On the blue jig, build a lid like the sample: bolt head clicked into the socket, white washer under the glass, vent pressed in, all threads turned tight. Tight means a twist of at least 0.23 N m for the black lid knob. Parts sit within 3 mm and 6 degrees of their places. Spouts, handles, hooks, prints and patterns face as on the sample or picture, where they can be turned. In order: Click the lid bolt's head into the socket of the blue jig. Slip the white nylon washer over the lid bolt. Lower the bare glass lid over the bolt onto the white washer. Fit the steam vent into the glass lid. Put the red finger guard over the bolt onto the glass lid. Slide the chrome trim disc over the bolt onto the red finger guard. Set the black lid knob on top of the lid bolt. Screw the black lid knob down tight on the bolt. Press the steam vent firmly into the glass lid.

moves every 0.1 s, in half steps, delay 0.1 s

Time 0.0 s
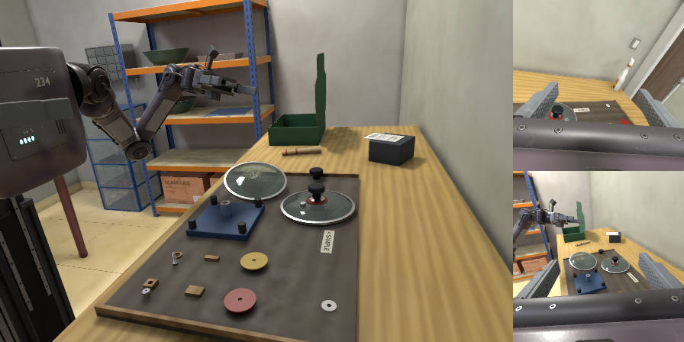C521 R437510348558507581582496442110e340555306 L487521463566507425431467436110e388567523

R498498501 L498498501
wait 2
B500502500
B499510498
B498523496
B498537494
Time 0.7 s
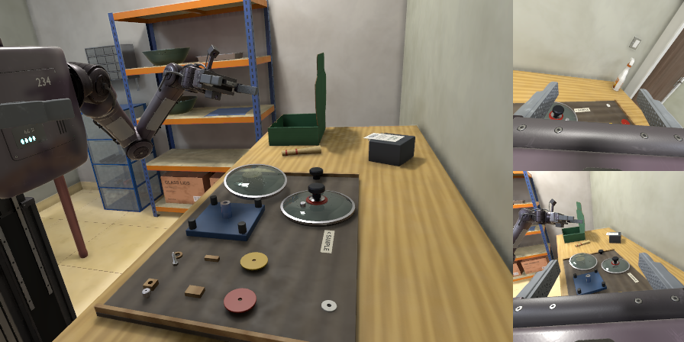C521 R437511349558507581581496442110e340555308 L487521464566508425431467436110e388567525

B498547492
B497554491
R499500503 B496558490
B497558490
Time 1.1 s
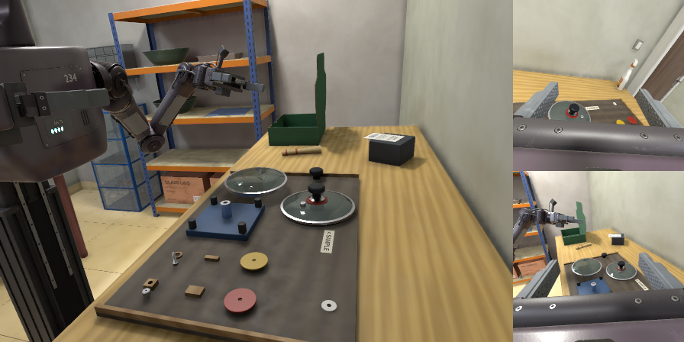C521 R440510370560507580580496440110e341555327 L492521484564507423429466438110e394567543

B497553491
B497546492
B498537493
B499526495
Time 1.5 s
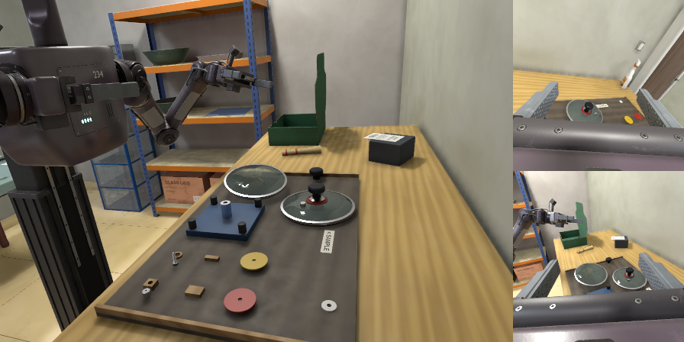C521 R442511390562507578578496438110e342555351 L498521502562507422428466440110e401567565

B499512498
hold
hold
hold
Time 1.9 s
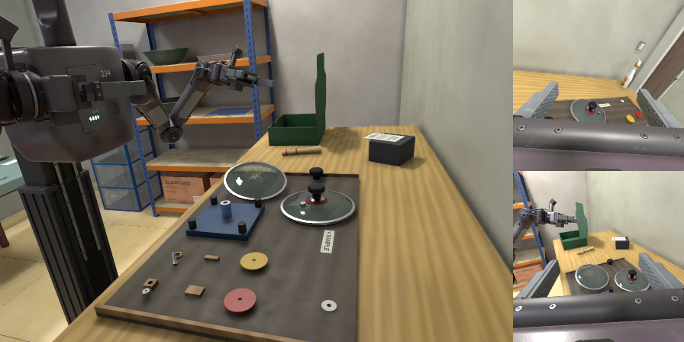C521 R442511394563507578578496437110e342555358 L499521505561507421427467440110e404567572

hold
hold
hold
hold
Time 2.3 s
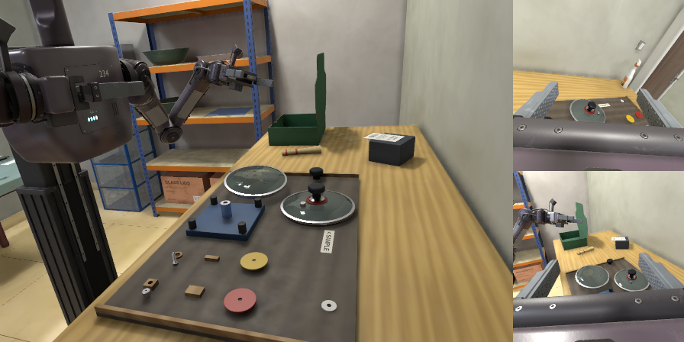C521 R442511394563507578578496437110e342555358 L499521505561507421427466440110e404567572

hold
hold
R500520500496500505500 L494512497505502502500
R504544500489502510460 L488528495513506503460
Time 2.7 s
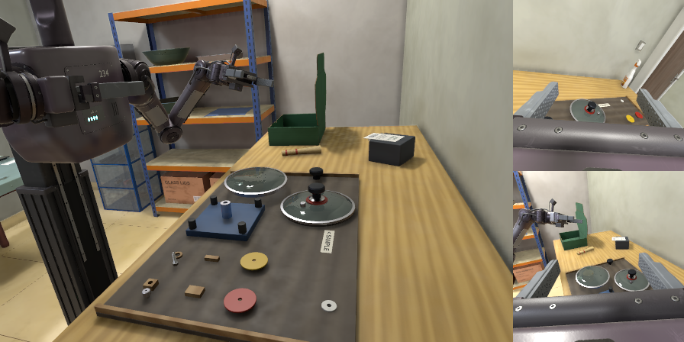C521 R442511394563508577578496437110e342555358 L499521505561508421427467440110e404567572

R508568498483504515460 L484546490522508504460
R512588496477504521460 L480560488528510506460
R512600496474504525500 L477566485531512507500
R513604495474504525500 L477568485533514508500
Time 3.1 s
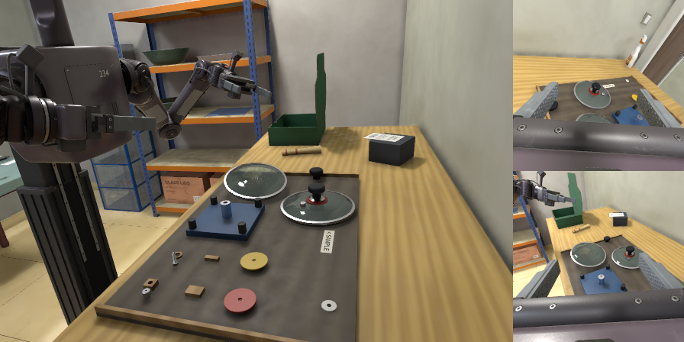C521 R444525393563523574577497436110e339550356 L496531503556521420425473440110e403563575

R512604494474504525460 L477568485533514508460
R510604493474504525460 L476570488531512509466
R510604493474506525460 L476568488531512509500
R510602493473506525464 L475568486533512508500
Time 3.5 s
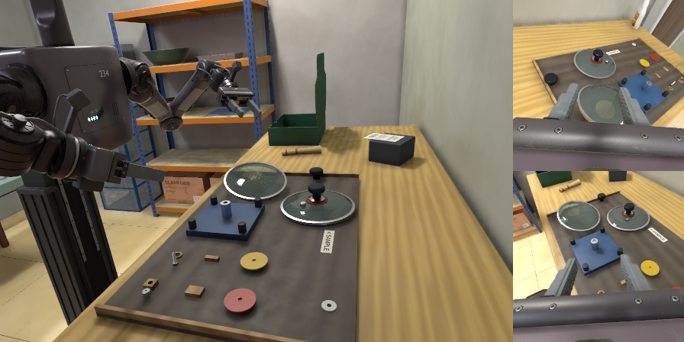C521 R448552392557551565575499434053e338542352 L491548500545546424420484443051e404556581

R511596494474504525500 L476568488533512508500
R511588494477504521500 L477568490533514508500
R506566495483504515500 L477566490533514508500
R501542497489502510500 L474566489531512509500
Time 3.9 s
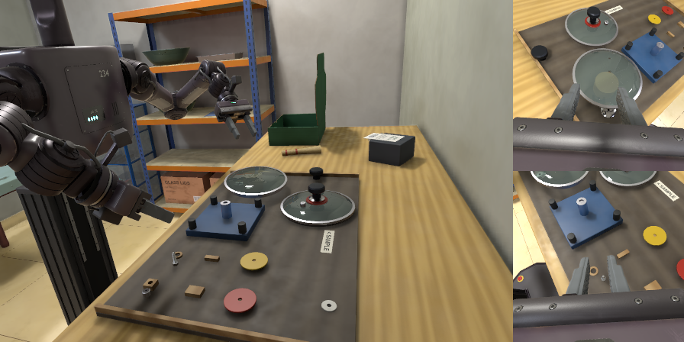C521 R450570390549569553574500432024e342529345 L486562497536565433415493447050e410547587

R499520498493502504500 L475562491531512507500
L478556493528510506500e554448504
R496498500500500500500e501488497 L484542495521508505500e542480494
Re501488497 L487528497513506504500e529494492
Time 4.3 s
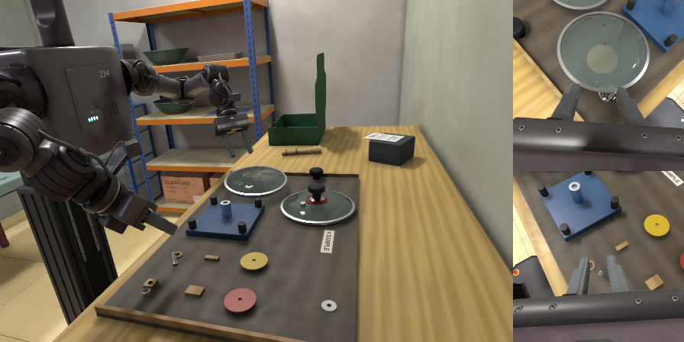C521 R451577390546575548572500431024e345522343 L481577494526582448411500455050e421533590

R498496501 L492514502e515496494
hold
L496498502500500500500
hold
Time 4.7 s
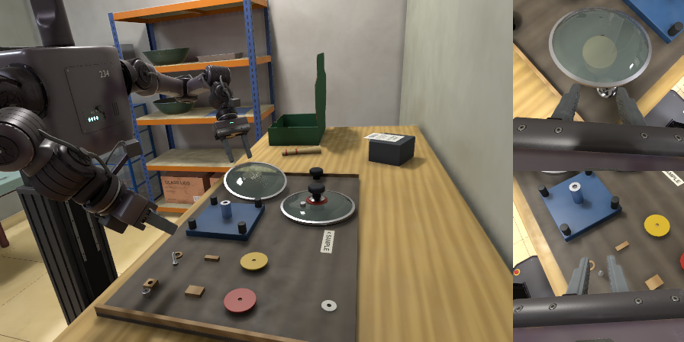C521 R451576390546575548573500431024e345520343 L480580494524584452410501457050e424532589

hold
hold
hold
R494498501 L496498502
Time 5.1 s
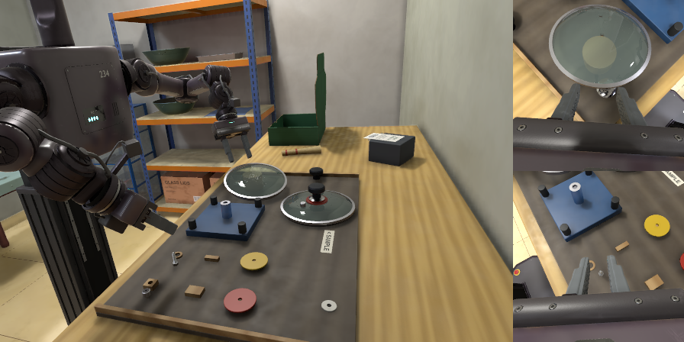C521 R451576390546575548573500431024e345520343 L480580494524584452410501457050e424532589

hold
R494498501
hold
hold
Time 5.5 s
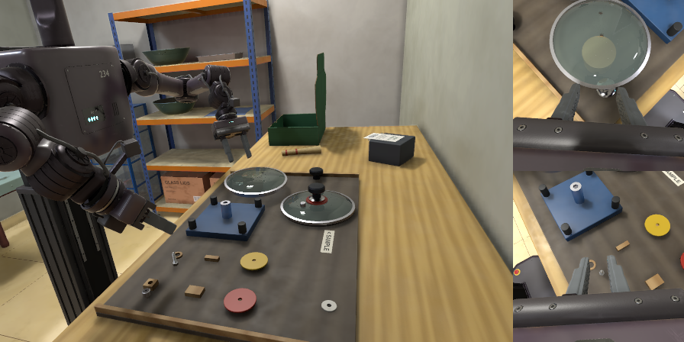C521 R450576390546575548573500431024e345522343 L480579494524584452410501457050e424532589

R498514501
R499530503
R501542502e507488496
R501548502
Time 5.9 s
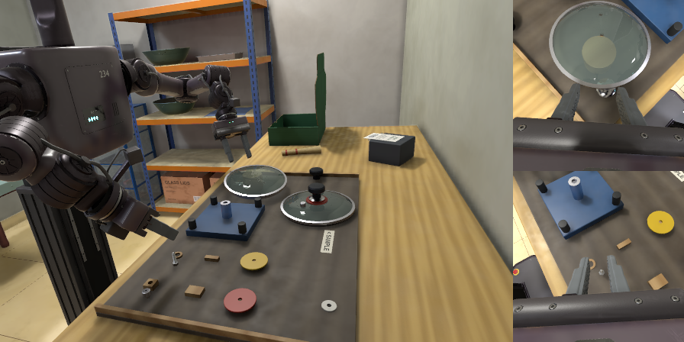C521 R451581390546575548573500431024e345520343 L480579494524584452410501457050e424532589

R501548502 L496500502
R501544502
R499534503
R496522502
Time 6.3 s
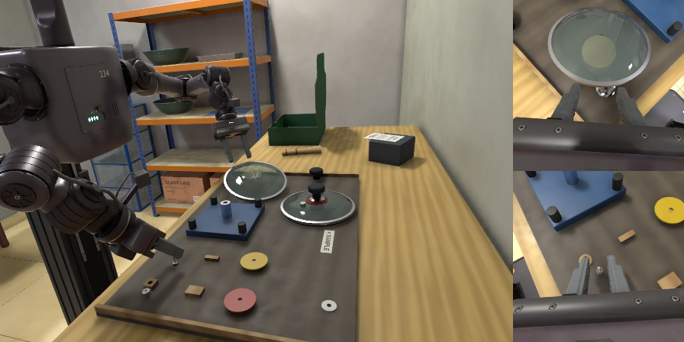C521 R452591390546575549573500431024e347525343 L480580494524584452410501457050e424532589

R496510502
hold
hold
hold
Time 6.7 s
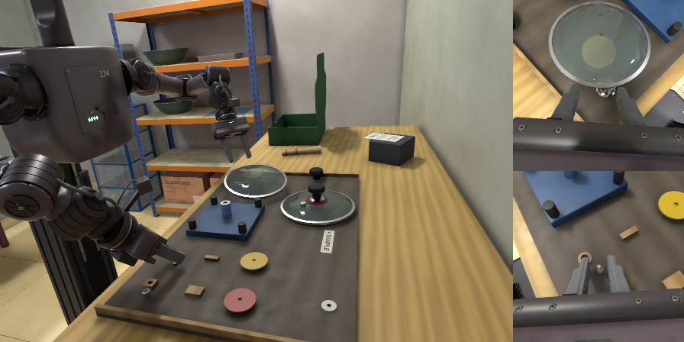C521 R452594391546575548573500431024e347527343 L480580494524584452410501457050e424532589

hold
hold
hold
hold
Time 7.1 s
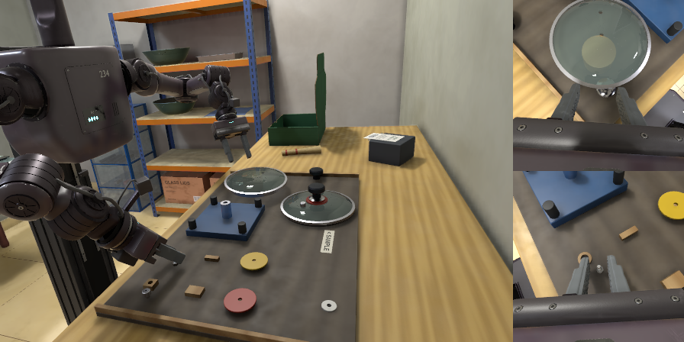C521 R452593391546575548573500431024e347527343 L480580494524584452410501457050e424532589

R497500499500500500476
R497502499
hold
hold
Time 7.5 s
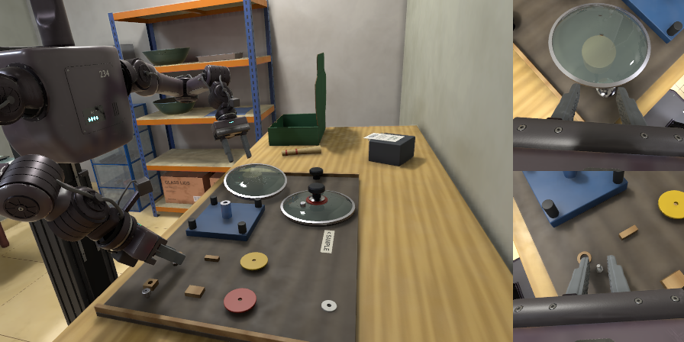C521 R452594390546575548573500431024e347527343 L480580494524584452410501457050e424532589

hold
hold
hold
hold
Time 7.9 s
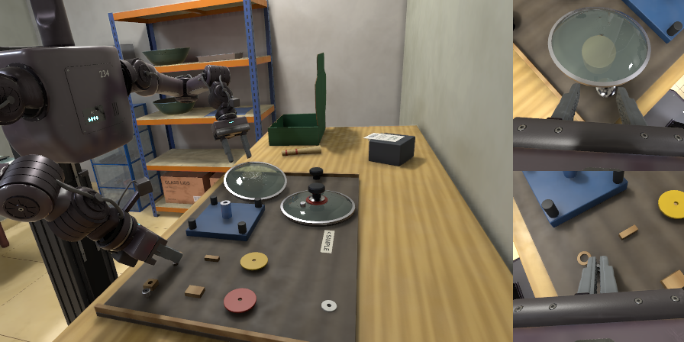C521 R452594390546575548573500431004e347527343 L480580494524584452410501457050e424532589

hold
hold
hold
R498482501500502500500
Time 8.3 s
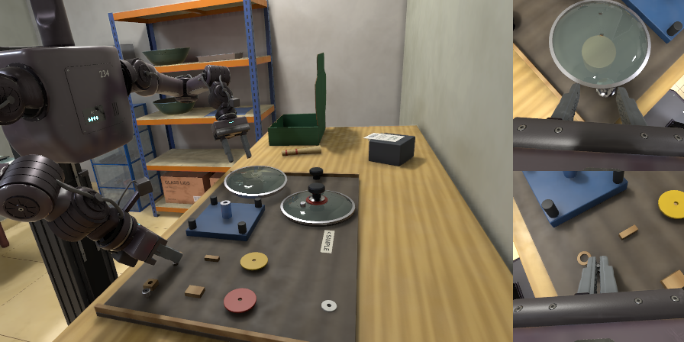C521 R452594390546575548573500431004e347527343 L480580494524584452410501457050e424532589

R501466506500504500500
R510462528500510500500
R522466552499518498500
R529470568500522500500
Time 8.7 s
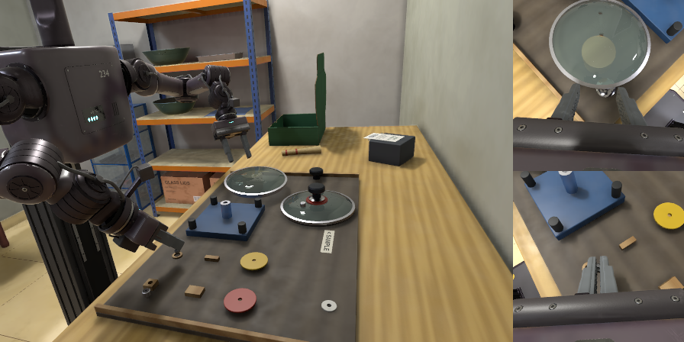C521 R454588395548575546568500427004e348526343 L480579494524584452410501457050e424532589

R533470577500522500500
R535472581500522500500
R533472582500524500500
R531474577500522500500
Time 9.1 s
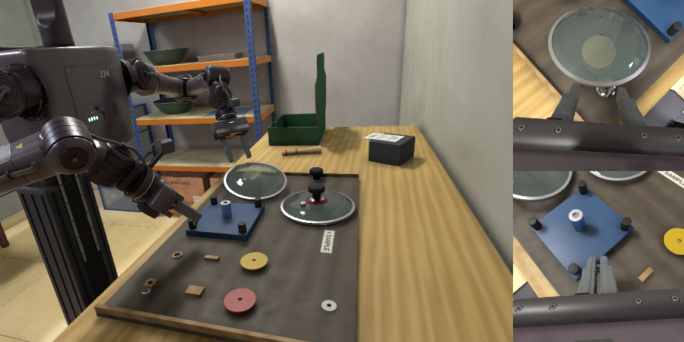C521 R461582411556575537555500416004e359543347 L480580494524584452410501457050e424532589

R528478567499520498500
R521482550499514498500e572522526
R512488532500510500500e551500512
R503494514e528494501
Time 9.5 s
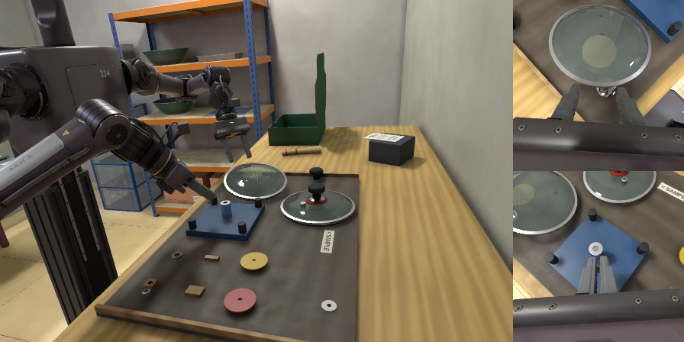C521 R467577425560574529543499410004e377553354 L480580494524584452410501457050e424532589

hold
R497498499
hold
hold
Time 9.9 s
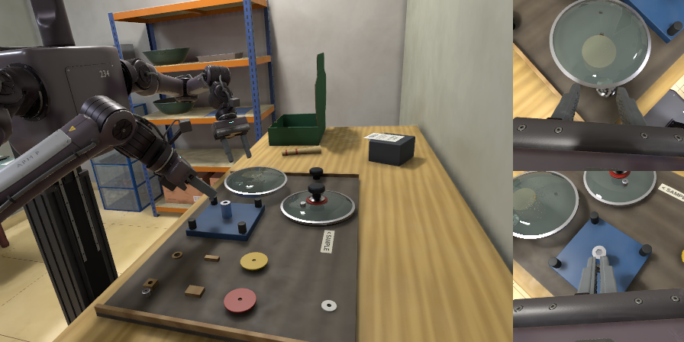C521 R468577426561574528542500409004e381552354 L480580494524584452410501457050e424532589

R508502503
R518506509
R527506513
R530506514
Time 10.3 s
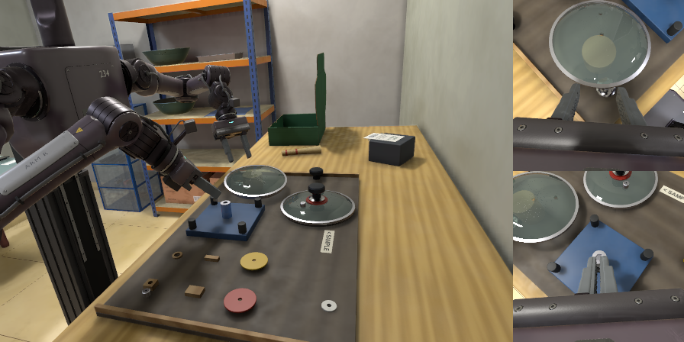C521 R470578427560575528542500409004e383553355 L480580494524584452410501457050e424532589

R521508510
R511508503
R502506499
R497502499
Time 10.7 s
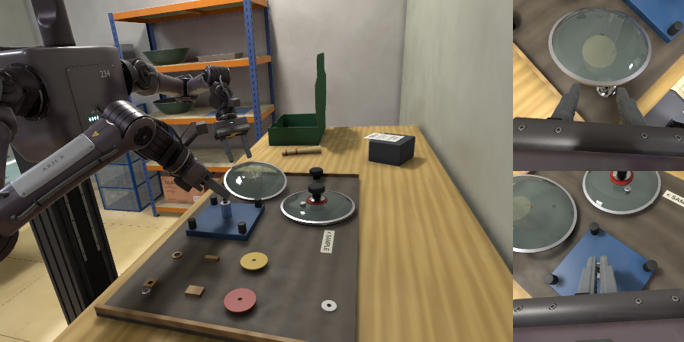C521 R475580429561575528542500409004e387555358 L480580494524584452410501457050e424532589

hold
hold
hold
hold
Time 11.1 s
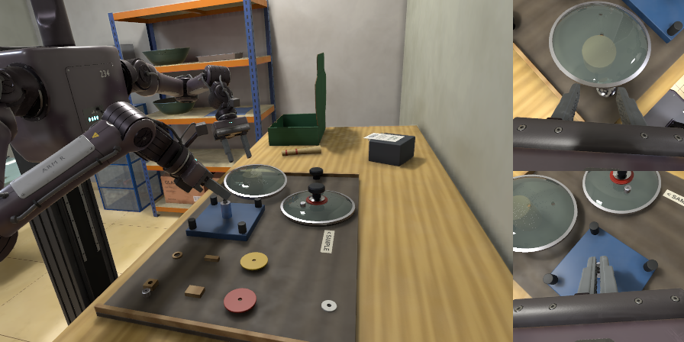C521 R475580429561575528542500409004e386555358 L480580494524584452410501457050e424532589

hold
R497504499
R497508499
R497506499
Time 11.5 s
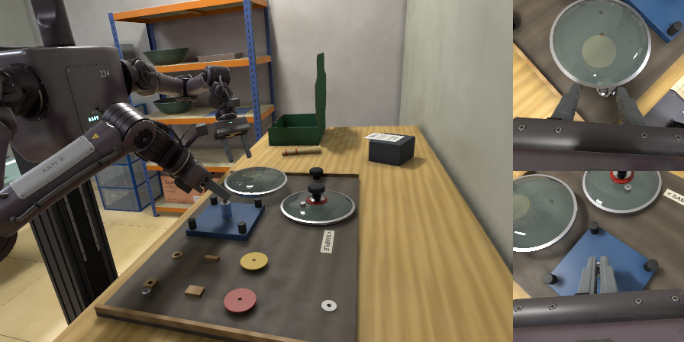C521 R475581429561575528542500409004e386555358 L480580494524584452410501457050e424532589

hold
hold
hold
hold
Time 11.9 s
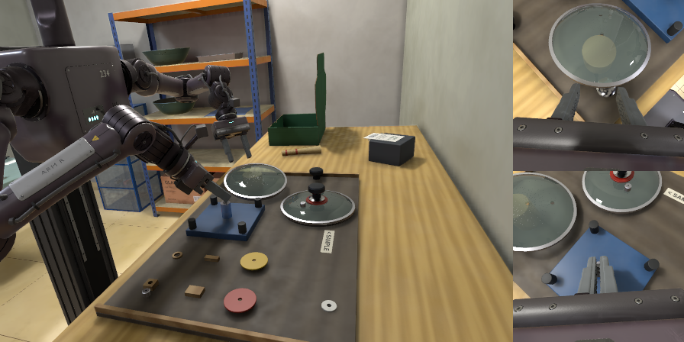C521 R475581429561574528542500409004e385556358 L480580494524584452410501457050e424532589

R497508499
R496514497
R495522498
R495528498
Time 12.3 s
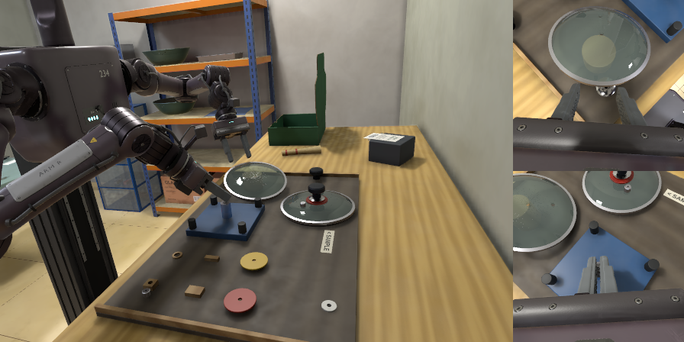C521 R475581429562573528542500409004e384556358 L480579495524584452410501457050e424532589

hold
hold
hold
hold
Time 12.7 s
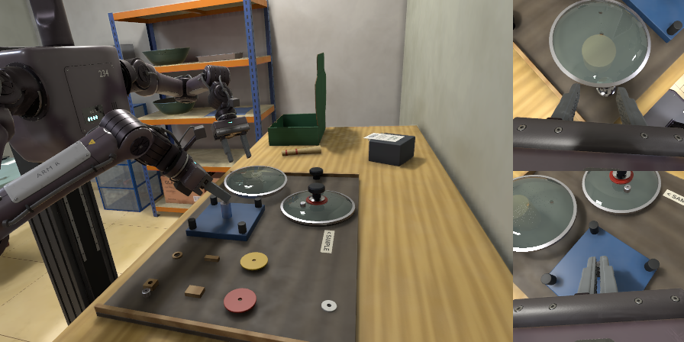C521 R475581429562573528542499409004e383556358 L480580495524584451410501457050e424532589

R496518497
R496510497
R497502499
R497496499
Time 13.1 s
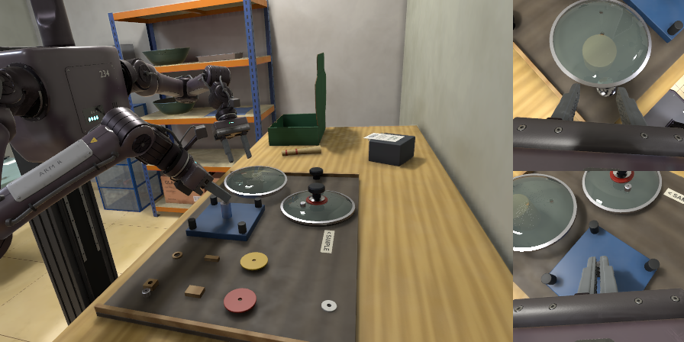C521 R475581429561574528542500409004e384556358 L480580495524584451410501457050e424532589

hold
hold
hold
hold
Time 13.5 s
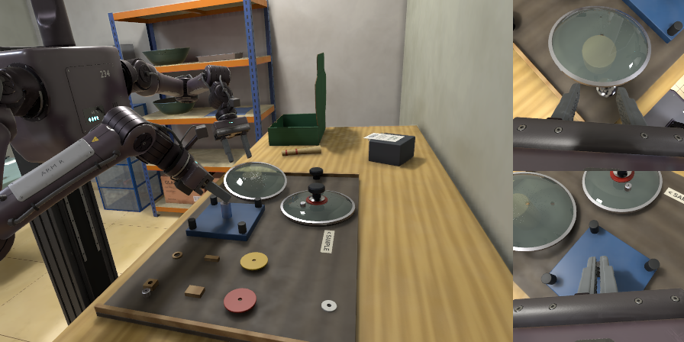C521 R475581429561574528542500409004e385556358 L480580494524584452410501457050e424532589

hold
R497498499500500500500
hold
hold
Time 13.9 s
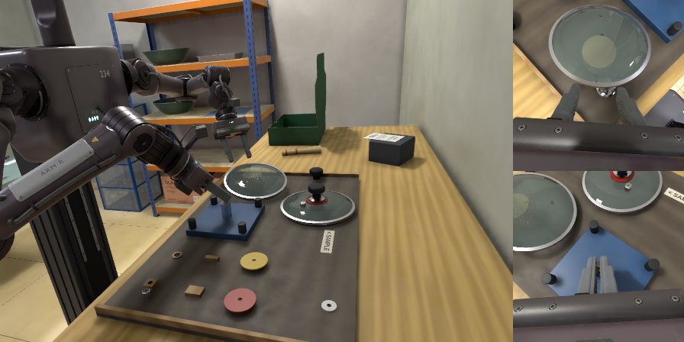C521 R475581429561574528542500409004e385556358 L480579494524584452410501457050e424532589

hold
hold
hold
hold
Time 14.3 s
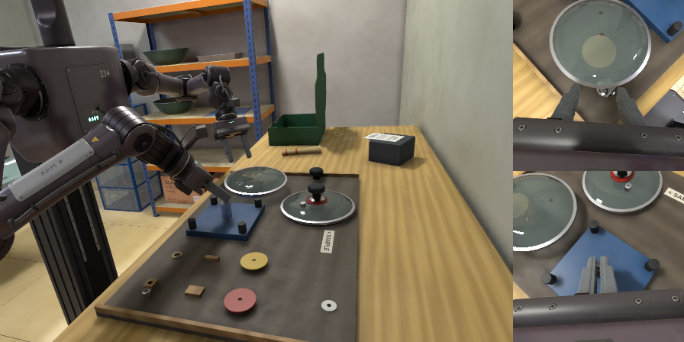C521 R475581429561574528542500409004e385556358 L480580494524584452410501457050e424532589

hold
R497498499500500500518
hold
hold
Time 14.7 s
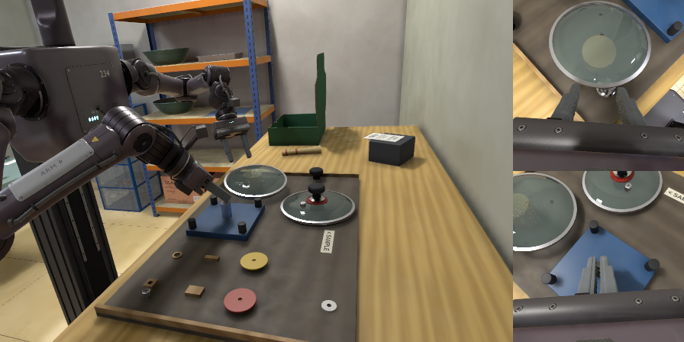C521 R475581429561574528542500409004e385556358 L480580494524584452410501457050e424532589

hold
hold
hold
hold
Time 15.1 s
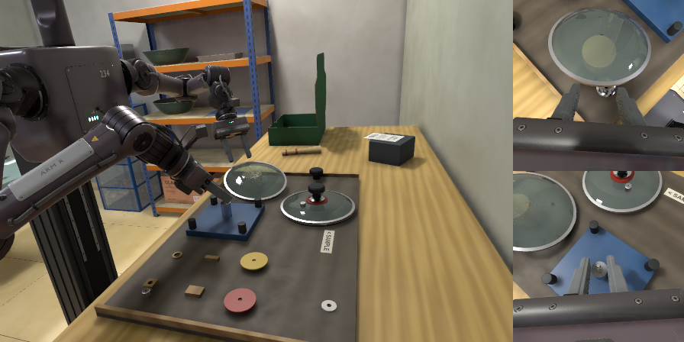C521 R475581429561574528542500409022e385556358 L480580494524584452410501457050e424532589

hold
hold
hold
hold
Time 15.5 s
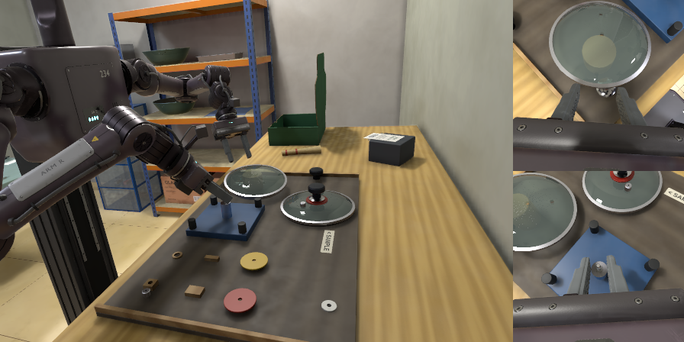C521 R475581429561574528542500409022e385556358 L480580494524584452410501457050e424532589

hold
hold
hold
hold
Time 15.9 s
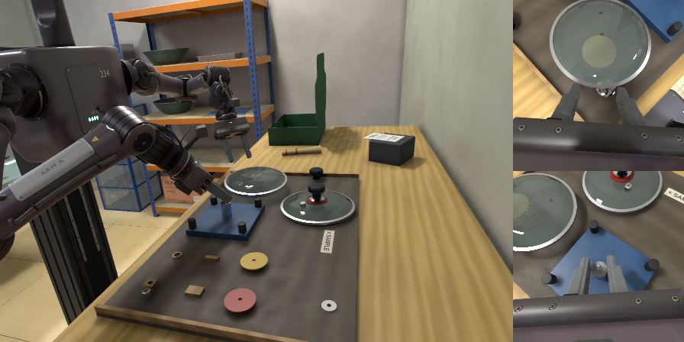C521 R475581429561574528542500409022e385556358 L480580494524584452410501457050e424532589

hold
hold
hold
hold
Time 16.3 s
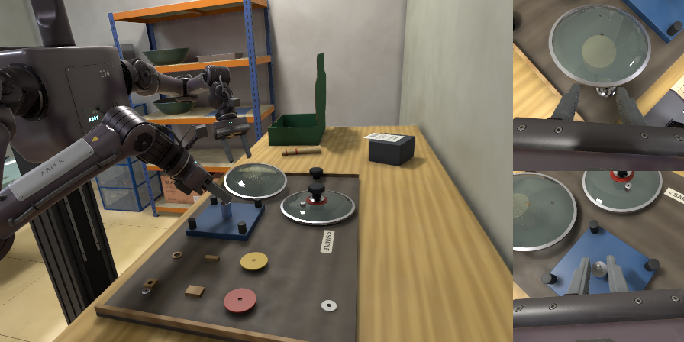C521 R475581429561574528542500409022e385556358 L480580494524584452410501457050e424532589

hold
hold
R497478499
R499460494500502500515e527474491
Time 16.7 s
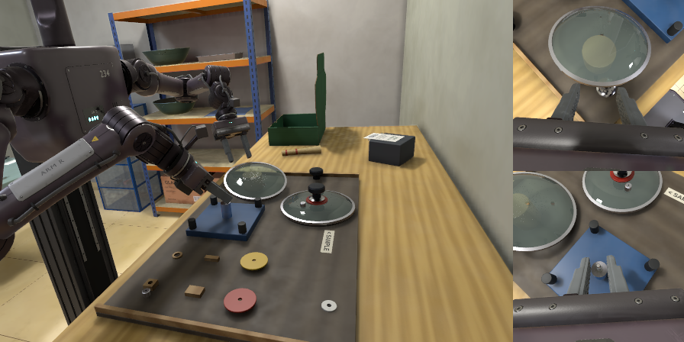C521 R475581429561574528542500409022e385556358 L480580494524584452410501457050e424532589

R513464473500504500500e519454476
R530480449500506500500e501458472
R541496427500506500500 L497498499
R547506417500506500500
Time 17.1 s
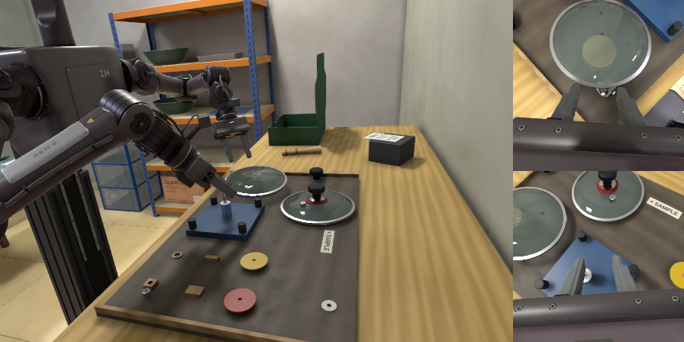C521 R480575421562574526539500408037e388548354 L480580495524584452410501457050e424532589

R550512413502508499500
R552512413501508497500
R552510413499508498500
R551510411499508498500
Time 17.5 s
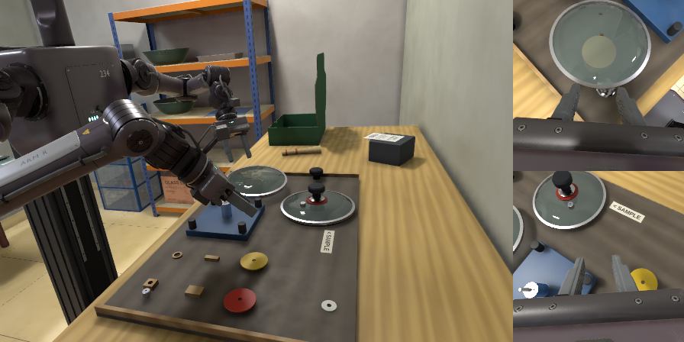C521 R491578402563574523534500406037e385546351 L480579494524584452410501457050e424532589

R552510413499508498500
R550512413500508500500
R551510415500508500500
R550512413499508498500
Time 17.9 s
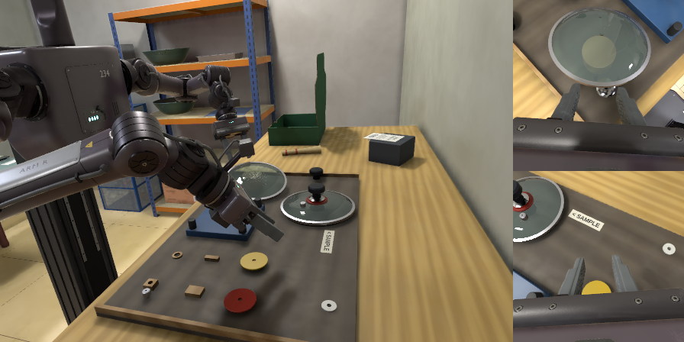C521 R503580382565574519528500404037e387544351 L480579494524584452410501457050e424532589

R550512413499508498500
R548510414499508498500
R549510416499508498500
R545514422500508500500
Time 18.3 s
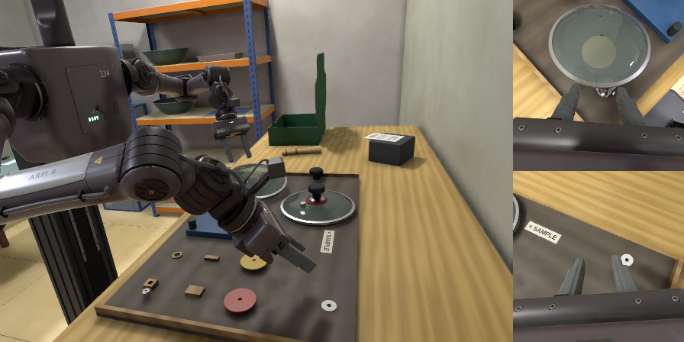C521 R515583363566574515523500403037e393542352 L480579494524584452410501457050e424532589

R531526450500506500500
R514536479499504498500
R506538495499504498500
R505530502
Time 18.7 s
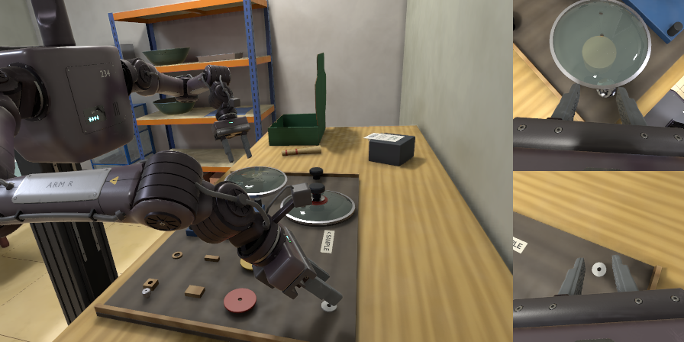C521 R521590354567573513519500402037e400540355 L480579494524584452410501457050e424532589

R502516504
hold
hold
hold
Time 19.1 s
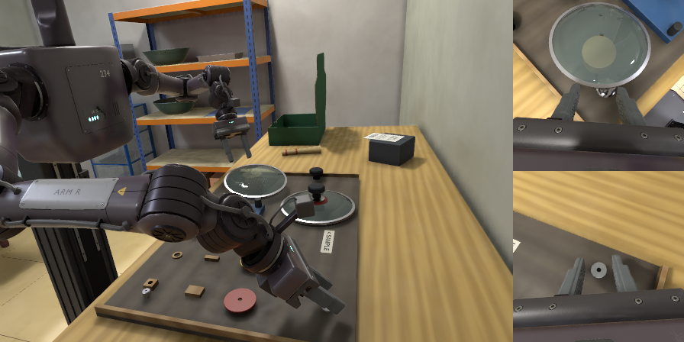C521 R522593354567573512518500402037e401542357 L480579494524584452410501457050e424532589

hold
hold
hold
R500502500
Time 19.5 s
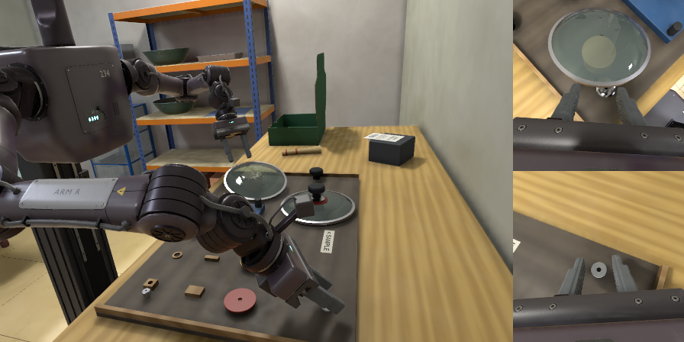C521 R522593354567573512518500402037e401542357 L480579494524584452410501457050e424532589

R501506502
R499504503
hold
hold
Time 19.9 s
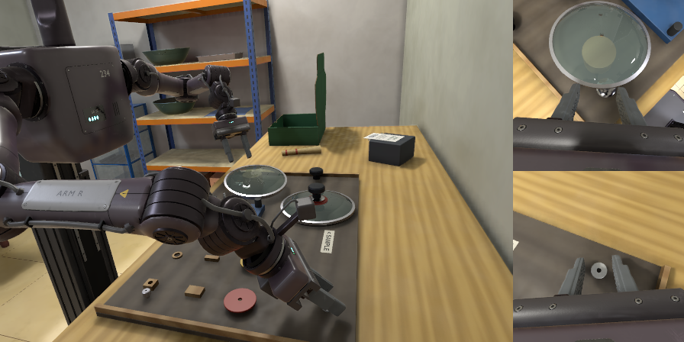C521 R522594354567573512518500402037e401542357 L480579494524584452410501457050e424532589

hold
hold
R498506501
R498510501500500500479
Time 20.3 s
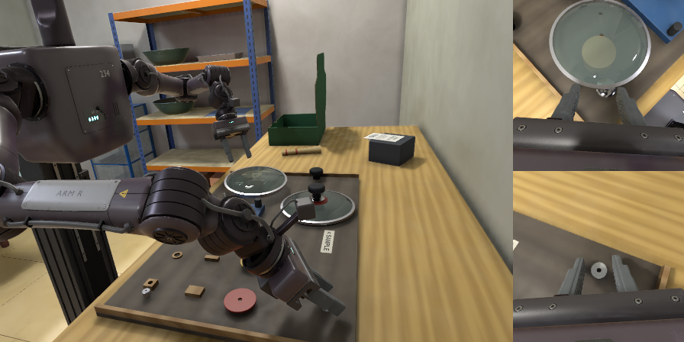C521 R522594354567573512518500402037e401542357 L480579494524584452410501457050e424532589

hold
R497500499
hold
hold
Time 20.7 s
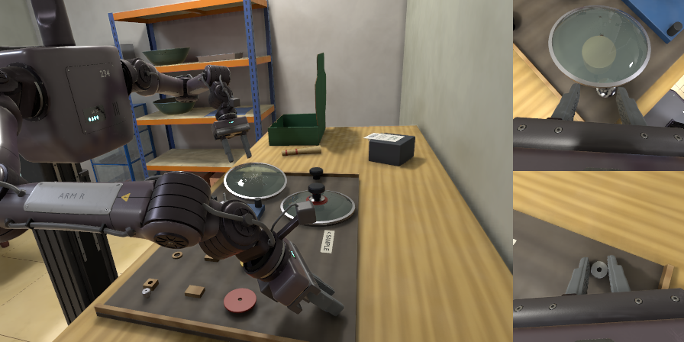C521 R522596354567573512518500402022e401542357 L480579494524584452410501457050e424532589

hold
hold
R498498501500500500491
hold
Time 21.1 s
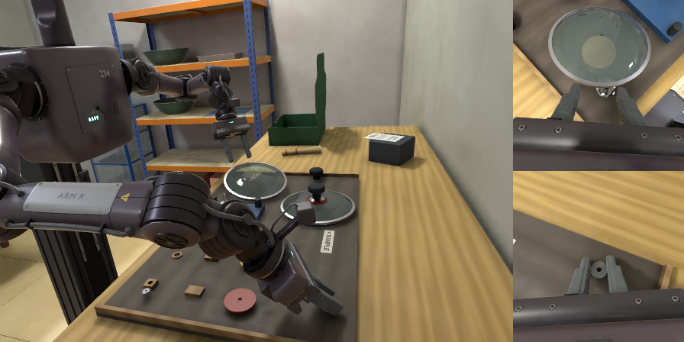C521 R522596354567573512518500402021e401542357 L480579494524584452410501457050e424532589

hold
hold
hold
hold
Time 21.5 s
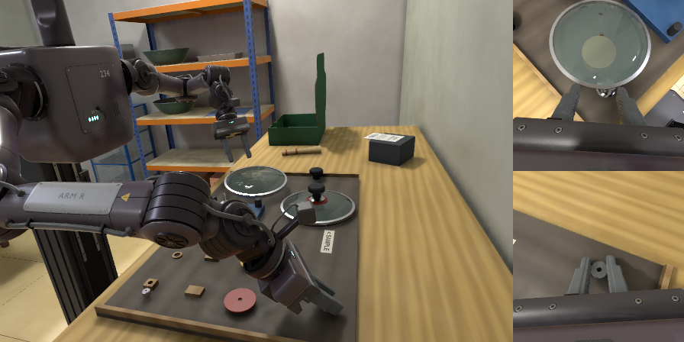C521 R522596354567573512518500402021e401542357 L480579494524584452410501457050e424532589

hold
R496482502500498500500
R492464506
R475462531500494500500
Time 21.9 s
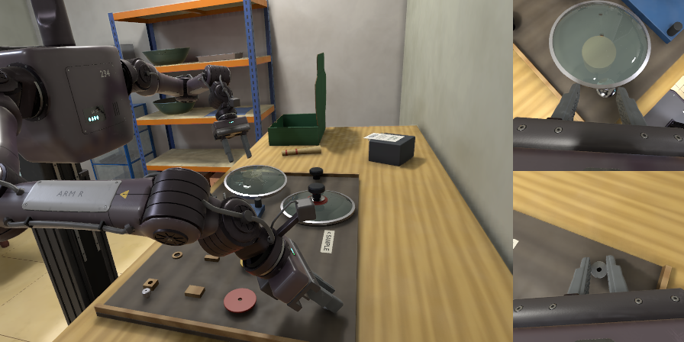C521 R522593354567573513519500402021e401542357 L480579494524584452410501457050e424532589

R457472556500490500500
R446476571500488500500
R441478578502486499500e460514487
R439482581500486500500e461514491
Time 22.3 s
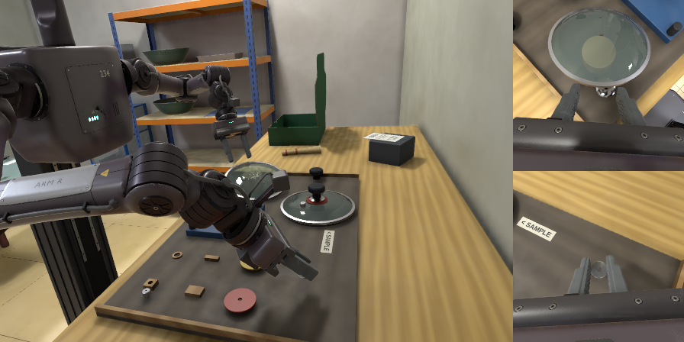C521 R513587367566573517526499404021e394542353 L480579494524584452410501457050e424532589

R440482580500486500500
R440480580501486502500
R439482579501486502500
R439482579502486499500
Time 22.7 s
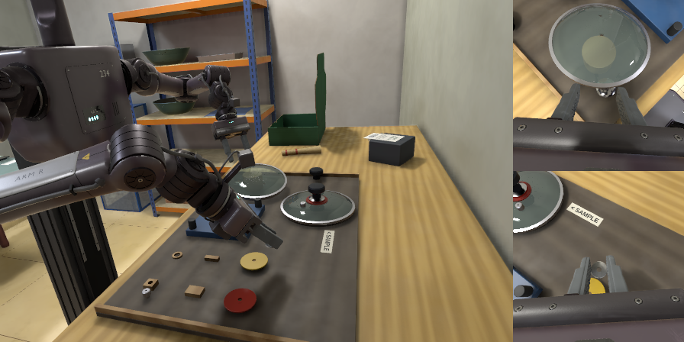C521 R500583385563573524536499407021e385544351 L480579494524584452410501457050e424532589

R440480580502486499500
R440480580500486500500
R440480580500486500500
R439482579501486502500
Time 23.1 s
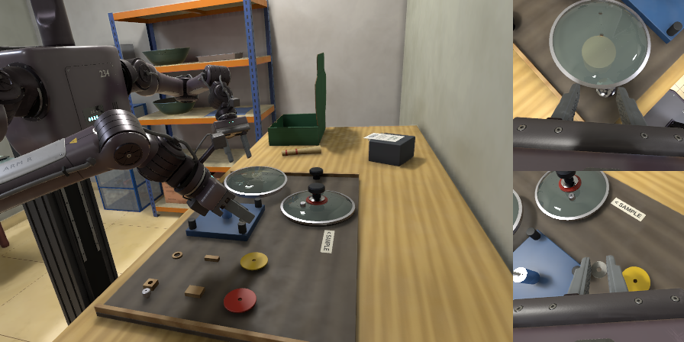C521 R487579403561573531546499411021e380544349 L480579494524584452410501457050e424532589

R439480579501486502500
R444482574500488500500
R450484569500490500500
R460488552500492500500
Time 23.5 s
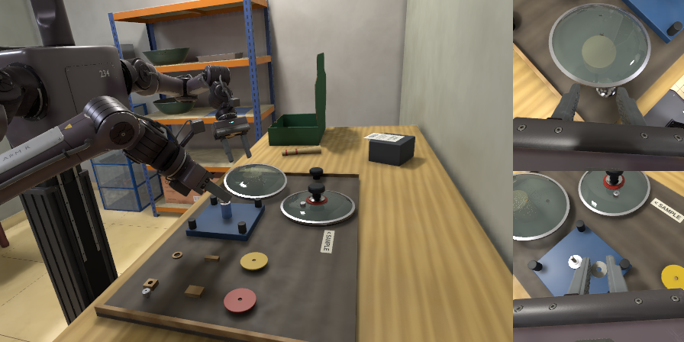C521 R475575420558573536554500416021e379544349 L480579494524584452410501457050e424532589

R474490532500494500500
R485496515
R496498505
hold
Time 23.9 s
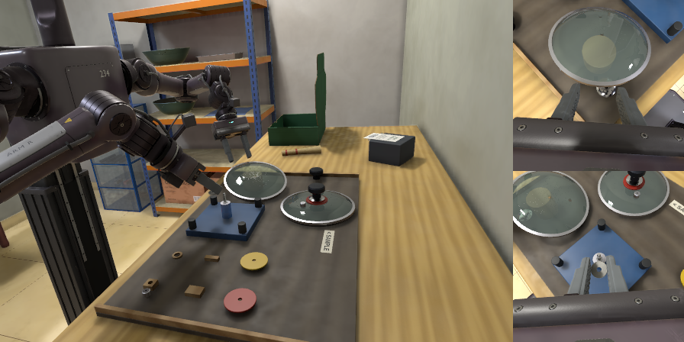C521 R470574426556573538557500418021e381545350 L480579494524584452410501457050e424532589

hold
hold
hold
hold
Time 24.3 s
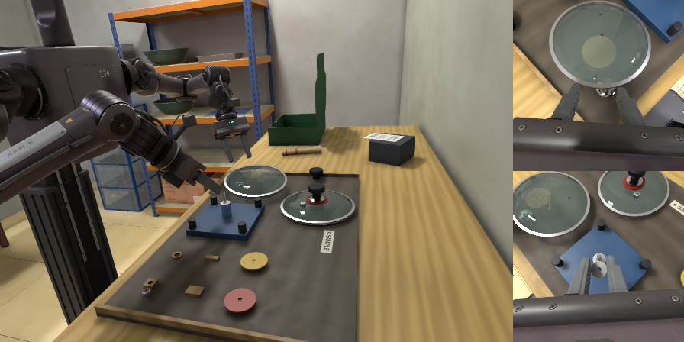C521 R470574426556573538557500418021e381545350 L480579494524584452410501457050e424532589

hold
hold
R511500508
R523502518
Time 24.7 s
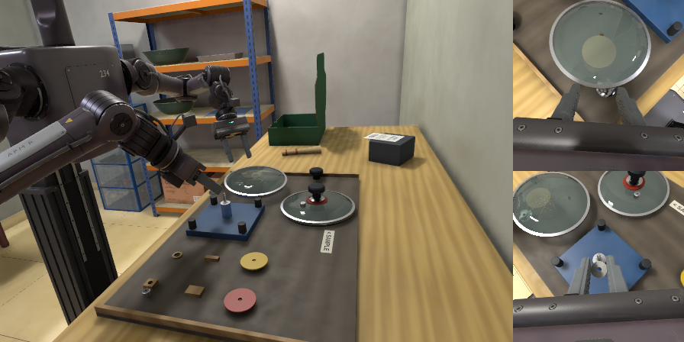C521 R470574426556573538557500418021e381545350 L480579494524584452410501457050e424532589

R523506518
R515508512
R507510505
R500512500
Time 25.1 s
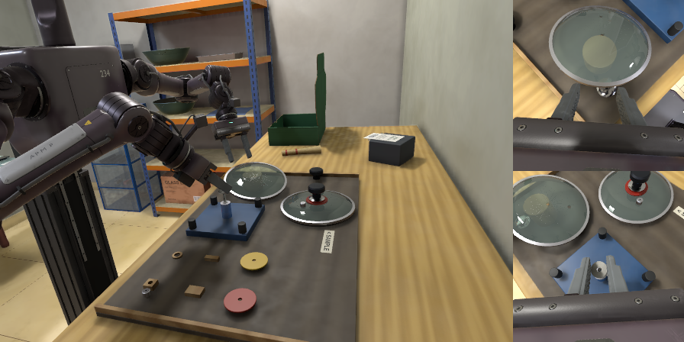C521 R475575429556573538557500418021e386547353 L480580494524584452410501457050e424532589

R497518499
R497522499
R497522499
R497518499
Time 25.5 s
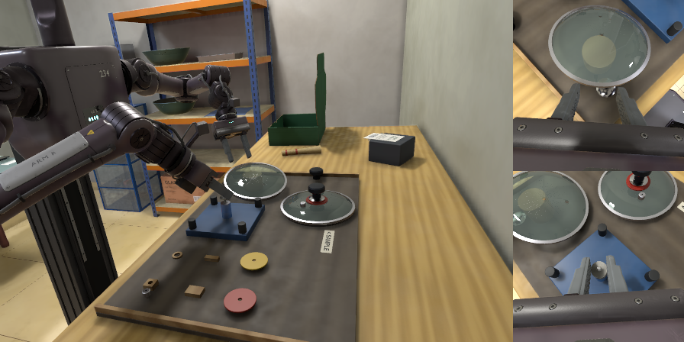C521 R475580429556573538557500418021e385549353 L480579494524584452410501457050e424532589

R497510499
hold
hold
hold
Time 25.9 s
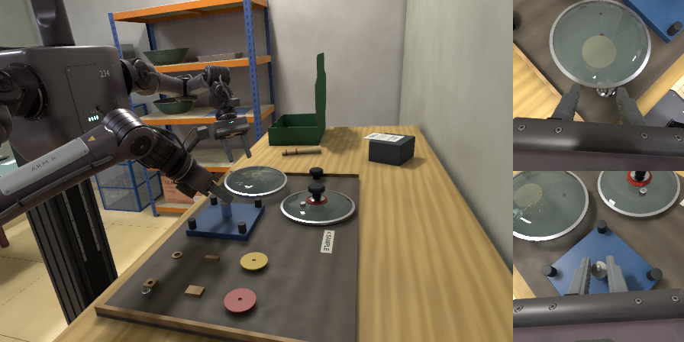C521 R475582429556573538557500418021e384550353 L480579494524584452410501457050e424532589

R497498499500500500515
hold
hold
hold
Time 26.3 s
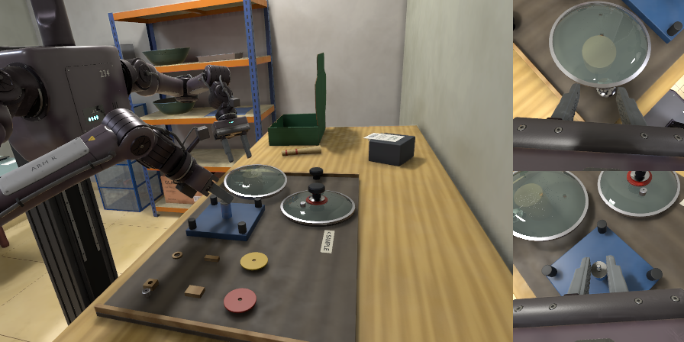C521 R475582429556573538557500418021e384550353 L480579494524584452410501457050e424532589

hold
hold
hold
hold
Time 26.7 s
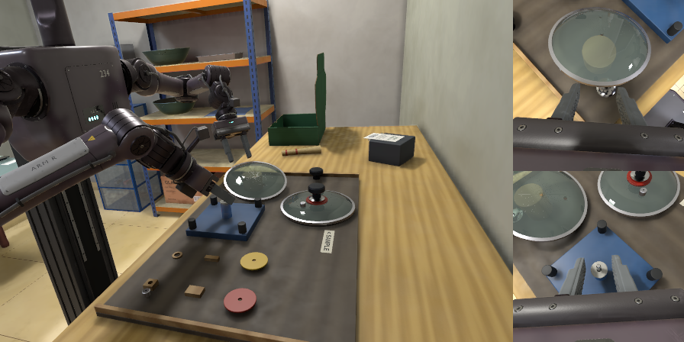C521 R475582429556573538557500418036e384550353 L480579494524584452410501457050e424532589

R498478501500492500500 L503502496499504498500
R499458503500484500500 L507504492497508499500
R506462508498478501500 L508508494496506500500
R514480513496470502500 L505510497495502498500
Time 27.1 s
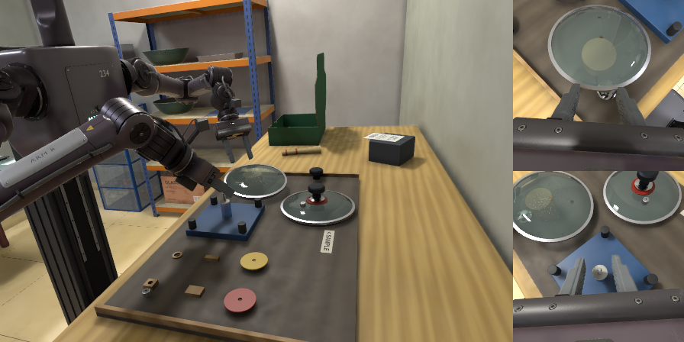C521 R476576430553574542563499422036e386548353 L481580493523583450408501460050e425533588

R521496518496464500500 L501512497495502498500
R524504519497464499490 L497512499494500497500
R524508521498464501500 L497512499494500497500
R522510520496462502500e554476517 L496512500494500497500
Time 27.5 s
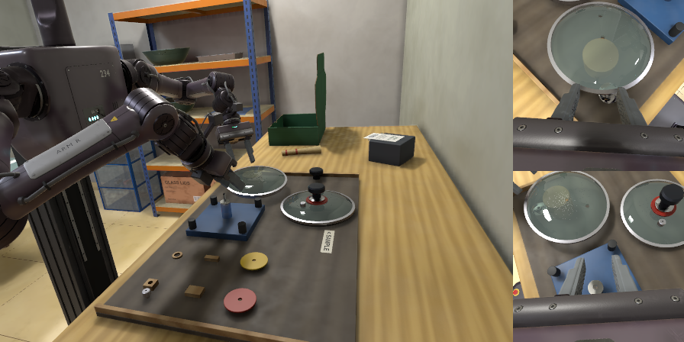C521 R481576434540575553581498442036e395546356 L482583493524581446408500460050e422533589

R524508519496462500500e557462515 L497512499492500497500
R524508517496464500500e557458518 L497514499494500497500
R523510518496464502500e558452522 L497512499494500497500
R523510518496464502500e561446527 L498510501495500498500
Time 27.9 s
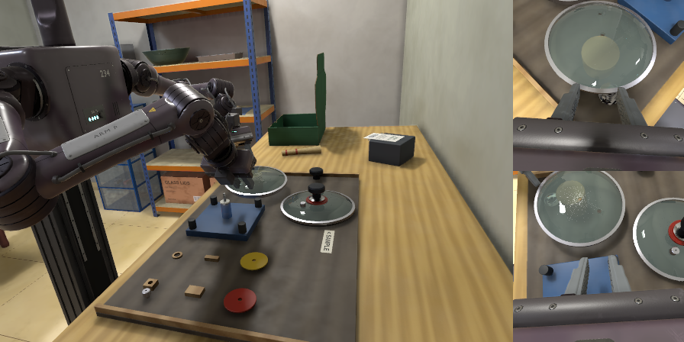C521 R486578438522577559594498467026e407539360 L482587493525577442408500461050e418534590

R524508517496464500500e562440533 L496506502
R524508517497464499500e564436541
R523508515498464501500e561436552 L497498499
R523510515496464502500e561438570
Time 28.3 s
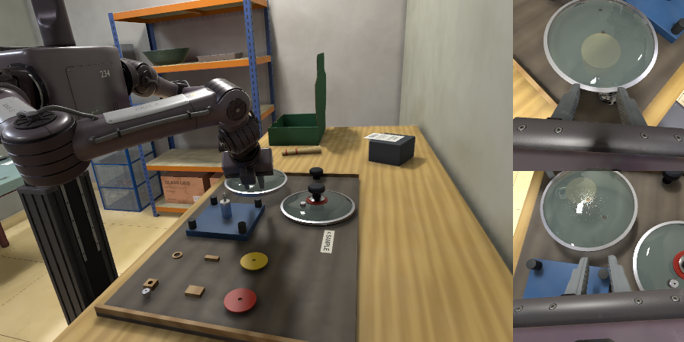C521 R492581442504579561600498495026e420527367 L482588493525576440408500461050e416536591

R523510515496464500500e561436583
R522510516496464500500e559438600
R520510512496464502500e554448625
R519508510496468500500e542468634
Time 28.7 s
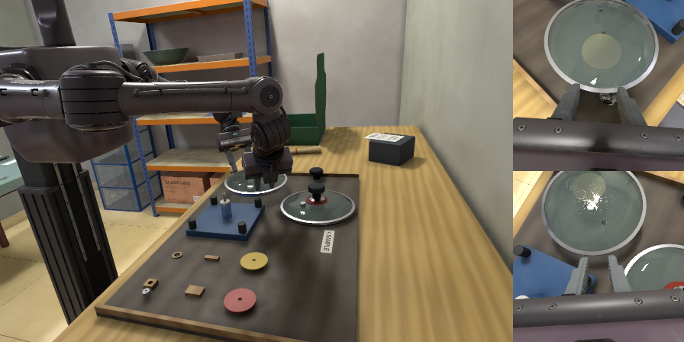C521 R498584446486580558597500523026e433513384 L482588493525576440408500461050e416536591

R517504507497478499500e525486609
R511500503499484498500e513498577 L496498500499500498500
R502498499
R496498500500498500500
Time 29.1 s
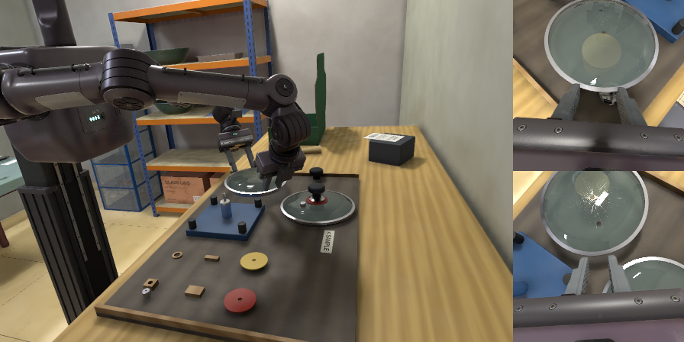C521 R502584448477581553592500539026e439508406 L482588493526576440408500461050e416536591

hold
hold
R495500498
hold
R492500497
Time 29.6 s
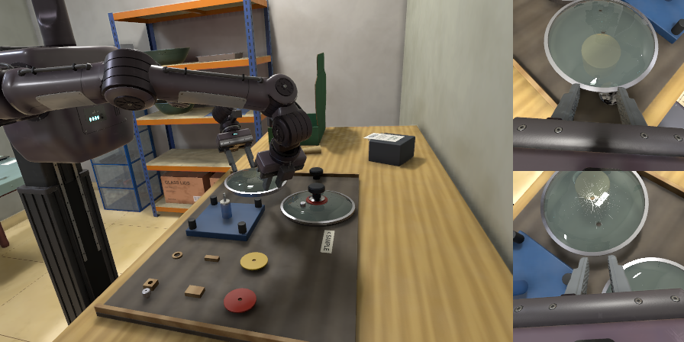C521 R502584448477581553592500539026e439508408 L482588493526576440408500461050e415536591

R491500496
hold
hold
hold
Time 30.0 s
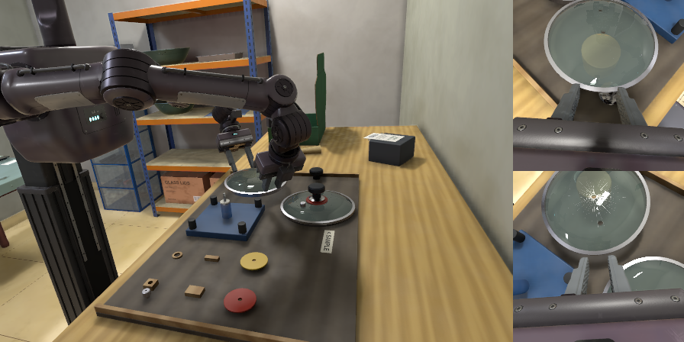C521 R502585447477581553592500539026e439508407 L482588493526576440408500461050e415536591

R494510501503500501500 L497498499503500501500
R493522504505500502500e501514497 L496498500505500502500
R493532504e500514491
R494532501e500514496
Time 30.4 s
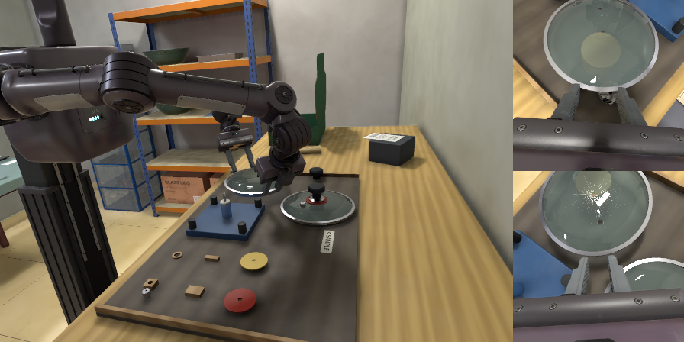C521 R501588448476580555592500539026e439509406 L482588493525577442408500461050e417535591

R495524503e501514502
R493516504e501510502 L496500502
R492508506e500506500
R493502508 L495500503
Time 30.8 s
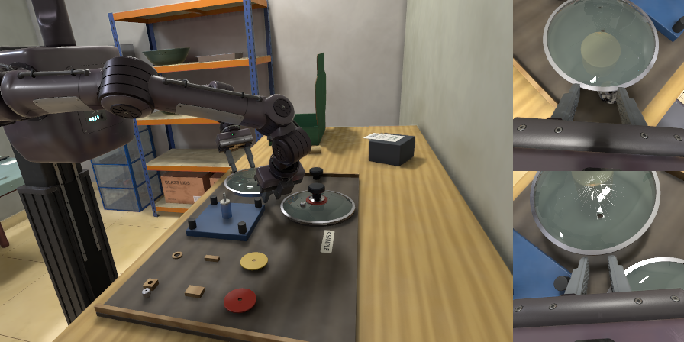C521 R501593449476580555592500540026e439511404 L482588493525577442408500461050e417535591

L493502508
R494498501e500498500 L492506511
R494496501e497496499 L495512507
Re500496500 L496516502
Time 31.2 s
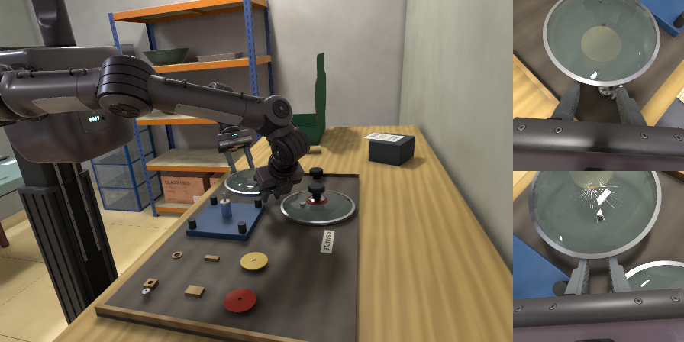C521 R500594450476580555592500539026e439511403 L481590495525577442408500461050e415535591

R496498500 L499510494
R496498500 L501504488
R496498505 L503500487e520500494
R492498506 L501498488
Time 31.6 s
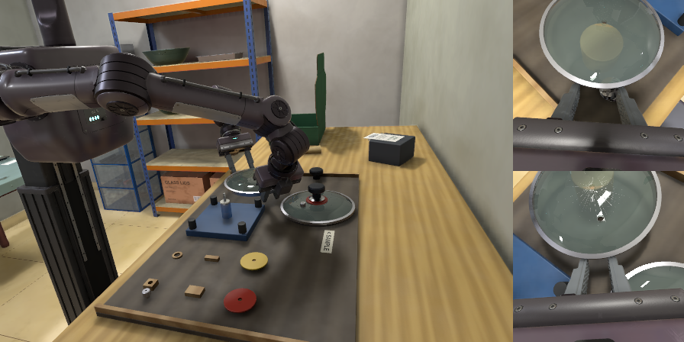C521 R500594450476580555592500539026e439510402 L482592493525577442408500461050e416536590

L500496491
hold
hold
R491478509 L499476494
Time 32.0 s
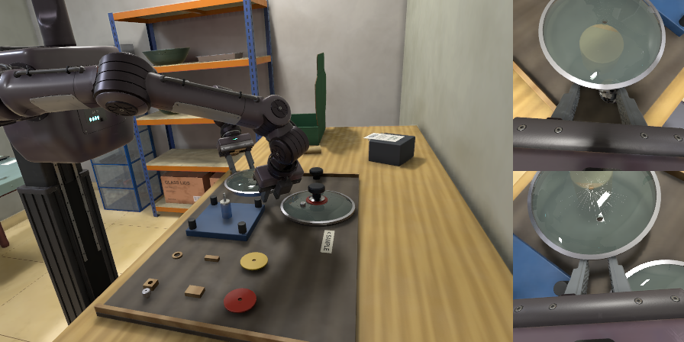C521 R500594450477580555592500538026e439509402 L482592493525578443408500460050e417536590

R491454509500498500500 L499452494
R490432507 L498432492
R486422503 L497422490495502498500
R478430493501506502500 L501430484495510498500
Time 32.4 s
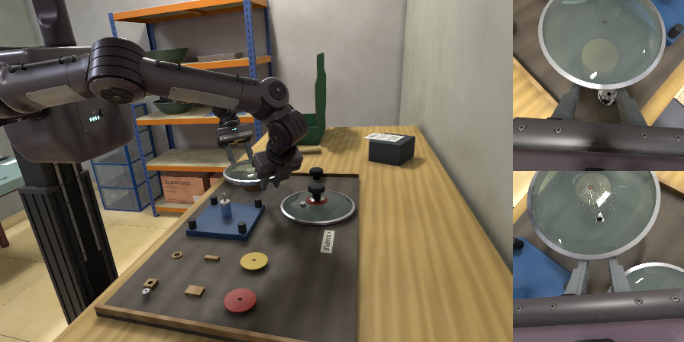C521 R500583450478581554592500538026e438503400 L482582492525578443408500460051e419532591

R468448483501516502500 L504446478495518498500
R458470472503524501500 L509466469497526499500e549526472
R451486462503530501500 L511482460497534499500e559550458
R449494459503534501500 L512490453496538497500e565546451
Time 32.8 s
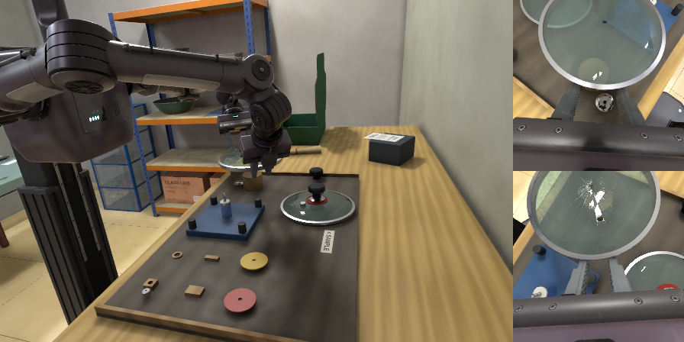C521 R495574443487582556597500523026e432497384 L483573488515577438403499475051e426530589

R446496461503534501500 L508496451496536497500e565532448
R445498463503534501500 L507498449497536499500e567526443
R448498464503534501500 L509498448497536499500e568516440
R449500466503534501500 L509498444497536499500e567504438
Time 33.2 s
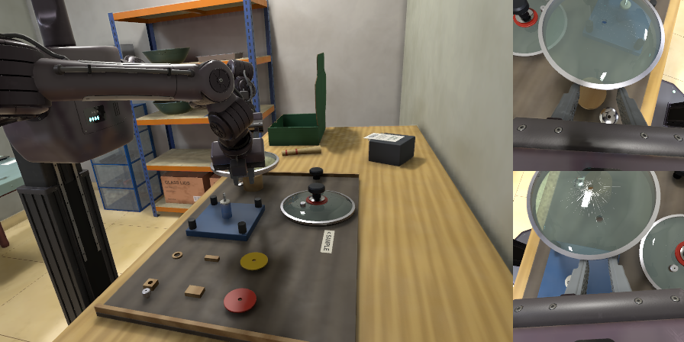C521 R484574433503582557600500495026e417502361 L486573479497577436400499504051e439537579

R449500468502532499500 L508498442499536498500e566496436
R450502469504532498500 L506500438499536498500e564486433
R452506468504532500500 L503504436497534499500e558480434
R457514466503524501500 L496514435497526499500e544480446
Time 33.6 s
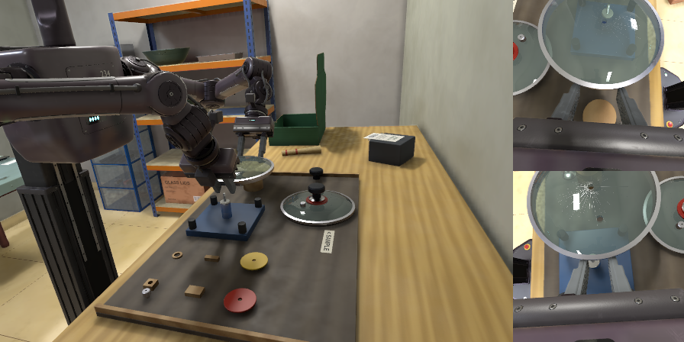C521 R474575424519582555595500468026e399506348 L488574468479577440405499531051e453536565

R466524466502514499500 L488524438497516499500e533484456
R476526472502506499500 L485524449e517490476
R485522481 L485520463e511492486
R490512494 L489510479
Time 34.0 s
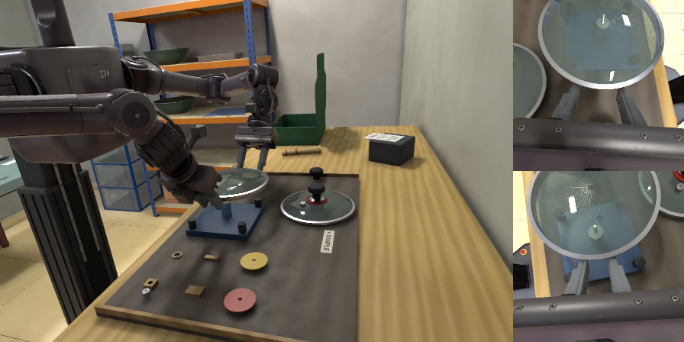C521 R468580416524581553591500458027e387509343 L487579458473577442409499541051e460531557

L494502488
hold
hold
R493502495 L491498478e506496490
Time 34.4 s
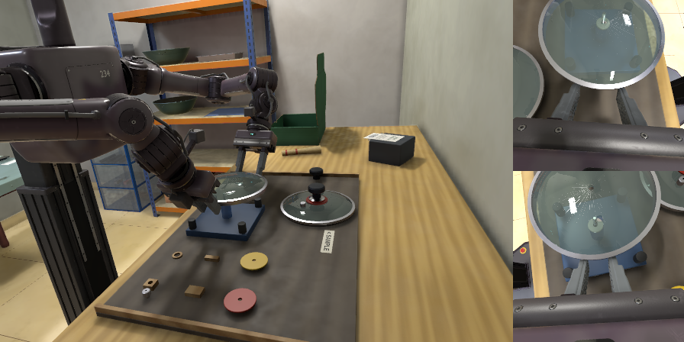C521 R467581414524581553591500458027e385509342 L486581457473577442409499541051e461531556

R487506480 L483502464e511490486
R484508474 L479506459
R485508476 L480506461
R490510489 L486510473
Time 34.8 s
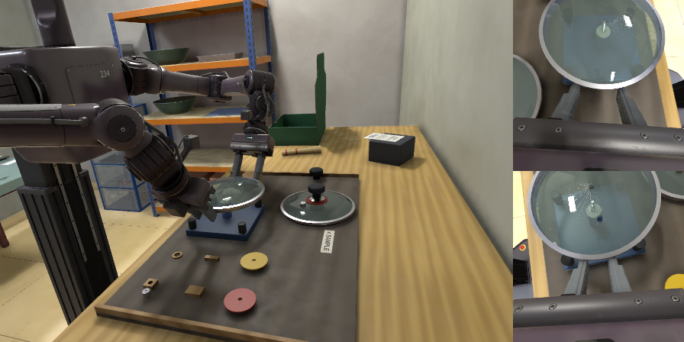C521 R465583409524581553591500458027e382510341 L484582451474577442409499541051e462530554

R496512502 L493512486
R499516507 L495516491
R498518510 L496518493
R498520510 L495518494
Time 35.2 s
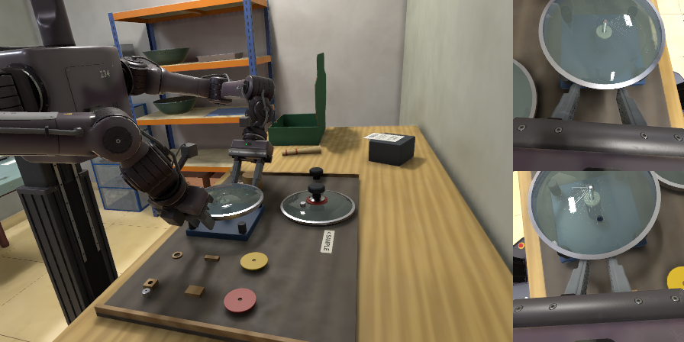C521 R464586407524581553591500458027e380511341 L483586449473577442409499541051e463531553

R497518508 L494516492
R499510507 L494510492
R500502509
hold
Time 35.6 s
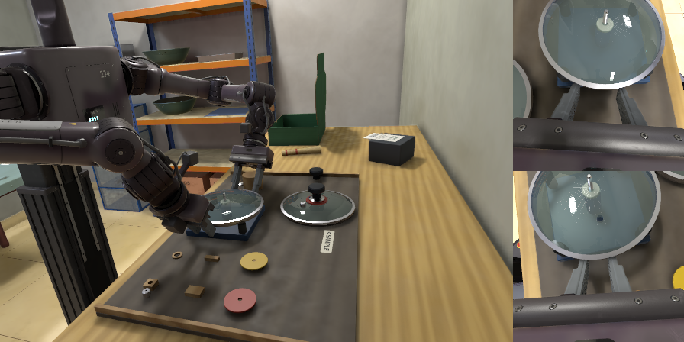C521 R464590407524581553591500458026e380512341 L483589449473577442409499541051e462533552

hold
R495498503 L498496501
R494498497 L502496508
R492498488 L505498513
R491498487 L504498516
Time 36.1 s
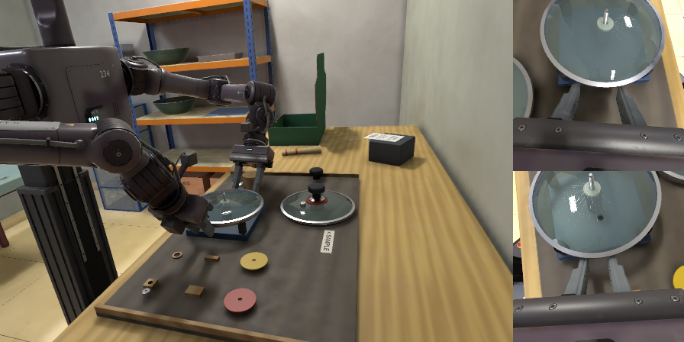C521 R463590406524581553591500459026e380512341 L484589450474577442409500541050e462533553

R494498492
hold
hold
hold
hold
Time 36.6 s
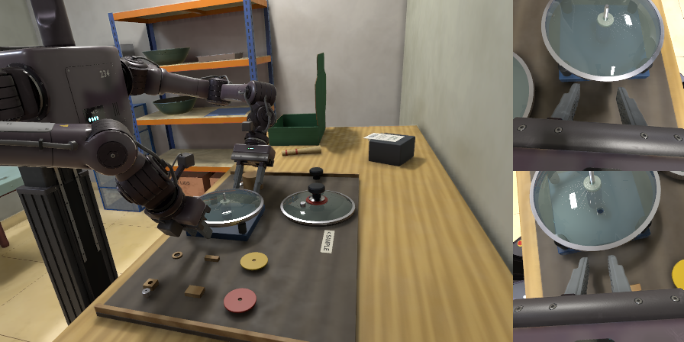C521 R463590404524581554591500459026e378512341 L484589451473577441409500541050e461532554

hold
R502498504
R503498505
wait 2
R498480501 L499480503500498500500
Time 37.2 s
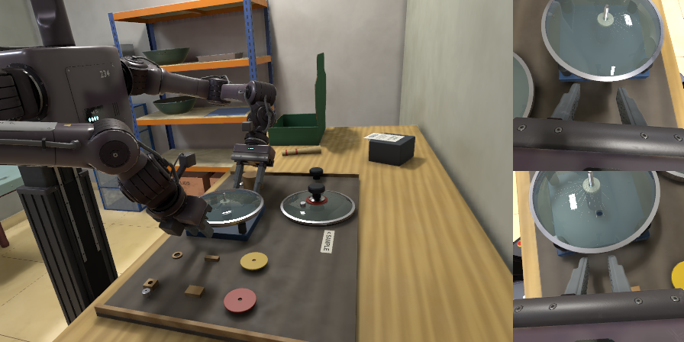C521 R463590405524581554591500459026e379512341 L484589451473577441409500541050e461533554

R495462496502502499500 L498462505500494500503
R484458477502504499500 L493460526500484500500
R471464452504506498500 L488470551502474499500
R461470433505506497500 L484482569502470499500
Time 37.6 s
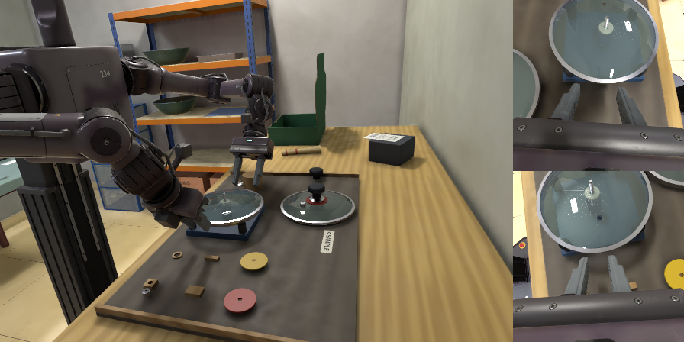C521 R462584402525581554591500458026e375511340 L484583454477577440406499535050e460531558

R454480420505506497500 L484490578500466500500
R453484414505508497500 L484496583500464500500
R456486415505508497500 L484496583502466499500
R459486420505506497500 L485498580503466501500
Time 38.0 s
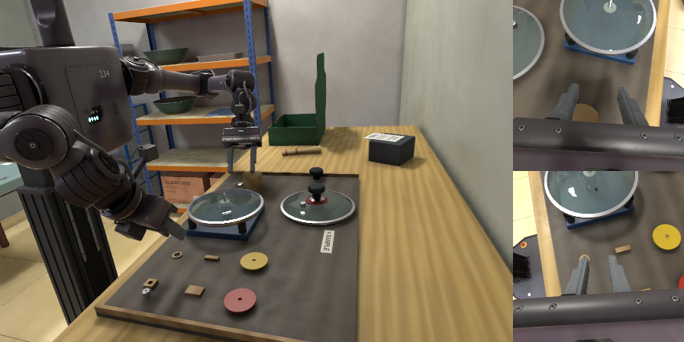C521 R453579385530578555588500453026e357511340 L481580470493577437401500510053e446527577

R461488428505506497500 L486504573501466502500
R469492444504506498500 L491520556502466499500
R479494464502504499500 L495534539502470499500
R492496484 L499536523500476500500
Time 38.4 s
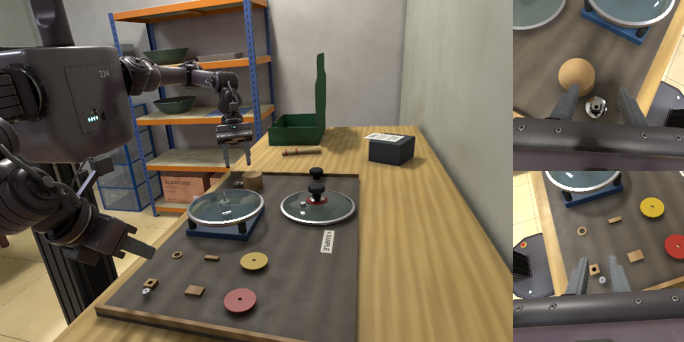C521 R444576370534575557586500448026e346511342 L478582486510578439401500484053e430517590

L501530511500484500500
L500516504
L498504501
R496498502
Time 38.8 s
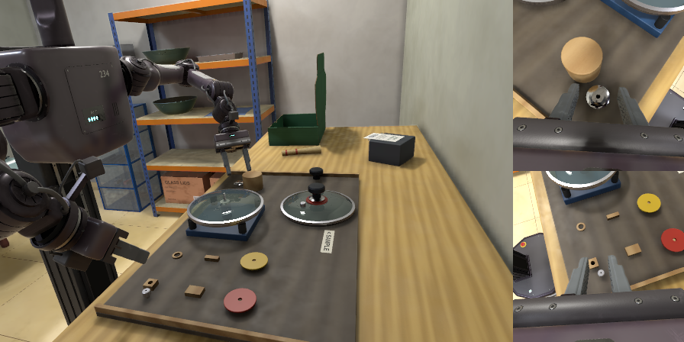C521 R444576367535575557585500448026e345511342 L478588488518579441404500471053e427516591

hold
R498500501
R501514502
R499530503
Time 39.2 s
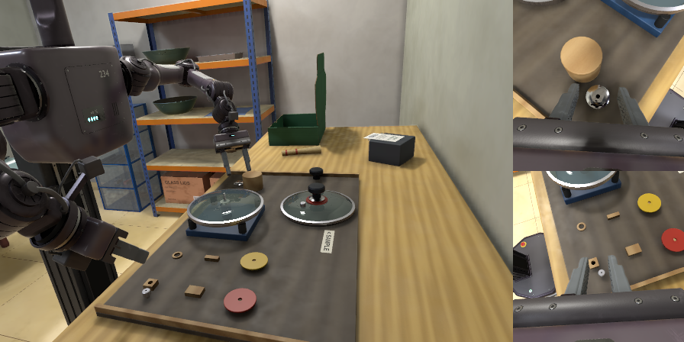C521 R443576367535575557585500448026e345511342 L478588488518579441404500472053e427516591

R499542503
R501550502
R500550504
R500544504
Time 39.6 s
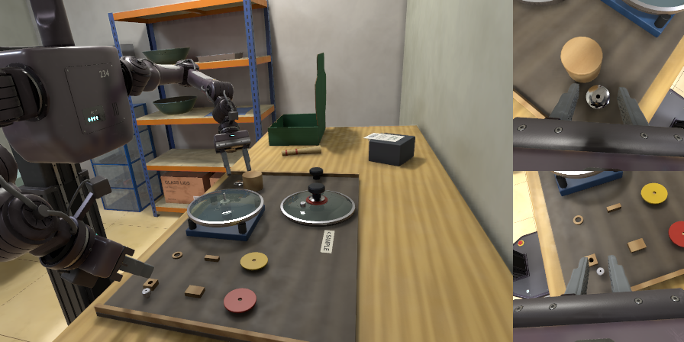C521 R444585368535575557585500448026e347512342 L478588488518579441404500472053e427516591

R499534503
R498522501
hold
hold
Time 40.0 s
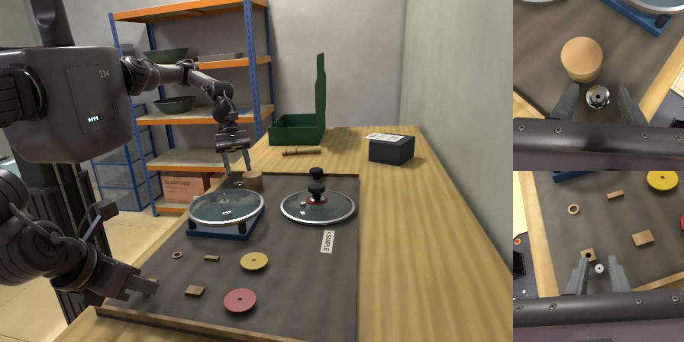C521 R444592368535574557585500448026e349512341 L478588488518579441404500472053e427516591

R498498501
hold
R498500501500500500474
hold
R499502503
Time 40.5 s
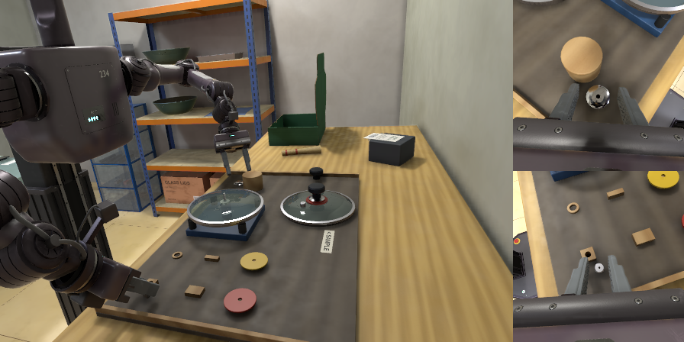C521 R444593368535575557585500448026e349512341 L478588488518579441404500472053e427516591

hold
hold
hold
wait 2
R500482500500502500500
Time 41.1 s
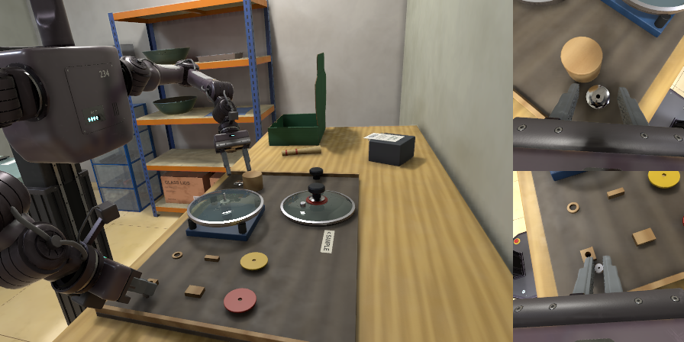C521 R444594368535575557585500448012e350512341 L478588488518579441404500472053e427516591

R503464505500504500500
R512462532500510500500
R526466559500516500500
R534470575499518498500
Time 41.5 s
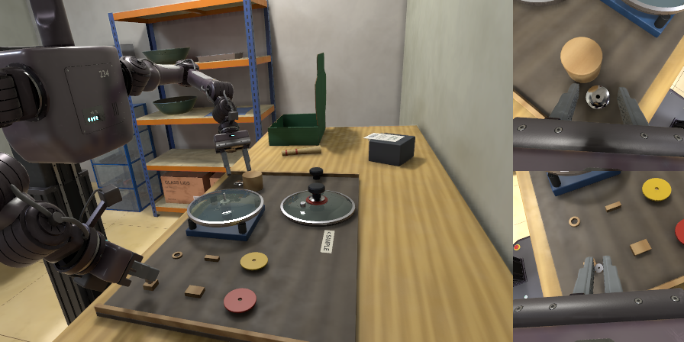C521 R446588373538575555582500443012e347512341 L478588488518579441404500472053e427516591

R538472582499520498500
R540476585502520499500
R540474585502520499500
R539474584500520500500e550496492
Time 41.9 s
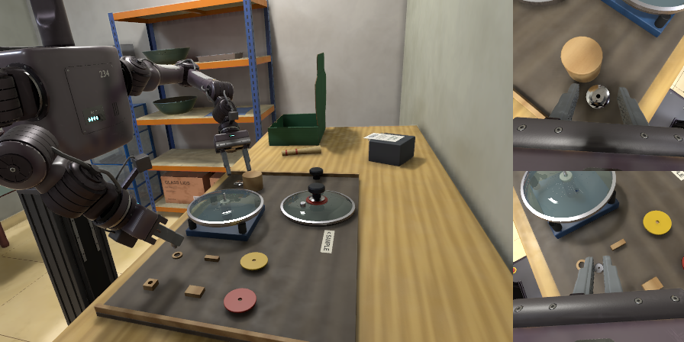C521 R455582391546574549573500431012e350512341 L478588489518579441404500472053e427516591

R536476583500520500500e562490493 Le504498500
R536476578499520498500
R531478569500518500500
R522482552500514500500
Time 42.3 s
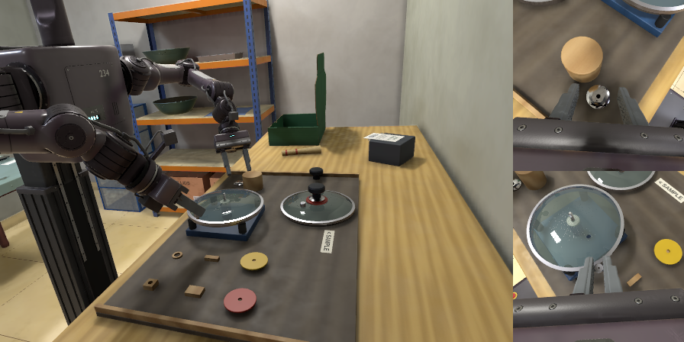C521 R464577408553575541562500421012e363511339 L478589489518579441404500472053e427515591

R513488534500508500500
R504494516502504499500
hold
hold
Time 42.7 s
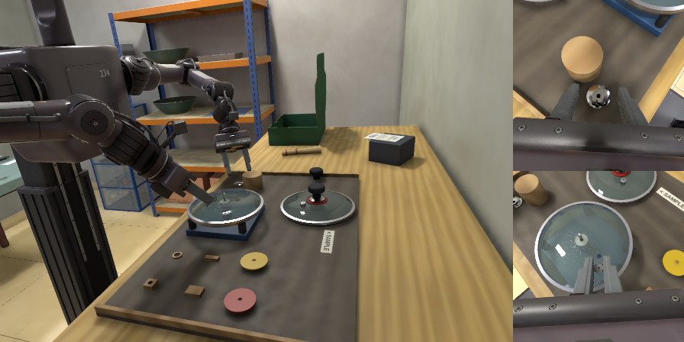C521 R467575415555574538557500418012e372510340 L478589489517579441404500472053e427515591

hold
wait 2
R499500498
hold
hold
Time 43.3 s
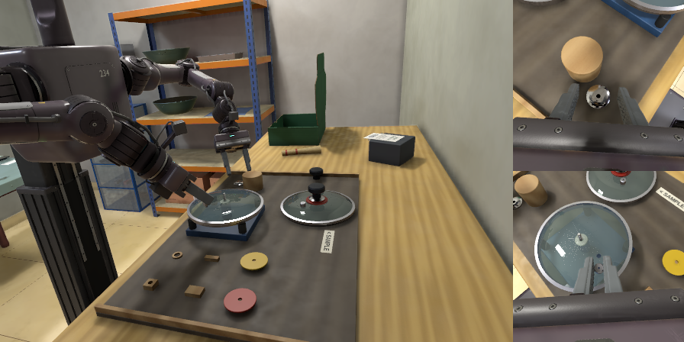C521 R467575414555574538557500418012e372511340 L478589489517579441404500472053e427515591

hold
R512502510
R524506519
R524508521
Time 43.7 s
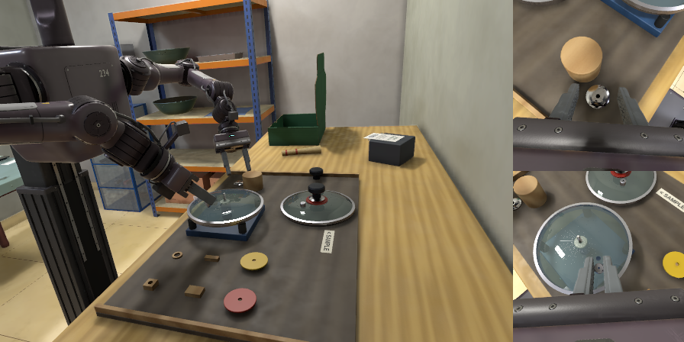C521 R469575416555574538557500418012e374511340 L478588489518579441404500472053e427515591

R519508515
R506506508
hold
hold
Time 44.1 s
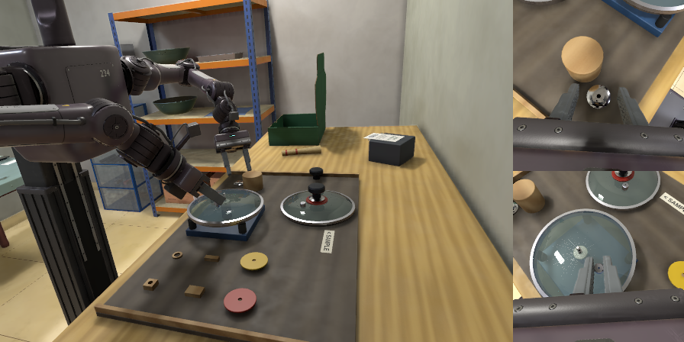C521 R472577418555574538557500418012e380511341 L478589489517579441404500472053e427515591

R497498499
hold
R500506500
R499510498
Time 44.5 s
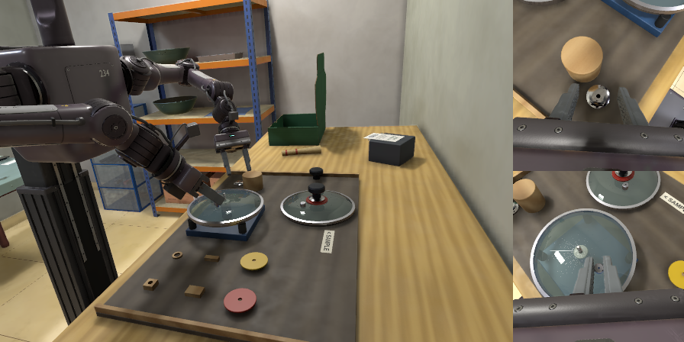C521 R472577418555574538557500418012e380511341 L478589489517579441404500472053e427515591

R497508499
hold
hold
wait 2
R497504499
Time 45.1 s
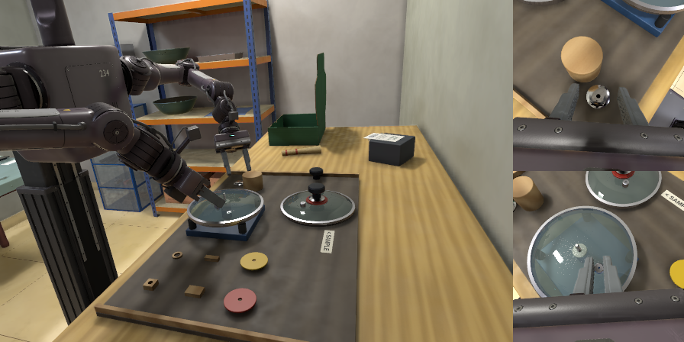C521 R472579418555574538557500418012e380512341 L478589489517579441404500472053e427515591

R497510499
R497512499
R496516497e506500503
R496520497e507498501
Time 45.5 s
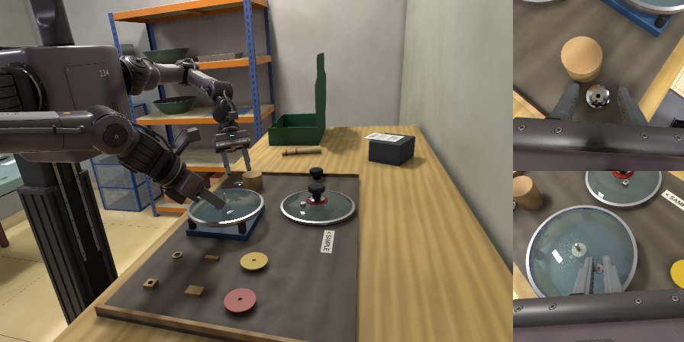C521 R472580418556573539557500418013e380512341 L478588489518579441404500472053e427515591

R496524497
hold
R495524498
hold
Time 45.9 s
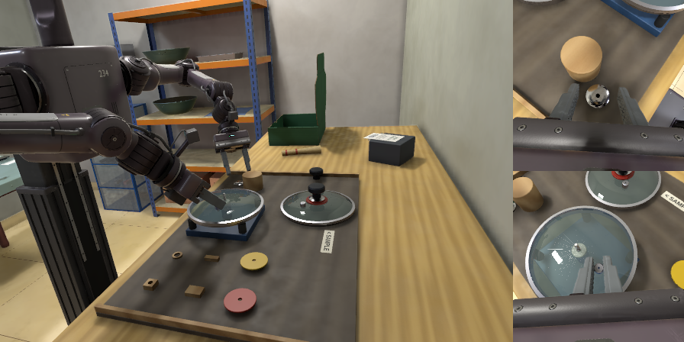C521 R472580418557573539557500418013e380512341 L478588489518579441404500472053e427516591

hold
R496514497
R496508497
R497500499
R497496499
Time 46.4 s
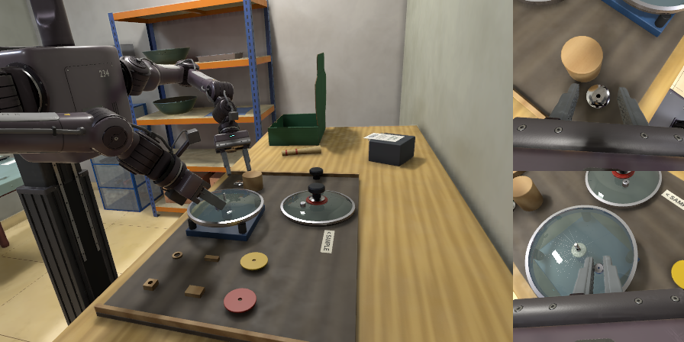C521 R472580418556573539557500418012e380512341 L478589489517579441404500472053e427516591

R497494499498500501500
hold
hold
hold
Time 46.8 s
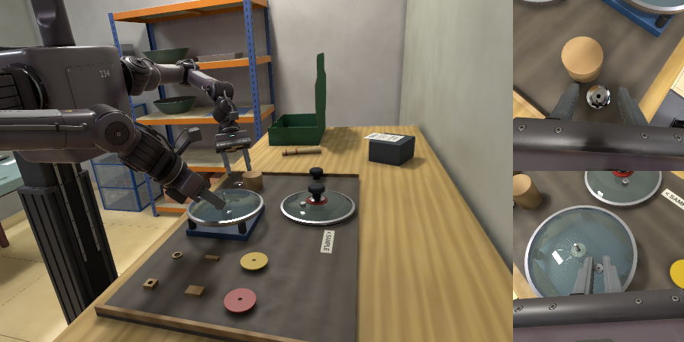C521 R472580418555574538557500418012e381511341 L478588489518579441404500472053e427515591

R496498500500500500514
hold
hold
R497498499
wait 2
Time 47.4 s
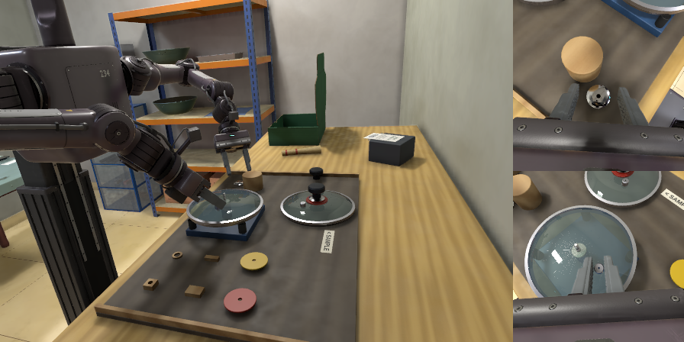C521 R472580418555575538557500418022e381511341 L478588489517579441404500472053e427515591

hold
hold
R498478501
R500462496500504500500
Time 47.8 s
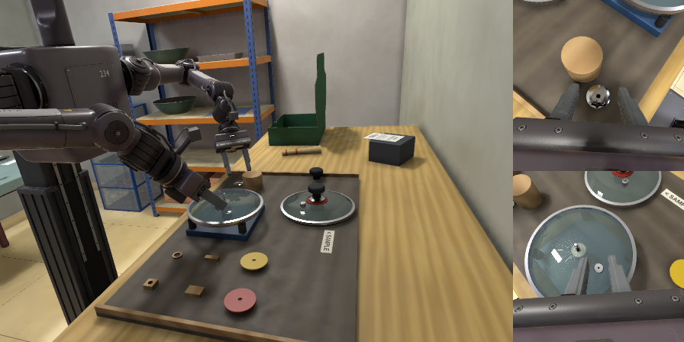C521 R472579418555575538557500418026e381511341 L478589489517579441404500472053e427515591

R506470468500512500500
R512490435500518500540
R518508412500522500540
R520518400500524500540
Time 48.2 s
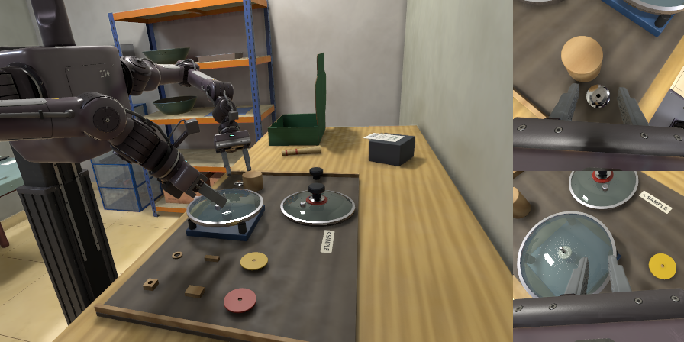C521 R474575409558575532548500412026e377510340 L478588489517579441404500472053e427515591

R522522394500526500540
R523524396500526500500
R522524399498524501500
R521524397498526501500
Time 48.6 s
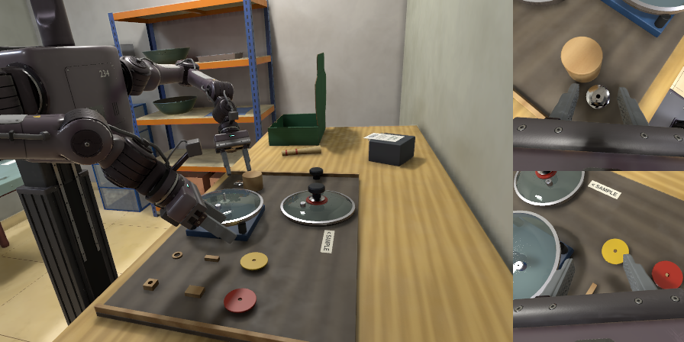C521 R480580386563575520531500405067e370512340 L478588489518579441404500472053e427515591

R522522399500526500500e499498498
R519522402500524500500
R515522425500518500500
R513524451498514501500
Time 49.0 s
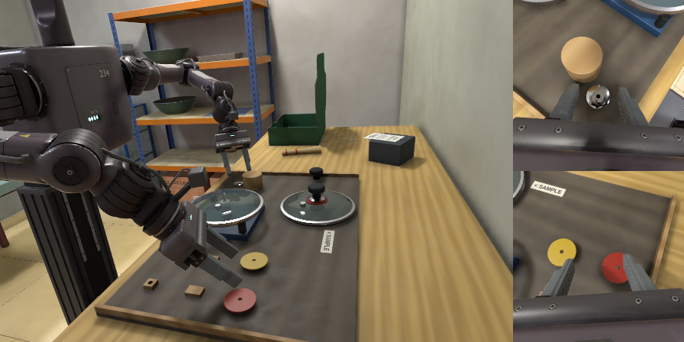C521 R484585364565575509513500401067e369512340 L478588489518579441404500472053e427515591

R511524474
R507524492500502500500
R502514499
hold
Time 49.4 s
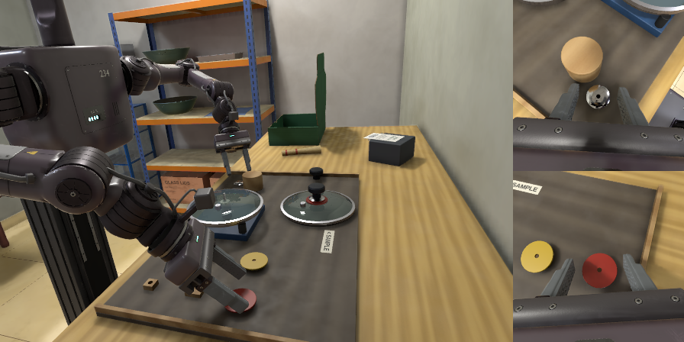C521 R487591359565576505508500400067e371513340 L478589489517579441404500472053e427515591

R498498501
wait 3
R500504500
R500510500
R498512501
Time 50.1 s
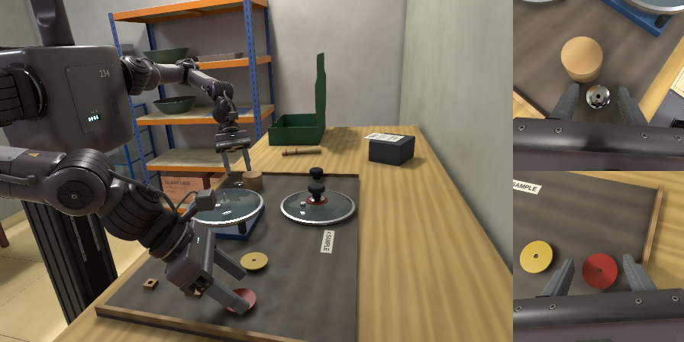C521 R487591359565576505508500400067e372514340 L478588489518579441404500472053e427515591

R498510501
hold
hold
R497500499500500500480
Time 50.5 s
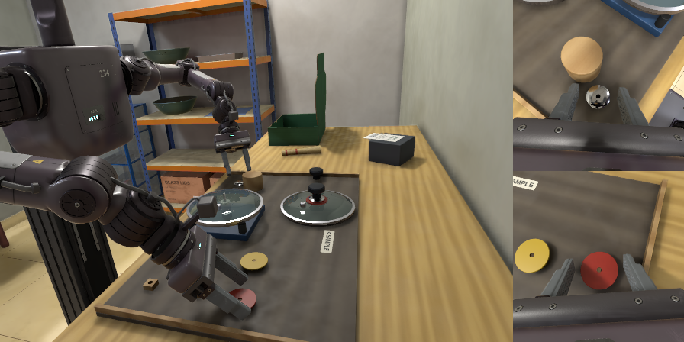C521 R487594359565576505508500400067e372514340 L478588488518579441404500472053e427515591

hold
hold
R498498501
hold
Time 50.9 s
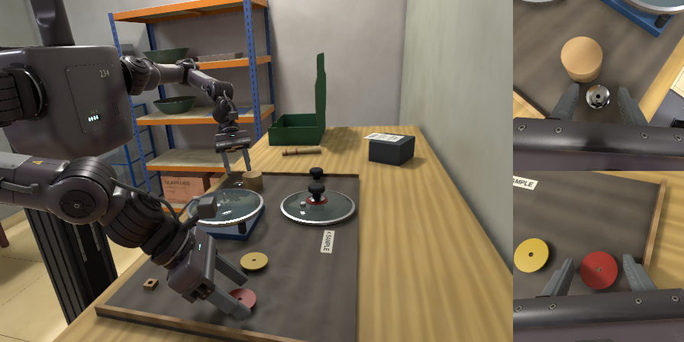C521 R487594358565576505508500400065e372514340 L478588489518579441404500472053e427515591

hold
hold
R498498501500500500493
R498498501500500500504
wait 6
R497480504499498498500
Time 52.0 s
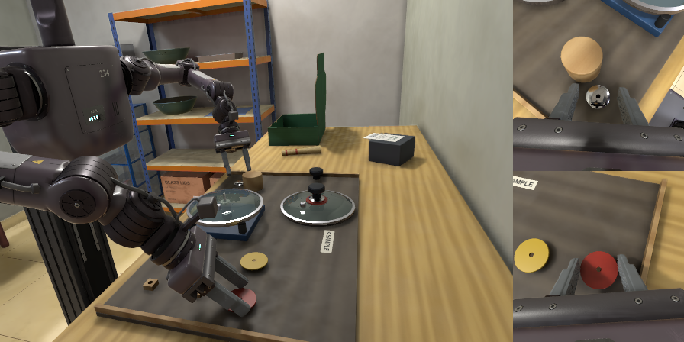C521 R487594358565576505508500400052e372514340 L478588489518579441404500472053e427515591

R495462512499496498500
R485458541500490500500
R477462573500482500500
R471468592500480500500
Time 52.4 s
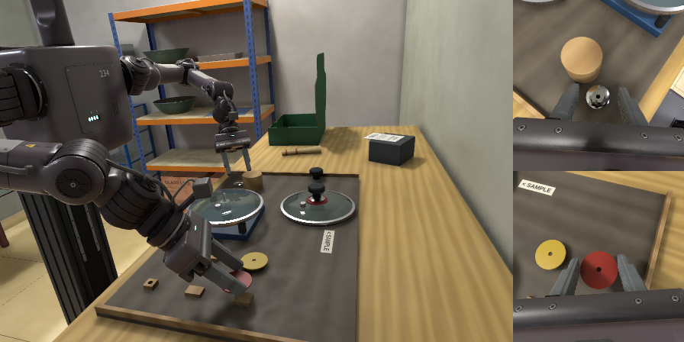C521 R485587365565575509514500401052e370513340 L478588488518579441404500472053e427515591

R468470600500478500500
R469472602500478500500e509490500
R469472602501478502500e516490501
R467472601501478502500e522490502
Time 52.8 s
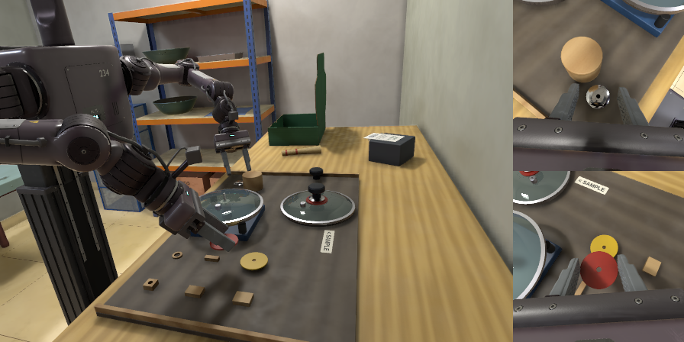C521 R479581386563575519530500405052e369512340 L478588489517579441404500472053e427515591

R467472601500478500500
R468470600500480500500
R466472599500480500500
R469476593500480500500
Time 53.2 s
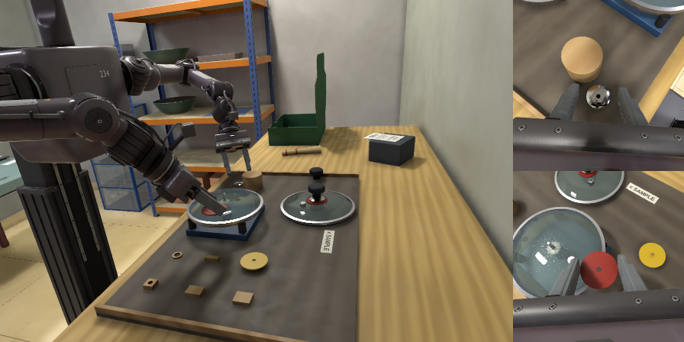C521 R472574409559576529545500411052e374510340 L478588489518579441404500472053e427516591

R473482582502480499500
R482498552502484499500
R490514523500490500500
R494514505
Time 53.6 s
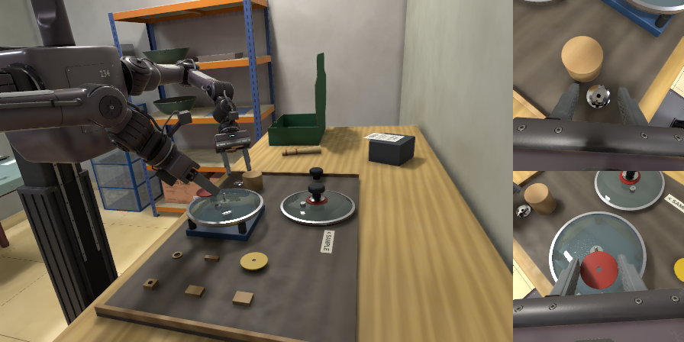C521 R467573424555575537556500417052e381509341 L478589489518579441404500472053e427516591

hold
hold
hold
R514500511
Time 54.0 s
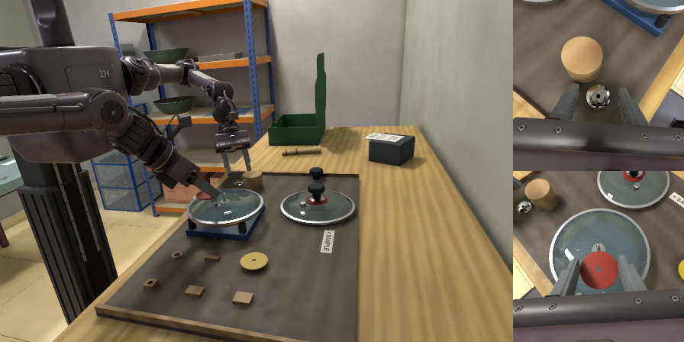C521 R467574424554576537557500418052e382510341 L478588489518579441404500472053e427516591

R528502519
R535502525e551494516
R533502525e549494517
R522504516e533498512
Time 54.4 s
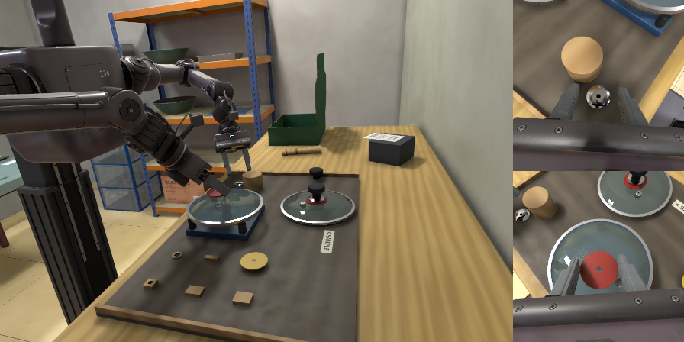C521 R473575428554576537557500418052e389509343 L478589489517579441404500472053e427515591

R507510505
R498512501
R497516499
R497520499
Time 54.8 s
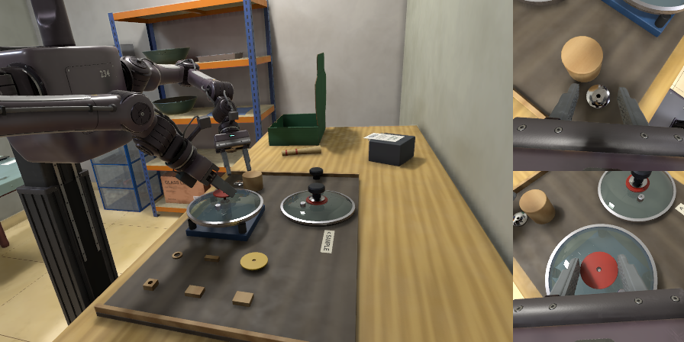C521 R476577430554576537557499418052e393510345 L478588489518579441404500472053e427515591

R499518498
R497510499
hold
hold
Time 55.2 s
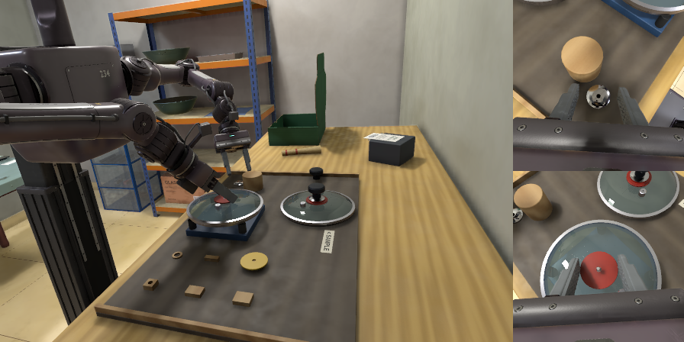C521 R476580429554575537557499418052e393511345 L478589489517579441404500472053e427516591

hold
R497500499500500500514
hold
hold
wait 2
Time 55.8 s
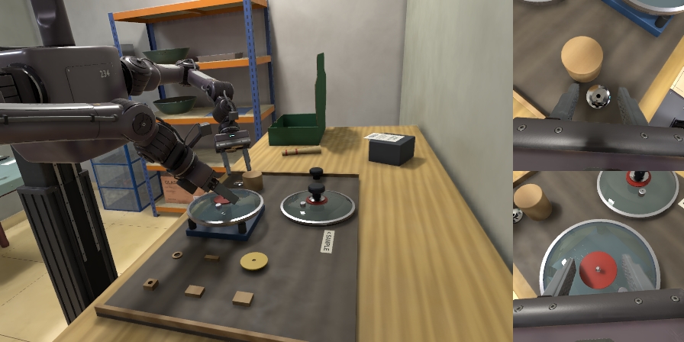C521 R476580429554575537557500417066e393511345 L478589489517579441404500472053e427516591

hold
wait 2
R498478501500498500500 L497482499
R495460496500496500500 L497470499
R489458465500492500500 L497480499
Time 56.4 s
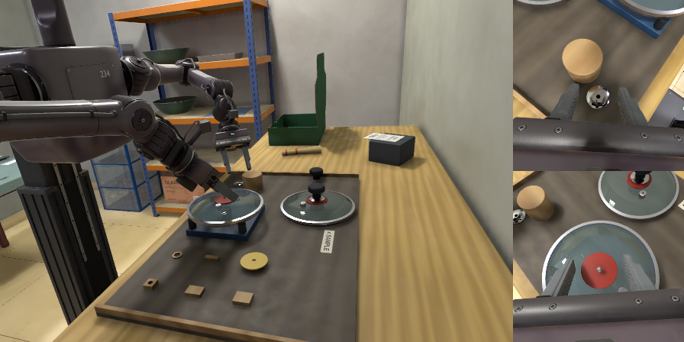C521 R475579430554576537557500418066e393511345 L478587489518579441404500472053e426515591

R479472434500490500500 L496498497
R474484410502486499500 L496514497
R469492401502484499500 L496522497
R469496397502484499500 L496514497
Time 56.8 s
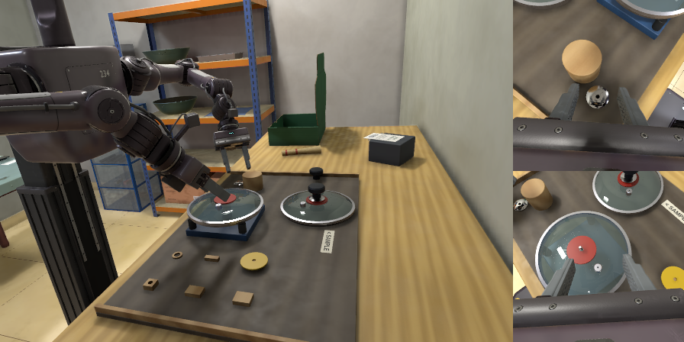C521 R471572414550575542565500424066e379509341 L478587489517579441404500472053e426515591

R470496398500484500500
R468496399500484500500 L498500501
R469496401500484500500
R472496402500484500500
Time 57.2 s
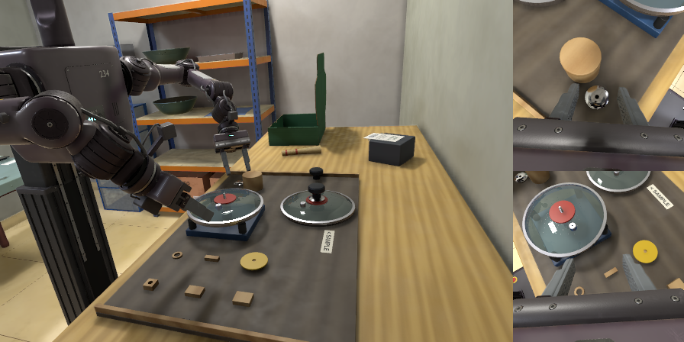C521 R464571391545575549573500432066e361510339 L478588488518579441404500472053e427516591

R474496410500486500500
R478496432500490500500
R484496456500494500500
R492498480500496500500
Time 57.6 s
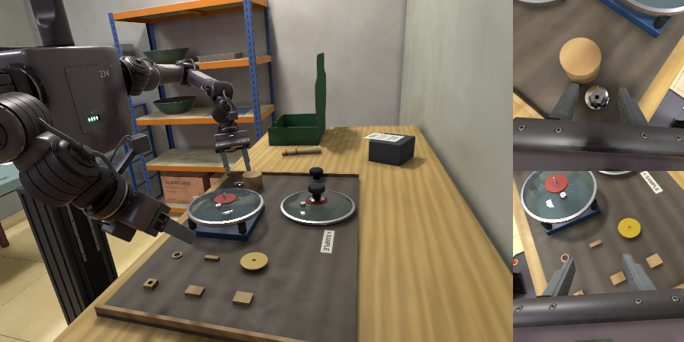C521 R459571374541574553579500439066e355510340 L478588488518579441404500472053e427516591

hold
hold
hold
hold
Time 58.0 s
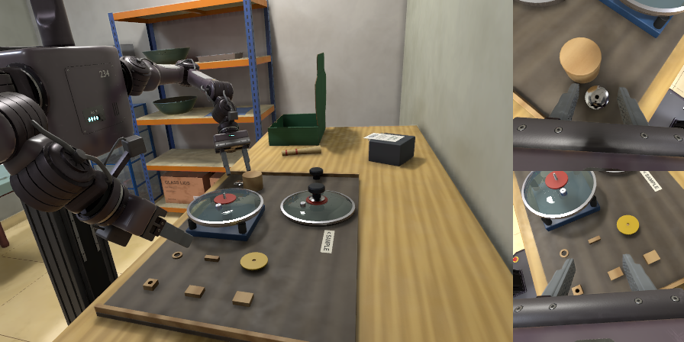C521 R459571372540574554580500440066e355510340 L478588488518579441404500472053e427516591

hold
R499498503
hold
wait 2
L499516498
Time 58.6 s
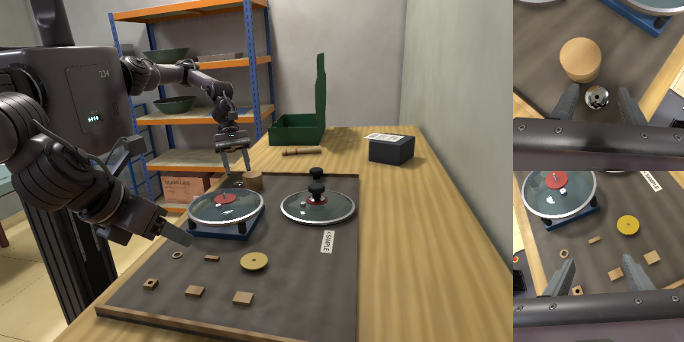C521 R459571372540574554580500440066e355510340 L478588488518579441404500472053e427516591

L502532495
L502532495
L500524496
L498514501
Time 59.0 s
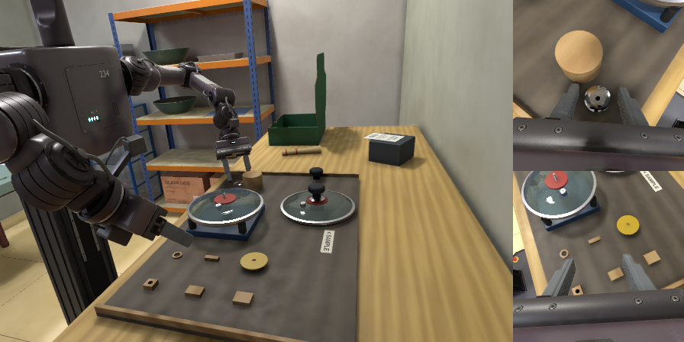C521 R459571372540574554580500440066e355510340 L478594487517579441404500472053e429518590

hold
hold
hold
L499500498500500500480
L499502498
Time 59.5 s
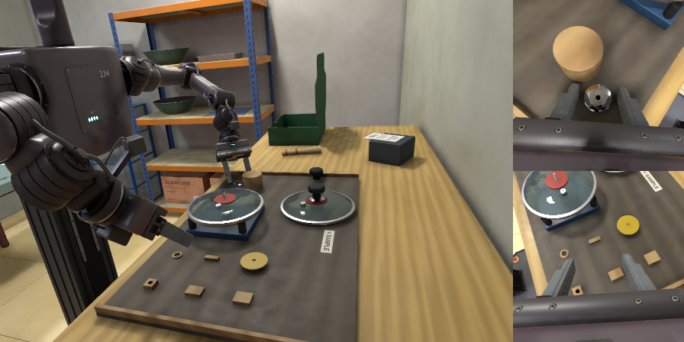C521 R459571372540574554580500440066e355510340 L478595487518579441404500472053e429519590

hold
hold
hold
hold
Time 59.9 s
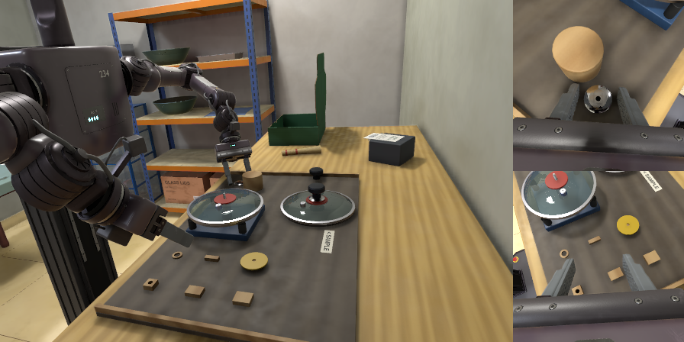C521 R459571372540574554580500440066e355510340 L479596487518579441404500472047e429519590

hold
hold
L498482501500500500492
L497460499
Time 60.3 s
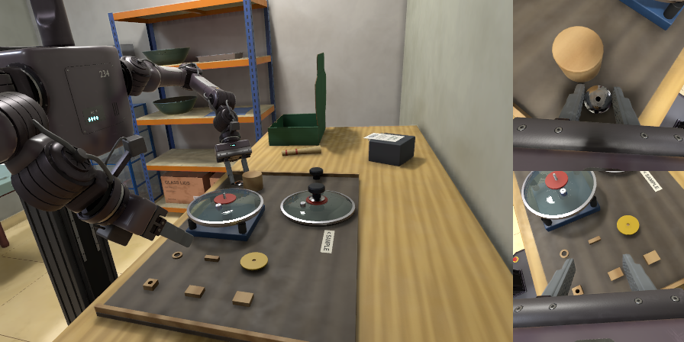C521 R459571372540574554580500440066e355510340 L478596487517579441404500472038e429519590

L498440492500502500500
L496430484500504500500
L495434469500504500500
L494446454500504500500
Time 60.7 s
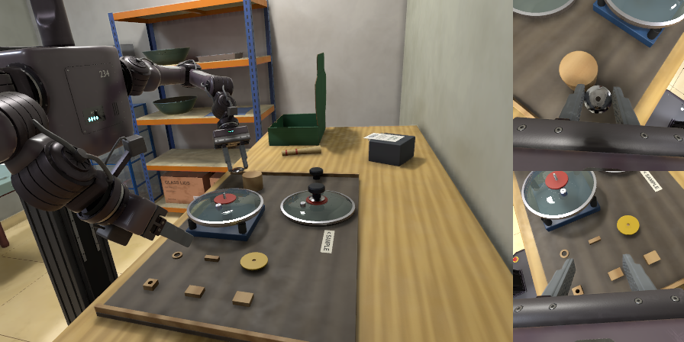C521 R459571372540574554580500440066e355510340 L478582484516579441404500473038e429517590

L492462437500504500500
L489474422500504500500
L490486411500504500500
L489492404500504500500
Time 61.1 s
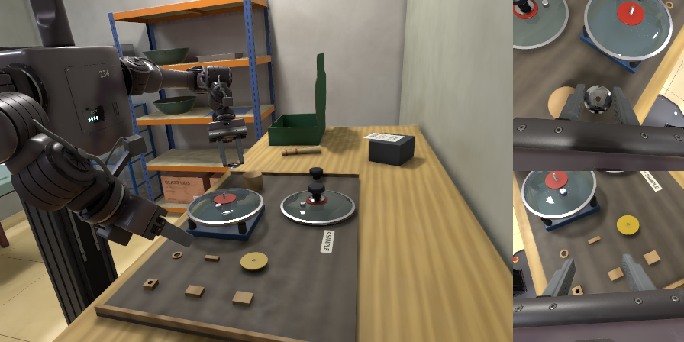C521 R459571372540574554580500440066e355510340 L476575469514579440403500476038e440524582

L487496401499504498500
L485496402499504498500
L486496408500504500500
L488494416500504500500
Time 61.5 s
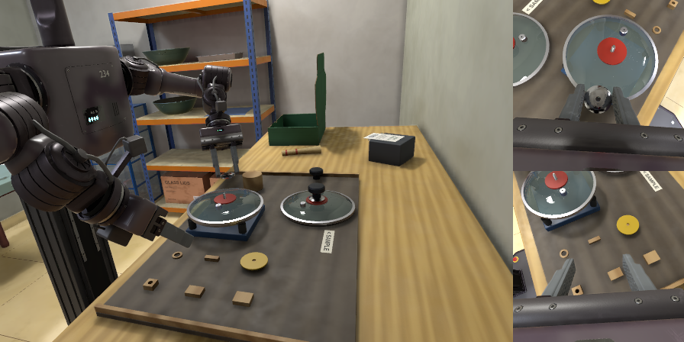C521 R459571372540574554580500440066e355510340 L474574447513579440402500480038e456532564

L492496437
L493498461
L496496484
hold
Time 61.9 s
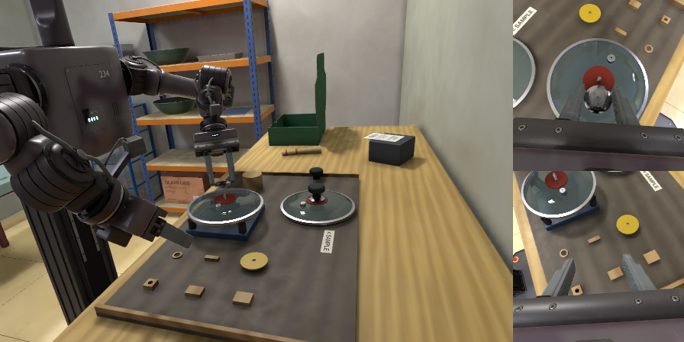C521 R459571372540574554580500440066e355510340 L472574434512579440402500481038e463535549

hold
hold
L498500501500502500500
hold
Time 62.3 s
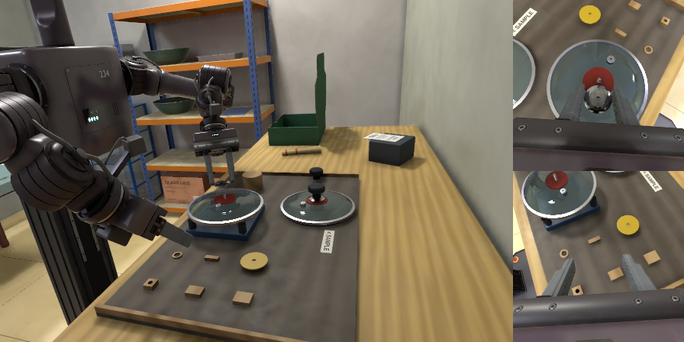C521 R459571372540574554580500440066e355510340 L473574434512579440402500481038e463535548

L501500493
L503500476
L504502464
L505506466
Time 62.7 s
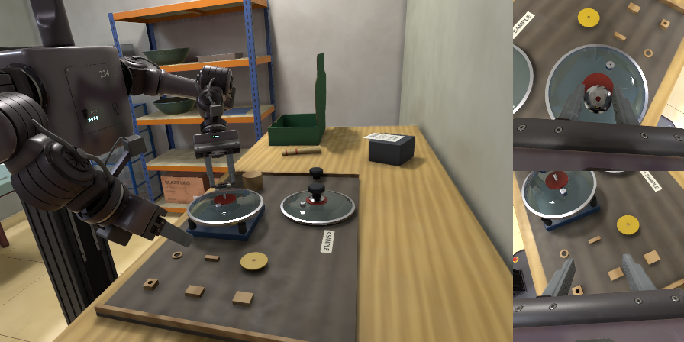C521 R459571372540574554580500440066e355510340 L473574430511579440402500482038e464535545

L502508478
L501510493
L499516503
L498520505
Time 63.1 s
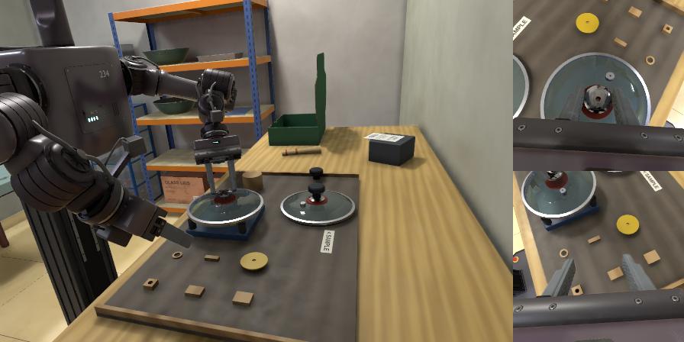C521 R459571372540574554580500440066e355510340 L474577425511579440402500482038e465536540

L499516503500500500504
L498506501
hold
hold
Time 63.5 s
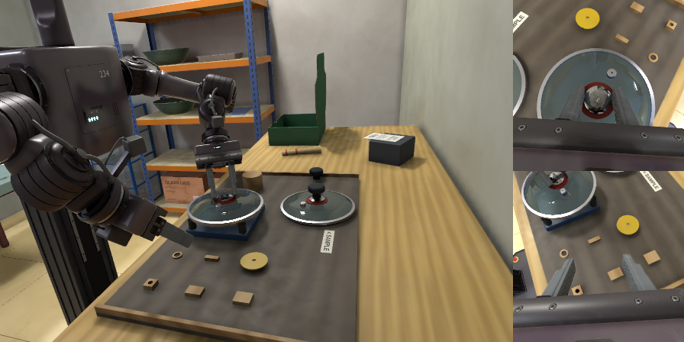C521 R459571372540574554580500440066e355510340 L474579426511579440402500482038e465538541

hold
hold
hold
L499500503500500500514
hold
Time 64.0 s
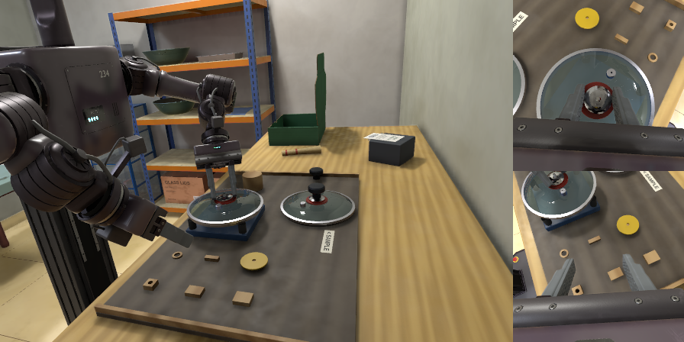C521 R459571372540574554580500440066e355510340 L474580426511579440402500482045e465538541

L499498503
hold
hold
hold
L499480503500496500500
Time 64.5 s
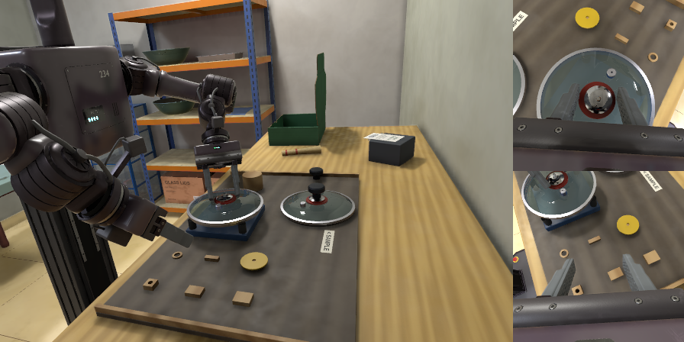C521 R459571372540574554580500440066e355510340 L474580426511579440402500482052e465538541

L503462505501492502500
L515462517505486504500
L527476531507480510505e510470502
L541488544508474512500e508462512
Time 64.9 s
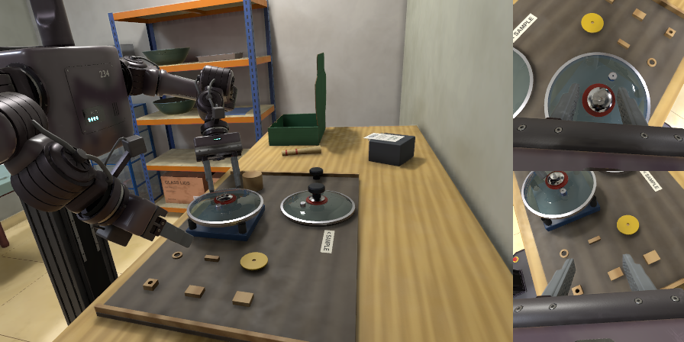C521 R459571372540574554580500440066e355510340 L475575426513580441403499477052e466534540

L551498550511470512500e507462514
L553504554511470512500e506456512
L552504552511470512500e506448517
L551502555511470512500e505450513
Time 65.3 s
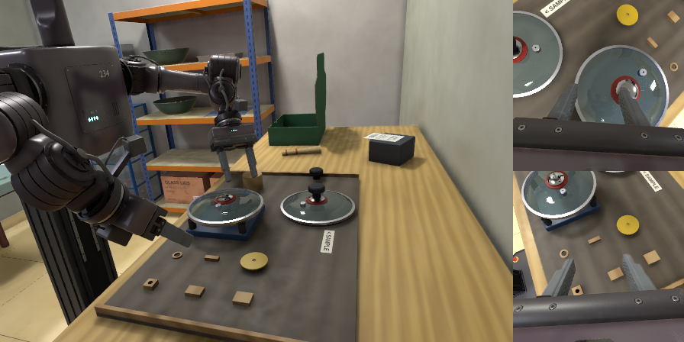C521 R459571372540574554580500440066e355510340 L486573437517586451411492455057e468526543

L551502555511470512500e503460510
L550502553511470512500e503460505
Re504494500 L550502553511470512500e504454498
Re507492501 L550502553511470512500e502452495
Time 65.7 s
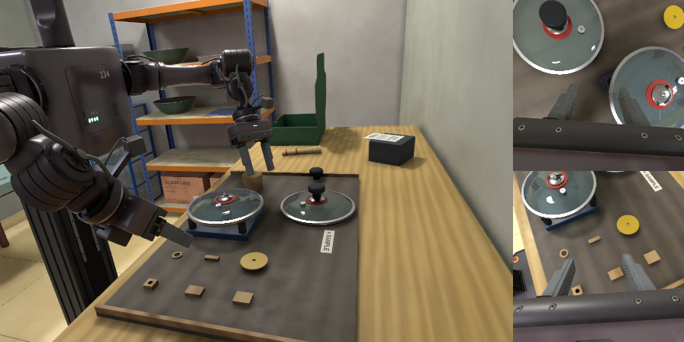C521 R459571372540574554580500440066e355511340 L498574448518591463425489435057e468516546

L550502553511470512500e502454495
L550502553511470512500e502456490
L550502553511470512500e503458480
L550502553511470512500e503462476
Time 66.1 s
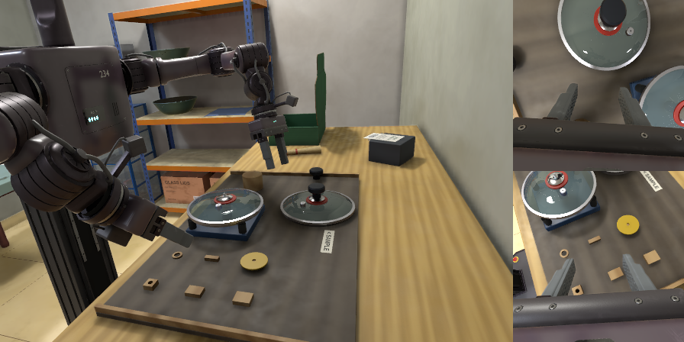C521 R459571372540574554580500440066e355510340 L509575460516595474443488419057e468505545

L547502552511470512500e502460470
L547502552511470512500e502462465
L548500554511470512500e503466458
L548502554511470512500e504472451
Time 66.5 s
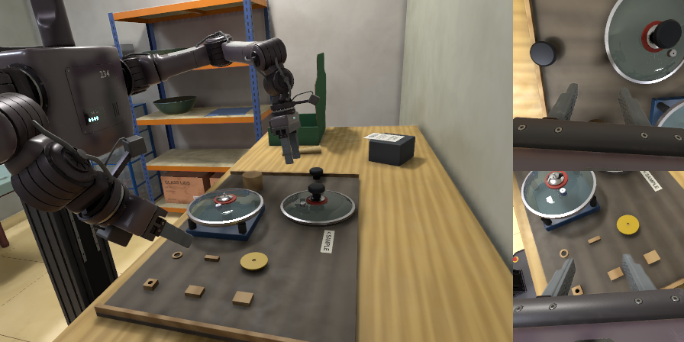C521 R459571372540574554580500440066e355510340 L521576471511598486465491407057e469497540

L547502552511470512500e506488443
L544500549510472511500e508498437
L539502545510476511500e505504432
L529500534508482507500e505508439
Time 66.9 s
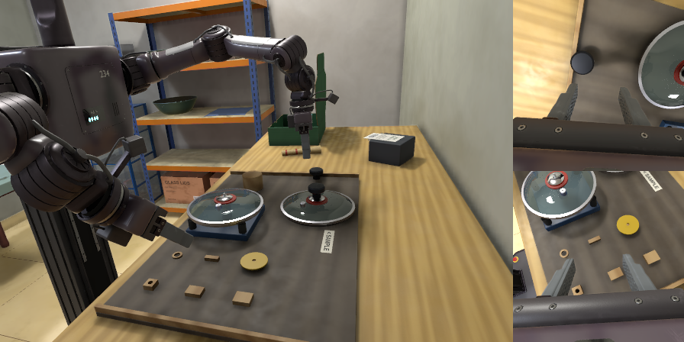C521 R459571372540574554580500440066e355510340 L531576482504600495487496401057e470493529

L518500522505488504500
L507500514503492501500
hold
hold
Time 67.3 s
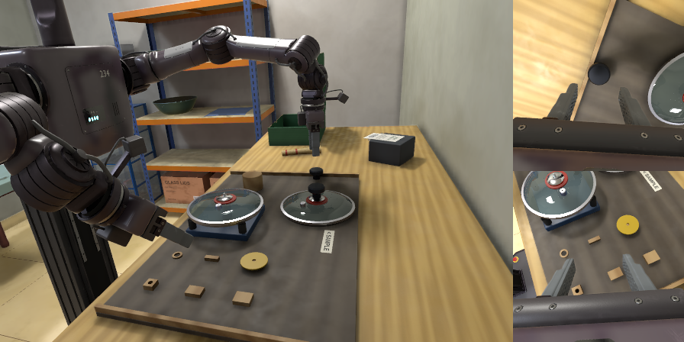C521 R459571372540574554580500440066e355510340 L537576487500600500497500400057e470494521

hold
hold
hold
L498514501
L498530501
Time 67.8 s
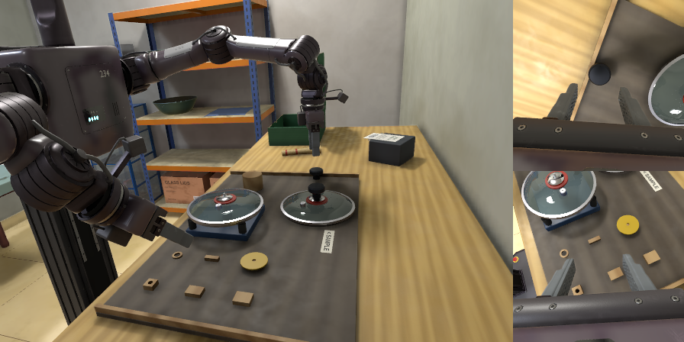C521 R459571372540574554580500440066e355510340 L537576487500600500498500400057e470494521

L499544503
L501550502
L501550502
L500546500
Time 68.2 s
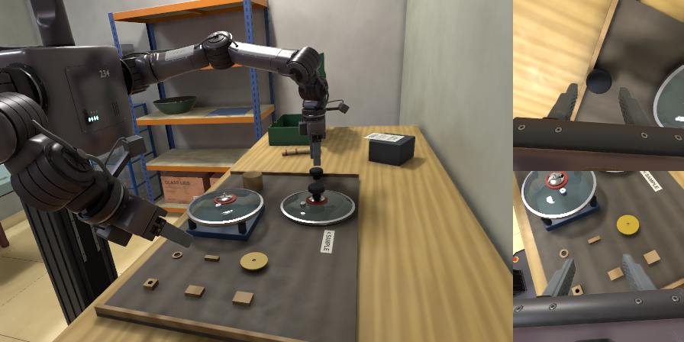C521 R459571372540574554580500440066e355510340 L537585487500600500498500400057e471499520

L499534503
L497522504
hold
L495502503
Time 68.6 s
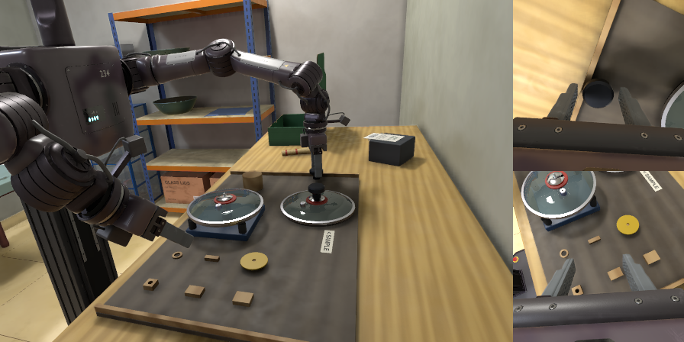C521 R459571372540574554580500440066e355510340 L538593486500600500498500400057e472503518

hold
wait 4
L496500505
hold
hold
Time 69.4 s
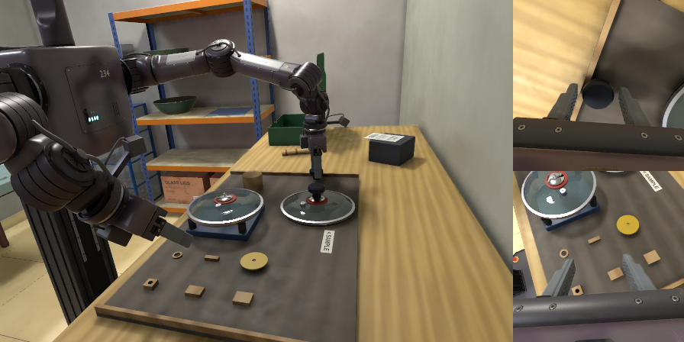C521 R459571372540574554580500440066e355510340 L538594487500600500498500400057e472504519

hold
L497500504500500500460
L497500504500500500460
L496500502500500500460
hold
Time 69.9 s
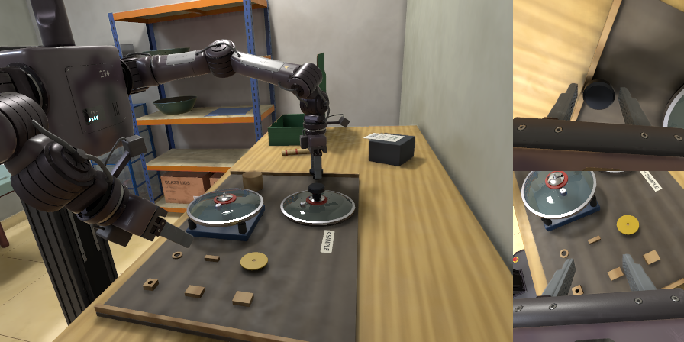C521 R459571372540574554580500440066e355510340 L538594487500600500498500400057e472504518

L495500503500500500460
L496500505500500500490
L497500504500500500490
L497500504500500500490
hold
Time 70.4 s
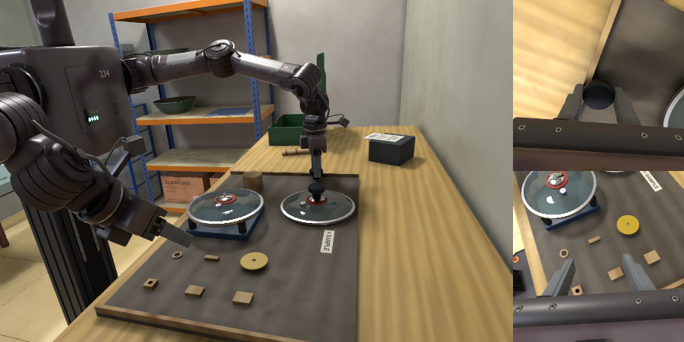C521 R459571372540574554580500440066e355510340 L538594487500600500498500400040e472504518

hold
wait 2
L495482503
L489464497500496500500
L467462476498488501500
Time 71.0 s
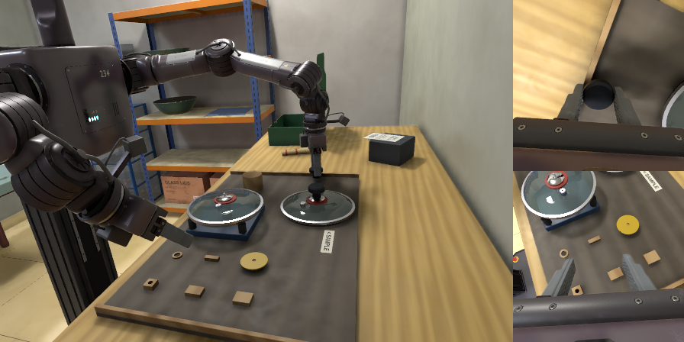C521 R459571372540574554580500440066e355510340 L537592487500600500499500400040e472503519

L442470453498482501500
L428476440500478500500
L424480436500478500500e496474500
L424482436500478500500e494470492
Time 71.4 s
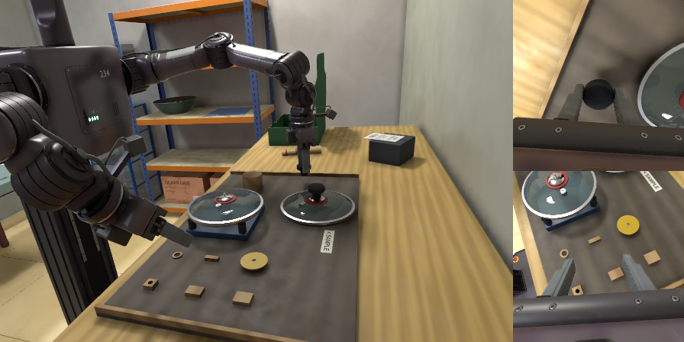C521 R459571372540574554580500440066e355510340 L527586477500600500511500401040e471498524

L424480436500476500500e494472483
L423480434498476501500e495480478
L423480434498478501500e493476470
L423480434499478503500e493478461
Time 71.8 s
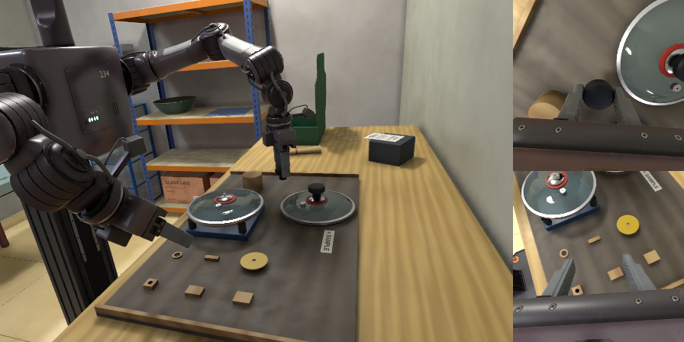C521 R459571372540574554580500440066e355510340 L508581460501600500530500405040e470491522

L426480435501476502500e490478455
L426482435500476500500e490484455
L423480434500478500500e487482453
L423480434498478501500e484480447
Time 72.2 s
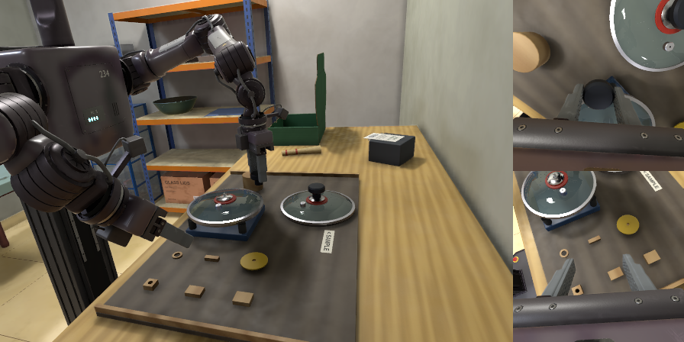C521 R459571372540574554580500440066e355510340 L492577445500600500546500411040e468486514

L424480436498476501500e484486447
L428482438500478500500e481488447
L435482444500480500500e479486446
L451486458500484500500e482492457
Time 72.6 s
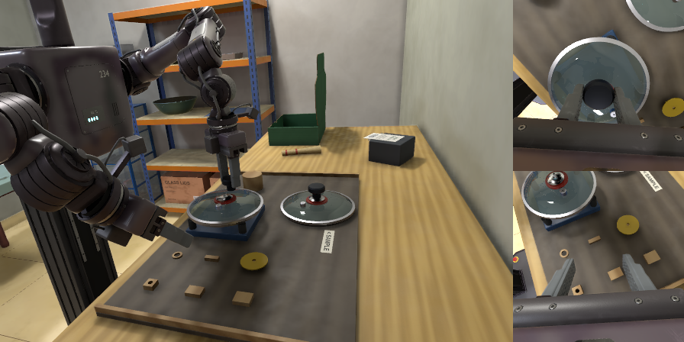C521 R459571372540574554580500440066e355510340 L476573431500600500560500420040e464482503

L467490475498490501500
L484496490
L496498500
L499498503500500500500
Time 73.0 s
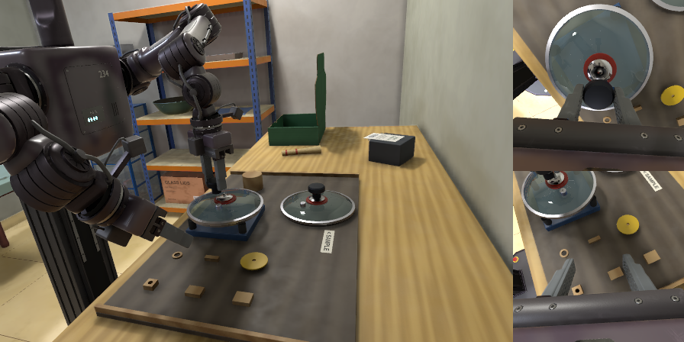C521 R459571372540574554580500440066e355510340 L470572425500600500565500424040e461481498

hold
L499498503
L506500508
L513502516
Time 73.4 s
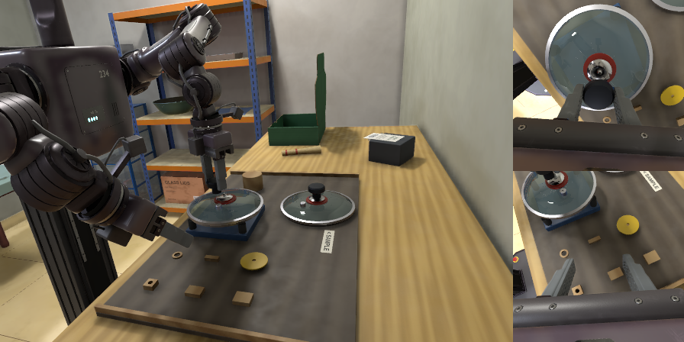C521 R459571372540574554580500440066e355510340 L470572425500600500565500424040e461481497

L515502517
L512502514
L507500510
hold
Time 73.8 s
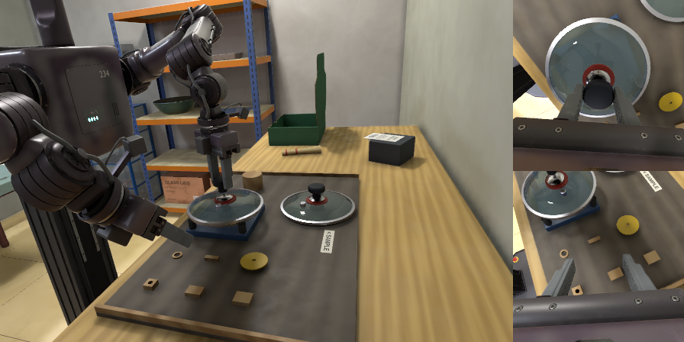C521 R459571372540574554580500440066e355510340 L473573428500600500565500424040e462481499

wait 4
L499500503
hold
hold
L499498503
hold
hold
L497504504
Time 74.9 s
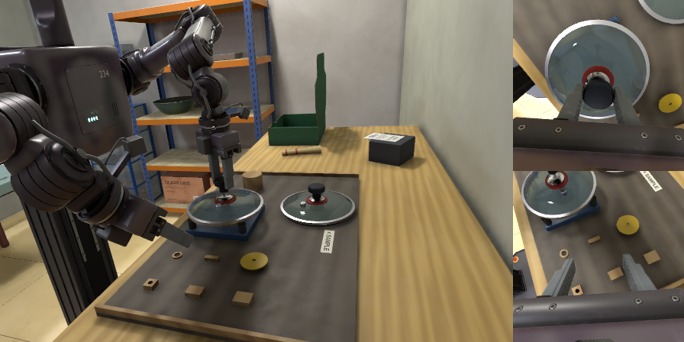C521 R459571372540574554580500440066e355510340 L474573428500600500565500424040e462481500

L497508504
L499510503
L498510501
L496506502
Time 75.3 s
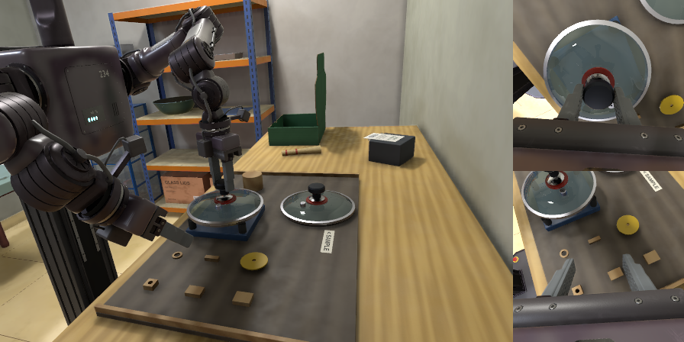C521 R459571372540574554580500440066e355510340 L474575428500600500565500424041e463482499

hold
hold
L499502503500544500500
L499502503500590500500e486478489
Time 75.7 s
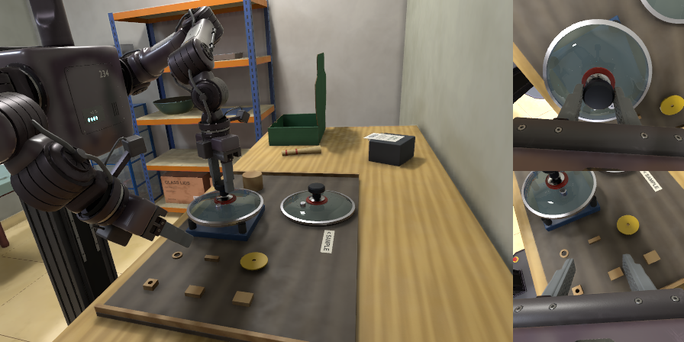C521 R459571372540574554580500440066e355510340 L474575428501600500562500421040e463483499

L499502503500606500500
L499502503500608500500
L499502503500608500500
L499502503500608500500e477472482
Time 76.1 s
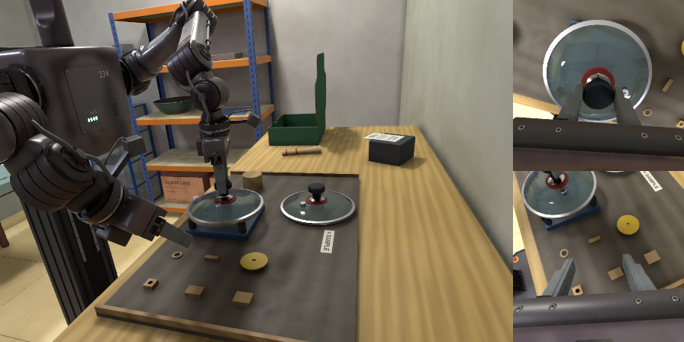C521 R458571372540574554580500440066e355510340 L474575428500600500487500401040e460477498

L499502503500606500500
L499502503502608499500
L499502503502608499500
L499502503500608500500
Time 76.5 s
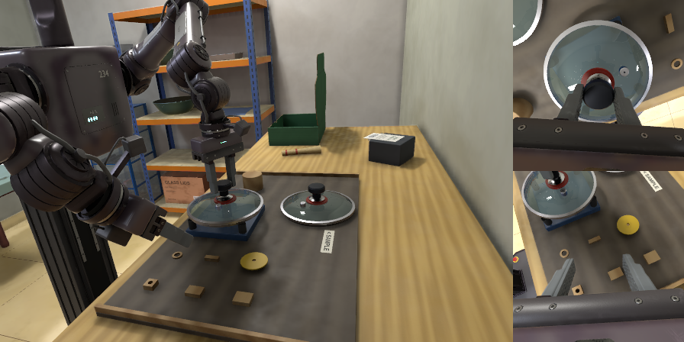C521 R459571372540574554580500440066e355510340 L474575428500600500419500441040e455471496

L499502503500608500500e484488486
L499502503501608497500e494498489
L499502503499608498500e499504494
L499502503500608500510e499502494
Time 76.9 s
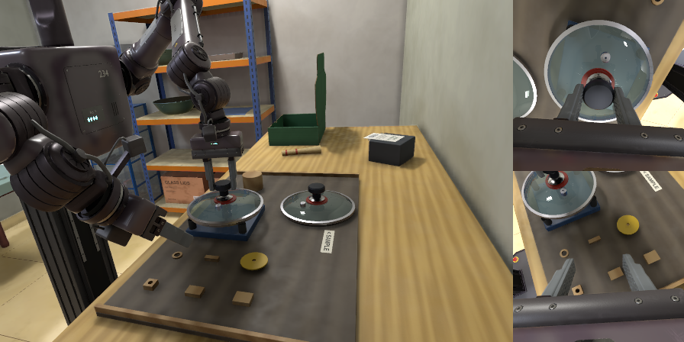C521 R459571372540574554580500440066e355510340 L473575428500600500402500518040e452468494

L499502503499606498500e499504494
L499502503499600498500e503506496
L499502503499562498500
L499500503499512498500
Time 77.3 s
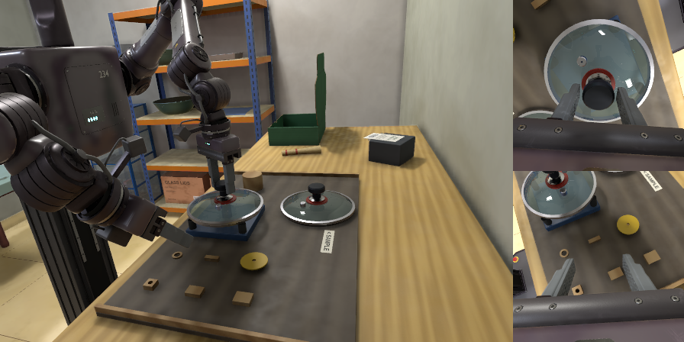C521 R459571372540574554580500440066e355510340 L474576428500600500440500580050e452468494

L497498504500456500500
L496498502500414500500
L499498503500396500500
L499498503500394500500
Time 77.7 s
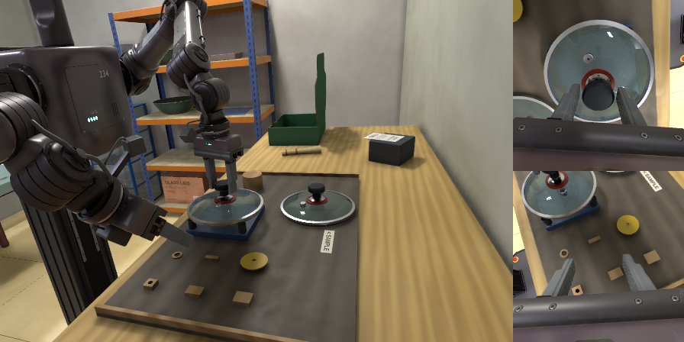C521 R459571372540574554580500440066e355510340 L473576428500600500413500550050e454470495

L499498503500394500500
L499500503500396500500
L499500503500396500500
L497498504500394500500
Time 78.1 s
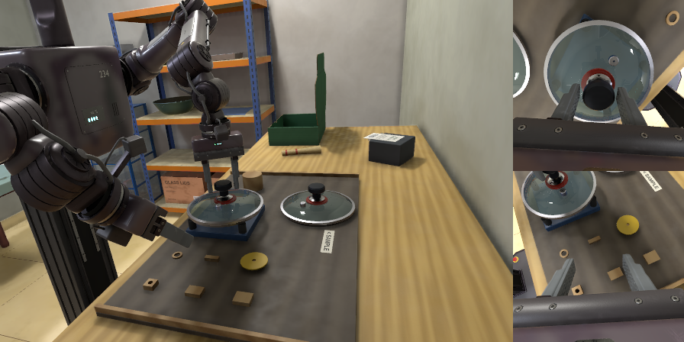C521 R459571372540574554580500440066e355510340 L474576428500600500404500472050e459476498

L497498504500394500500e509518500
L499498503500394500500
L498498501500394500500
L498498501500396500500e507520496
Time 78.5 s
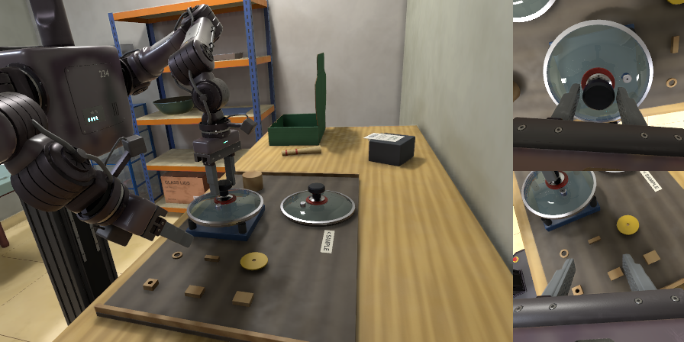C521 R459571372540574554580500440066e355510340 L474575428500600500454500411050e462481499

L499500503500396500500e500504496
L497498504500394500500e497498495
L497498504500394500500e497498495
L499498503500394500500e497498495
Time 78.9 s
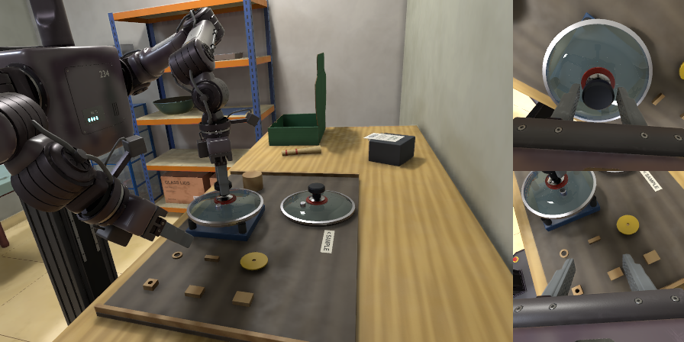C521 R459571372540574554580500440066e355510340 L473575428500600500523500403050e463483499

L499498503500394500500e500504496
L499498503500394500500e500504496
L499500503500396500500e502508495
L497500504500394500500e499502494
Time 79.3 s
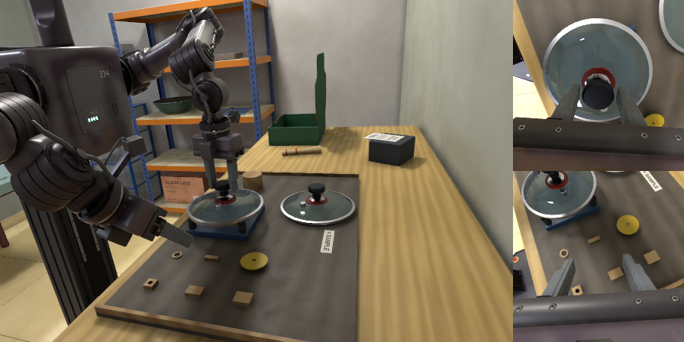C521 R459571372540574554580500440066e355510340 L474575428500600500591500458050e463483499

L497498504500394500500e498500496
L497498504500396500500e497500495
L499498503500394500500e497498495
L498498501500394500460e500504496
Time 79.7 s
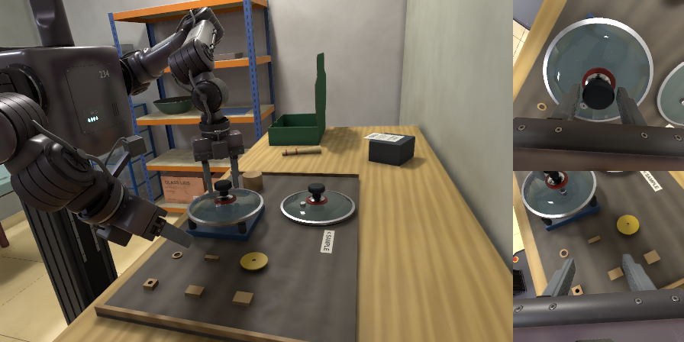C521 R459571372540574554580500440066e355510340 L473575428500600500593500536050e463483499

L498498501498394501460
L499500503498402501460
L499500503500440500500e505516497
L497500504500480500490
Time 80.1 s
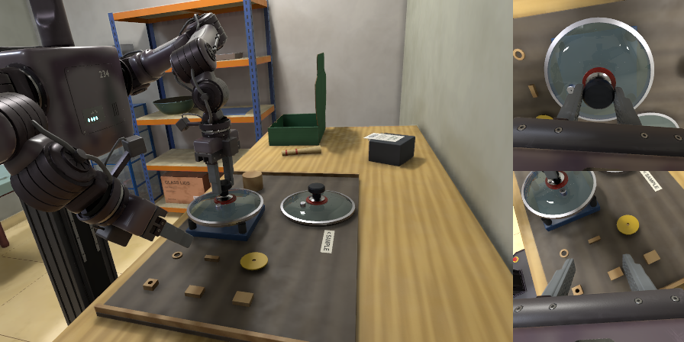C521 R459571372540574554580500440066e355510340 L474575428500600500545500590041e465487500

L497500504500496500490
L497500504500500500490
hold
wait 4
L497500504500542500500
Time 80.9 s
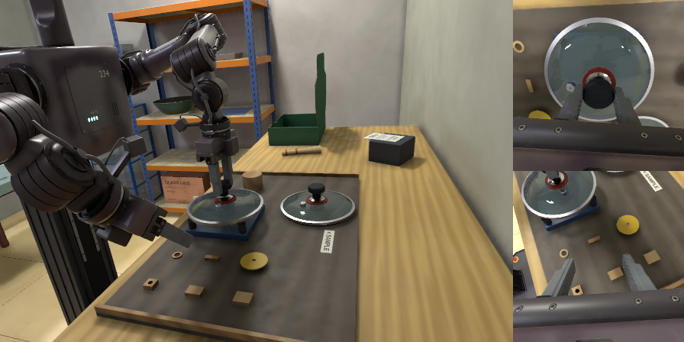C521 R459571372540574554580500440066e355510340 L474575428500600500541500591041e465487500

L497500504500584500500e487478489
L497500504502598499500
L497500504502598499500
L499500503500600500500
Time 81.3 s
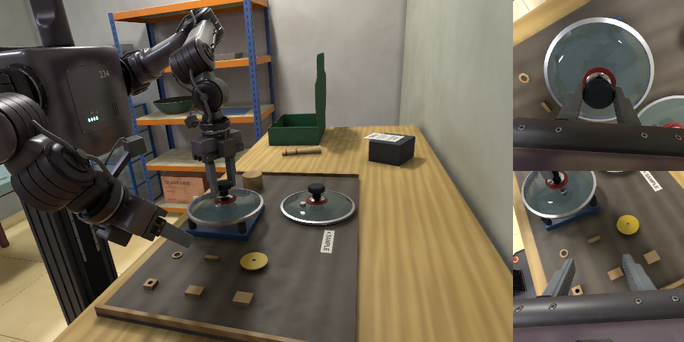C521 R459571372540574554580500440066e355510340 L474575428500600500580500561041e463483499

L499500503499600498500e484474486
L499500503499598498500
L499500503499598498500
L499500503499598498500e479474486
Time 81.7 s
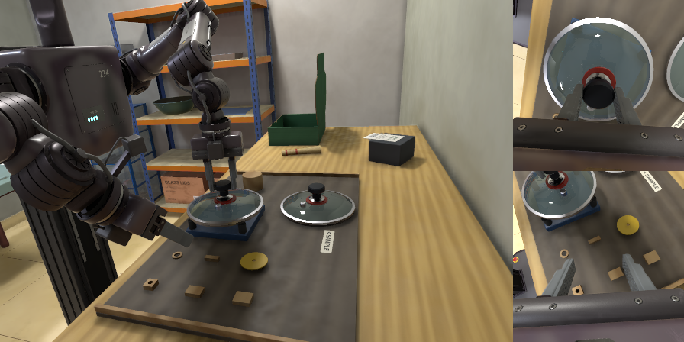C521 R459571372540574554580500440066e355510340 L473575428500600500599500489041e460477498

L499500503499598498500
L499500503499598498500
L499500503499600498500
L499500503499600498500e476476483
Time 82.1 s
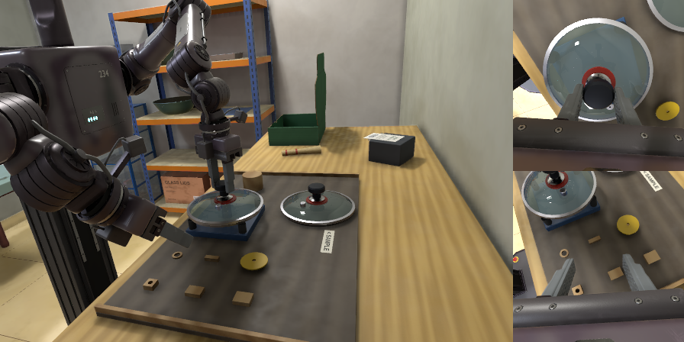C521 R458571372540574554580500440066e355510340 L473575428500600500566500425041e455472496

L499500503499598498500e482484487
L499500503499598498500e492496493
L501500502500598500500e498502496
L501500502498598501500e503504496
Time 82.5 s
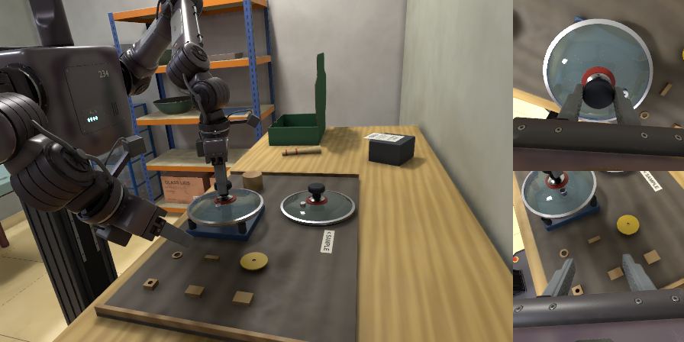C521 R459571372540574554580500440066e355510340 L473575428500600500496500400041e452468494

L501500502497598499510e501502497
L500500500497598499500e504506498
L500500500500592500500e504508498
L500500500498556501500
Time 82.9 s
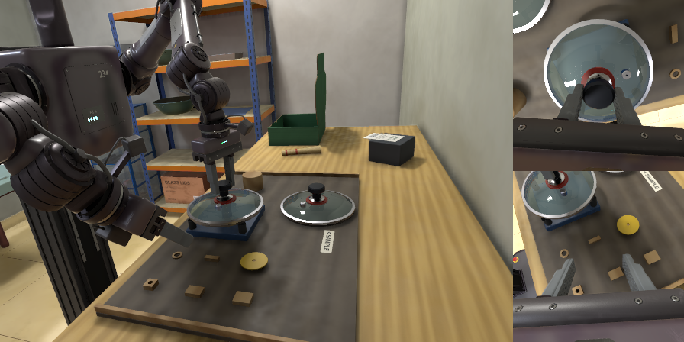C521 R458571372540574554580500440066e355510340 L473575428500600500429500430041e452468494

L498498501498512501500e511510503
L497496504499460498500
L497498504499418498500
L497500504500400500500
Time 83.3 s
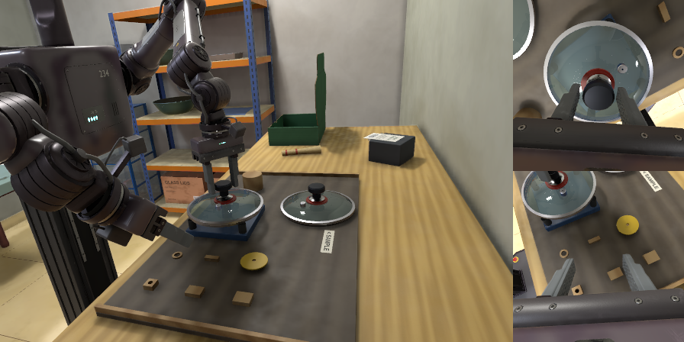C521 R459571372540574554580500440066e355510340 L474575428500600500421500439051e454469495

L499500503500398500500
L499500503500400500500
L499498503500400500500e515528503
L499498503500400500500
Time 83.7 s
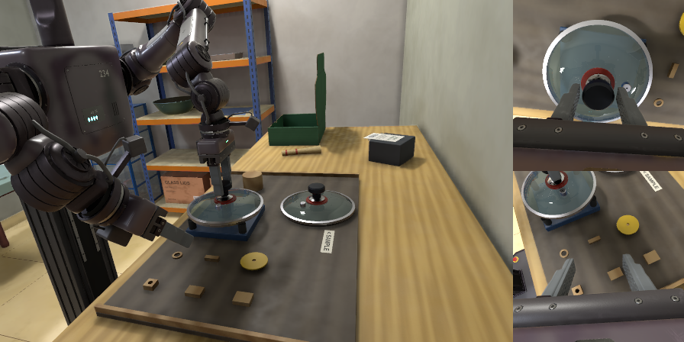C521 R459571372540574554580500440066e355510340 L474575428500600500485500401051e459476497

L497498504500400500500e512522501
L497498504500398500500
L498498501500398500500e509522500
L499500503500400500500
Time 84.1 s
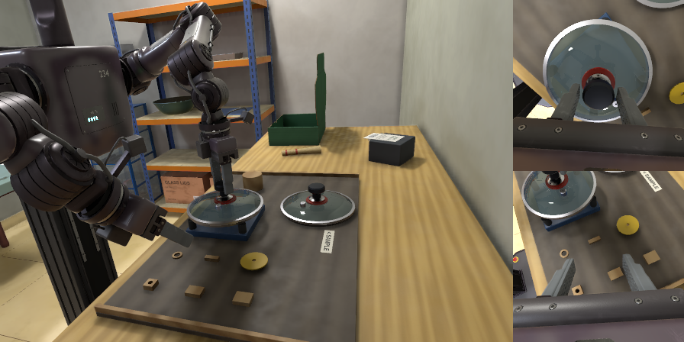C521 R459571372540574554580500440066e355510340 L474575428500600500559500419051e462481499

L499500503500400500500e504510498
L497498504498400501500e500502496
L497498504500400500500e500502496
L499500503500400500500e499502494
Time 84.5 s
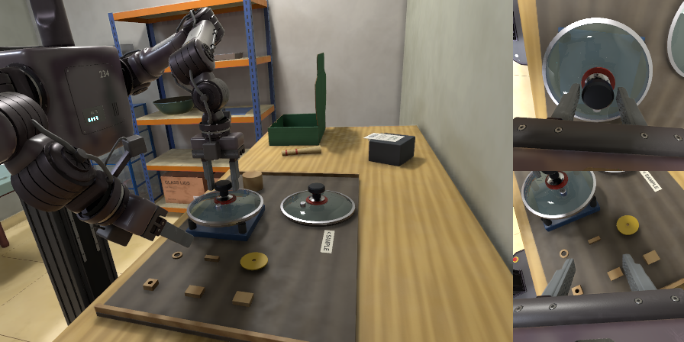C521 R459571372540574554580500440066e355510340 L474575428500600500598500482051e463483500

L498498501500400500500e496498493
L497498504500400500500e498500496
L497498504500400500460
L499500503500398500460
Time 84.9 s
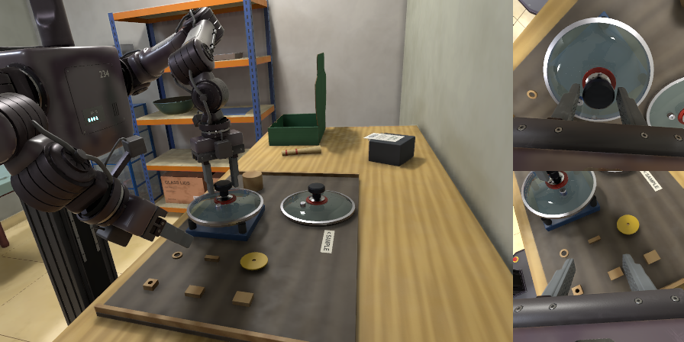C521 R459571372540574554580500440066e355510340 L473575428500600500583500556051e463483499

L499500503498406501460e509524500
L499498503498442501460
L497498504500480500490
L497498504500498500490
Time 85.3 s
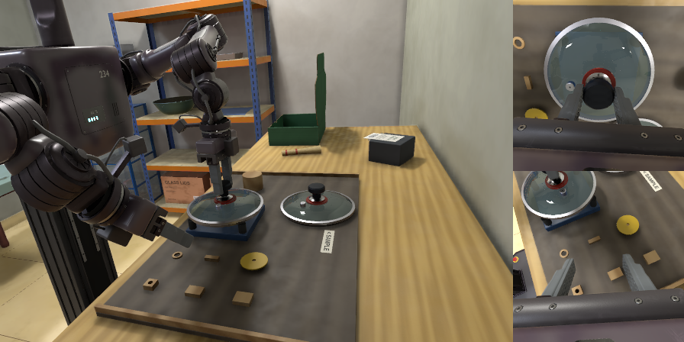C521 R459571372540574554580500440066e355510340 L474575428500600500534500594040e465487500

L499498503500500500490
hold
hold
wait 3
L497498504499544498500
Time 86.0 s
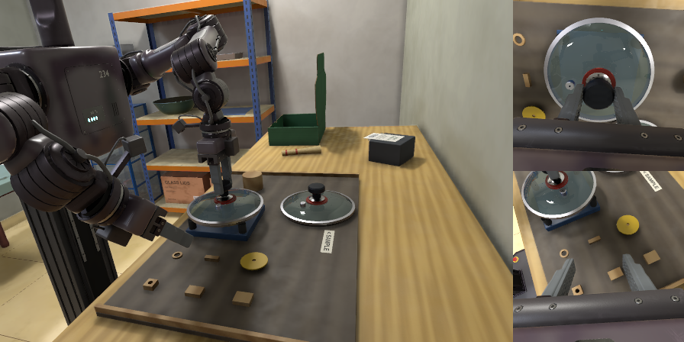C521 R459571372540574554580500440066e355510340 L474575428500600500533500595040e465488500

L496498502499588498500
L499498503500602500500e486474487
L499498503500604500500
L497498504499604498500
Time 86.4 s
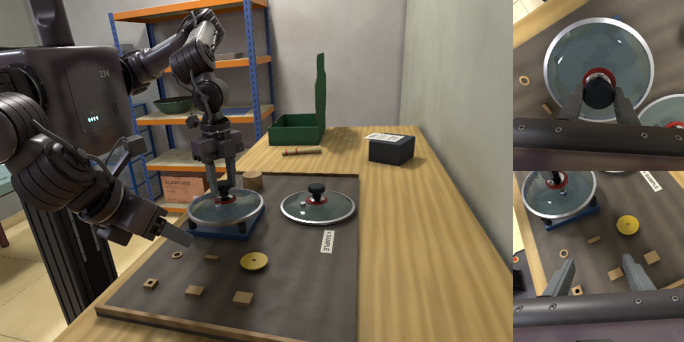C521 R459571372540574554580500440066e355510340 L474575428500600500582500558040e463484499

L499498503499604498500e483474489
L499498503500604500500
L499498503499602498500
L499498503499602498500e480474483
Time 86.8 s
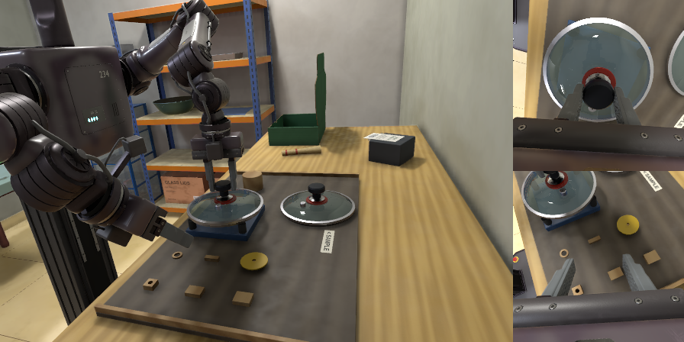C521 R459571372540574554580500440066e355510340 L473575428500600500598500482040e460478498

L499498503500604500500
L499498503499604498500
L499498503499604498500e477476485
L499498503500604500500
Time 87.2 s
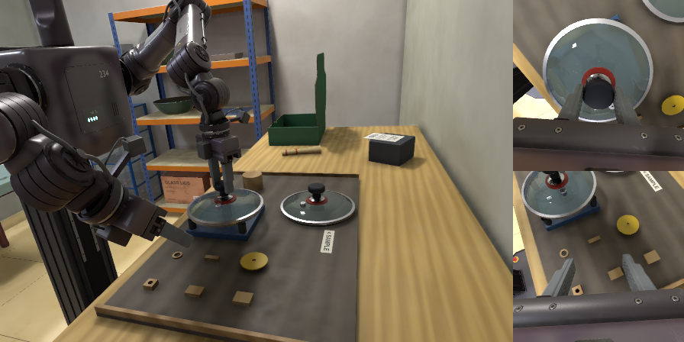C521 R459571372540574554580500440066e355510340 L473575428500600500557500418040e456472496

L499498503499602498500
L499498503499602498500e491492491
L499498503500604500500e499502494
L499498503500604500500e503504496
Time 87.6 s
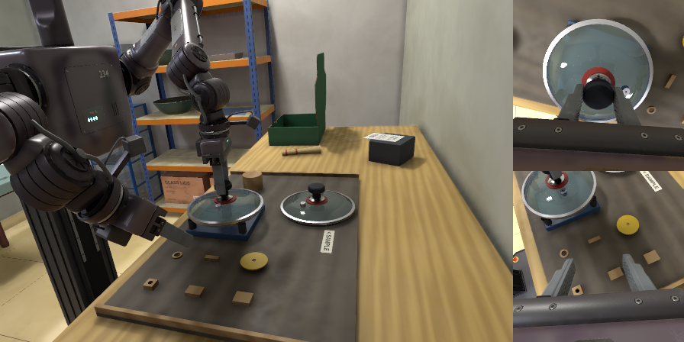C521 R459571372540574554580500440066e355510340 L473575428500600500482500402040e452468494

L499498503499602498510e498502496
L499498503500602500500e500504496
L498498501500596500500e500504496
L498498501498560501500
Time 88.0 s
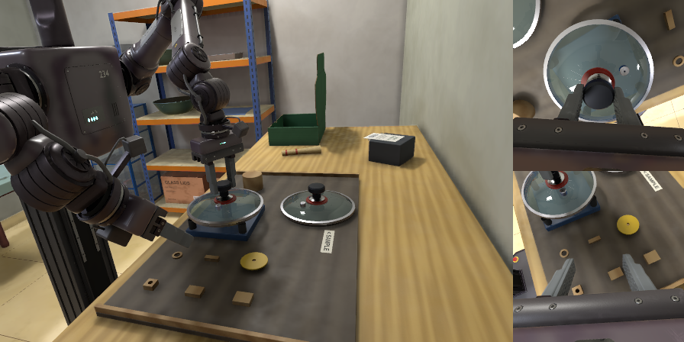C521 R459571372540574554580500440066e355510340 L473576428500600500424500435040e452468494

L499500503500512500500e509510500
L499500503500458500500
L499500503500416500500
L497498504500400500500
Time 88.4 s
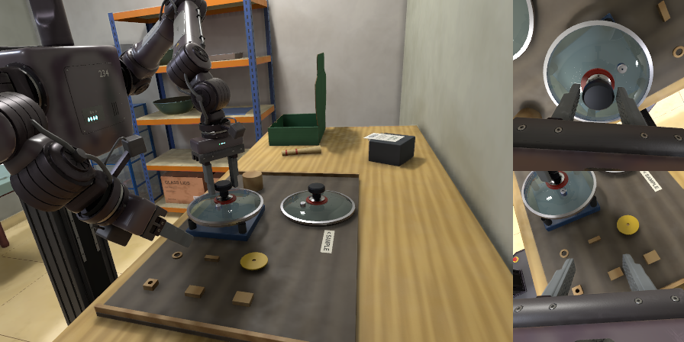C521 R459571372540574554580500440066e355510340 L474575428500600500416500445050e454470495

L497498504500396500500
L497500504500396500500
L499500503500398500500e515526503
L499498503500398500500
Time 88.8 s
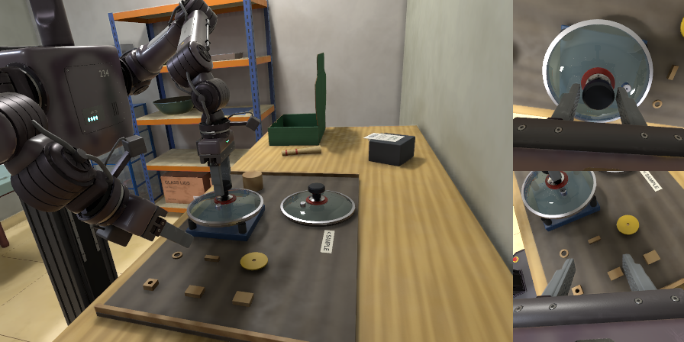C521 R459571372540574554580500440066e355510340 L473576428500600500489500401050e459476498

L499498503500396500500e512524501
L497500504500398500500
L498498501500398500500e510524497
L499498503500398500500
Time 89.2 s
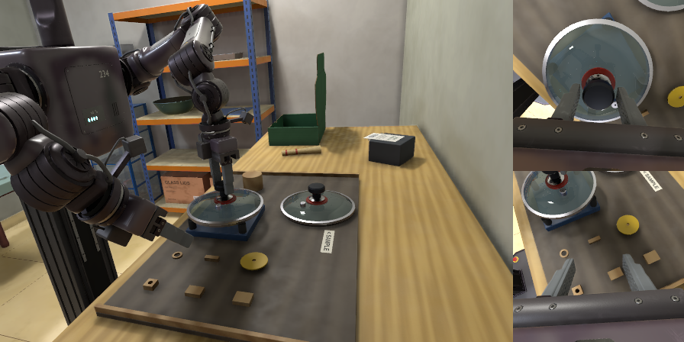C521 R459571372540574554580500440066e355510340 L473576428500600500562500422050e462481499

L497498504500396500500e503510496
L497498504500396500500e499502494
L496498502500398500500e499502494
L499500503500398500500e499502494
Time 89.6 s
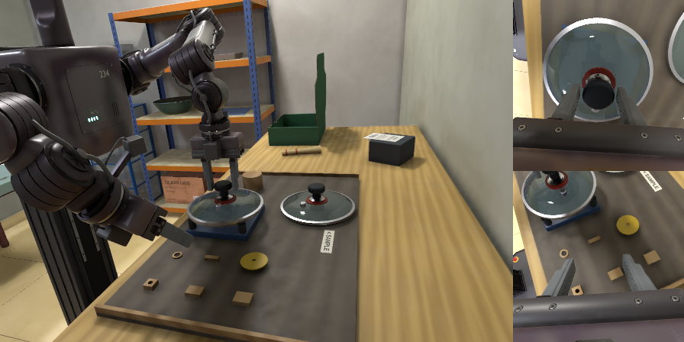C521 R459571372540574554580500440066e355510340 L473575428500600500599500489050e463484499

L499500503500398500500e497498495
L499498503500398500500e498500496
L497498504500396500460
L499498503498396501460
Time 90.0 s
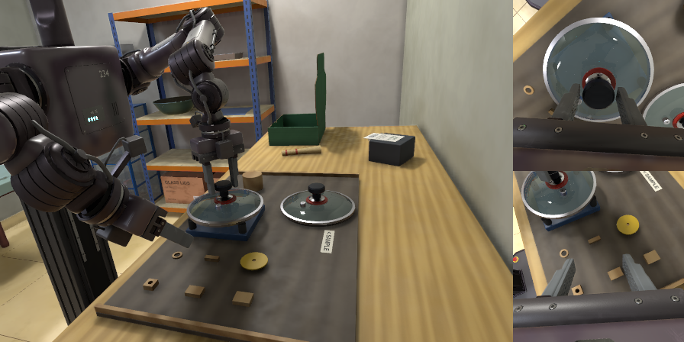C521 R459571372540574554580500440066e355510340 L474575428500600500578500562050e463483499

L499500503498404501460e509524500
L499500503500442500500
L496498502500480500500
L496498502500496500460
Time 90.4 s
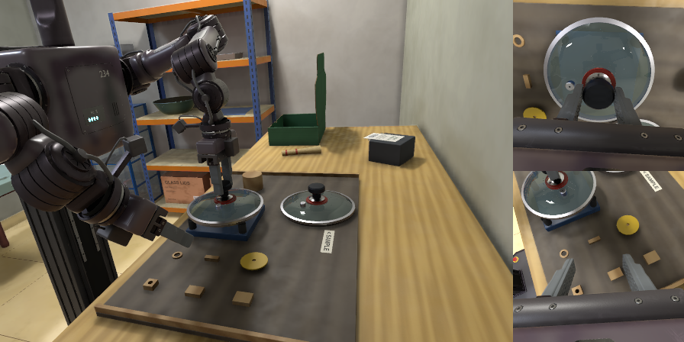C521 R459571372540574554580500440066e355510340 L474576428500600500533500594041e465488500

hold
hold
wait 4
L497498504500544500500
L497498504500588500500
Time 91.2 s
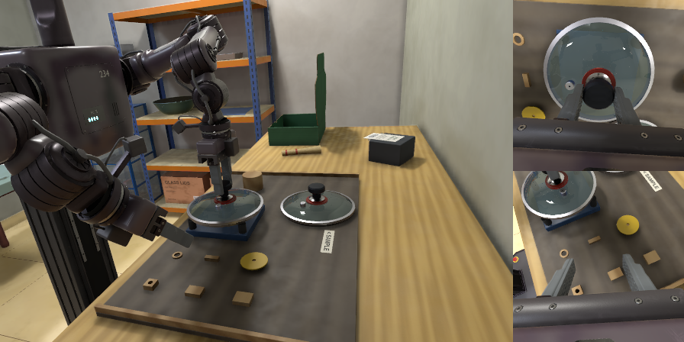C521 R459571372540574554580500440066e355510340 L474576428500600500533500595040e465488500

L497498504500604500500e487474493
L497498504500604500500
L497498504500602500500
L497498504500602500500e486476489
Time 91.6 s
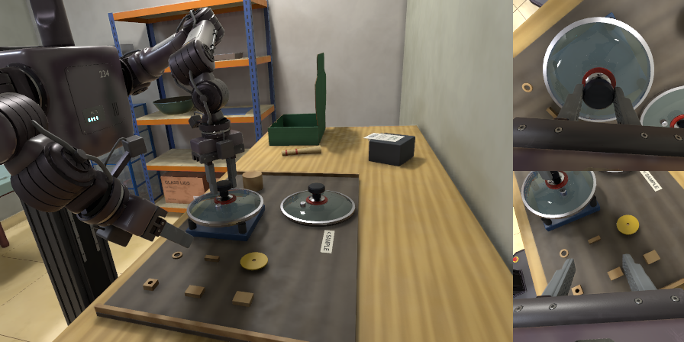C521 R459571372540574554580500440066e355510340 L474576428500600500587500549040e463483499

L497498504500604500500
L499498503500604500500
L499498503500604500500e479472486
L499498503500604500500
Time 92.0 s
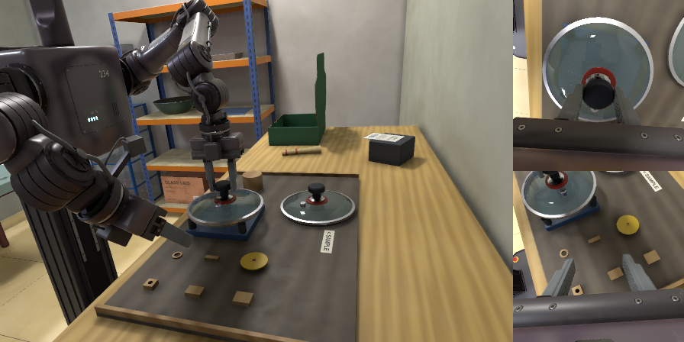C521 R459571372540574554580500440066e355510340 L473576428500600500596500473040e460477498

L499498503500602500500
L499498503500602500500e477476485
L499498503500604500500
L499498503499604498500
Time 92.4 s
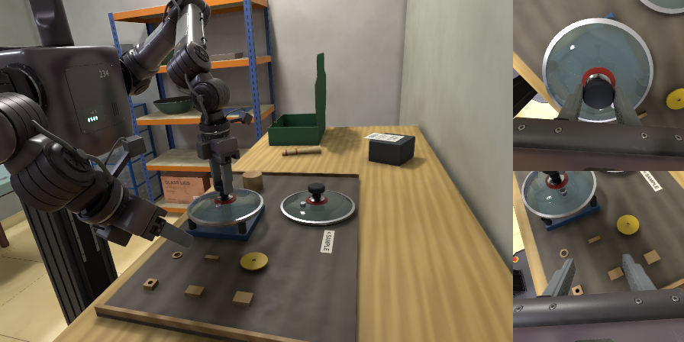C521 R459571372540574554580500440066e355510340 L473576428500600500549500413040e455471495

L499498503500602500500e487490489
L499498503500602500500e496500493
L501498502499604498500e500504496
L501498502500604500510e499502494
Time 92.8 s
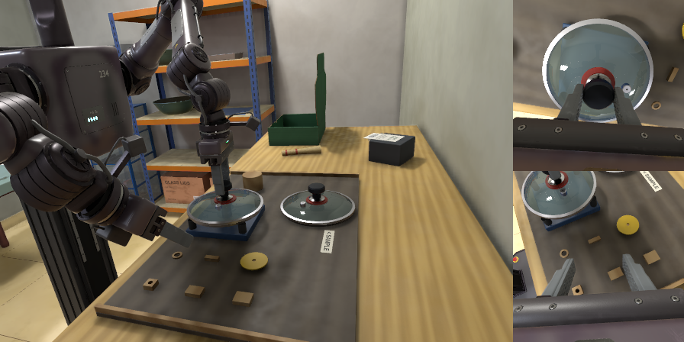C521 R459571372540574554580500440066e355510340 L473576428500600500473500404040e452468494

L501498502500604500500e499502494
L501498502499596498500e503504496
L500498500499558498500
L498500501500512500500
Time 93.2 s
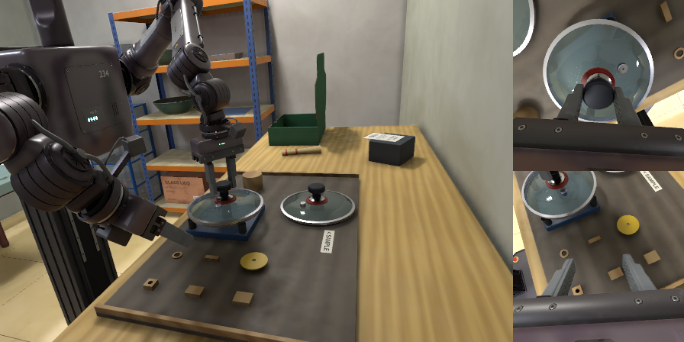C521 R459571372540574554580500440066e355510340 L474576428500600500413500450047e452468494

L497500504500458500500
L497498504500416500500
L498498505500400500500
L499498503500396500500
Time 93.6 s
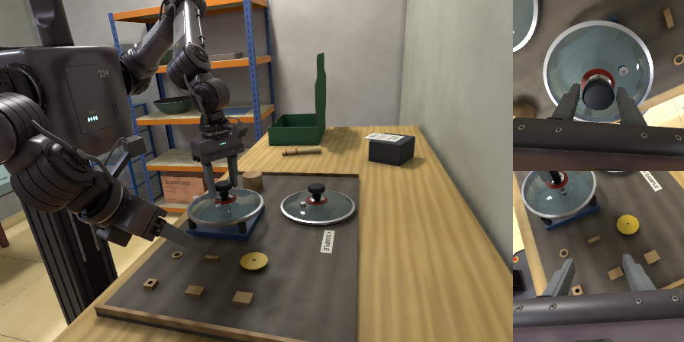C521 R459571372540574554580500440066e355510340 L473576428500600500428500431050e454470495

L499500503500396500500
L497500504500398500500
L497498504500398500500
L498498501500396500500e513526503
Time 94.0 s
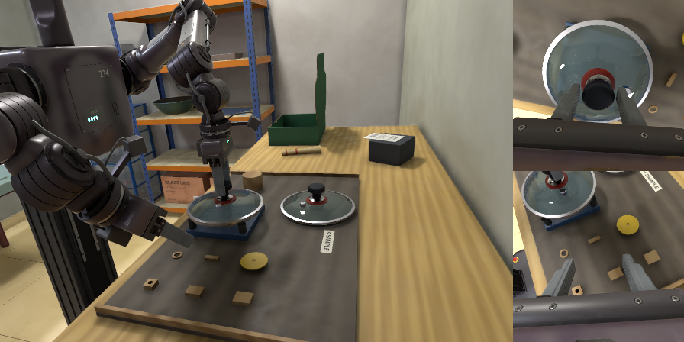C521 R459571372540574554580500440066e355510340 L474576428500600500498500400050e460477498

L499500503500398500500e506516499
L499498503500398500500
L496498502500396500500
L497498504500396500500e505514497
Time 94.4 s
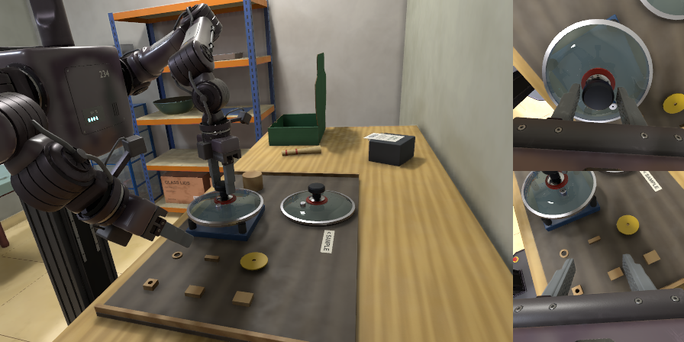C521 R459571372540574554580500440066e355510340 L474576428500600500570500428050e462482499

L499500503500398500500e500504496
L499498503500398500500e500504496
L497498504500398500500e497498495
L499498503500398500500e497498495
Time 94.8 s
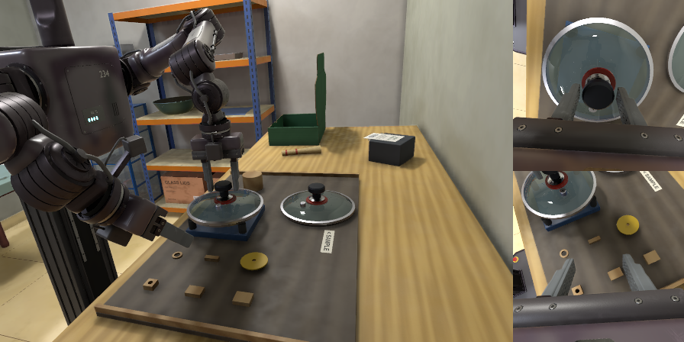C521 R459571372540574554580500440066e355510340 L474576428500600500600500499050e463484499

L498500501500396500500e499502494
L498500501500396500460
L497498504500398500460e509524500
L497498504498404501460
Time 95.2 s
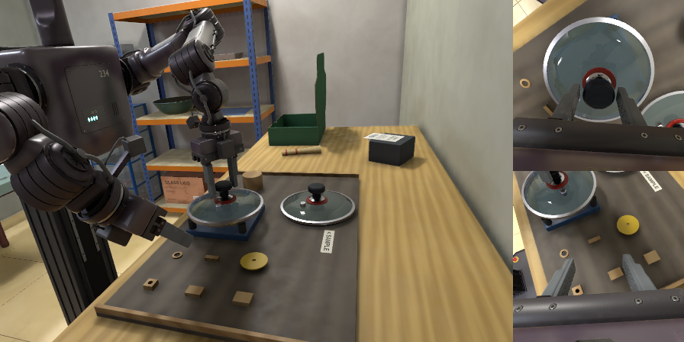C521 R459571372540574554580500440066e355510340 L474576428500600500572500570050e464485499

L499498503500440500500
L499500503500480500500
L498500501500498500460
L499500503500500500490
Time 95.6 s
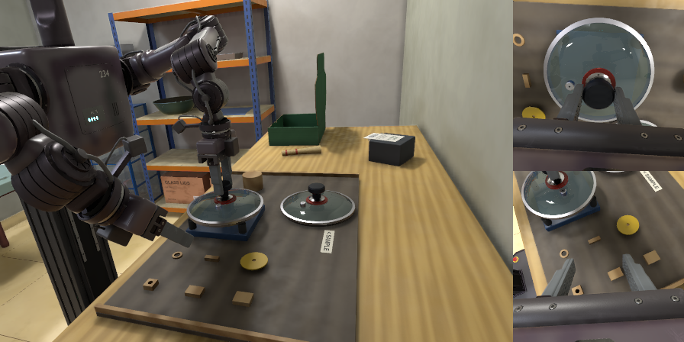C521 R459571372540574554580500440066e355510340 L474576428500600500533500594041e465488500

L499500503499500498490
L497500504499500498490
hold
hold
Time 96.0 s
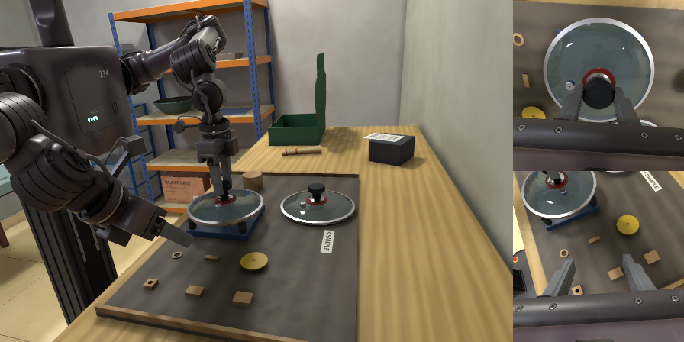C521 R459571372540574554580500440066e355510340 L474576428500600500533500595041e465488500

L499500503500544500500e493486495
L498500501500588500500
L498500501500604500500
L499500503500604500500e486474491
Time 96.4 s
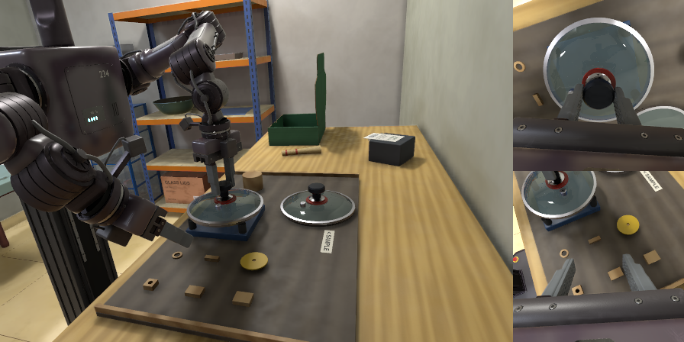C521 R459571372540574554580500440066e355510340 L474576428500600500569500573041e464485499

L499500503498604501500
L499500503500602500500
L499500503499602498500e482474487
L499500503500604500500
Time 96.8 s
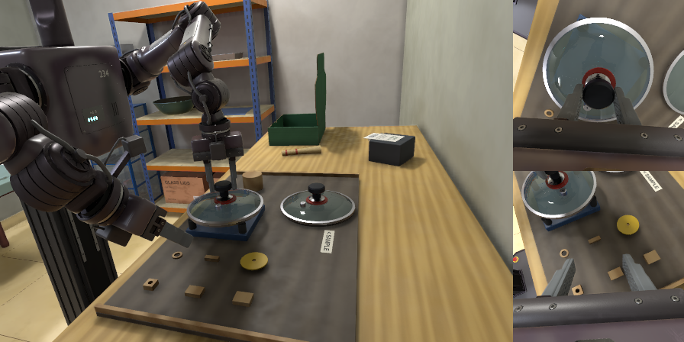C521 R459571372540574554580500440066e355510340 L474576428500600500600500502041e461480498

L499500503500604500500
L499500503500604500500e479474486
L499500503500602500500
L499500503500602500500
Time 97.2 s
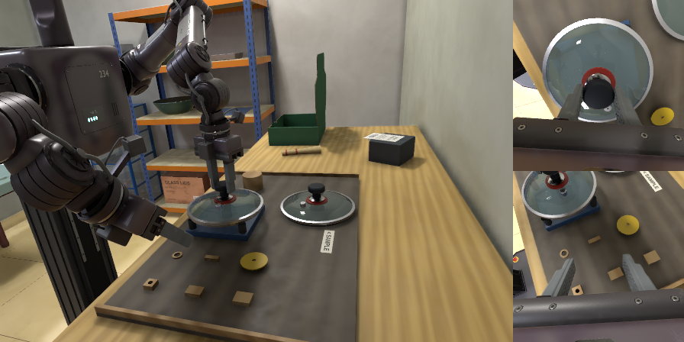C521 R459571372540574554580500440066e355510340 L473576428500600500572500430041e457473496

L499500503500604500500
L499500503500604500500
L499500503500602500500e487492489
L499500503499602498500e496500493
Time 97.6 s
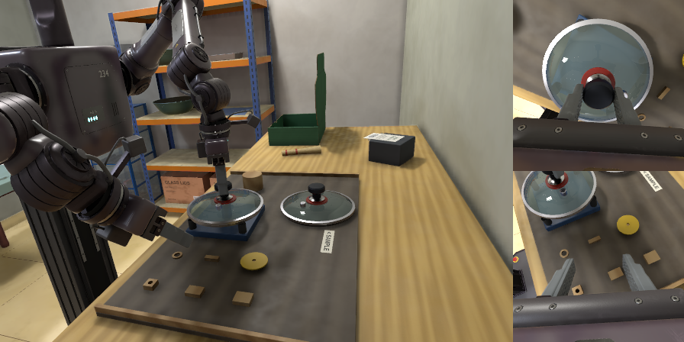C521 R459571372540574554580500440066e355510340 L473576428500600500501500400041e452468494

L499500503500604500500e501504497
L499500503500604500510e505508497
L499500503499602498500e505508497
L499500503499596498500
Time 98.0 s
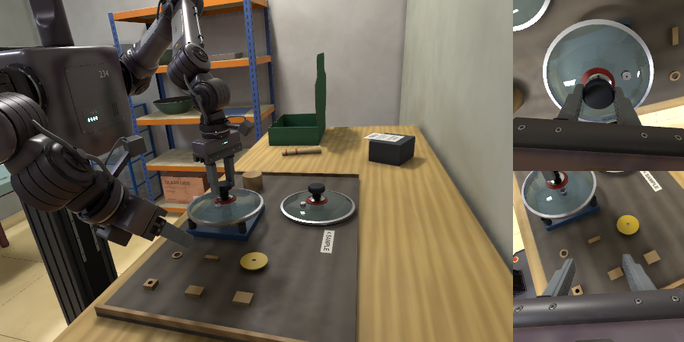C521 R459571372540574554580500440066e355510340 L473576428500600500430500428041e452468494

L498500501500560500500
L498500501500512500500
L499498503500458500500
L499498503500416500500
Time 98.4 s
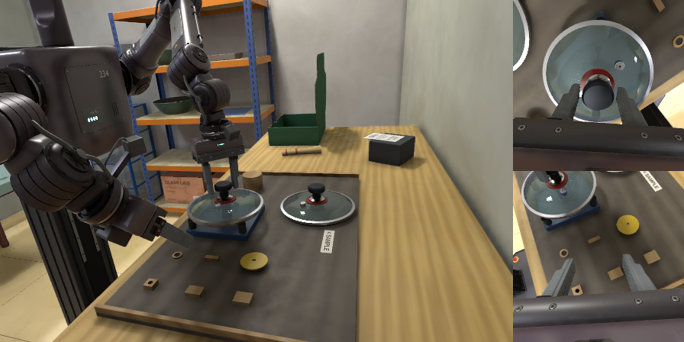C521 R459571372540574554580500440066e355510340 L473576428500600500412500452051e451467493

L499498503500398500500
L499500503500396500500
L499498503500396500500
L496498502500398500500
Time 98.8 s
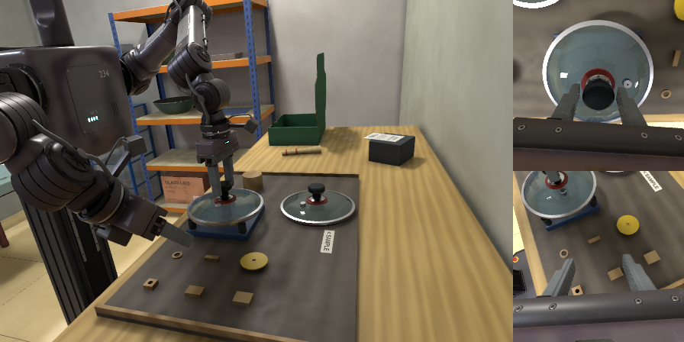C521 R459571372540574554580500440066e355510340 L474576428500600500470500405051e456473496

L499498503500398500500
L499500503500398500500
L497500504500398500500e509518500
L497498504500396500500
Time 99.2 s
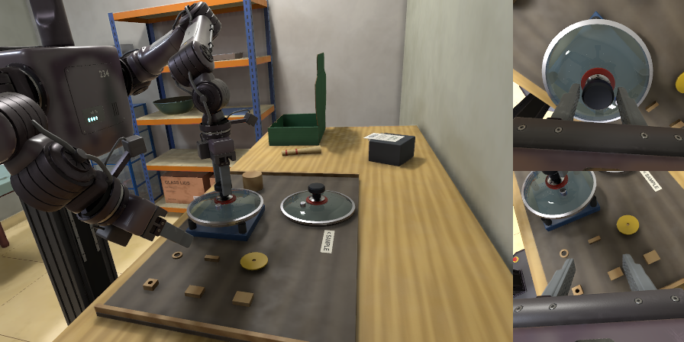C521 R459571372540574554580500440066e355510340 L474576428500600500546500411051e461480499

L497498504500398500500
L499500503500398500500e507520496
L499500503500396500500e501508493
L498498501500396500500e499502494
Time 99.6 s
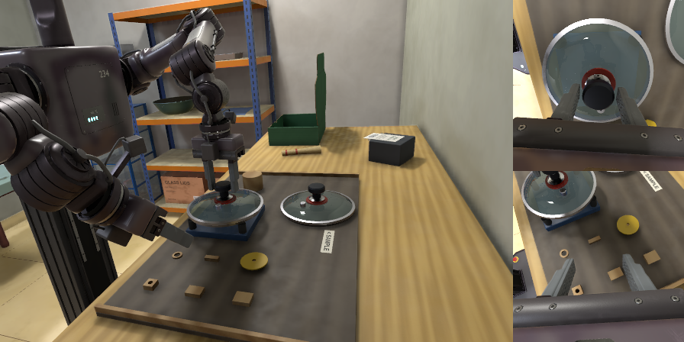C521 R459571372540574554580500440066e355510340 L474576428500600500595500470051e463484500

L496498502500398500500e497500495
L497498504500398500500e499504494
L499498503500396500500e500504496
L499498503500398500460e500504496
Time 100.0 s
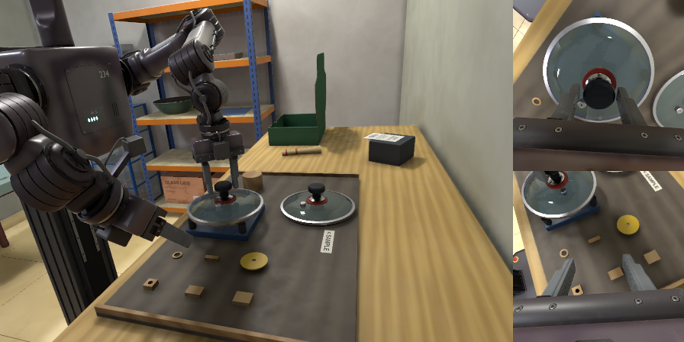C521 R459571372540574554580500440066e355510340 L473576428500600500589500546051e463484499

L497500504500398500460
L499500503498404501460
L499498503498440501500e506516499
L499498503500480500500
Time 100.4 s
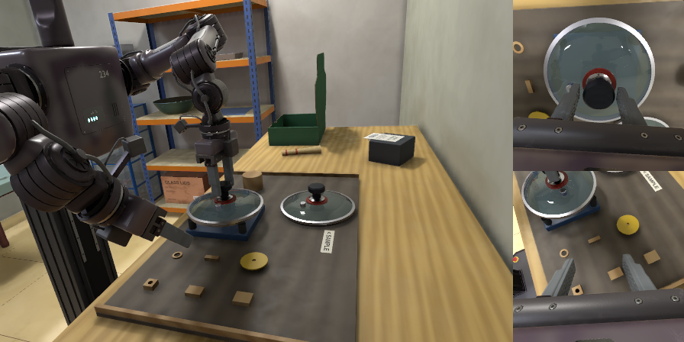C521 R459571372540574554580500440066e355510340 L474576428500600500536500593044e465487500

L499498503500498500490
L499498503500500500490
L497498504500500500490
hold
hold
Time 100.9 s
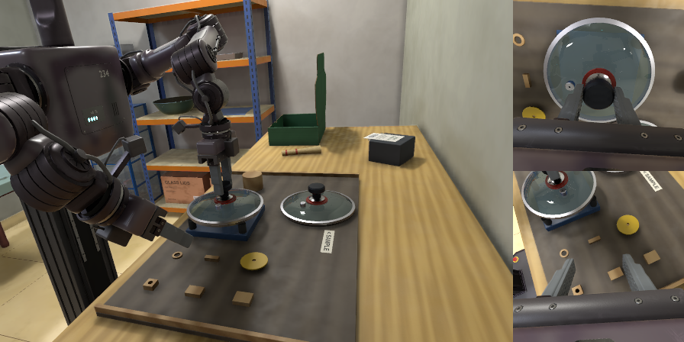C521 R459571372540574554580500440066e355510340 L474576428500600500533500594040e465487500

hold
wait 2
L499498503500542500500
L499498503500584500500e487478489
L499498503499598498500
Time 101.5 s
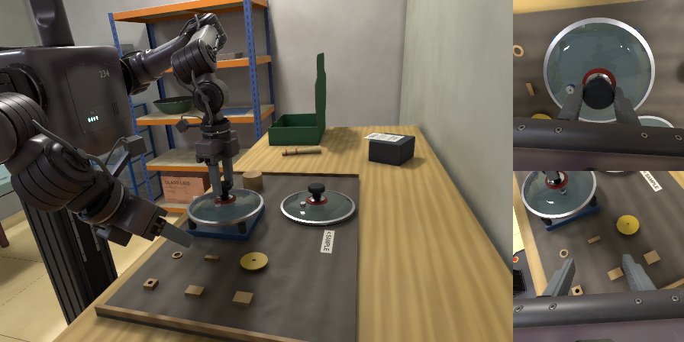C521 R459571372540574554580500440066e355510340 L474576428499600500553501585040e465487500

L499498503501598497500
L499498503501598497500
L499498503499598498500e485474488
L499498503499598498500
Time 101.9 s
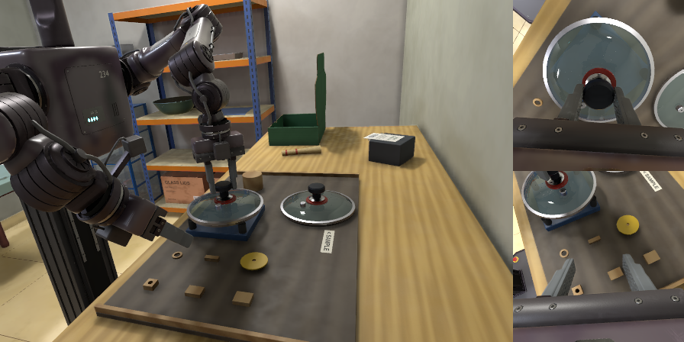C521 R459571372540574554580500440066e355510340 L473576428500600500594500535040e462481499

L499498503499600498500
L499498503499600498500e479474486
L499498503499598498500
L499498503499598498500
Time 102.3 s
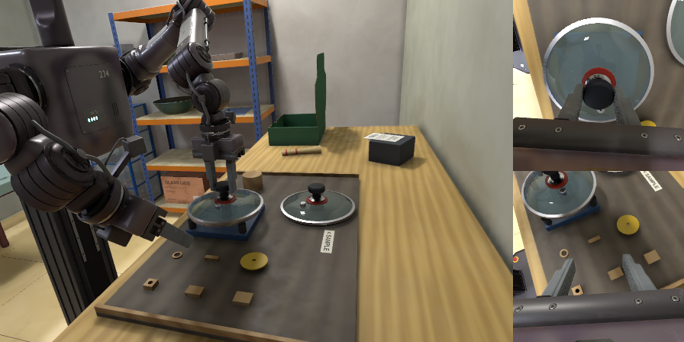C521 R459571372540574554580500440066e355510340 L473576428500600500588500453040e458475497

L499498503499598498500e478476484
L499498503499598498500
L499498503499598498500
L499498503500598500500e491494491
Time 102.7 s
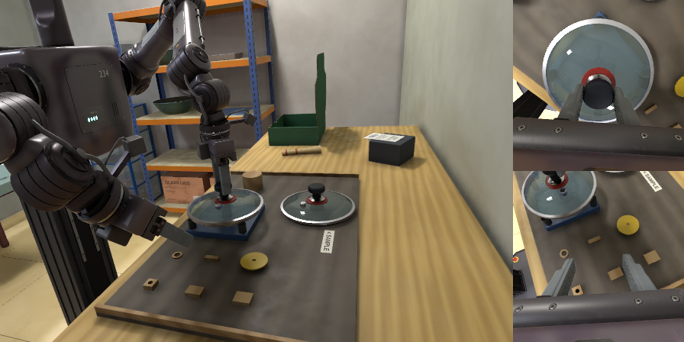C521 R459571372540574554580500440066e355510340 L473576428500600500532500405040e453469494

L499498503498600501500e500502496
L499498503497598499500e501502497
L499498503497598499510e498502496
L498498501500598500500e500504496
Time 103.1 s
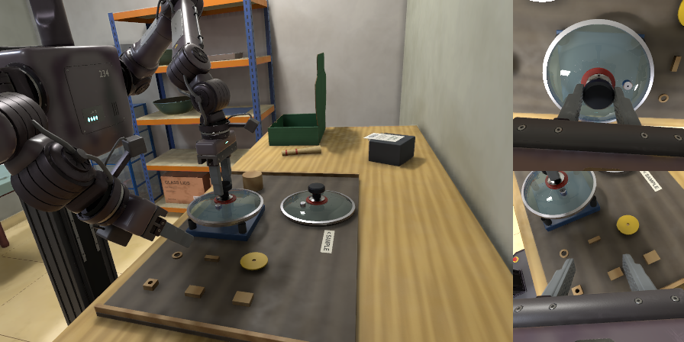C521 R459571372540574554580500440066e355510340 L473576428500600500459500409040e452468494

L498498501500592500500e505508497
L498498501498556501500
L499500503498510501500
L500500504500456500500
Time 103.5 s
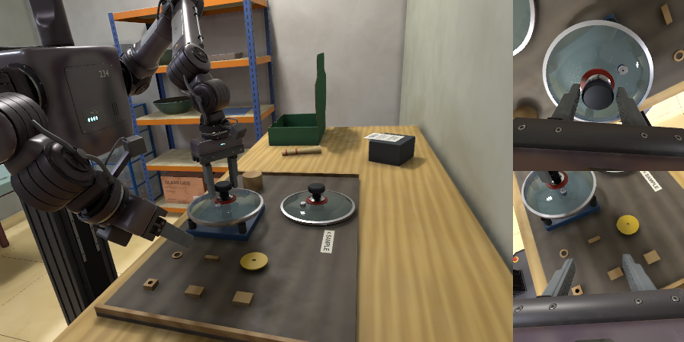C521 R459571372540574554580500440066e355510340 L473576428500600500419500442050e452468494

L499498503500412500500
L496498502500394500500
L499500503500390500500
L497500504500390500500
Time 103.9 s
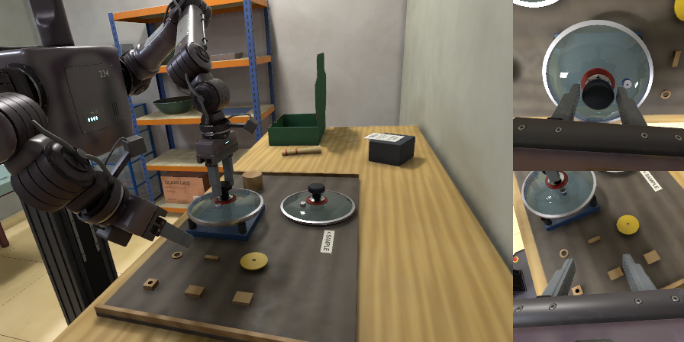C521 R459571372540574554580500440066e355510340 L474576428500600500471500404050e456473496

L497498504500392500500e518530504
L499498503500392500500
L499498503500390500500e512522501
L497500504500390500500
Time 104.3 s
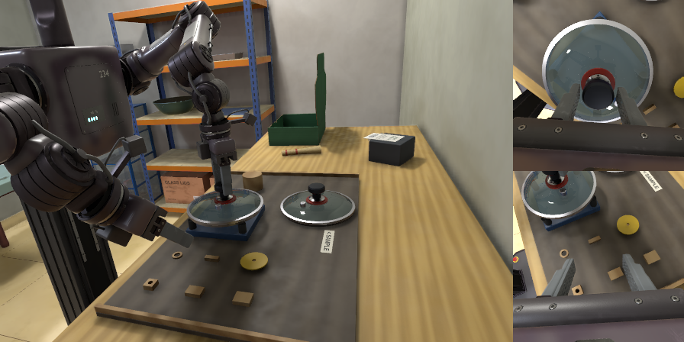C521 R459571372540574554580500440066e355510340 L474576428500600500551500414050e461479498

L496500502500392500500e511526499
L499498503500392500500e508522498
L499498503500390500500e503510496
L499498503500390500500e500504496
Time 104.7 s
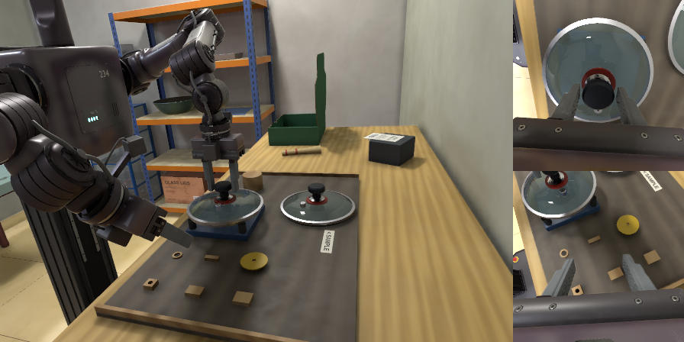C521 R459571372540574554580500440066e355510340 L474576428500600500598500480050e463484499

L497498504500390500500e496498493
L497500504500390500500e500504496
L497500504500392500460e504514495
L499498503500392500460e506518499
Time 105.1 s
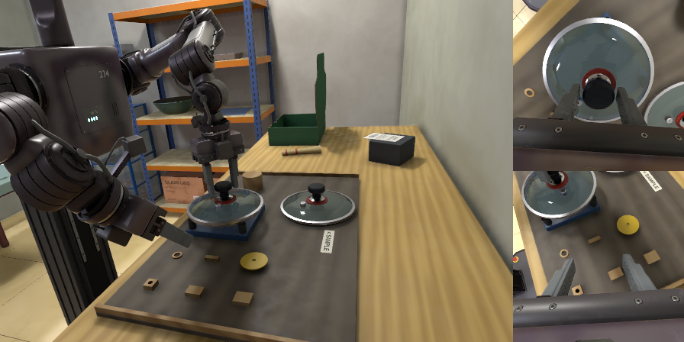C521 R459571372540574554580500440066e355510340 L473576428500600500580500560050e463484499

L498498501498398501460
L499500503498436501500
L499500503500478500500
L498498501500498500460
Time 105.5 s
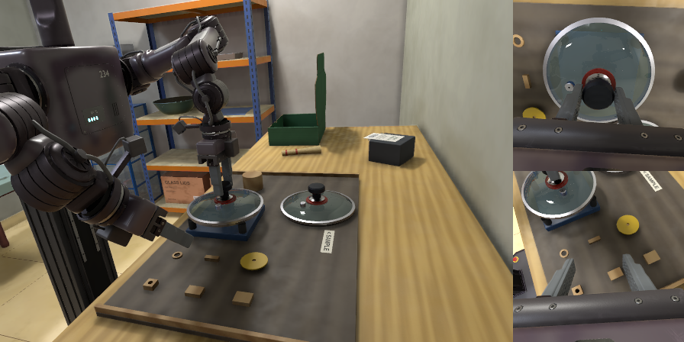C521 R459571372540574554580500440066e355510340 L474576428500600500533500594041e465488500

L499498503500500500490
L497498504500500500490
L497498504500500500490
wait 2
L499498503500544500500e494488492
L499498503500588500500
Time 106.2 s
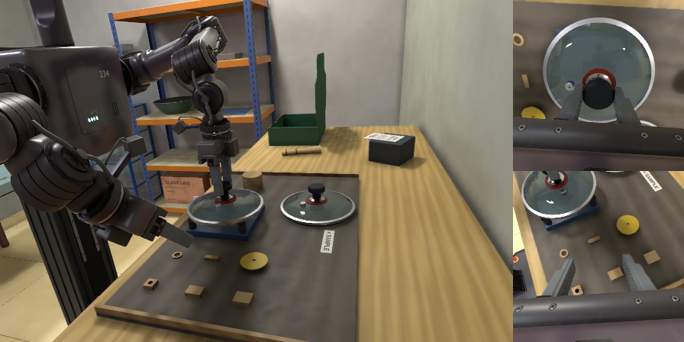C521 R459571372540574554580500440066e355510340 L474576428500600500533500594041e465488500

L497498504499602498500e486472491
L499498503500604500500
L499498503500604500500
L499498503499604498500e485474488
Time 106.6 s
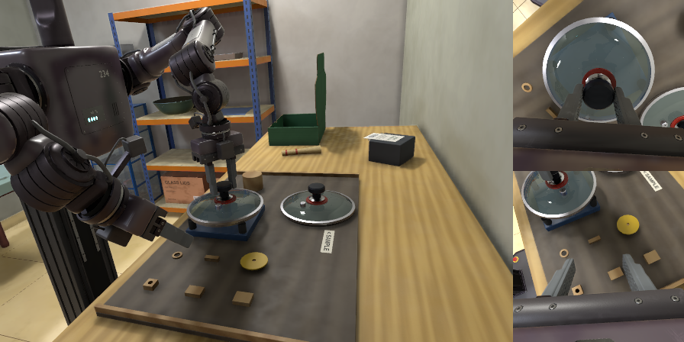C521 R459571372540574554580500440066e355510340 L474576428500600500587500549041e463483499

L499498503499602498500
L499498503500602500500
L499498503500604500500e478474484
L499498503499604498500
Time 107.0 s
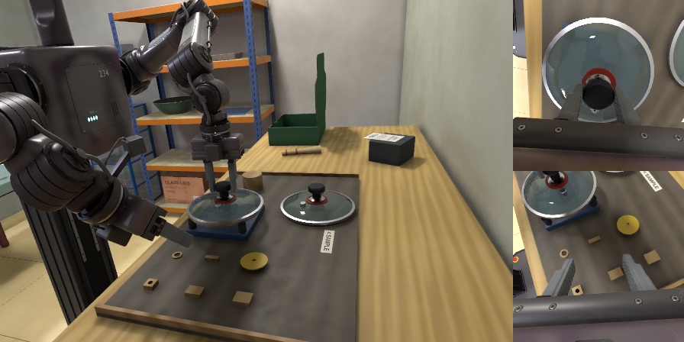C521 R459571372540574554580500440066e355510340 L473576428500600500596500473041e460477497

L499498503499604498500
L499498503500602500500
L499498503499602498500e473474482
L499498503499604498500e478480484
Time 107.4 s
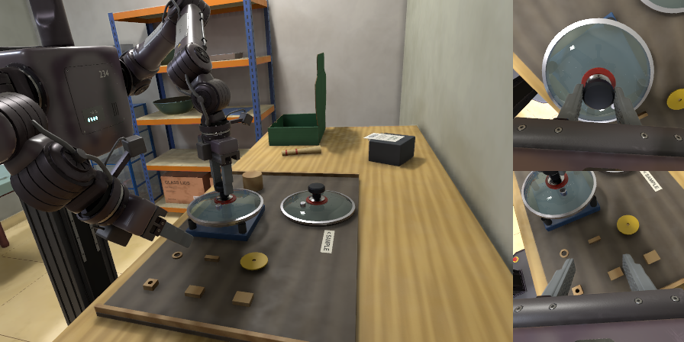C521 R459571372540574554580500440066e355510340 L473576428500600500549500413041e455471495

L499498503500604500500e490494489
L499498503500602500500e497500495
L499498503499604498500e501502497
L499498503499604498510e503504496
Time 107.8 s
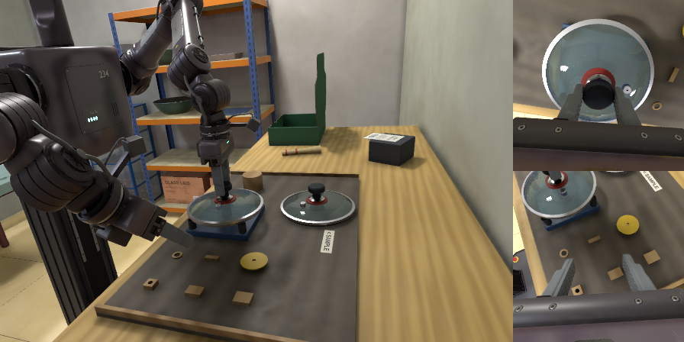C521 R459571372540574554580500440066e355510340 L473576428500600500472500404041e452468494

L499498503500602500500e503506496
L498498501500596500500e504508498
L498498501498558501500
L499500503500512500500
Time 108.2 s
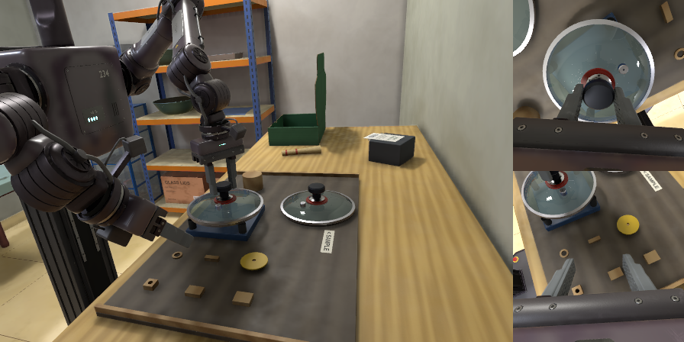C521 R459571372540574554580500440066e355510340 L473576428500600500413500450047e452469494

L500500504500458500500
L497498504500416500500
L499498503500400500500
L499500503500396500500
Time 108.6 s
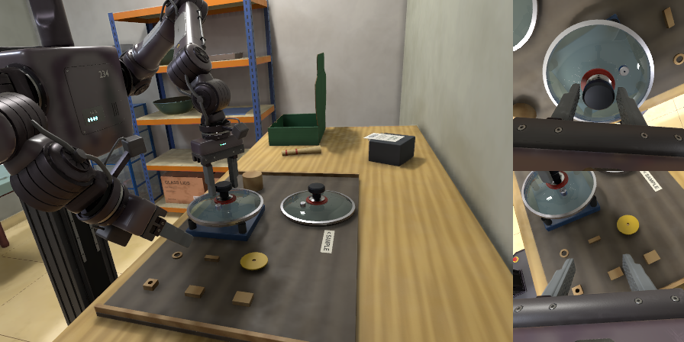C521 R459571372540574554580500440066e355510340 L474576428500600500422500438051e455471495

L496500502500396500500
L496498502500398500500
L499498503500398500500e514526502
L499498503500396500500
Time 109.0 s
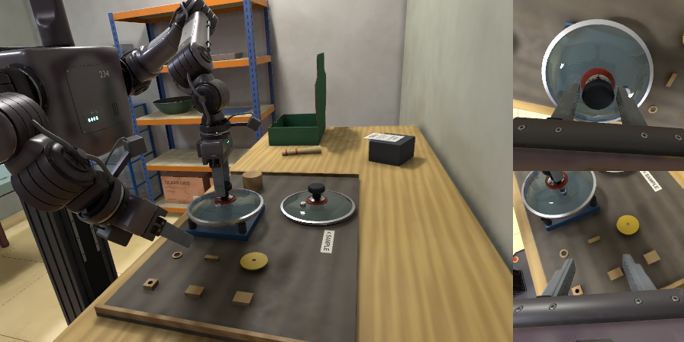C521 R459571372540574554580500440066e355510340 L473576428500600500498500400051e460478498

L499498503500396500500e508518498
L497500504500398500500
L499498503500398500500
L499498503500398500500e504512495
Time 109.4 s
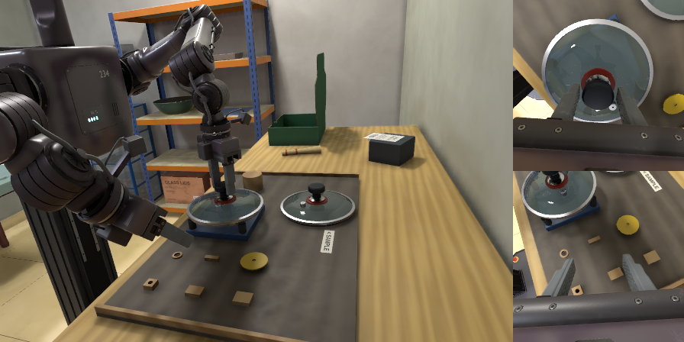C521 R459571372540574554580500440066e355510340 L474576428500600500570500428051e463482499

L499500503500398500500e499502494
L496500502500398500500e499504494
L496498502500396500500e497500495
L497498504500396500500e497498495
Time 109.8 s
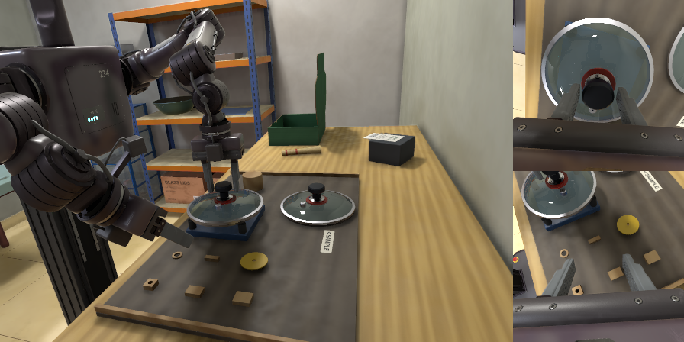C521 R459571372540574554580500440066e355510340 L474576428500600500600500498051e463484499

L497498504500398500500e500504496
L499498503500398500460
L499500503498396501460e509524500
L499500503498404501460
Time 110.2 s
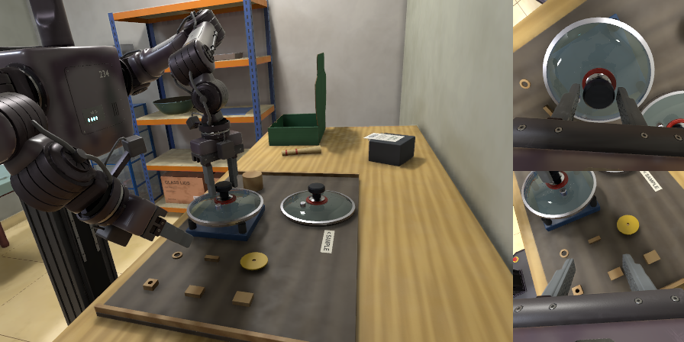C521 R459571372540574554580500440066e355510340 L473576428500600500578500562051e464485499

L497498504500442500500
L499498503500480500460
L499498503500496500490
L499498503500500500490
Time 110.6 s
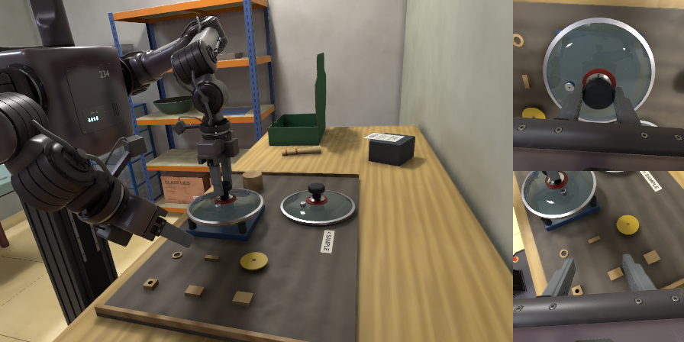C521 R459571372540574554580500440066e355510340 L474576428500600500533500594040e465488500

L499498503500502500490
hold
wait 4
L499498503499544498500
L499498503499586498500e490478489
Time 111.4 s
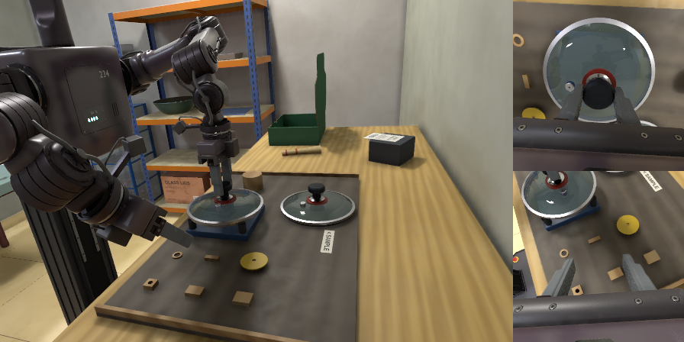C521 R459571372540574554580500440066e355510340 L474576428500600500533500594040e465489500

L499498503500602500500
L499498503499602498500
L499498503499604498500e485474488
L499498503499604498500
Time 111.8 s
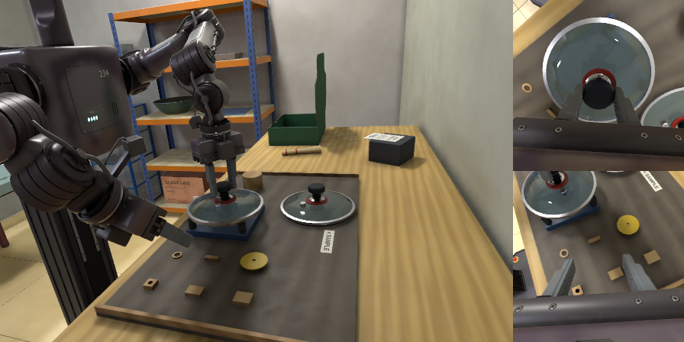C521 R459571372540574554580500440066e355510340 L474576428500600500587500550040e463484499

L499498503499604498500
L499498503499604498500e481472485
L499498503499602498500
L499498503499602498500
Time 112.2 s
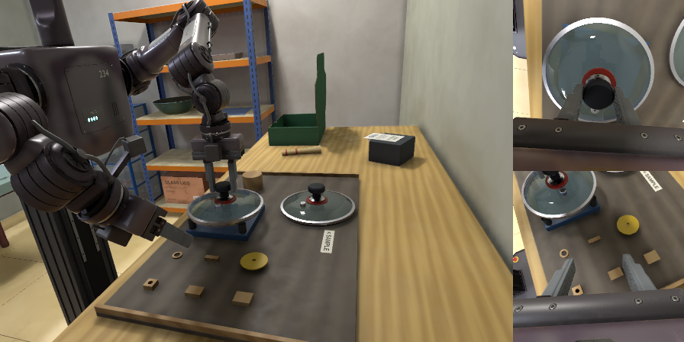C521 R459571372540574554580500440066e355510340 L473576428500600500596500472040e460477498

L499498503499604498500e477474485
L499498503499604498500
L499498503499602498500
L499498503500602500500
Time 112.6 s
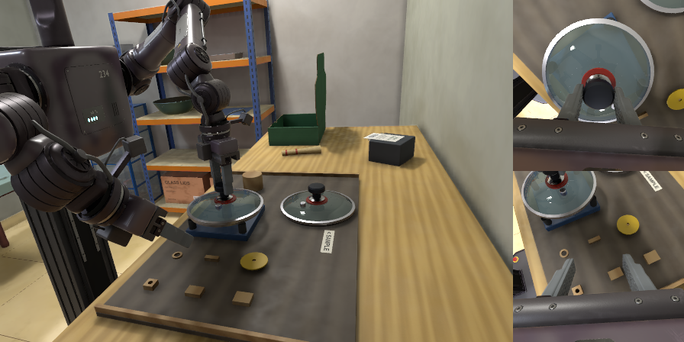C521 R459571372540574554580500440066e355510340 L473576428500600500548500412040e455471495

L499498503500604500500e490492489
L499498503497604499500e498500496
L499498503498602501500e502504499
L499498503500604500510e500504496
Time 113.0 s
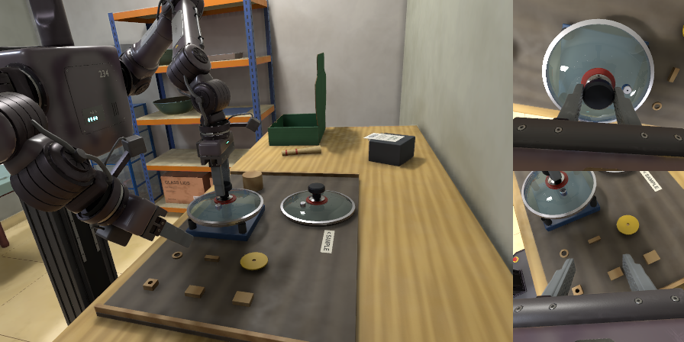C521 R459571372540574554580500440066e355510340 L473576428500600500472500404040e452468494

L498498501499604498500e503504496
L498500501498596501500e503504496
L498498501498558501500e504506498
L498498501500512500500
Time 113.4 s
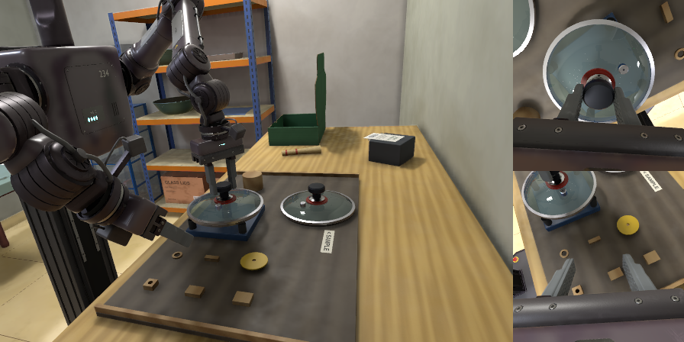C521 R459571372540574554580500440066e355510340 L473576428500600500413500450043e452468494

L499500503500458500500
L497500504500416500500
L497498504498398501500
L499498503498396501500
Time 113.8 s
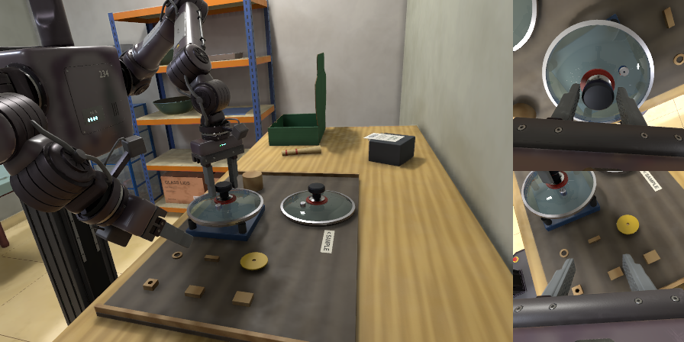C521 R459571372540574554580500440066e355510340 L473576428500600500428500431050e455471495

L499500503500398500500
L499500503502398499500
L496498502500398500500
L497498504500398500500e510520502
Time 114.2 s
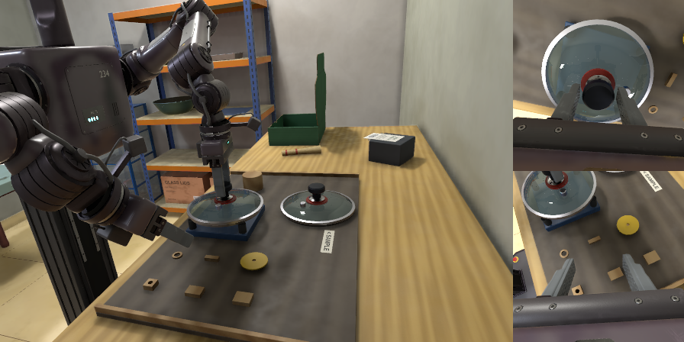C521 R459571372540574554580500440066e355510340 L474576428500600500499500400050e460478498

L500498504500396500500
L499498503500398500500e510522497
L498500501500398500500e508520498
L497500504500396500500e503510496
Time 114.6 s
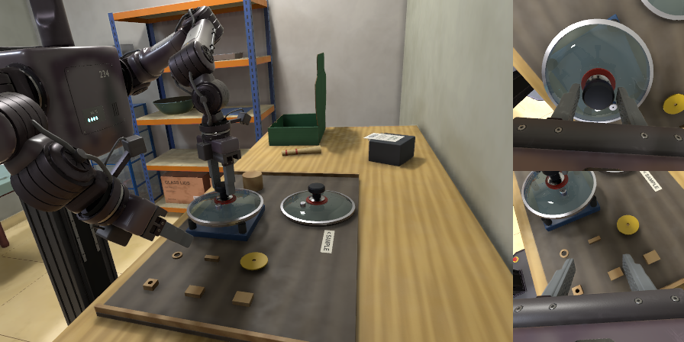C521 R459571372540574554580500440066e355510340 L474576428500600500570500428050e463483499

L497498504500396500500e501508497
L499498503500398500500e497500495
L499500503500398500500e499502494
L497498504500398500500e500502496
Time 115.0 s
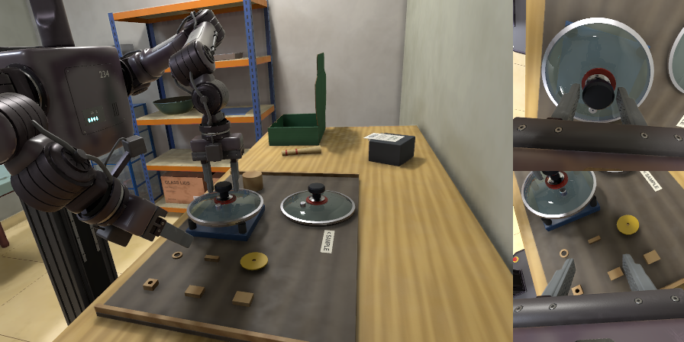C521 R459571372540574554580500440066e355510340 L474576428500600500600500499050e463484499

L497498504498396501500e501504497
L499498503498396501460
L498500501500398500460
L498500501500404500460e501508493
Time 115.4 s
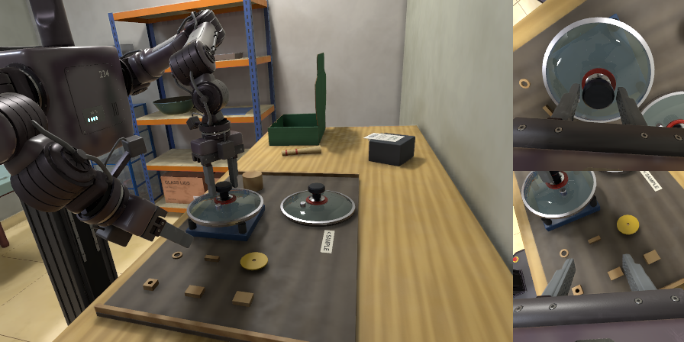C521 R459571372540574554580500440066e355510340 L474576428500600500571500570050e464486500

L499498503500442500460
L497498504500480500490
L497498504500496500490
L497498504500500500490
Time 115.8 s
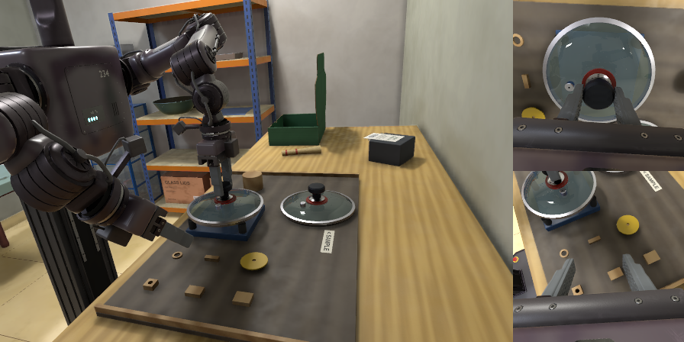C521 R459571372540574554580500440066e355510340 L474576428500600500533500595041e465487500

hold
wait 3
L497498504500546500500e491484491
L497498504500590500500
L497498504500602500500
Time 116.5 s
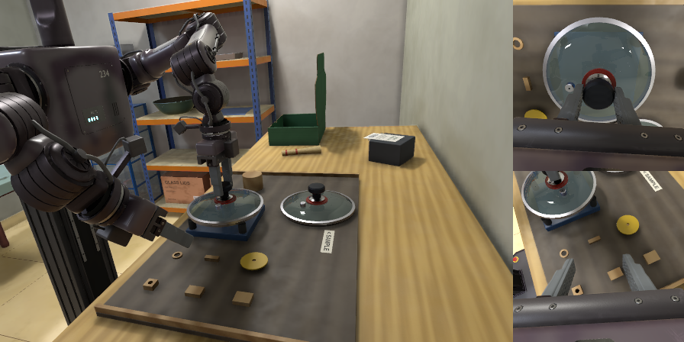C521 R459571372540574554580500440066e355510340 L474576428500600500546500589041e464485500

L499498503500604500500e485474488
L499498503500606500500
L497498504499604498500
L499498503499604498500e479472486
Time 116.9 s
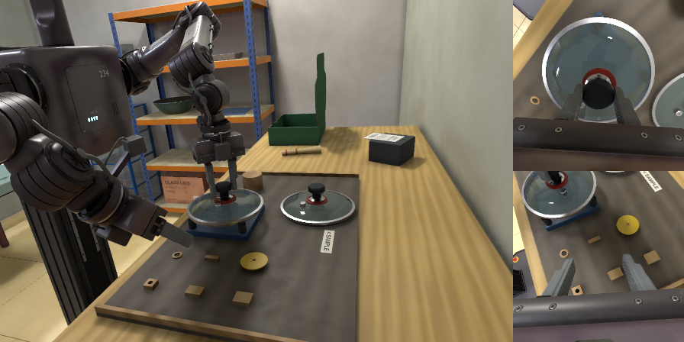C521 R459571372540574554580500440066e355510340 L474576428500600500595500530041e461479498

L499498503500606500500
L499498503499604498500
L499498503499604498500
L499498503500604500500e475474482
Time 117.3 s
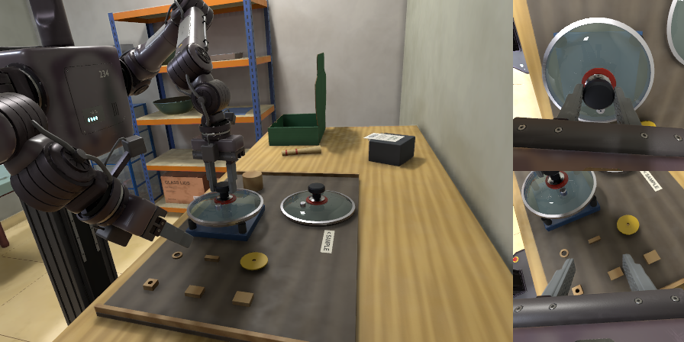C521 R459571372540574554580500440066e355510340 L473576428500600500588500453041e457473496

L499498503499604498500
L499498503499604498500e486488489
L499498503500606500500e497502495
L499498503500606500500e501504497
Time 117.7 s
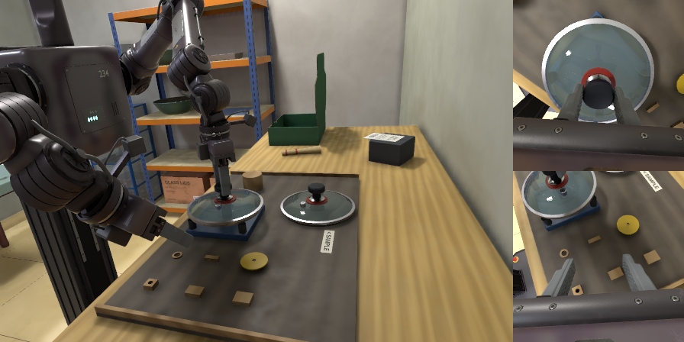C521 R458571372540574554580500440066e355510340 L473576428500600500528500404041e452468494

L499498503499604498510e500502496
L499498503499604498500e497500495
L499498503500598500500e503506496
L499498503500560500500
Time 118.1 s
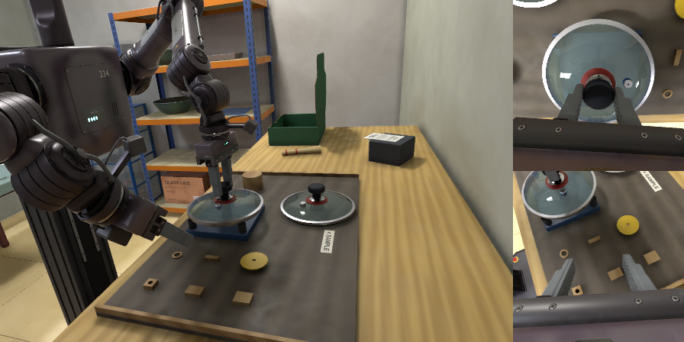C521 R459571372540574554580500440066e355510340 L473576428500600500451500413041e452468494

L498498501498512501500
L499500503500460500500
L499500503500420500500
L496500502500404500500
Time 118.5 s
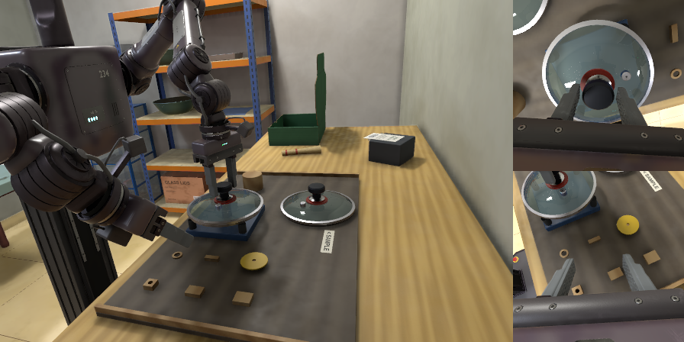C521 R459571372540574554580500440066e355510340 L474576428500600500440500420051e453470494

L499498503500400500500
L499498503500400500500
L499498503500400500500e515526503
L497498504500400500500
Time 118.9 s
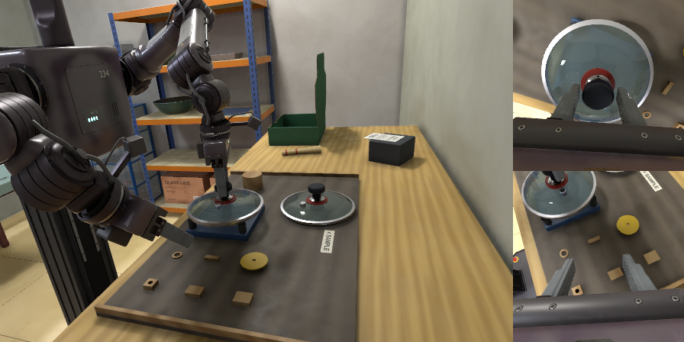C521 R459571372540574554580500440066e355510340 L474576428500600500501500400051e459476497

L496498502500400500500
L499500503500400500500e511522499
L499500503500400500460
L499498503500400500460e509522500
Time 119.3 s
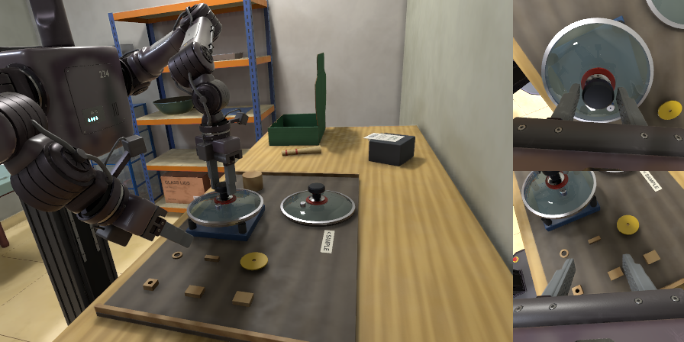C521 R459571372540574554580500440066e355510340 L474576428500600500577500436051e462481499

L497498504500406500460
L497498504500442500500
hold
L498500501500498500490
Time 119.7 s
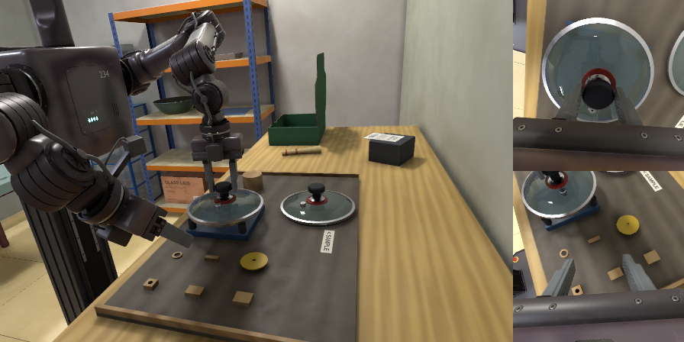C521 R459571372540574554580500440066e355510340 L473576428500600500600500493041e464485500

L498500501500500500490
L498500501500500500490
hold
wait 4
L499500503500542500500
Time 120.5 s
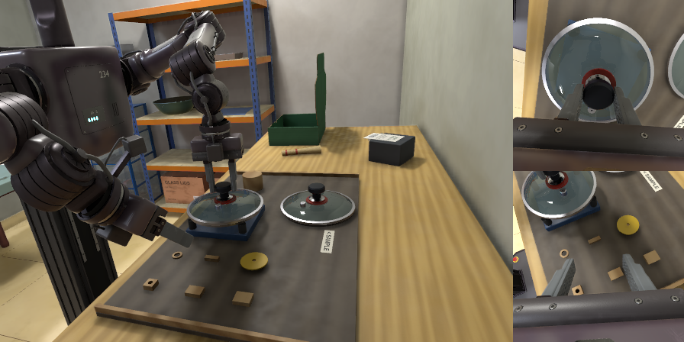C521 R459571372540574554580500440066e355510340 L473576428500600500600500494040e464485499

L498500501500586500500e489478492
L498500501500602500500
L498500501500602500500
L498500501500604500500e481472490
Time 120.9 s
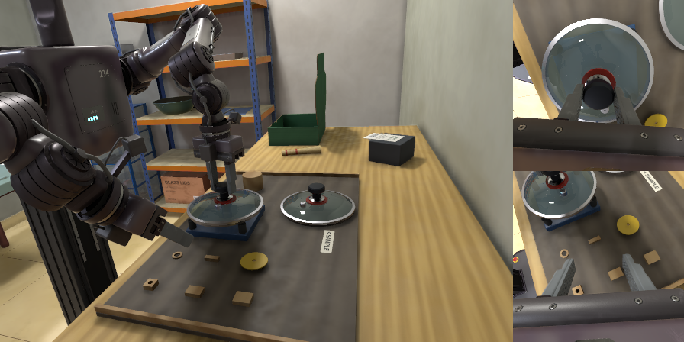C521 R459571372540574554580500440066e355510340 L474576428500600500579500439040e462481498

L498500501500606500500
L498500501500606500500
L499500503500598500500
L499500503499562498500
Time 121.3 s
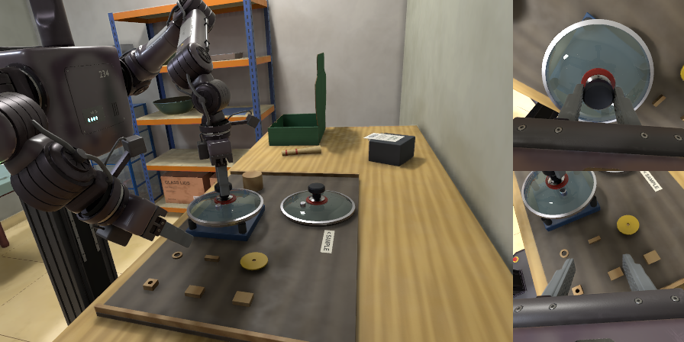C521 R459571372540574554580500440066e355510340 L474576428500600500515500401040e458476497

L499500503500524500500
L499500503500508500500
hold
L498500501500504500516
hold
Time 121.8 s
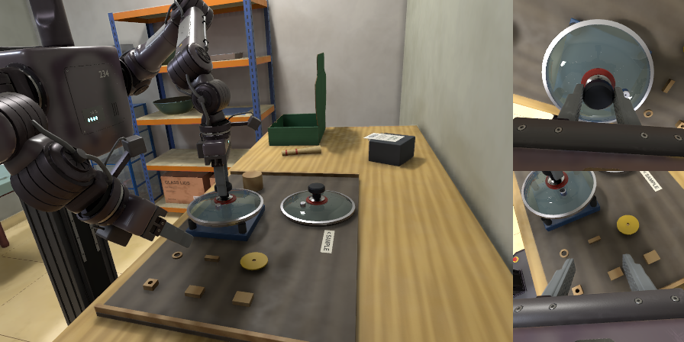C521 R459571372540574554580500440066e355510340 L474576428500600500498500400040e457474496

hold
hold
hold
hold
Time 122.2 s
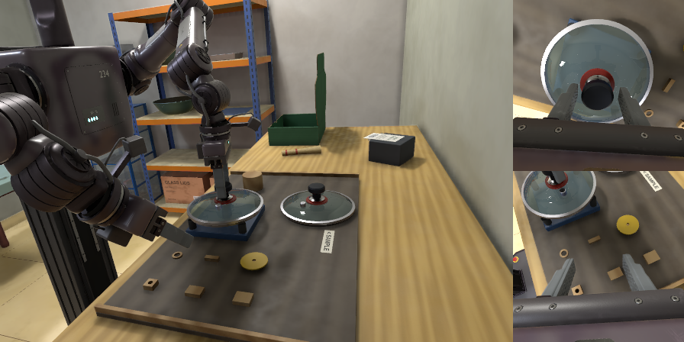C521 R459571372540574554580500440066e355510340 L474577428500600500497500400056e457474496

L498498505
hold
hold
hold
L498478501
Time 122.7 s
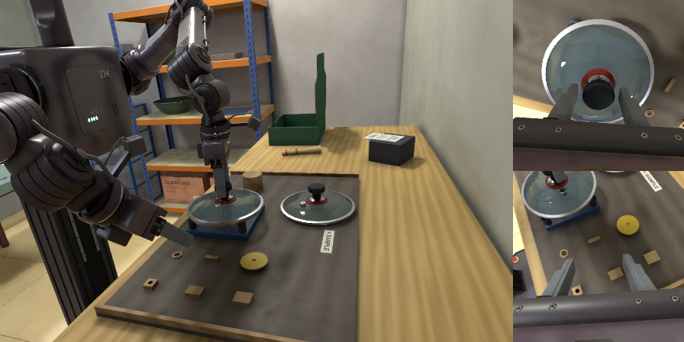C521 R459571372540574554580500440066e355510340 L474576428500600500496500400056e457474496

L497456504e486474503
L493436517
L484426535
L478430554
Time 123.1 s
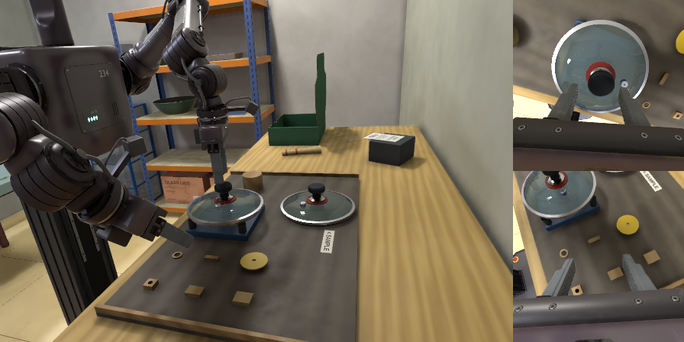C521 R459571372540574554580500440066e355510340 L473566430500600500496500400056e455468499

L475444565
L478460557
L484472538
L491486518
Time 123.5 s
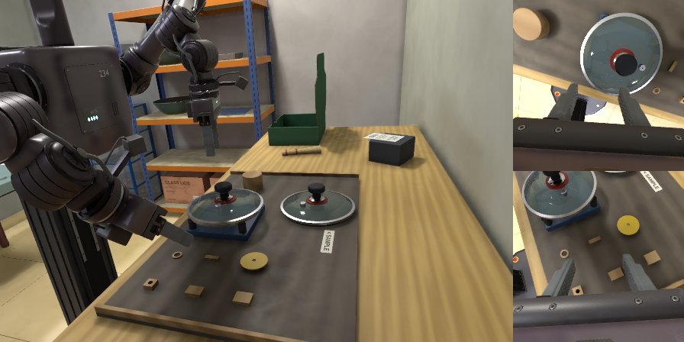C521 R459571373540574554580500440066e355510340 L468555442500600500496500400056e452461513

hold
hold
hold
R502498521499498498500
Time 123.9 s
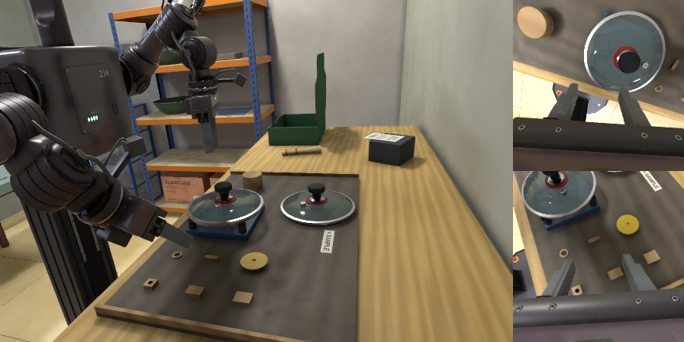C521 R459571372540574554580500440066e355510340 L468554443500600500496500400056e452460515

R507498539499496498460
R512500559500492500460
R519500576500490500460
R523502587500490500500
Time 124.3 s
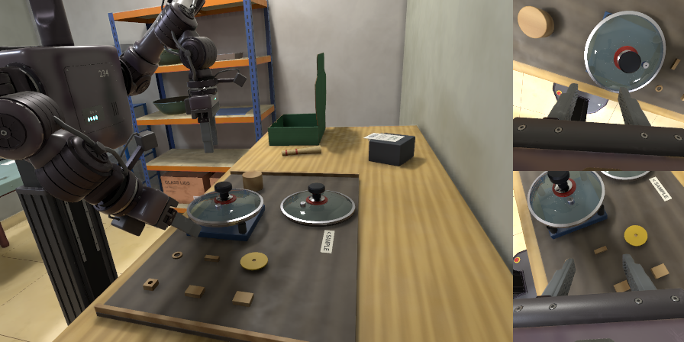C521 R461571382538574555583500444060e358510340 L467554443500600500497500400056e452460515

R523502592500490500471
R523500592500488500500e564490501
R522500590500488500500
R521500588500490500500
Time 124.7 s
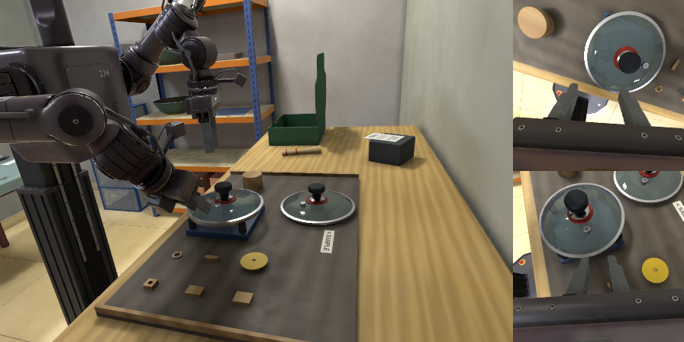C521 R466572399533574558587500450024e370509340 L468554443500600500497500400056e452460515

R520504582500490500500
R514508562
R510514542499496498500
R504520525
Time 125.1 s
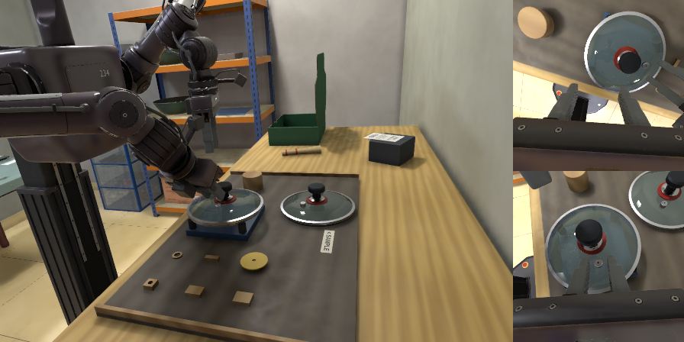C521 R471574417529575560590500456024e383509342 L468554443500600500497500400056e452460515

R502520512
R501512506
hold
R499498503500500500500
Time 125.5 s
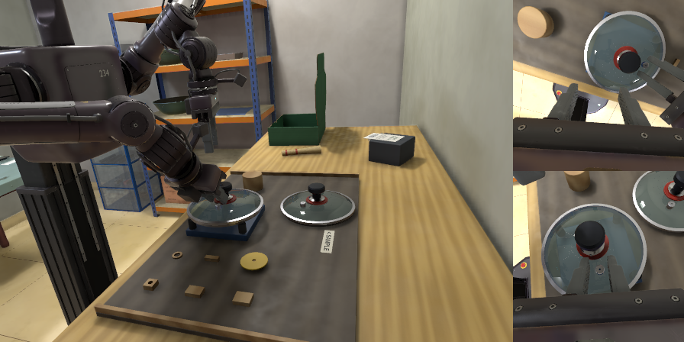C521 R472577419529574560590500457024e386510342 L468554443500600500496500400056e452459515

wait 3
R496506502
R496514502
R495512503
R494504505
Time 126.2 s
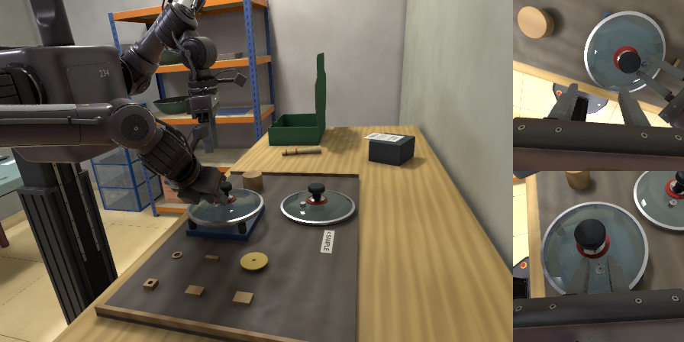C521 R471579419529574560590500457024e386511343 L468554443500600500497500400056e452460515

R492500506
R491498505
R493498504
hold
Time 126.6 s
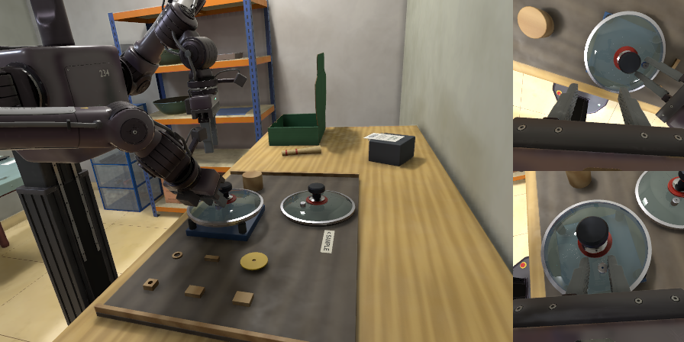C521 R471579420529574560590500457025e385511342 L468554443500600500497500400056e452460515

hold
R492498506
R490498507
R488498508
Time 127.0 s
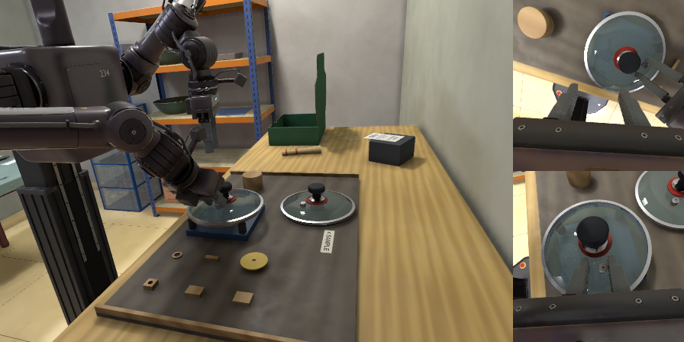C521 R470579420529574560590499457025e385511342 L468554443500600500496500400056e452459515

hold
L496498505
hold
R492498506
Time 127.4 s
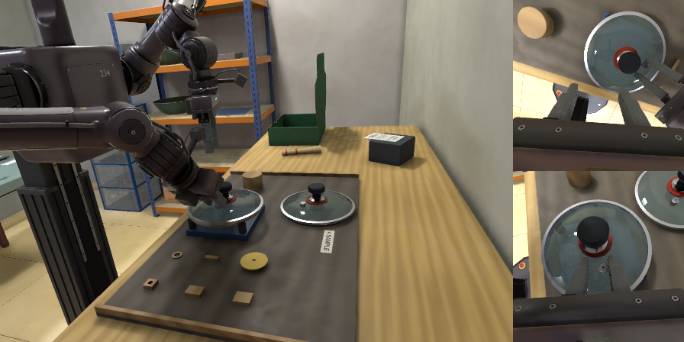C521 R470579420530574560590499456026e385511342 L468554443500600500496500400056e452459515

R496496502
R503494496
R499482485
R492468471
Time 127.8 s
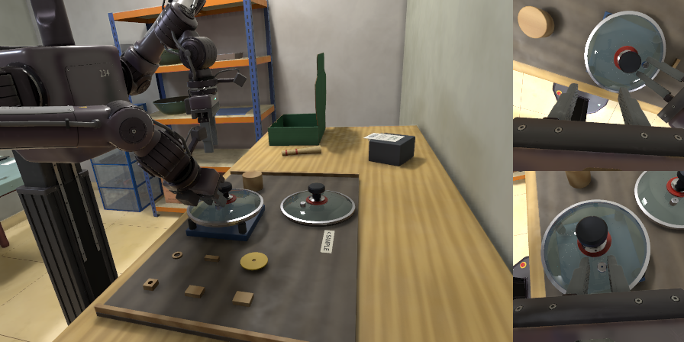C521 R471579419529574560590500457024e385511342 L467554443500600500496500400056e452459515

R481460454
R472456442
R471456439
R472460445
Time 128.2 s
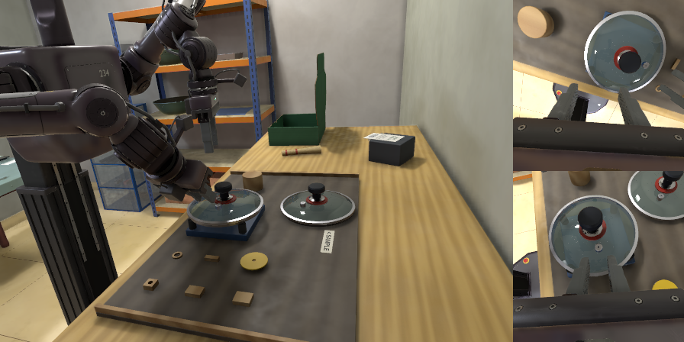C521 R466570407529574560590500457024e376509340 L467554443500600500497500400056e452460515

R479472459
R487482475
R494490489
R497496499
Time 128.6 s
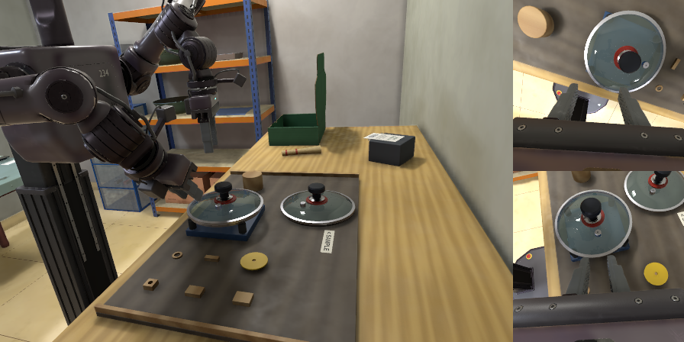C521 R462564399529574560590500457024e368508340 L467554443500600500496500400056e452460515

hold
hold
hold
hold
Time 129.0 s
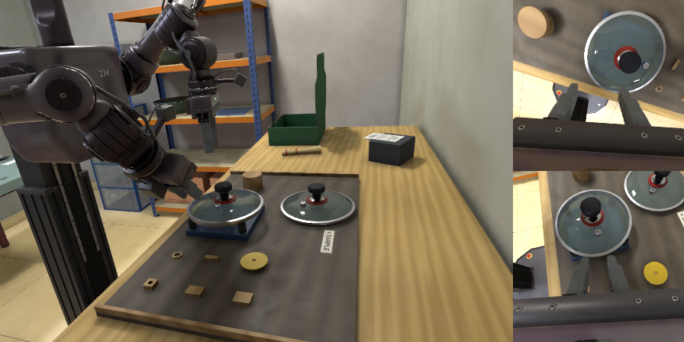C521 R462564399529574560590500457024e368508340 L468554443500600500497500400056e452460515

hold
hold
hold
hold
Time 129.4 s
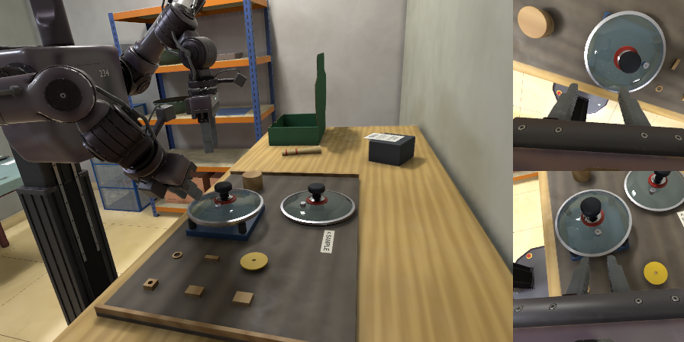C521 R462564399529574560590500457024e368508340 L467554443500600500497500400056e452460515

done
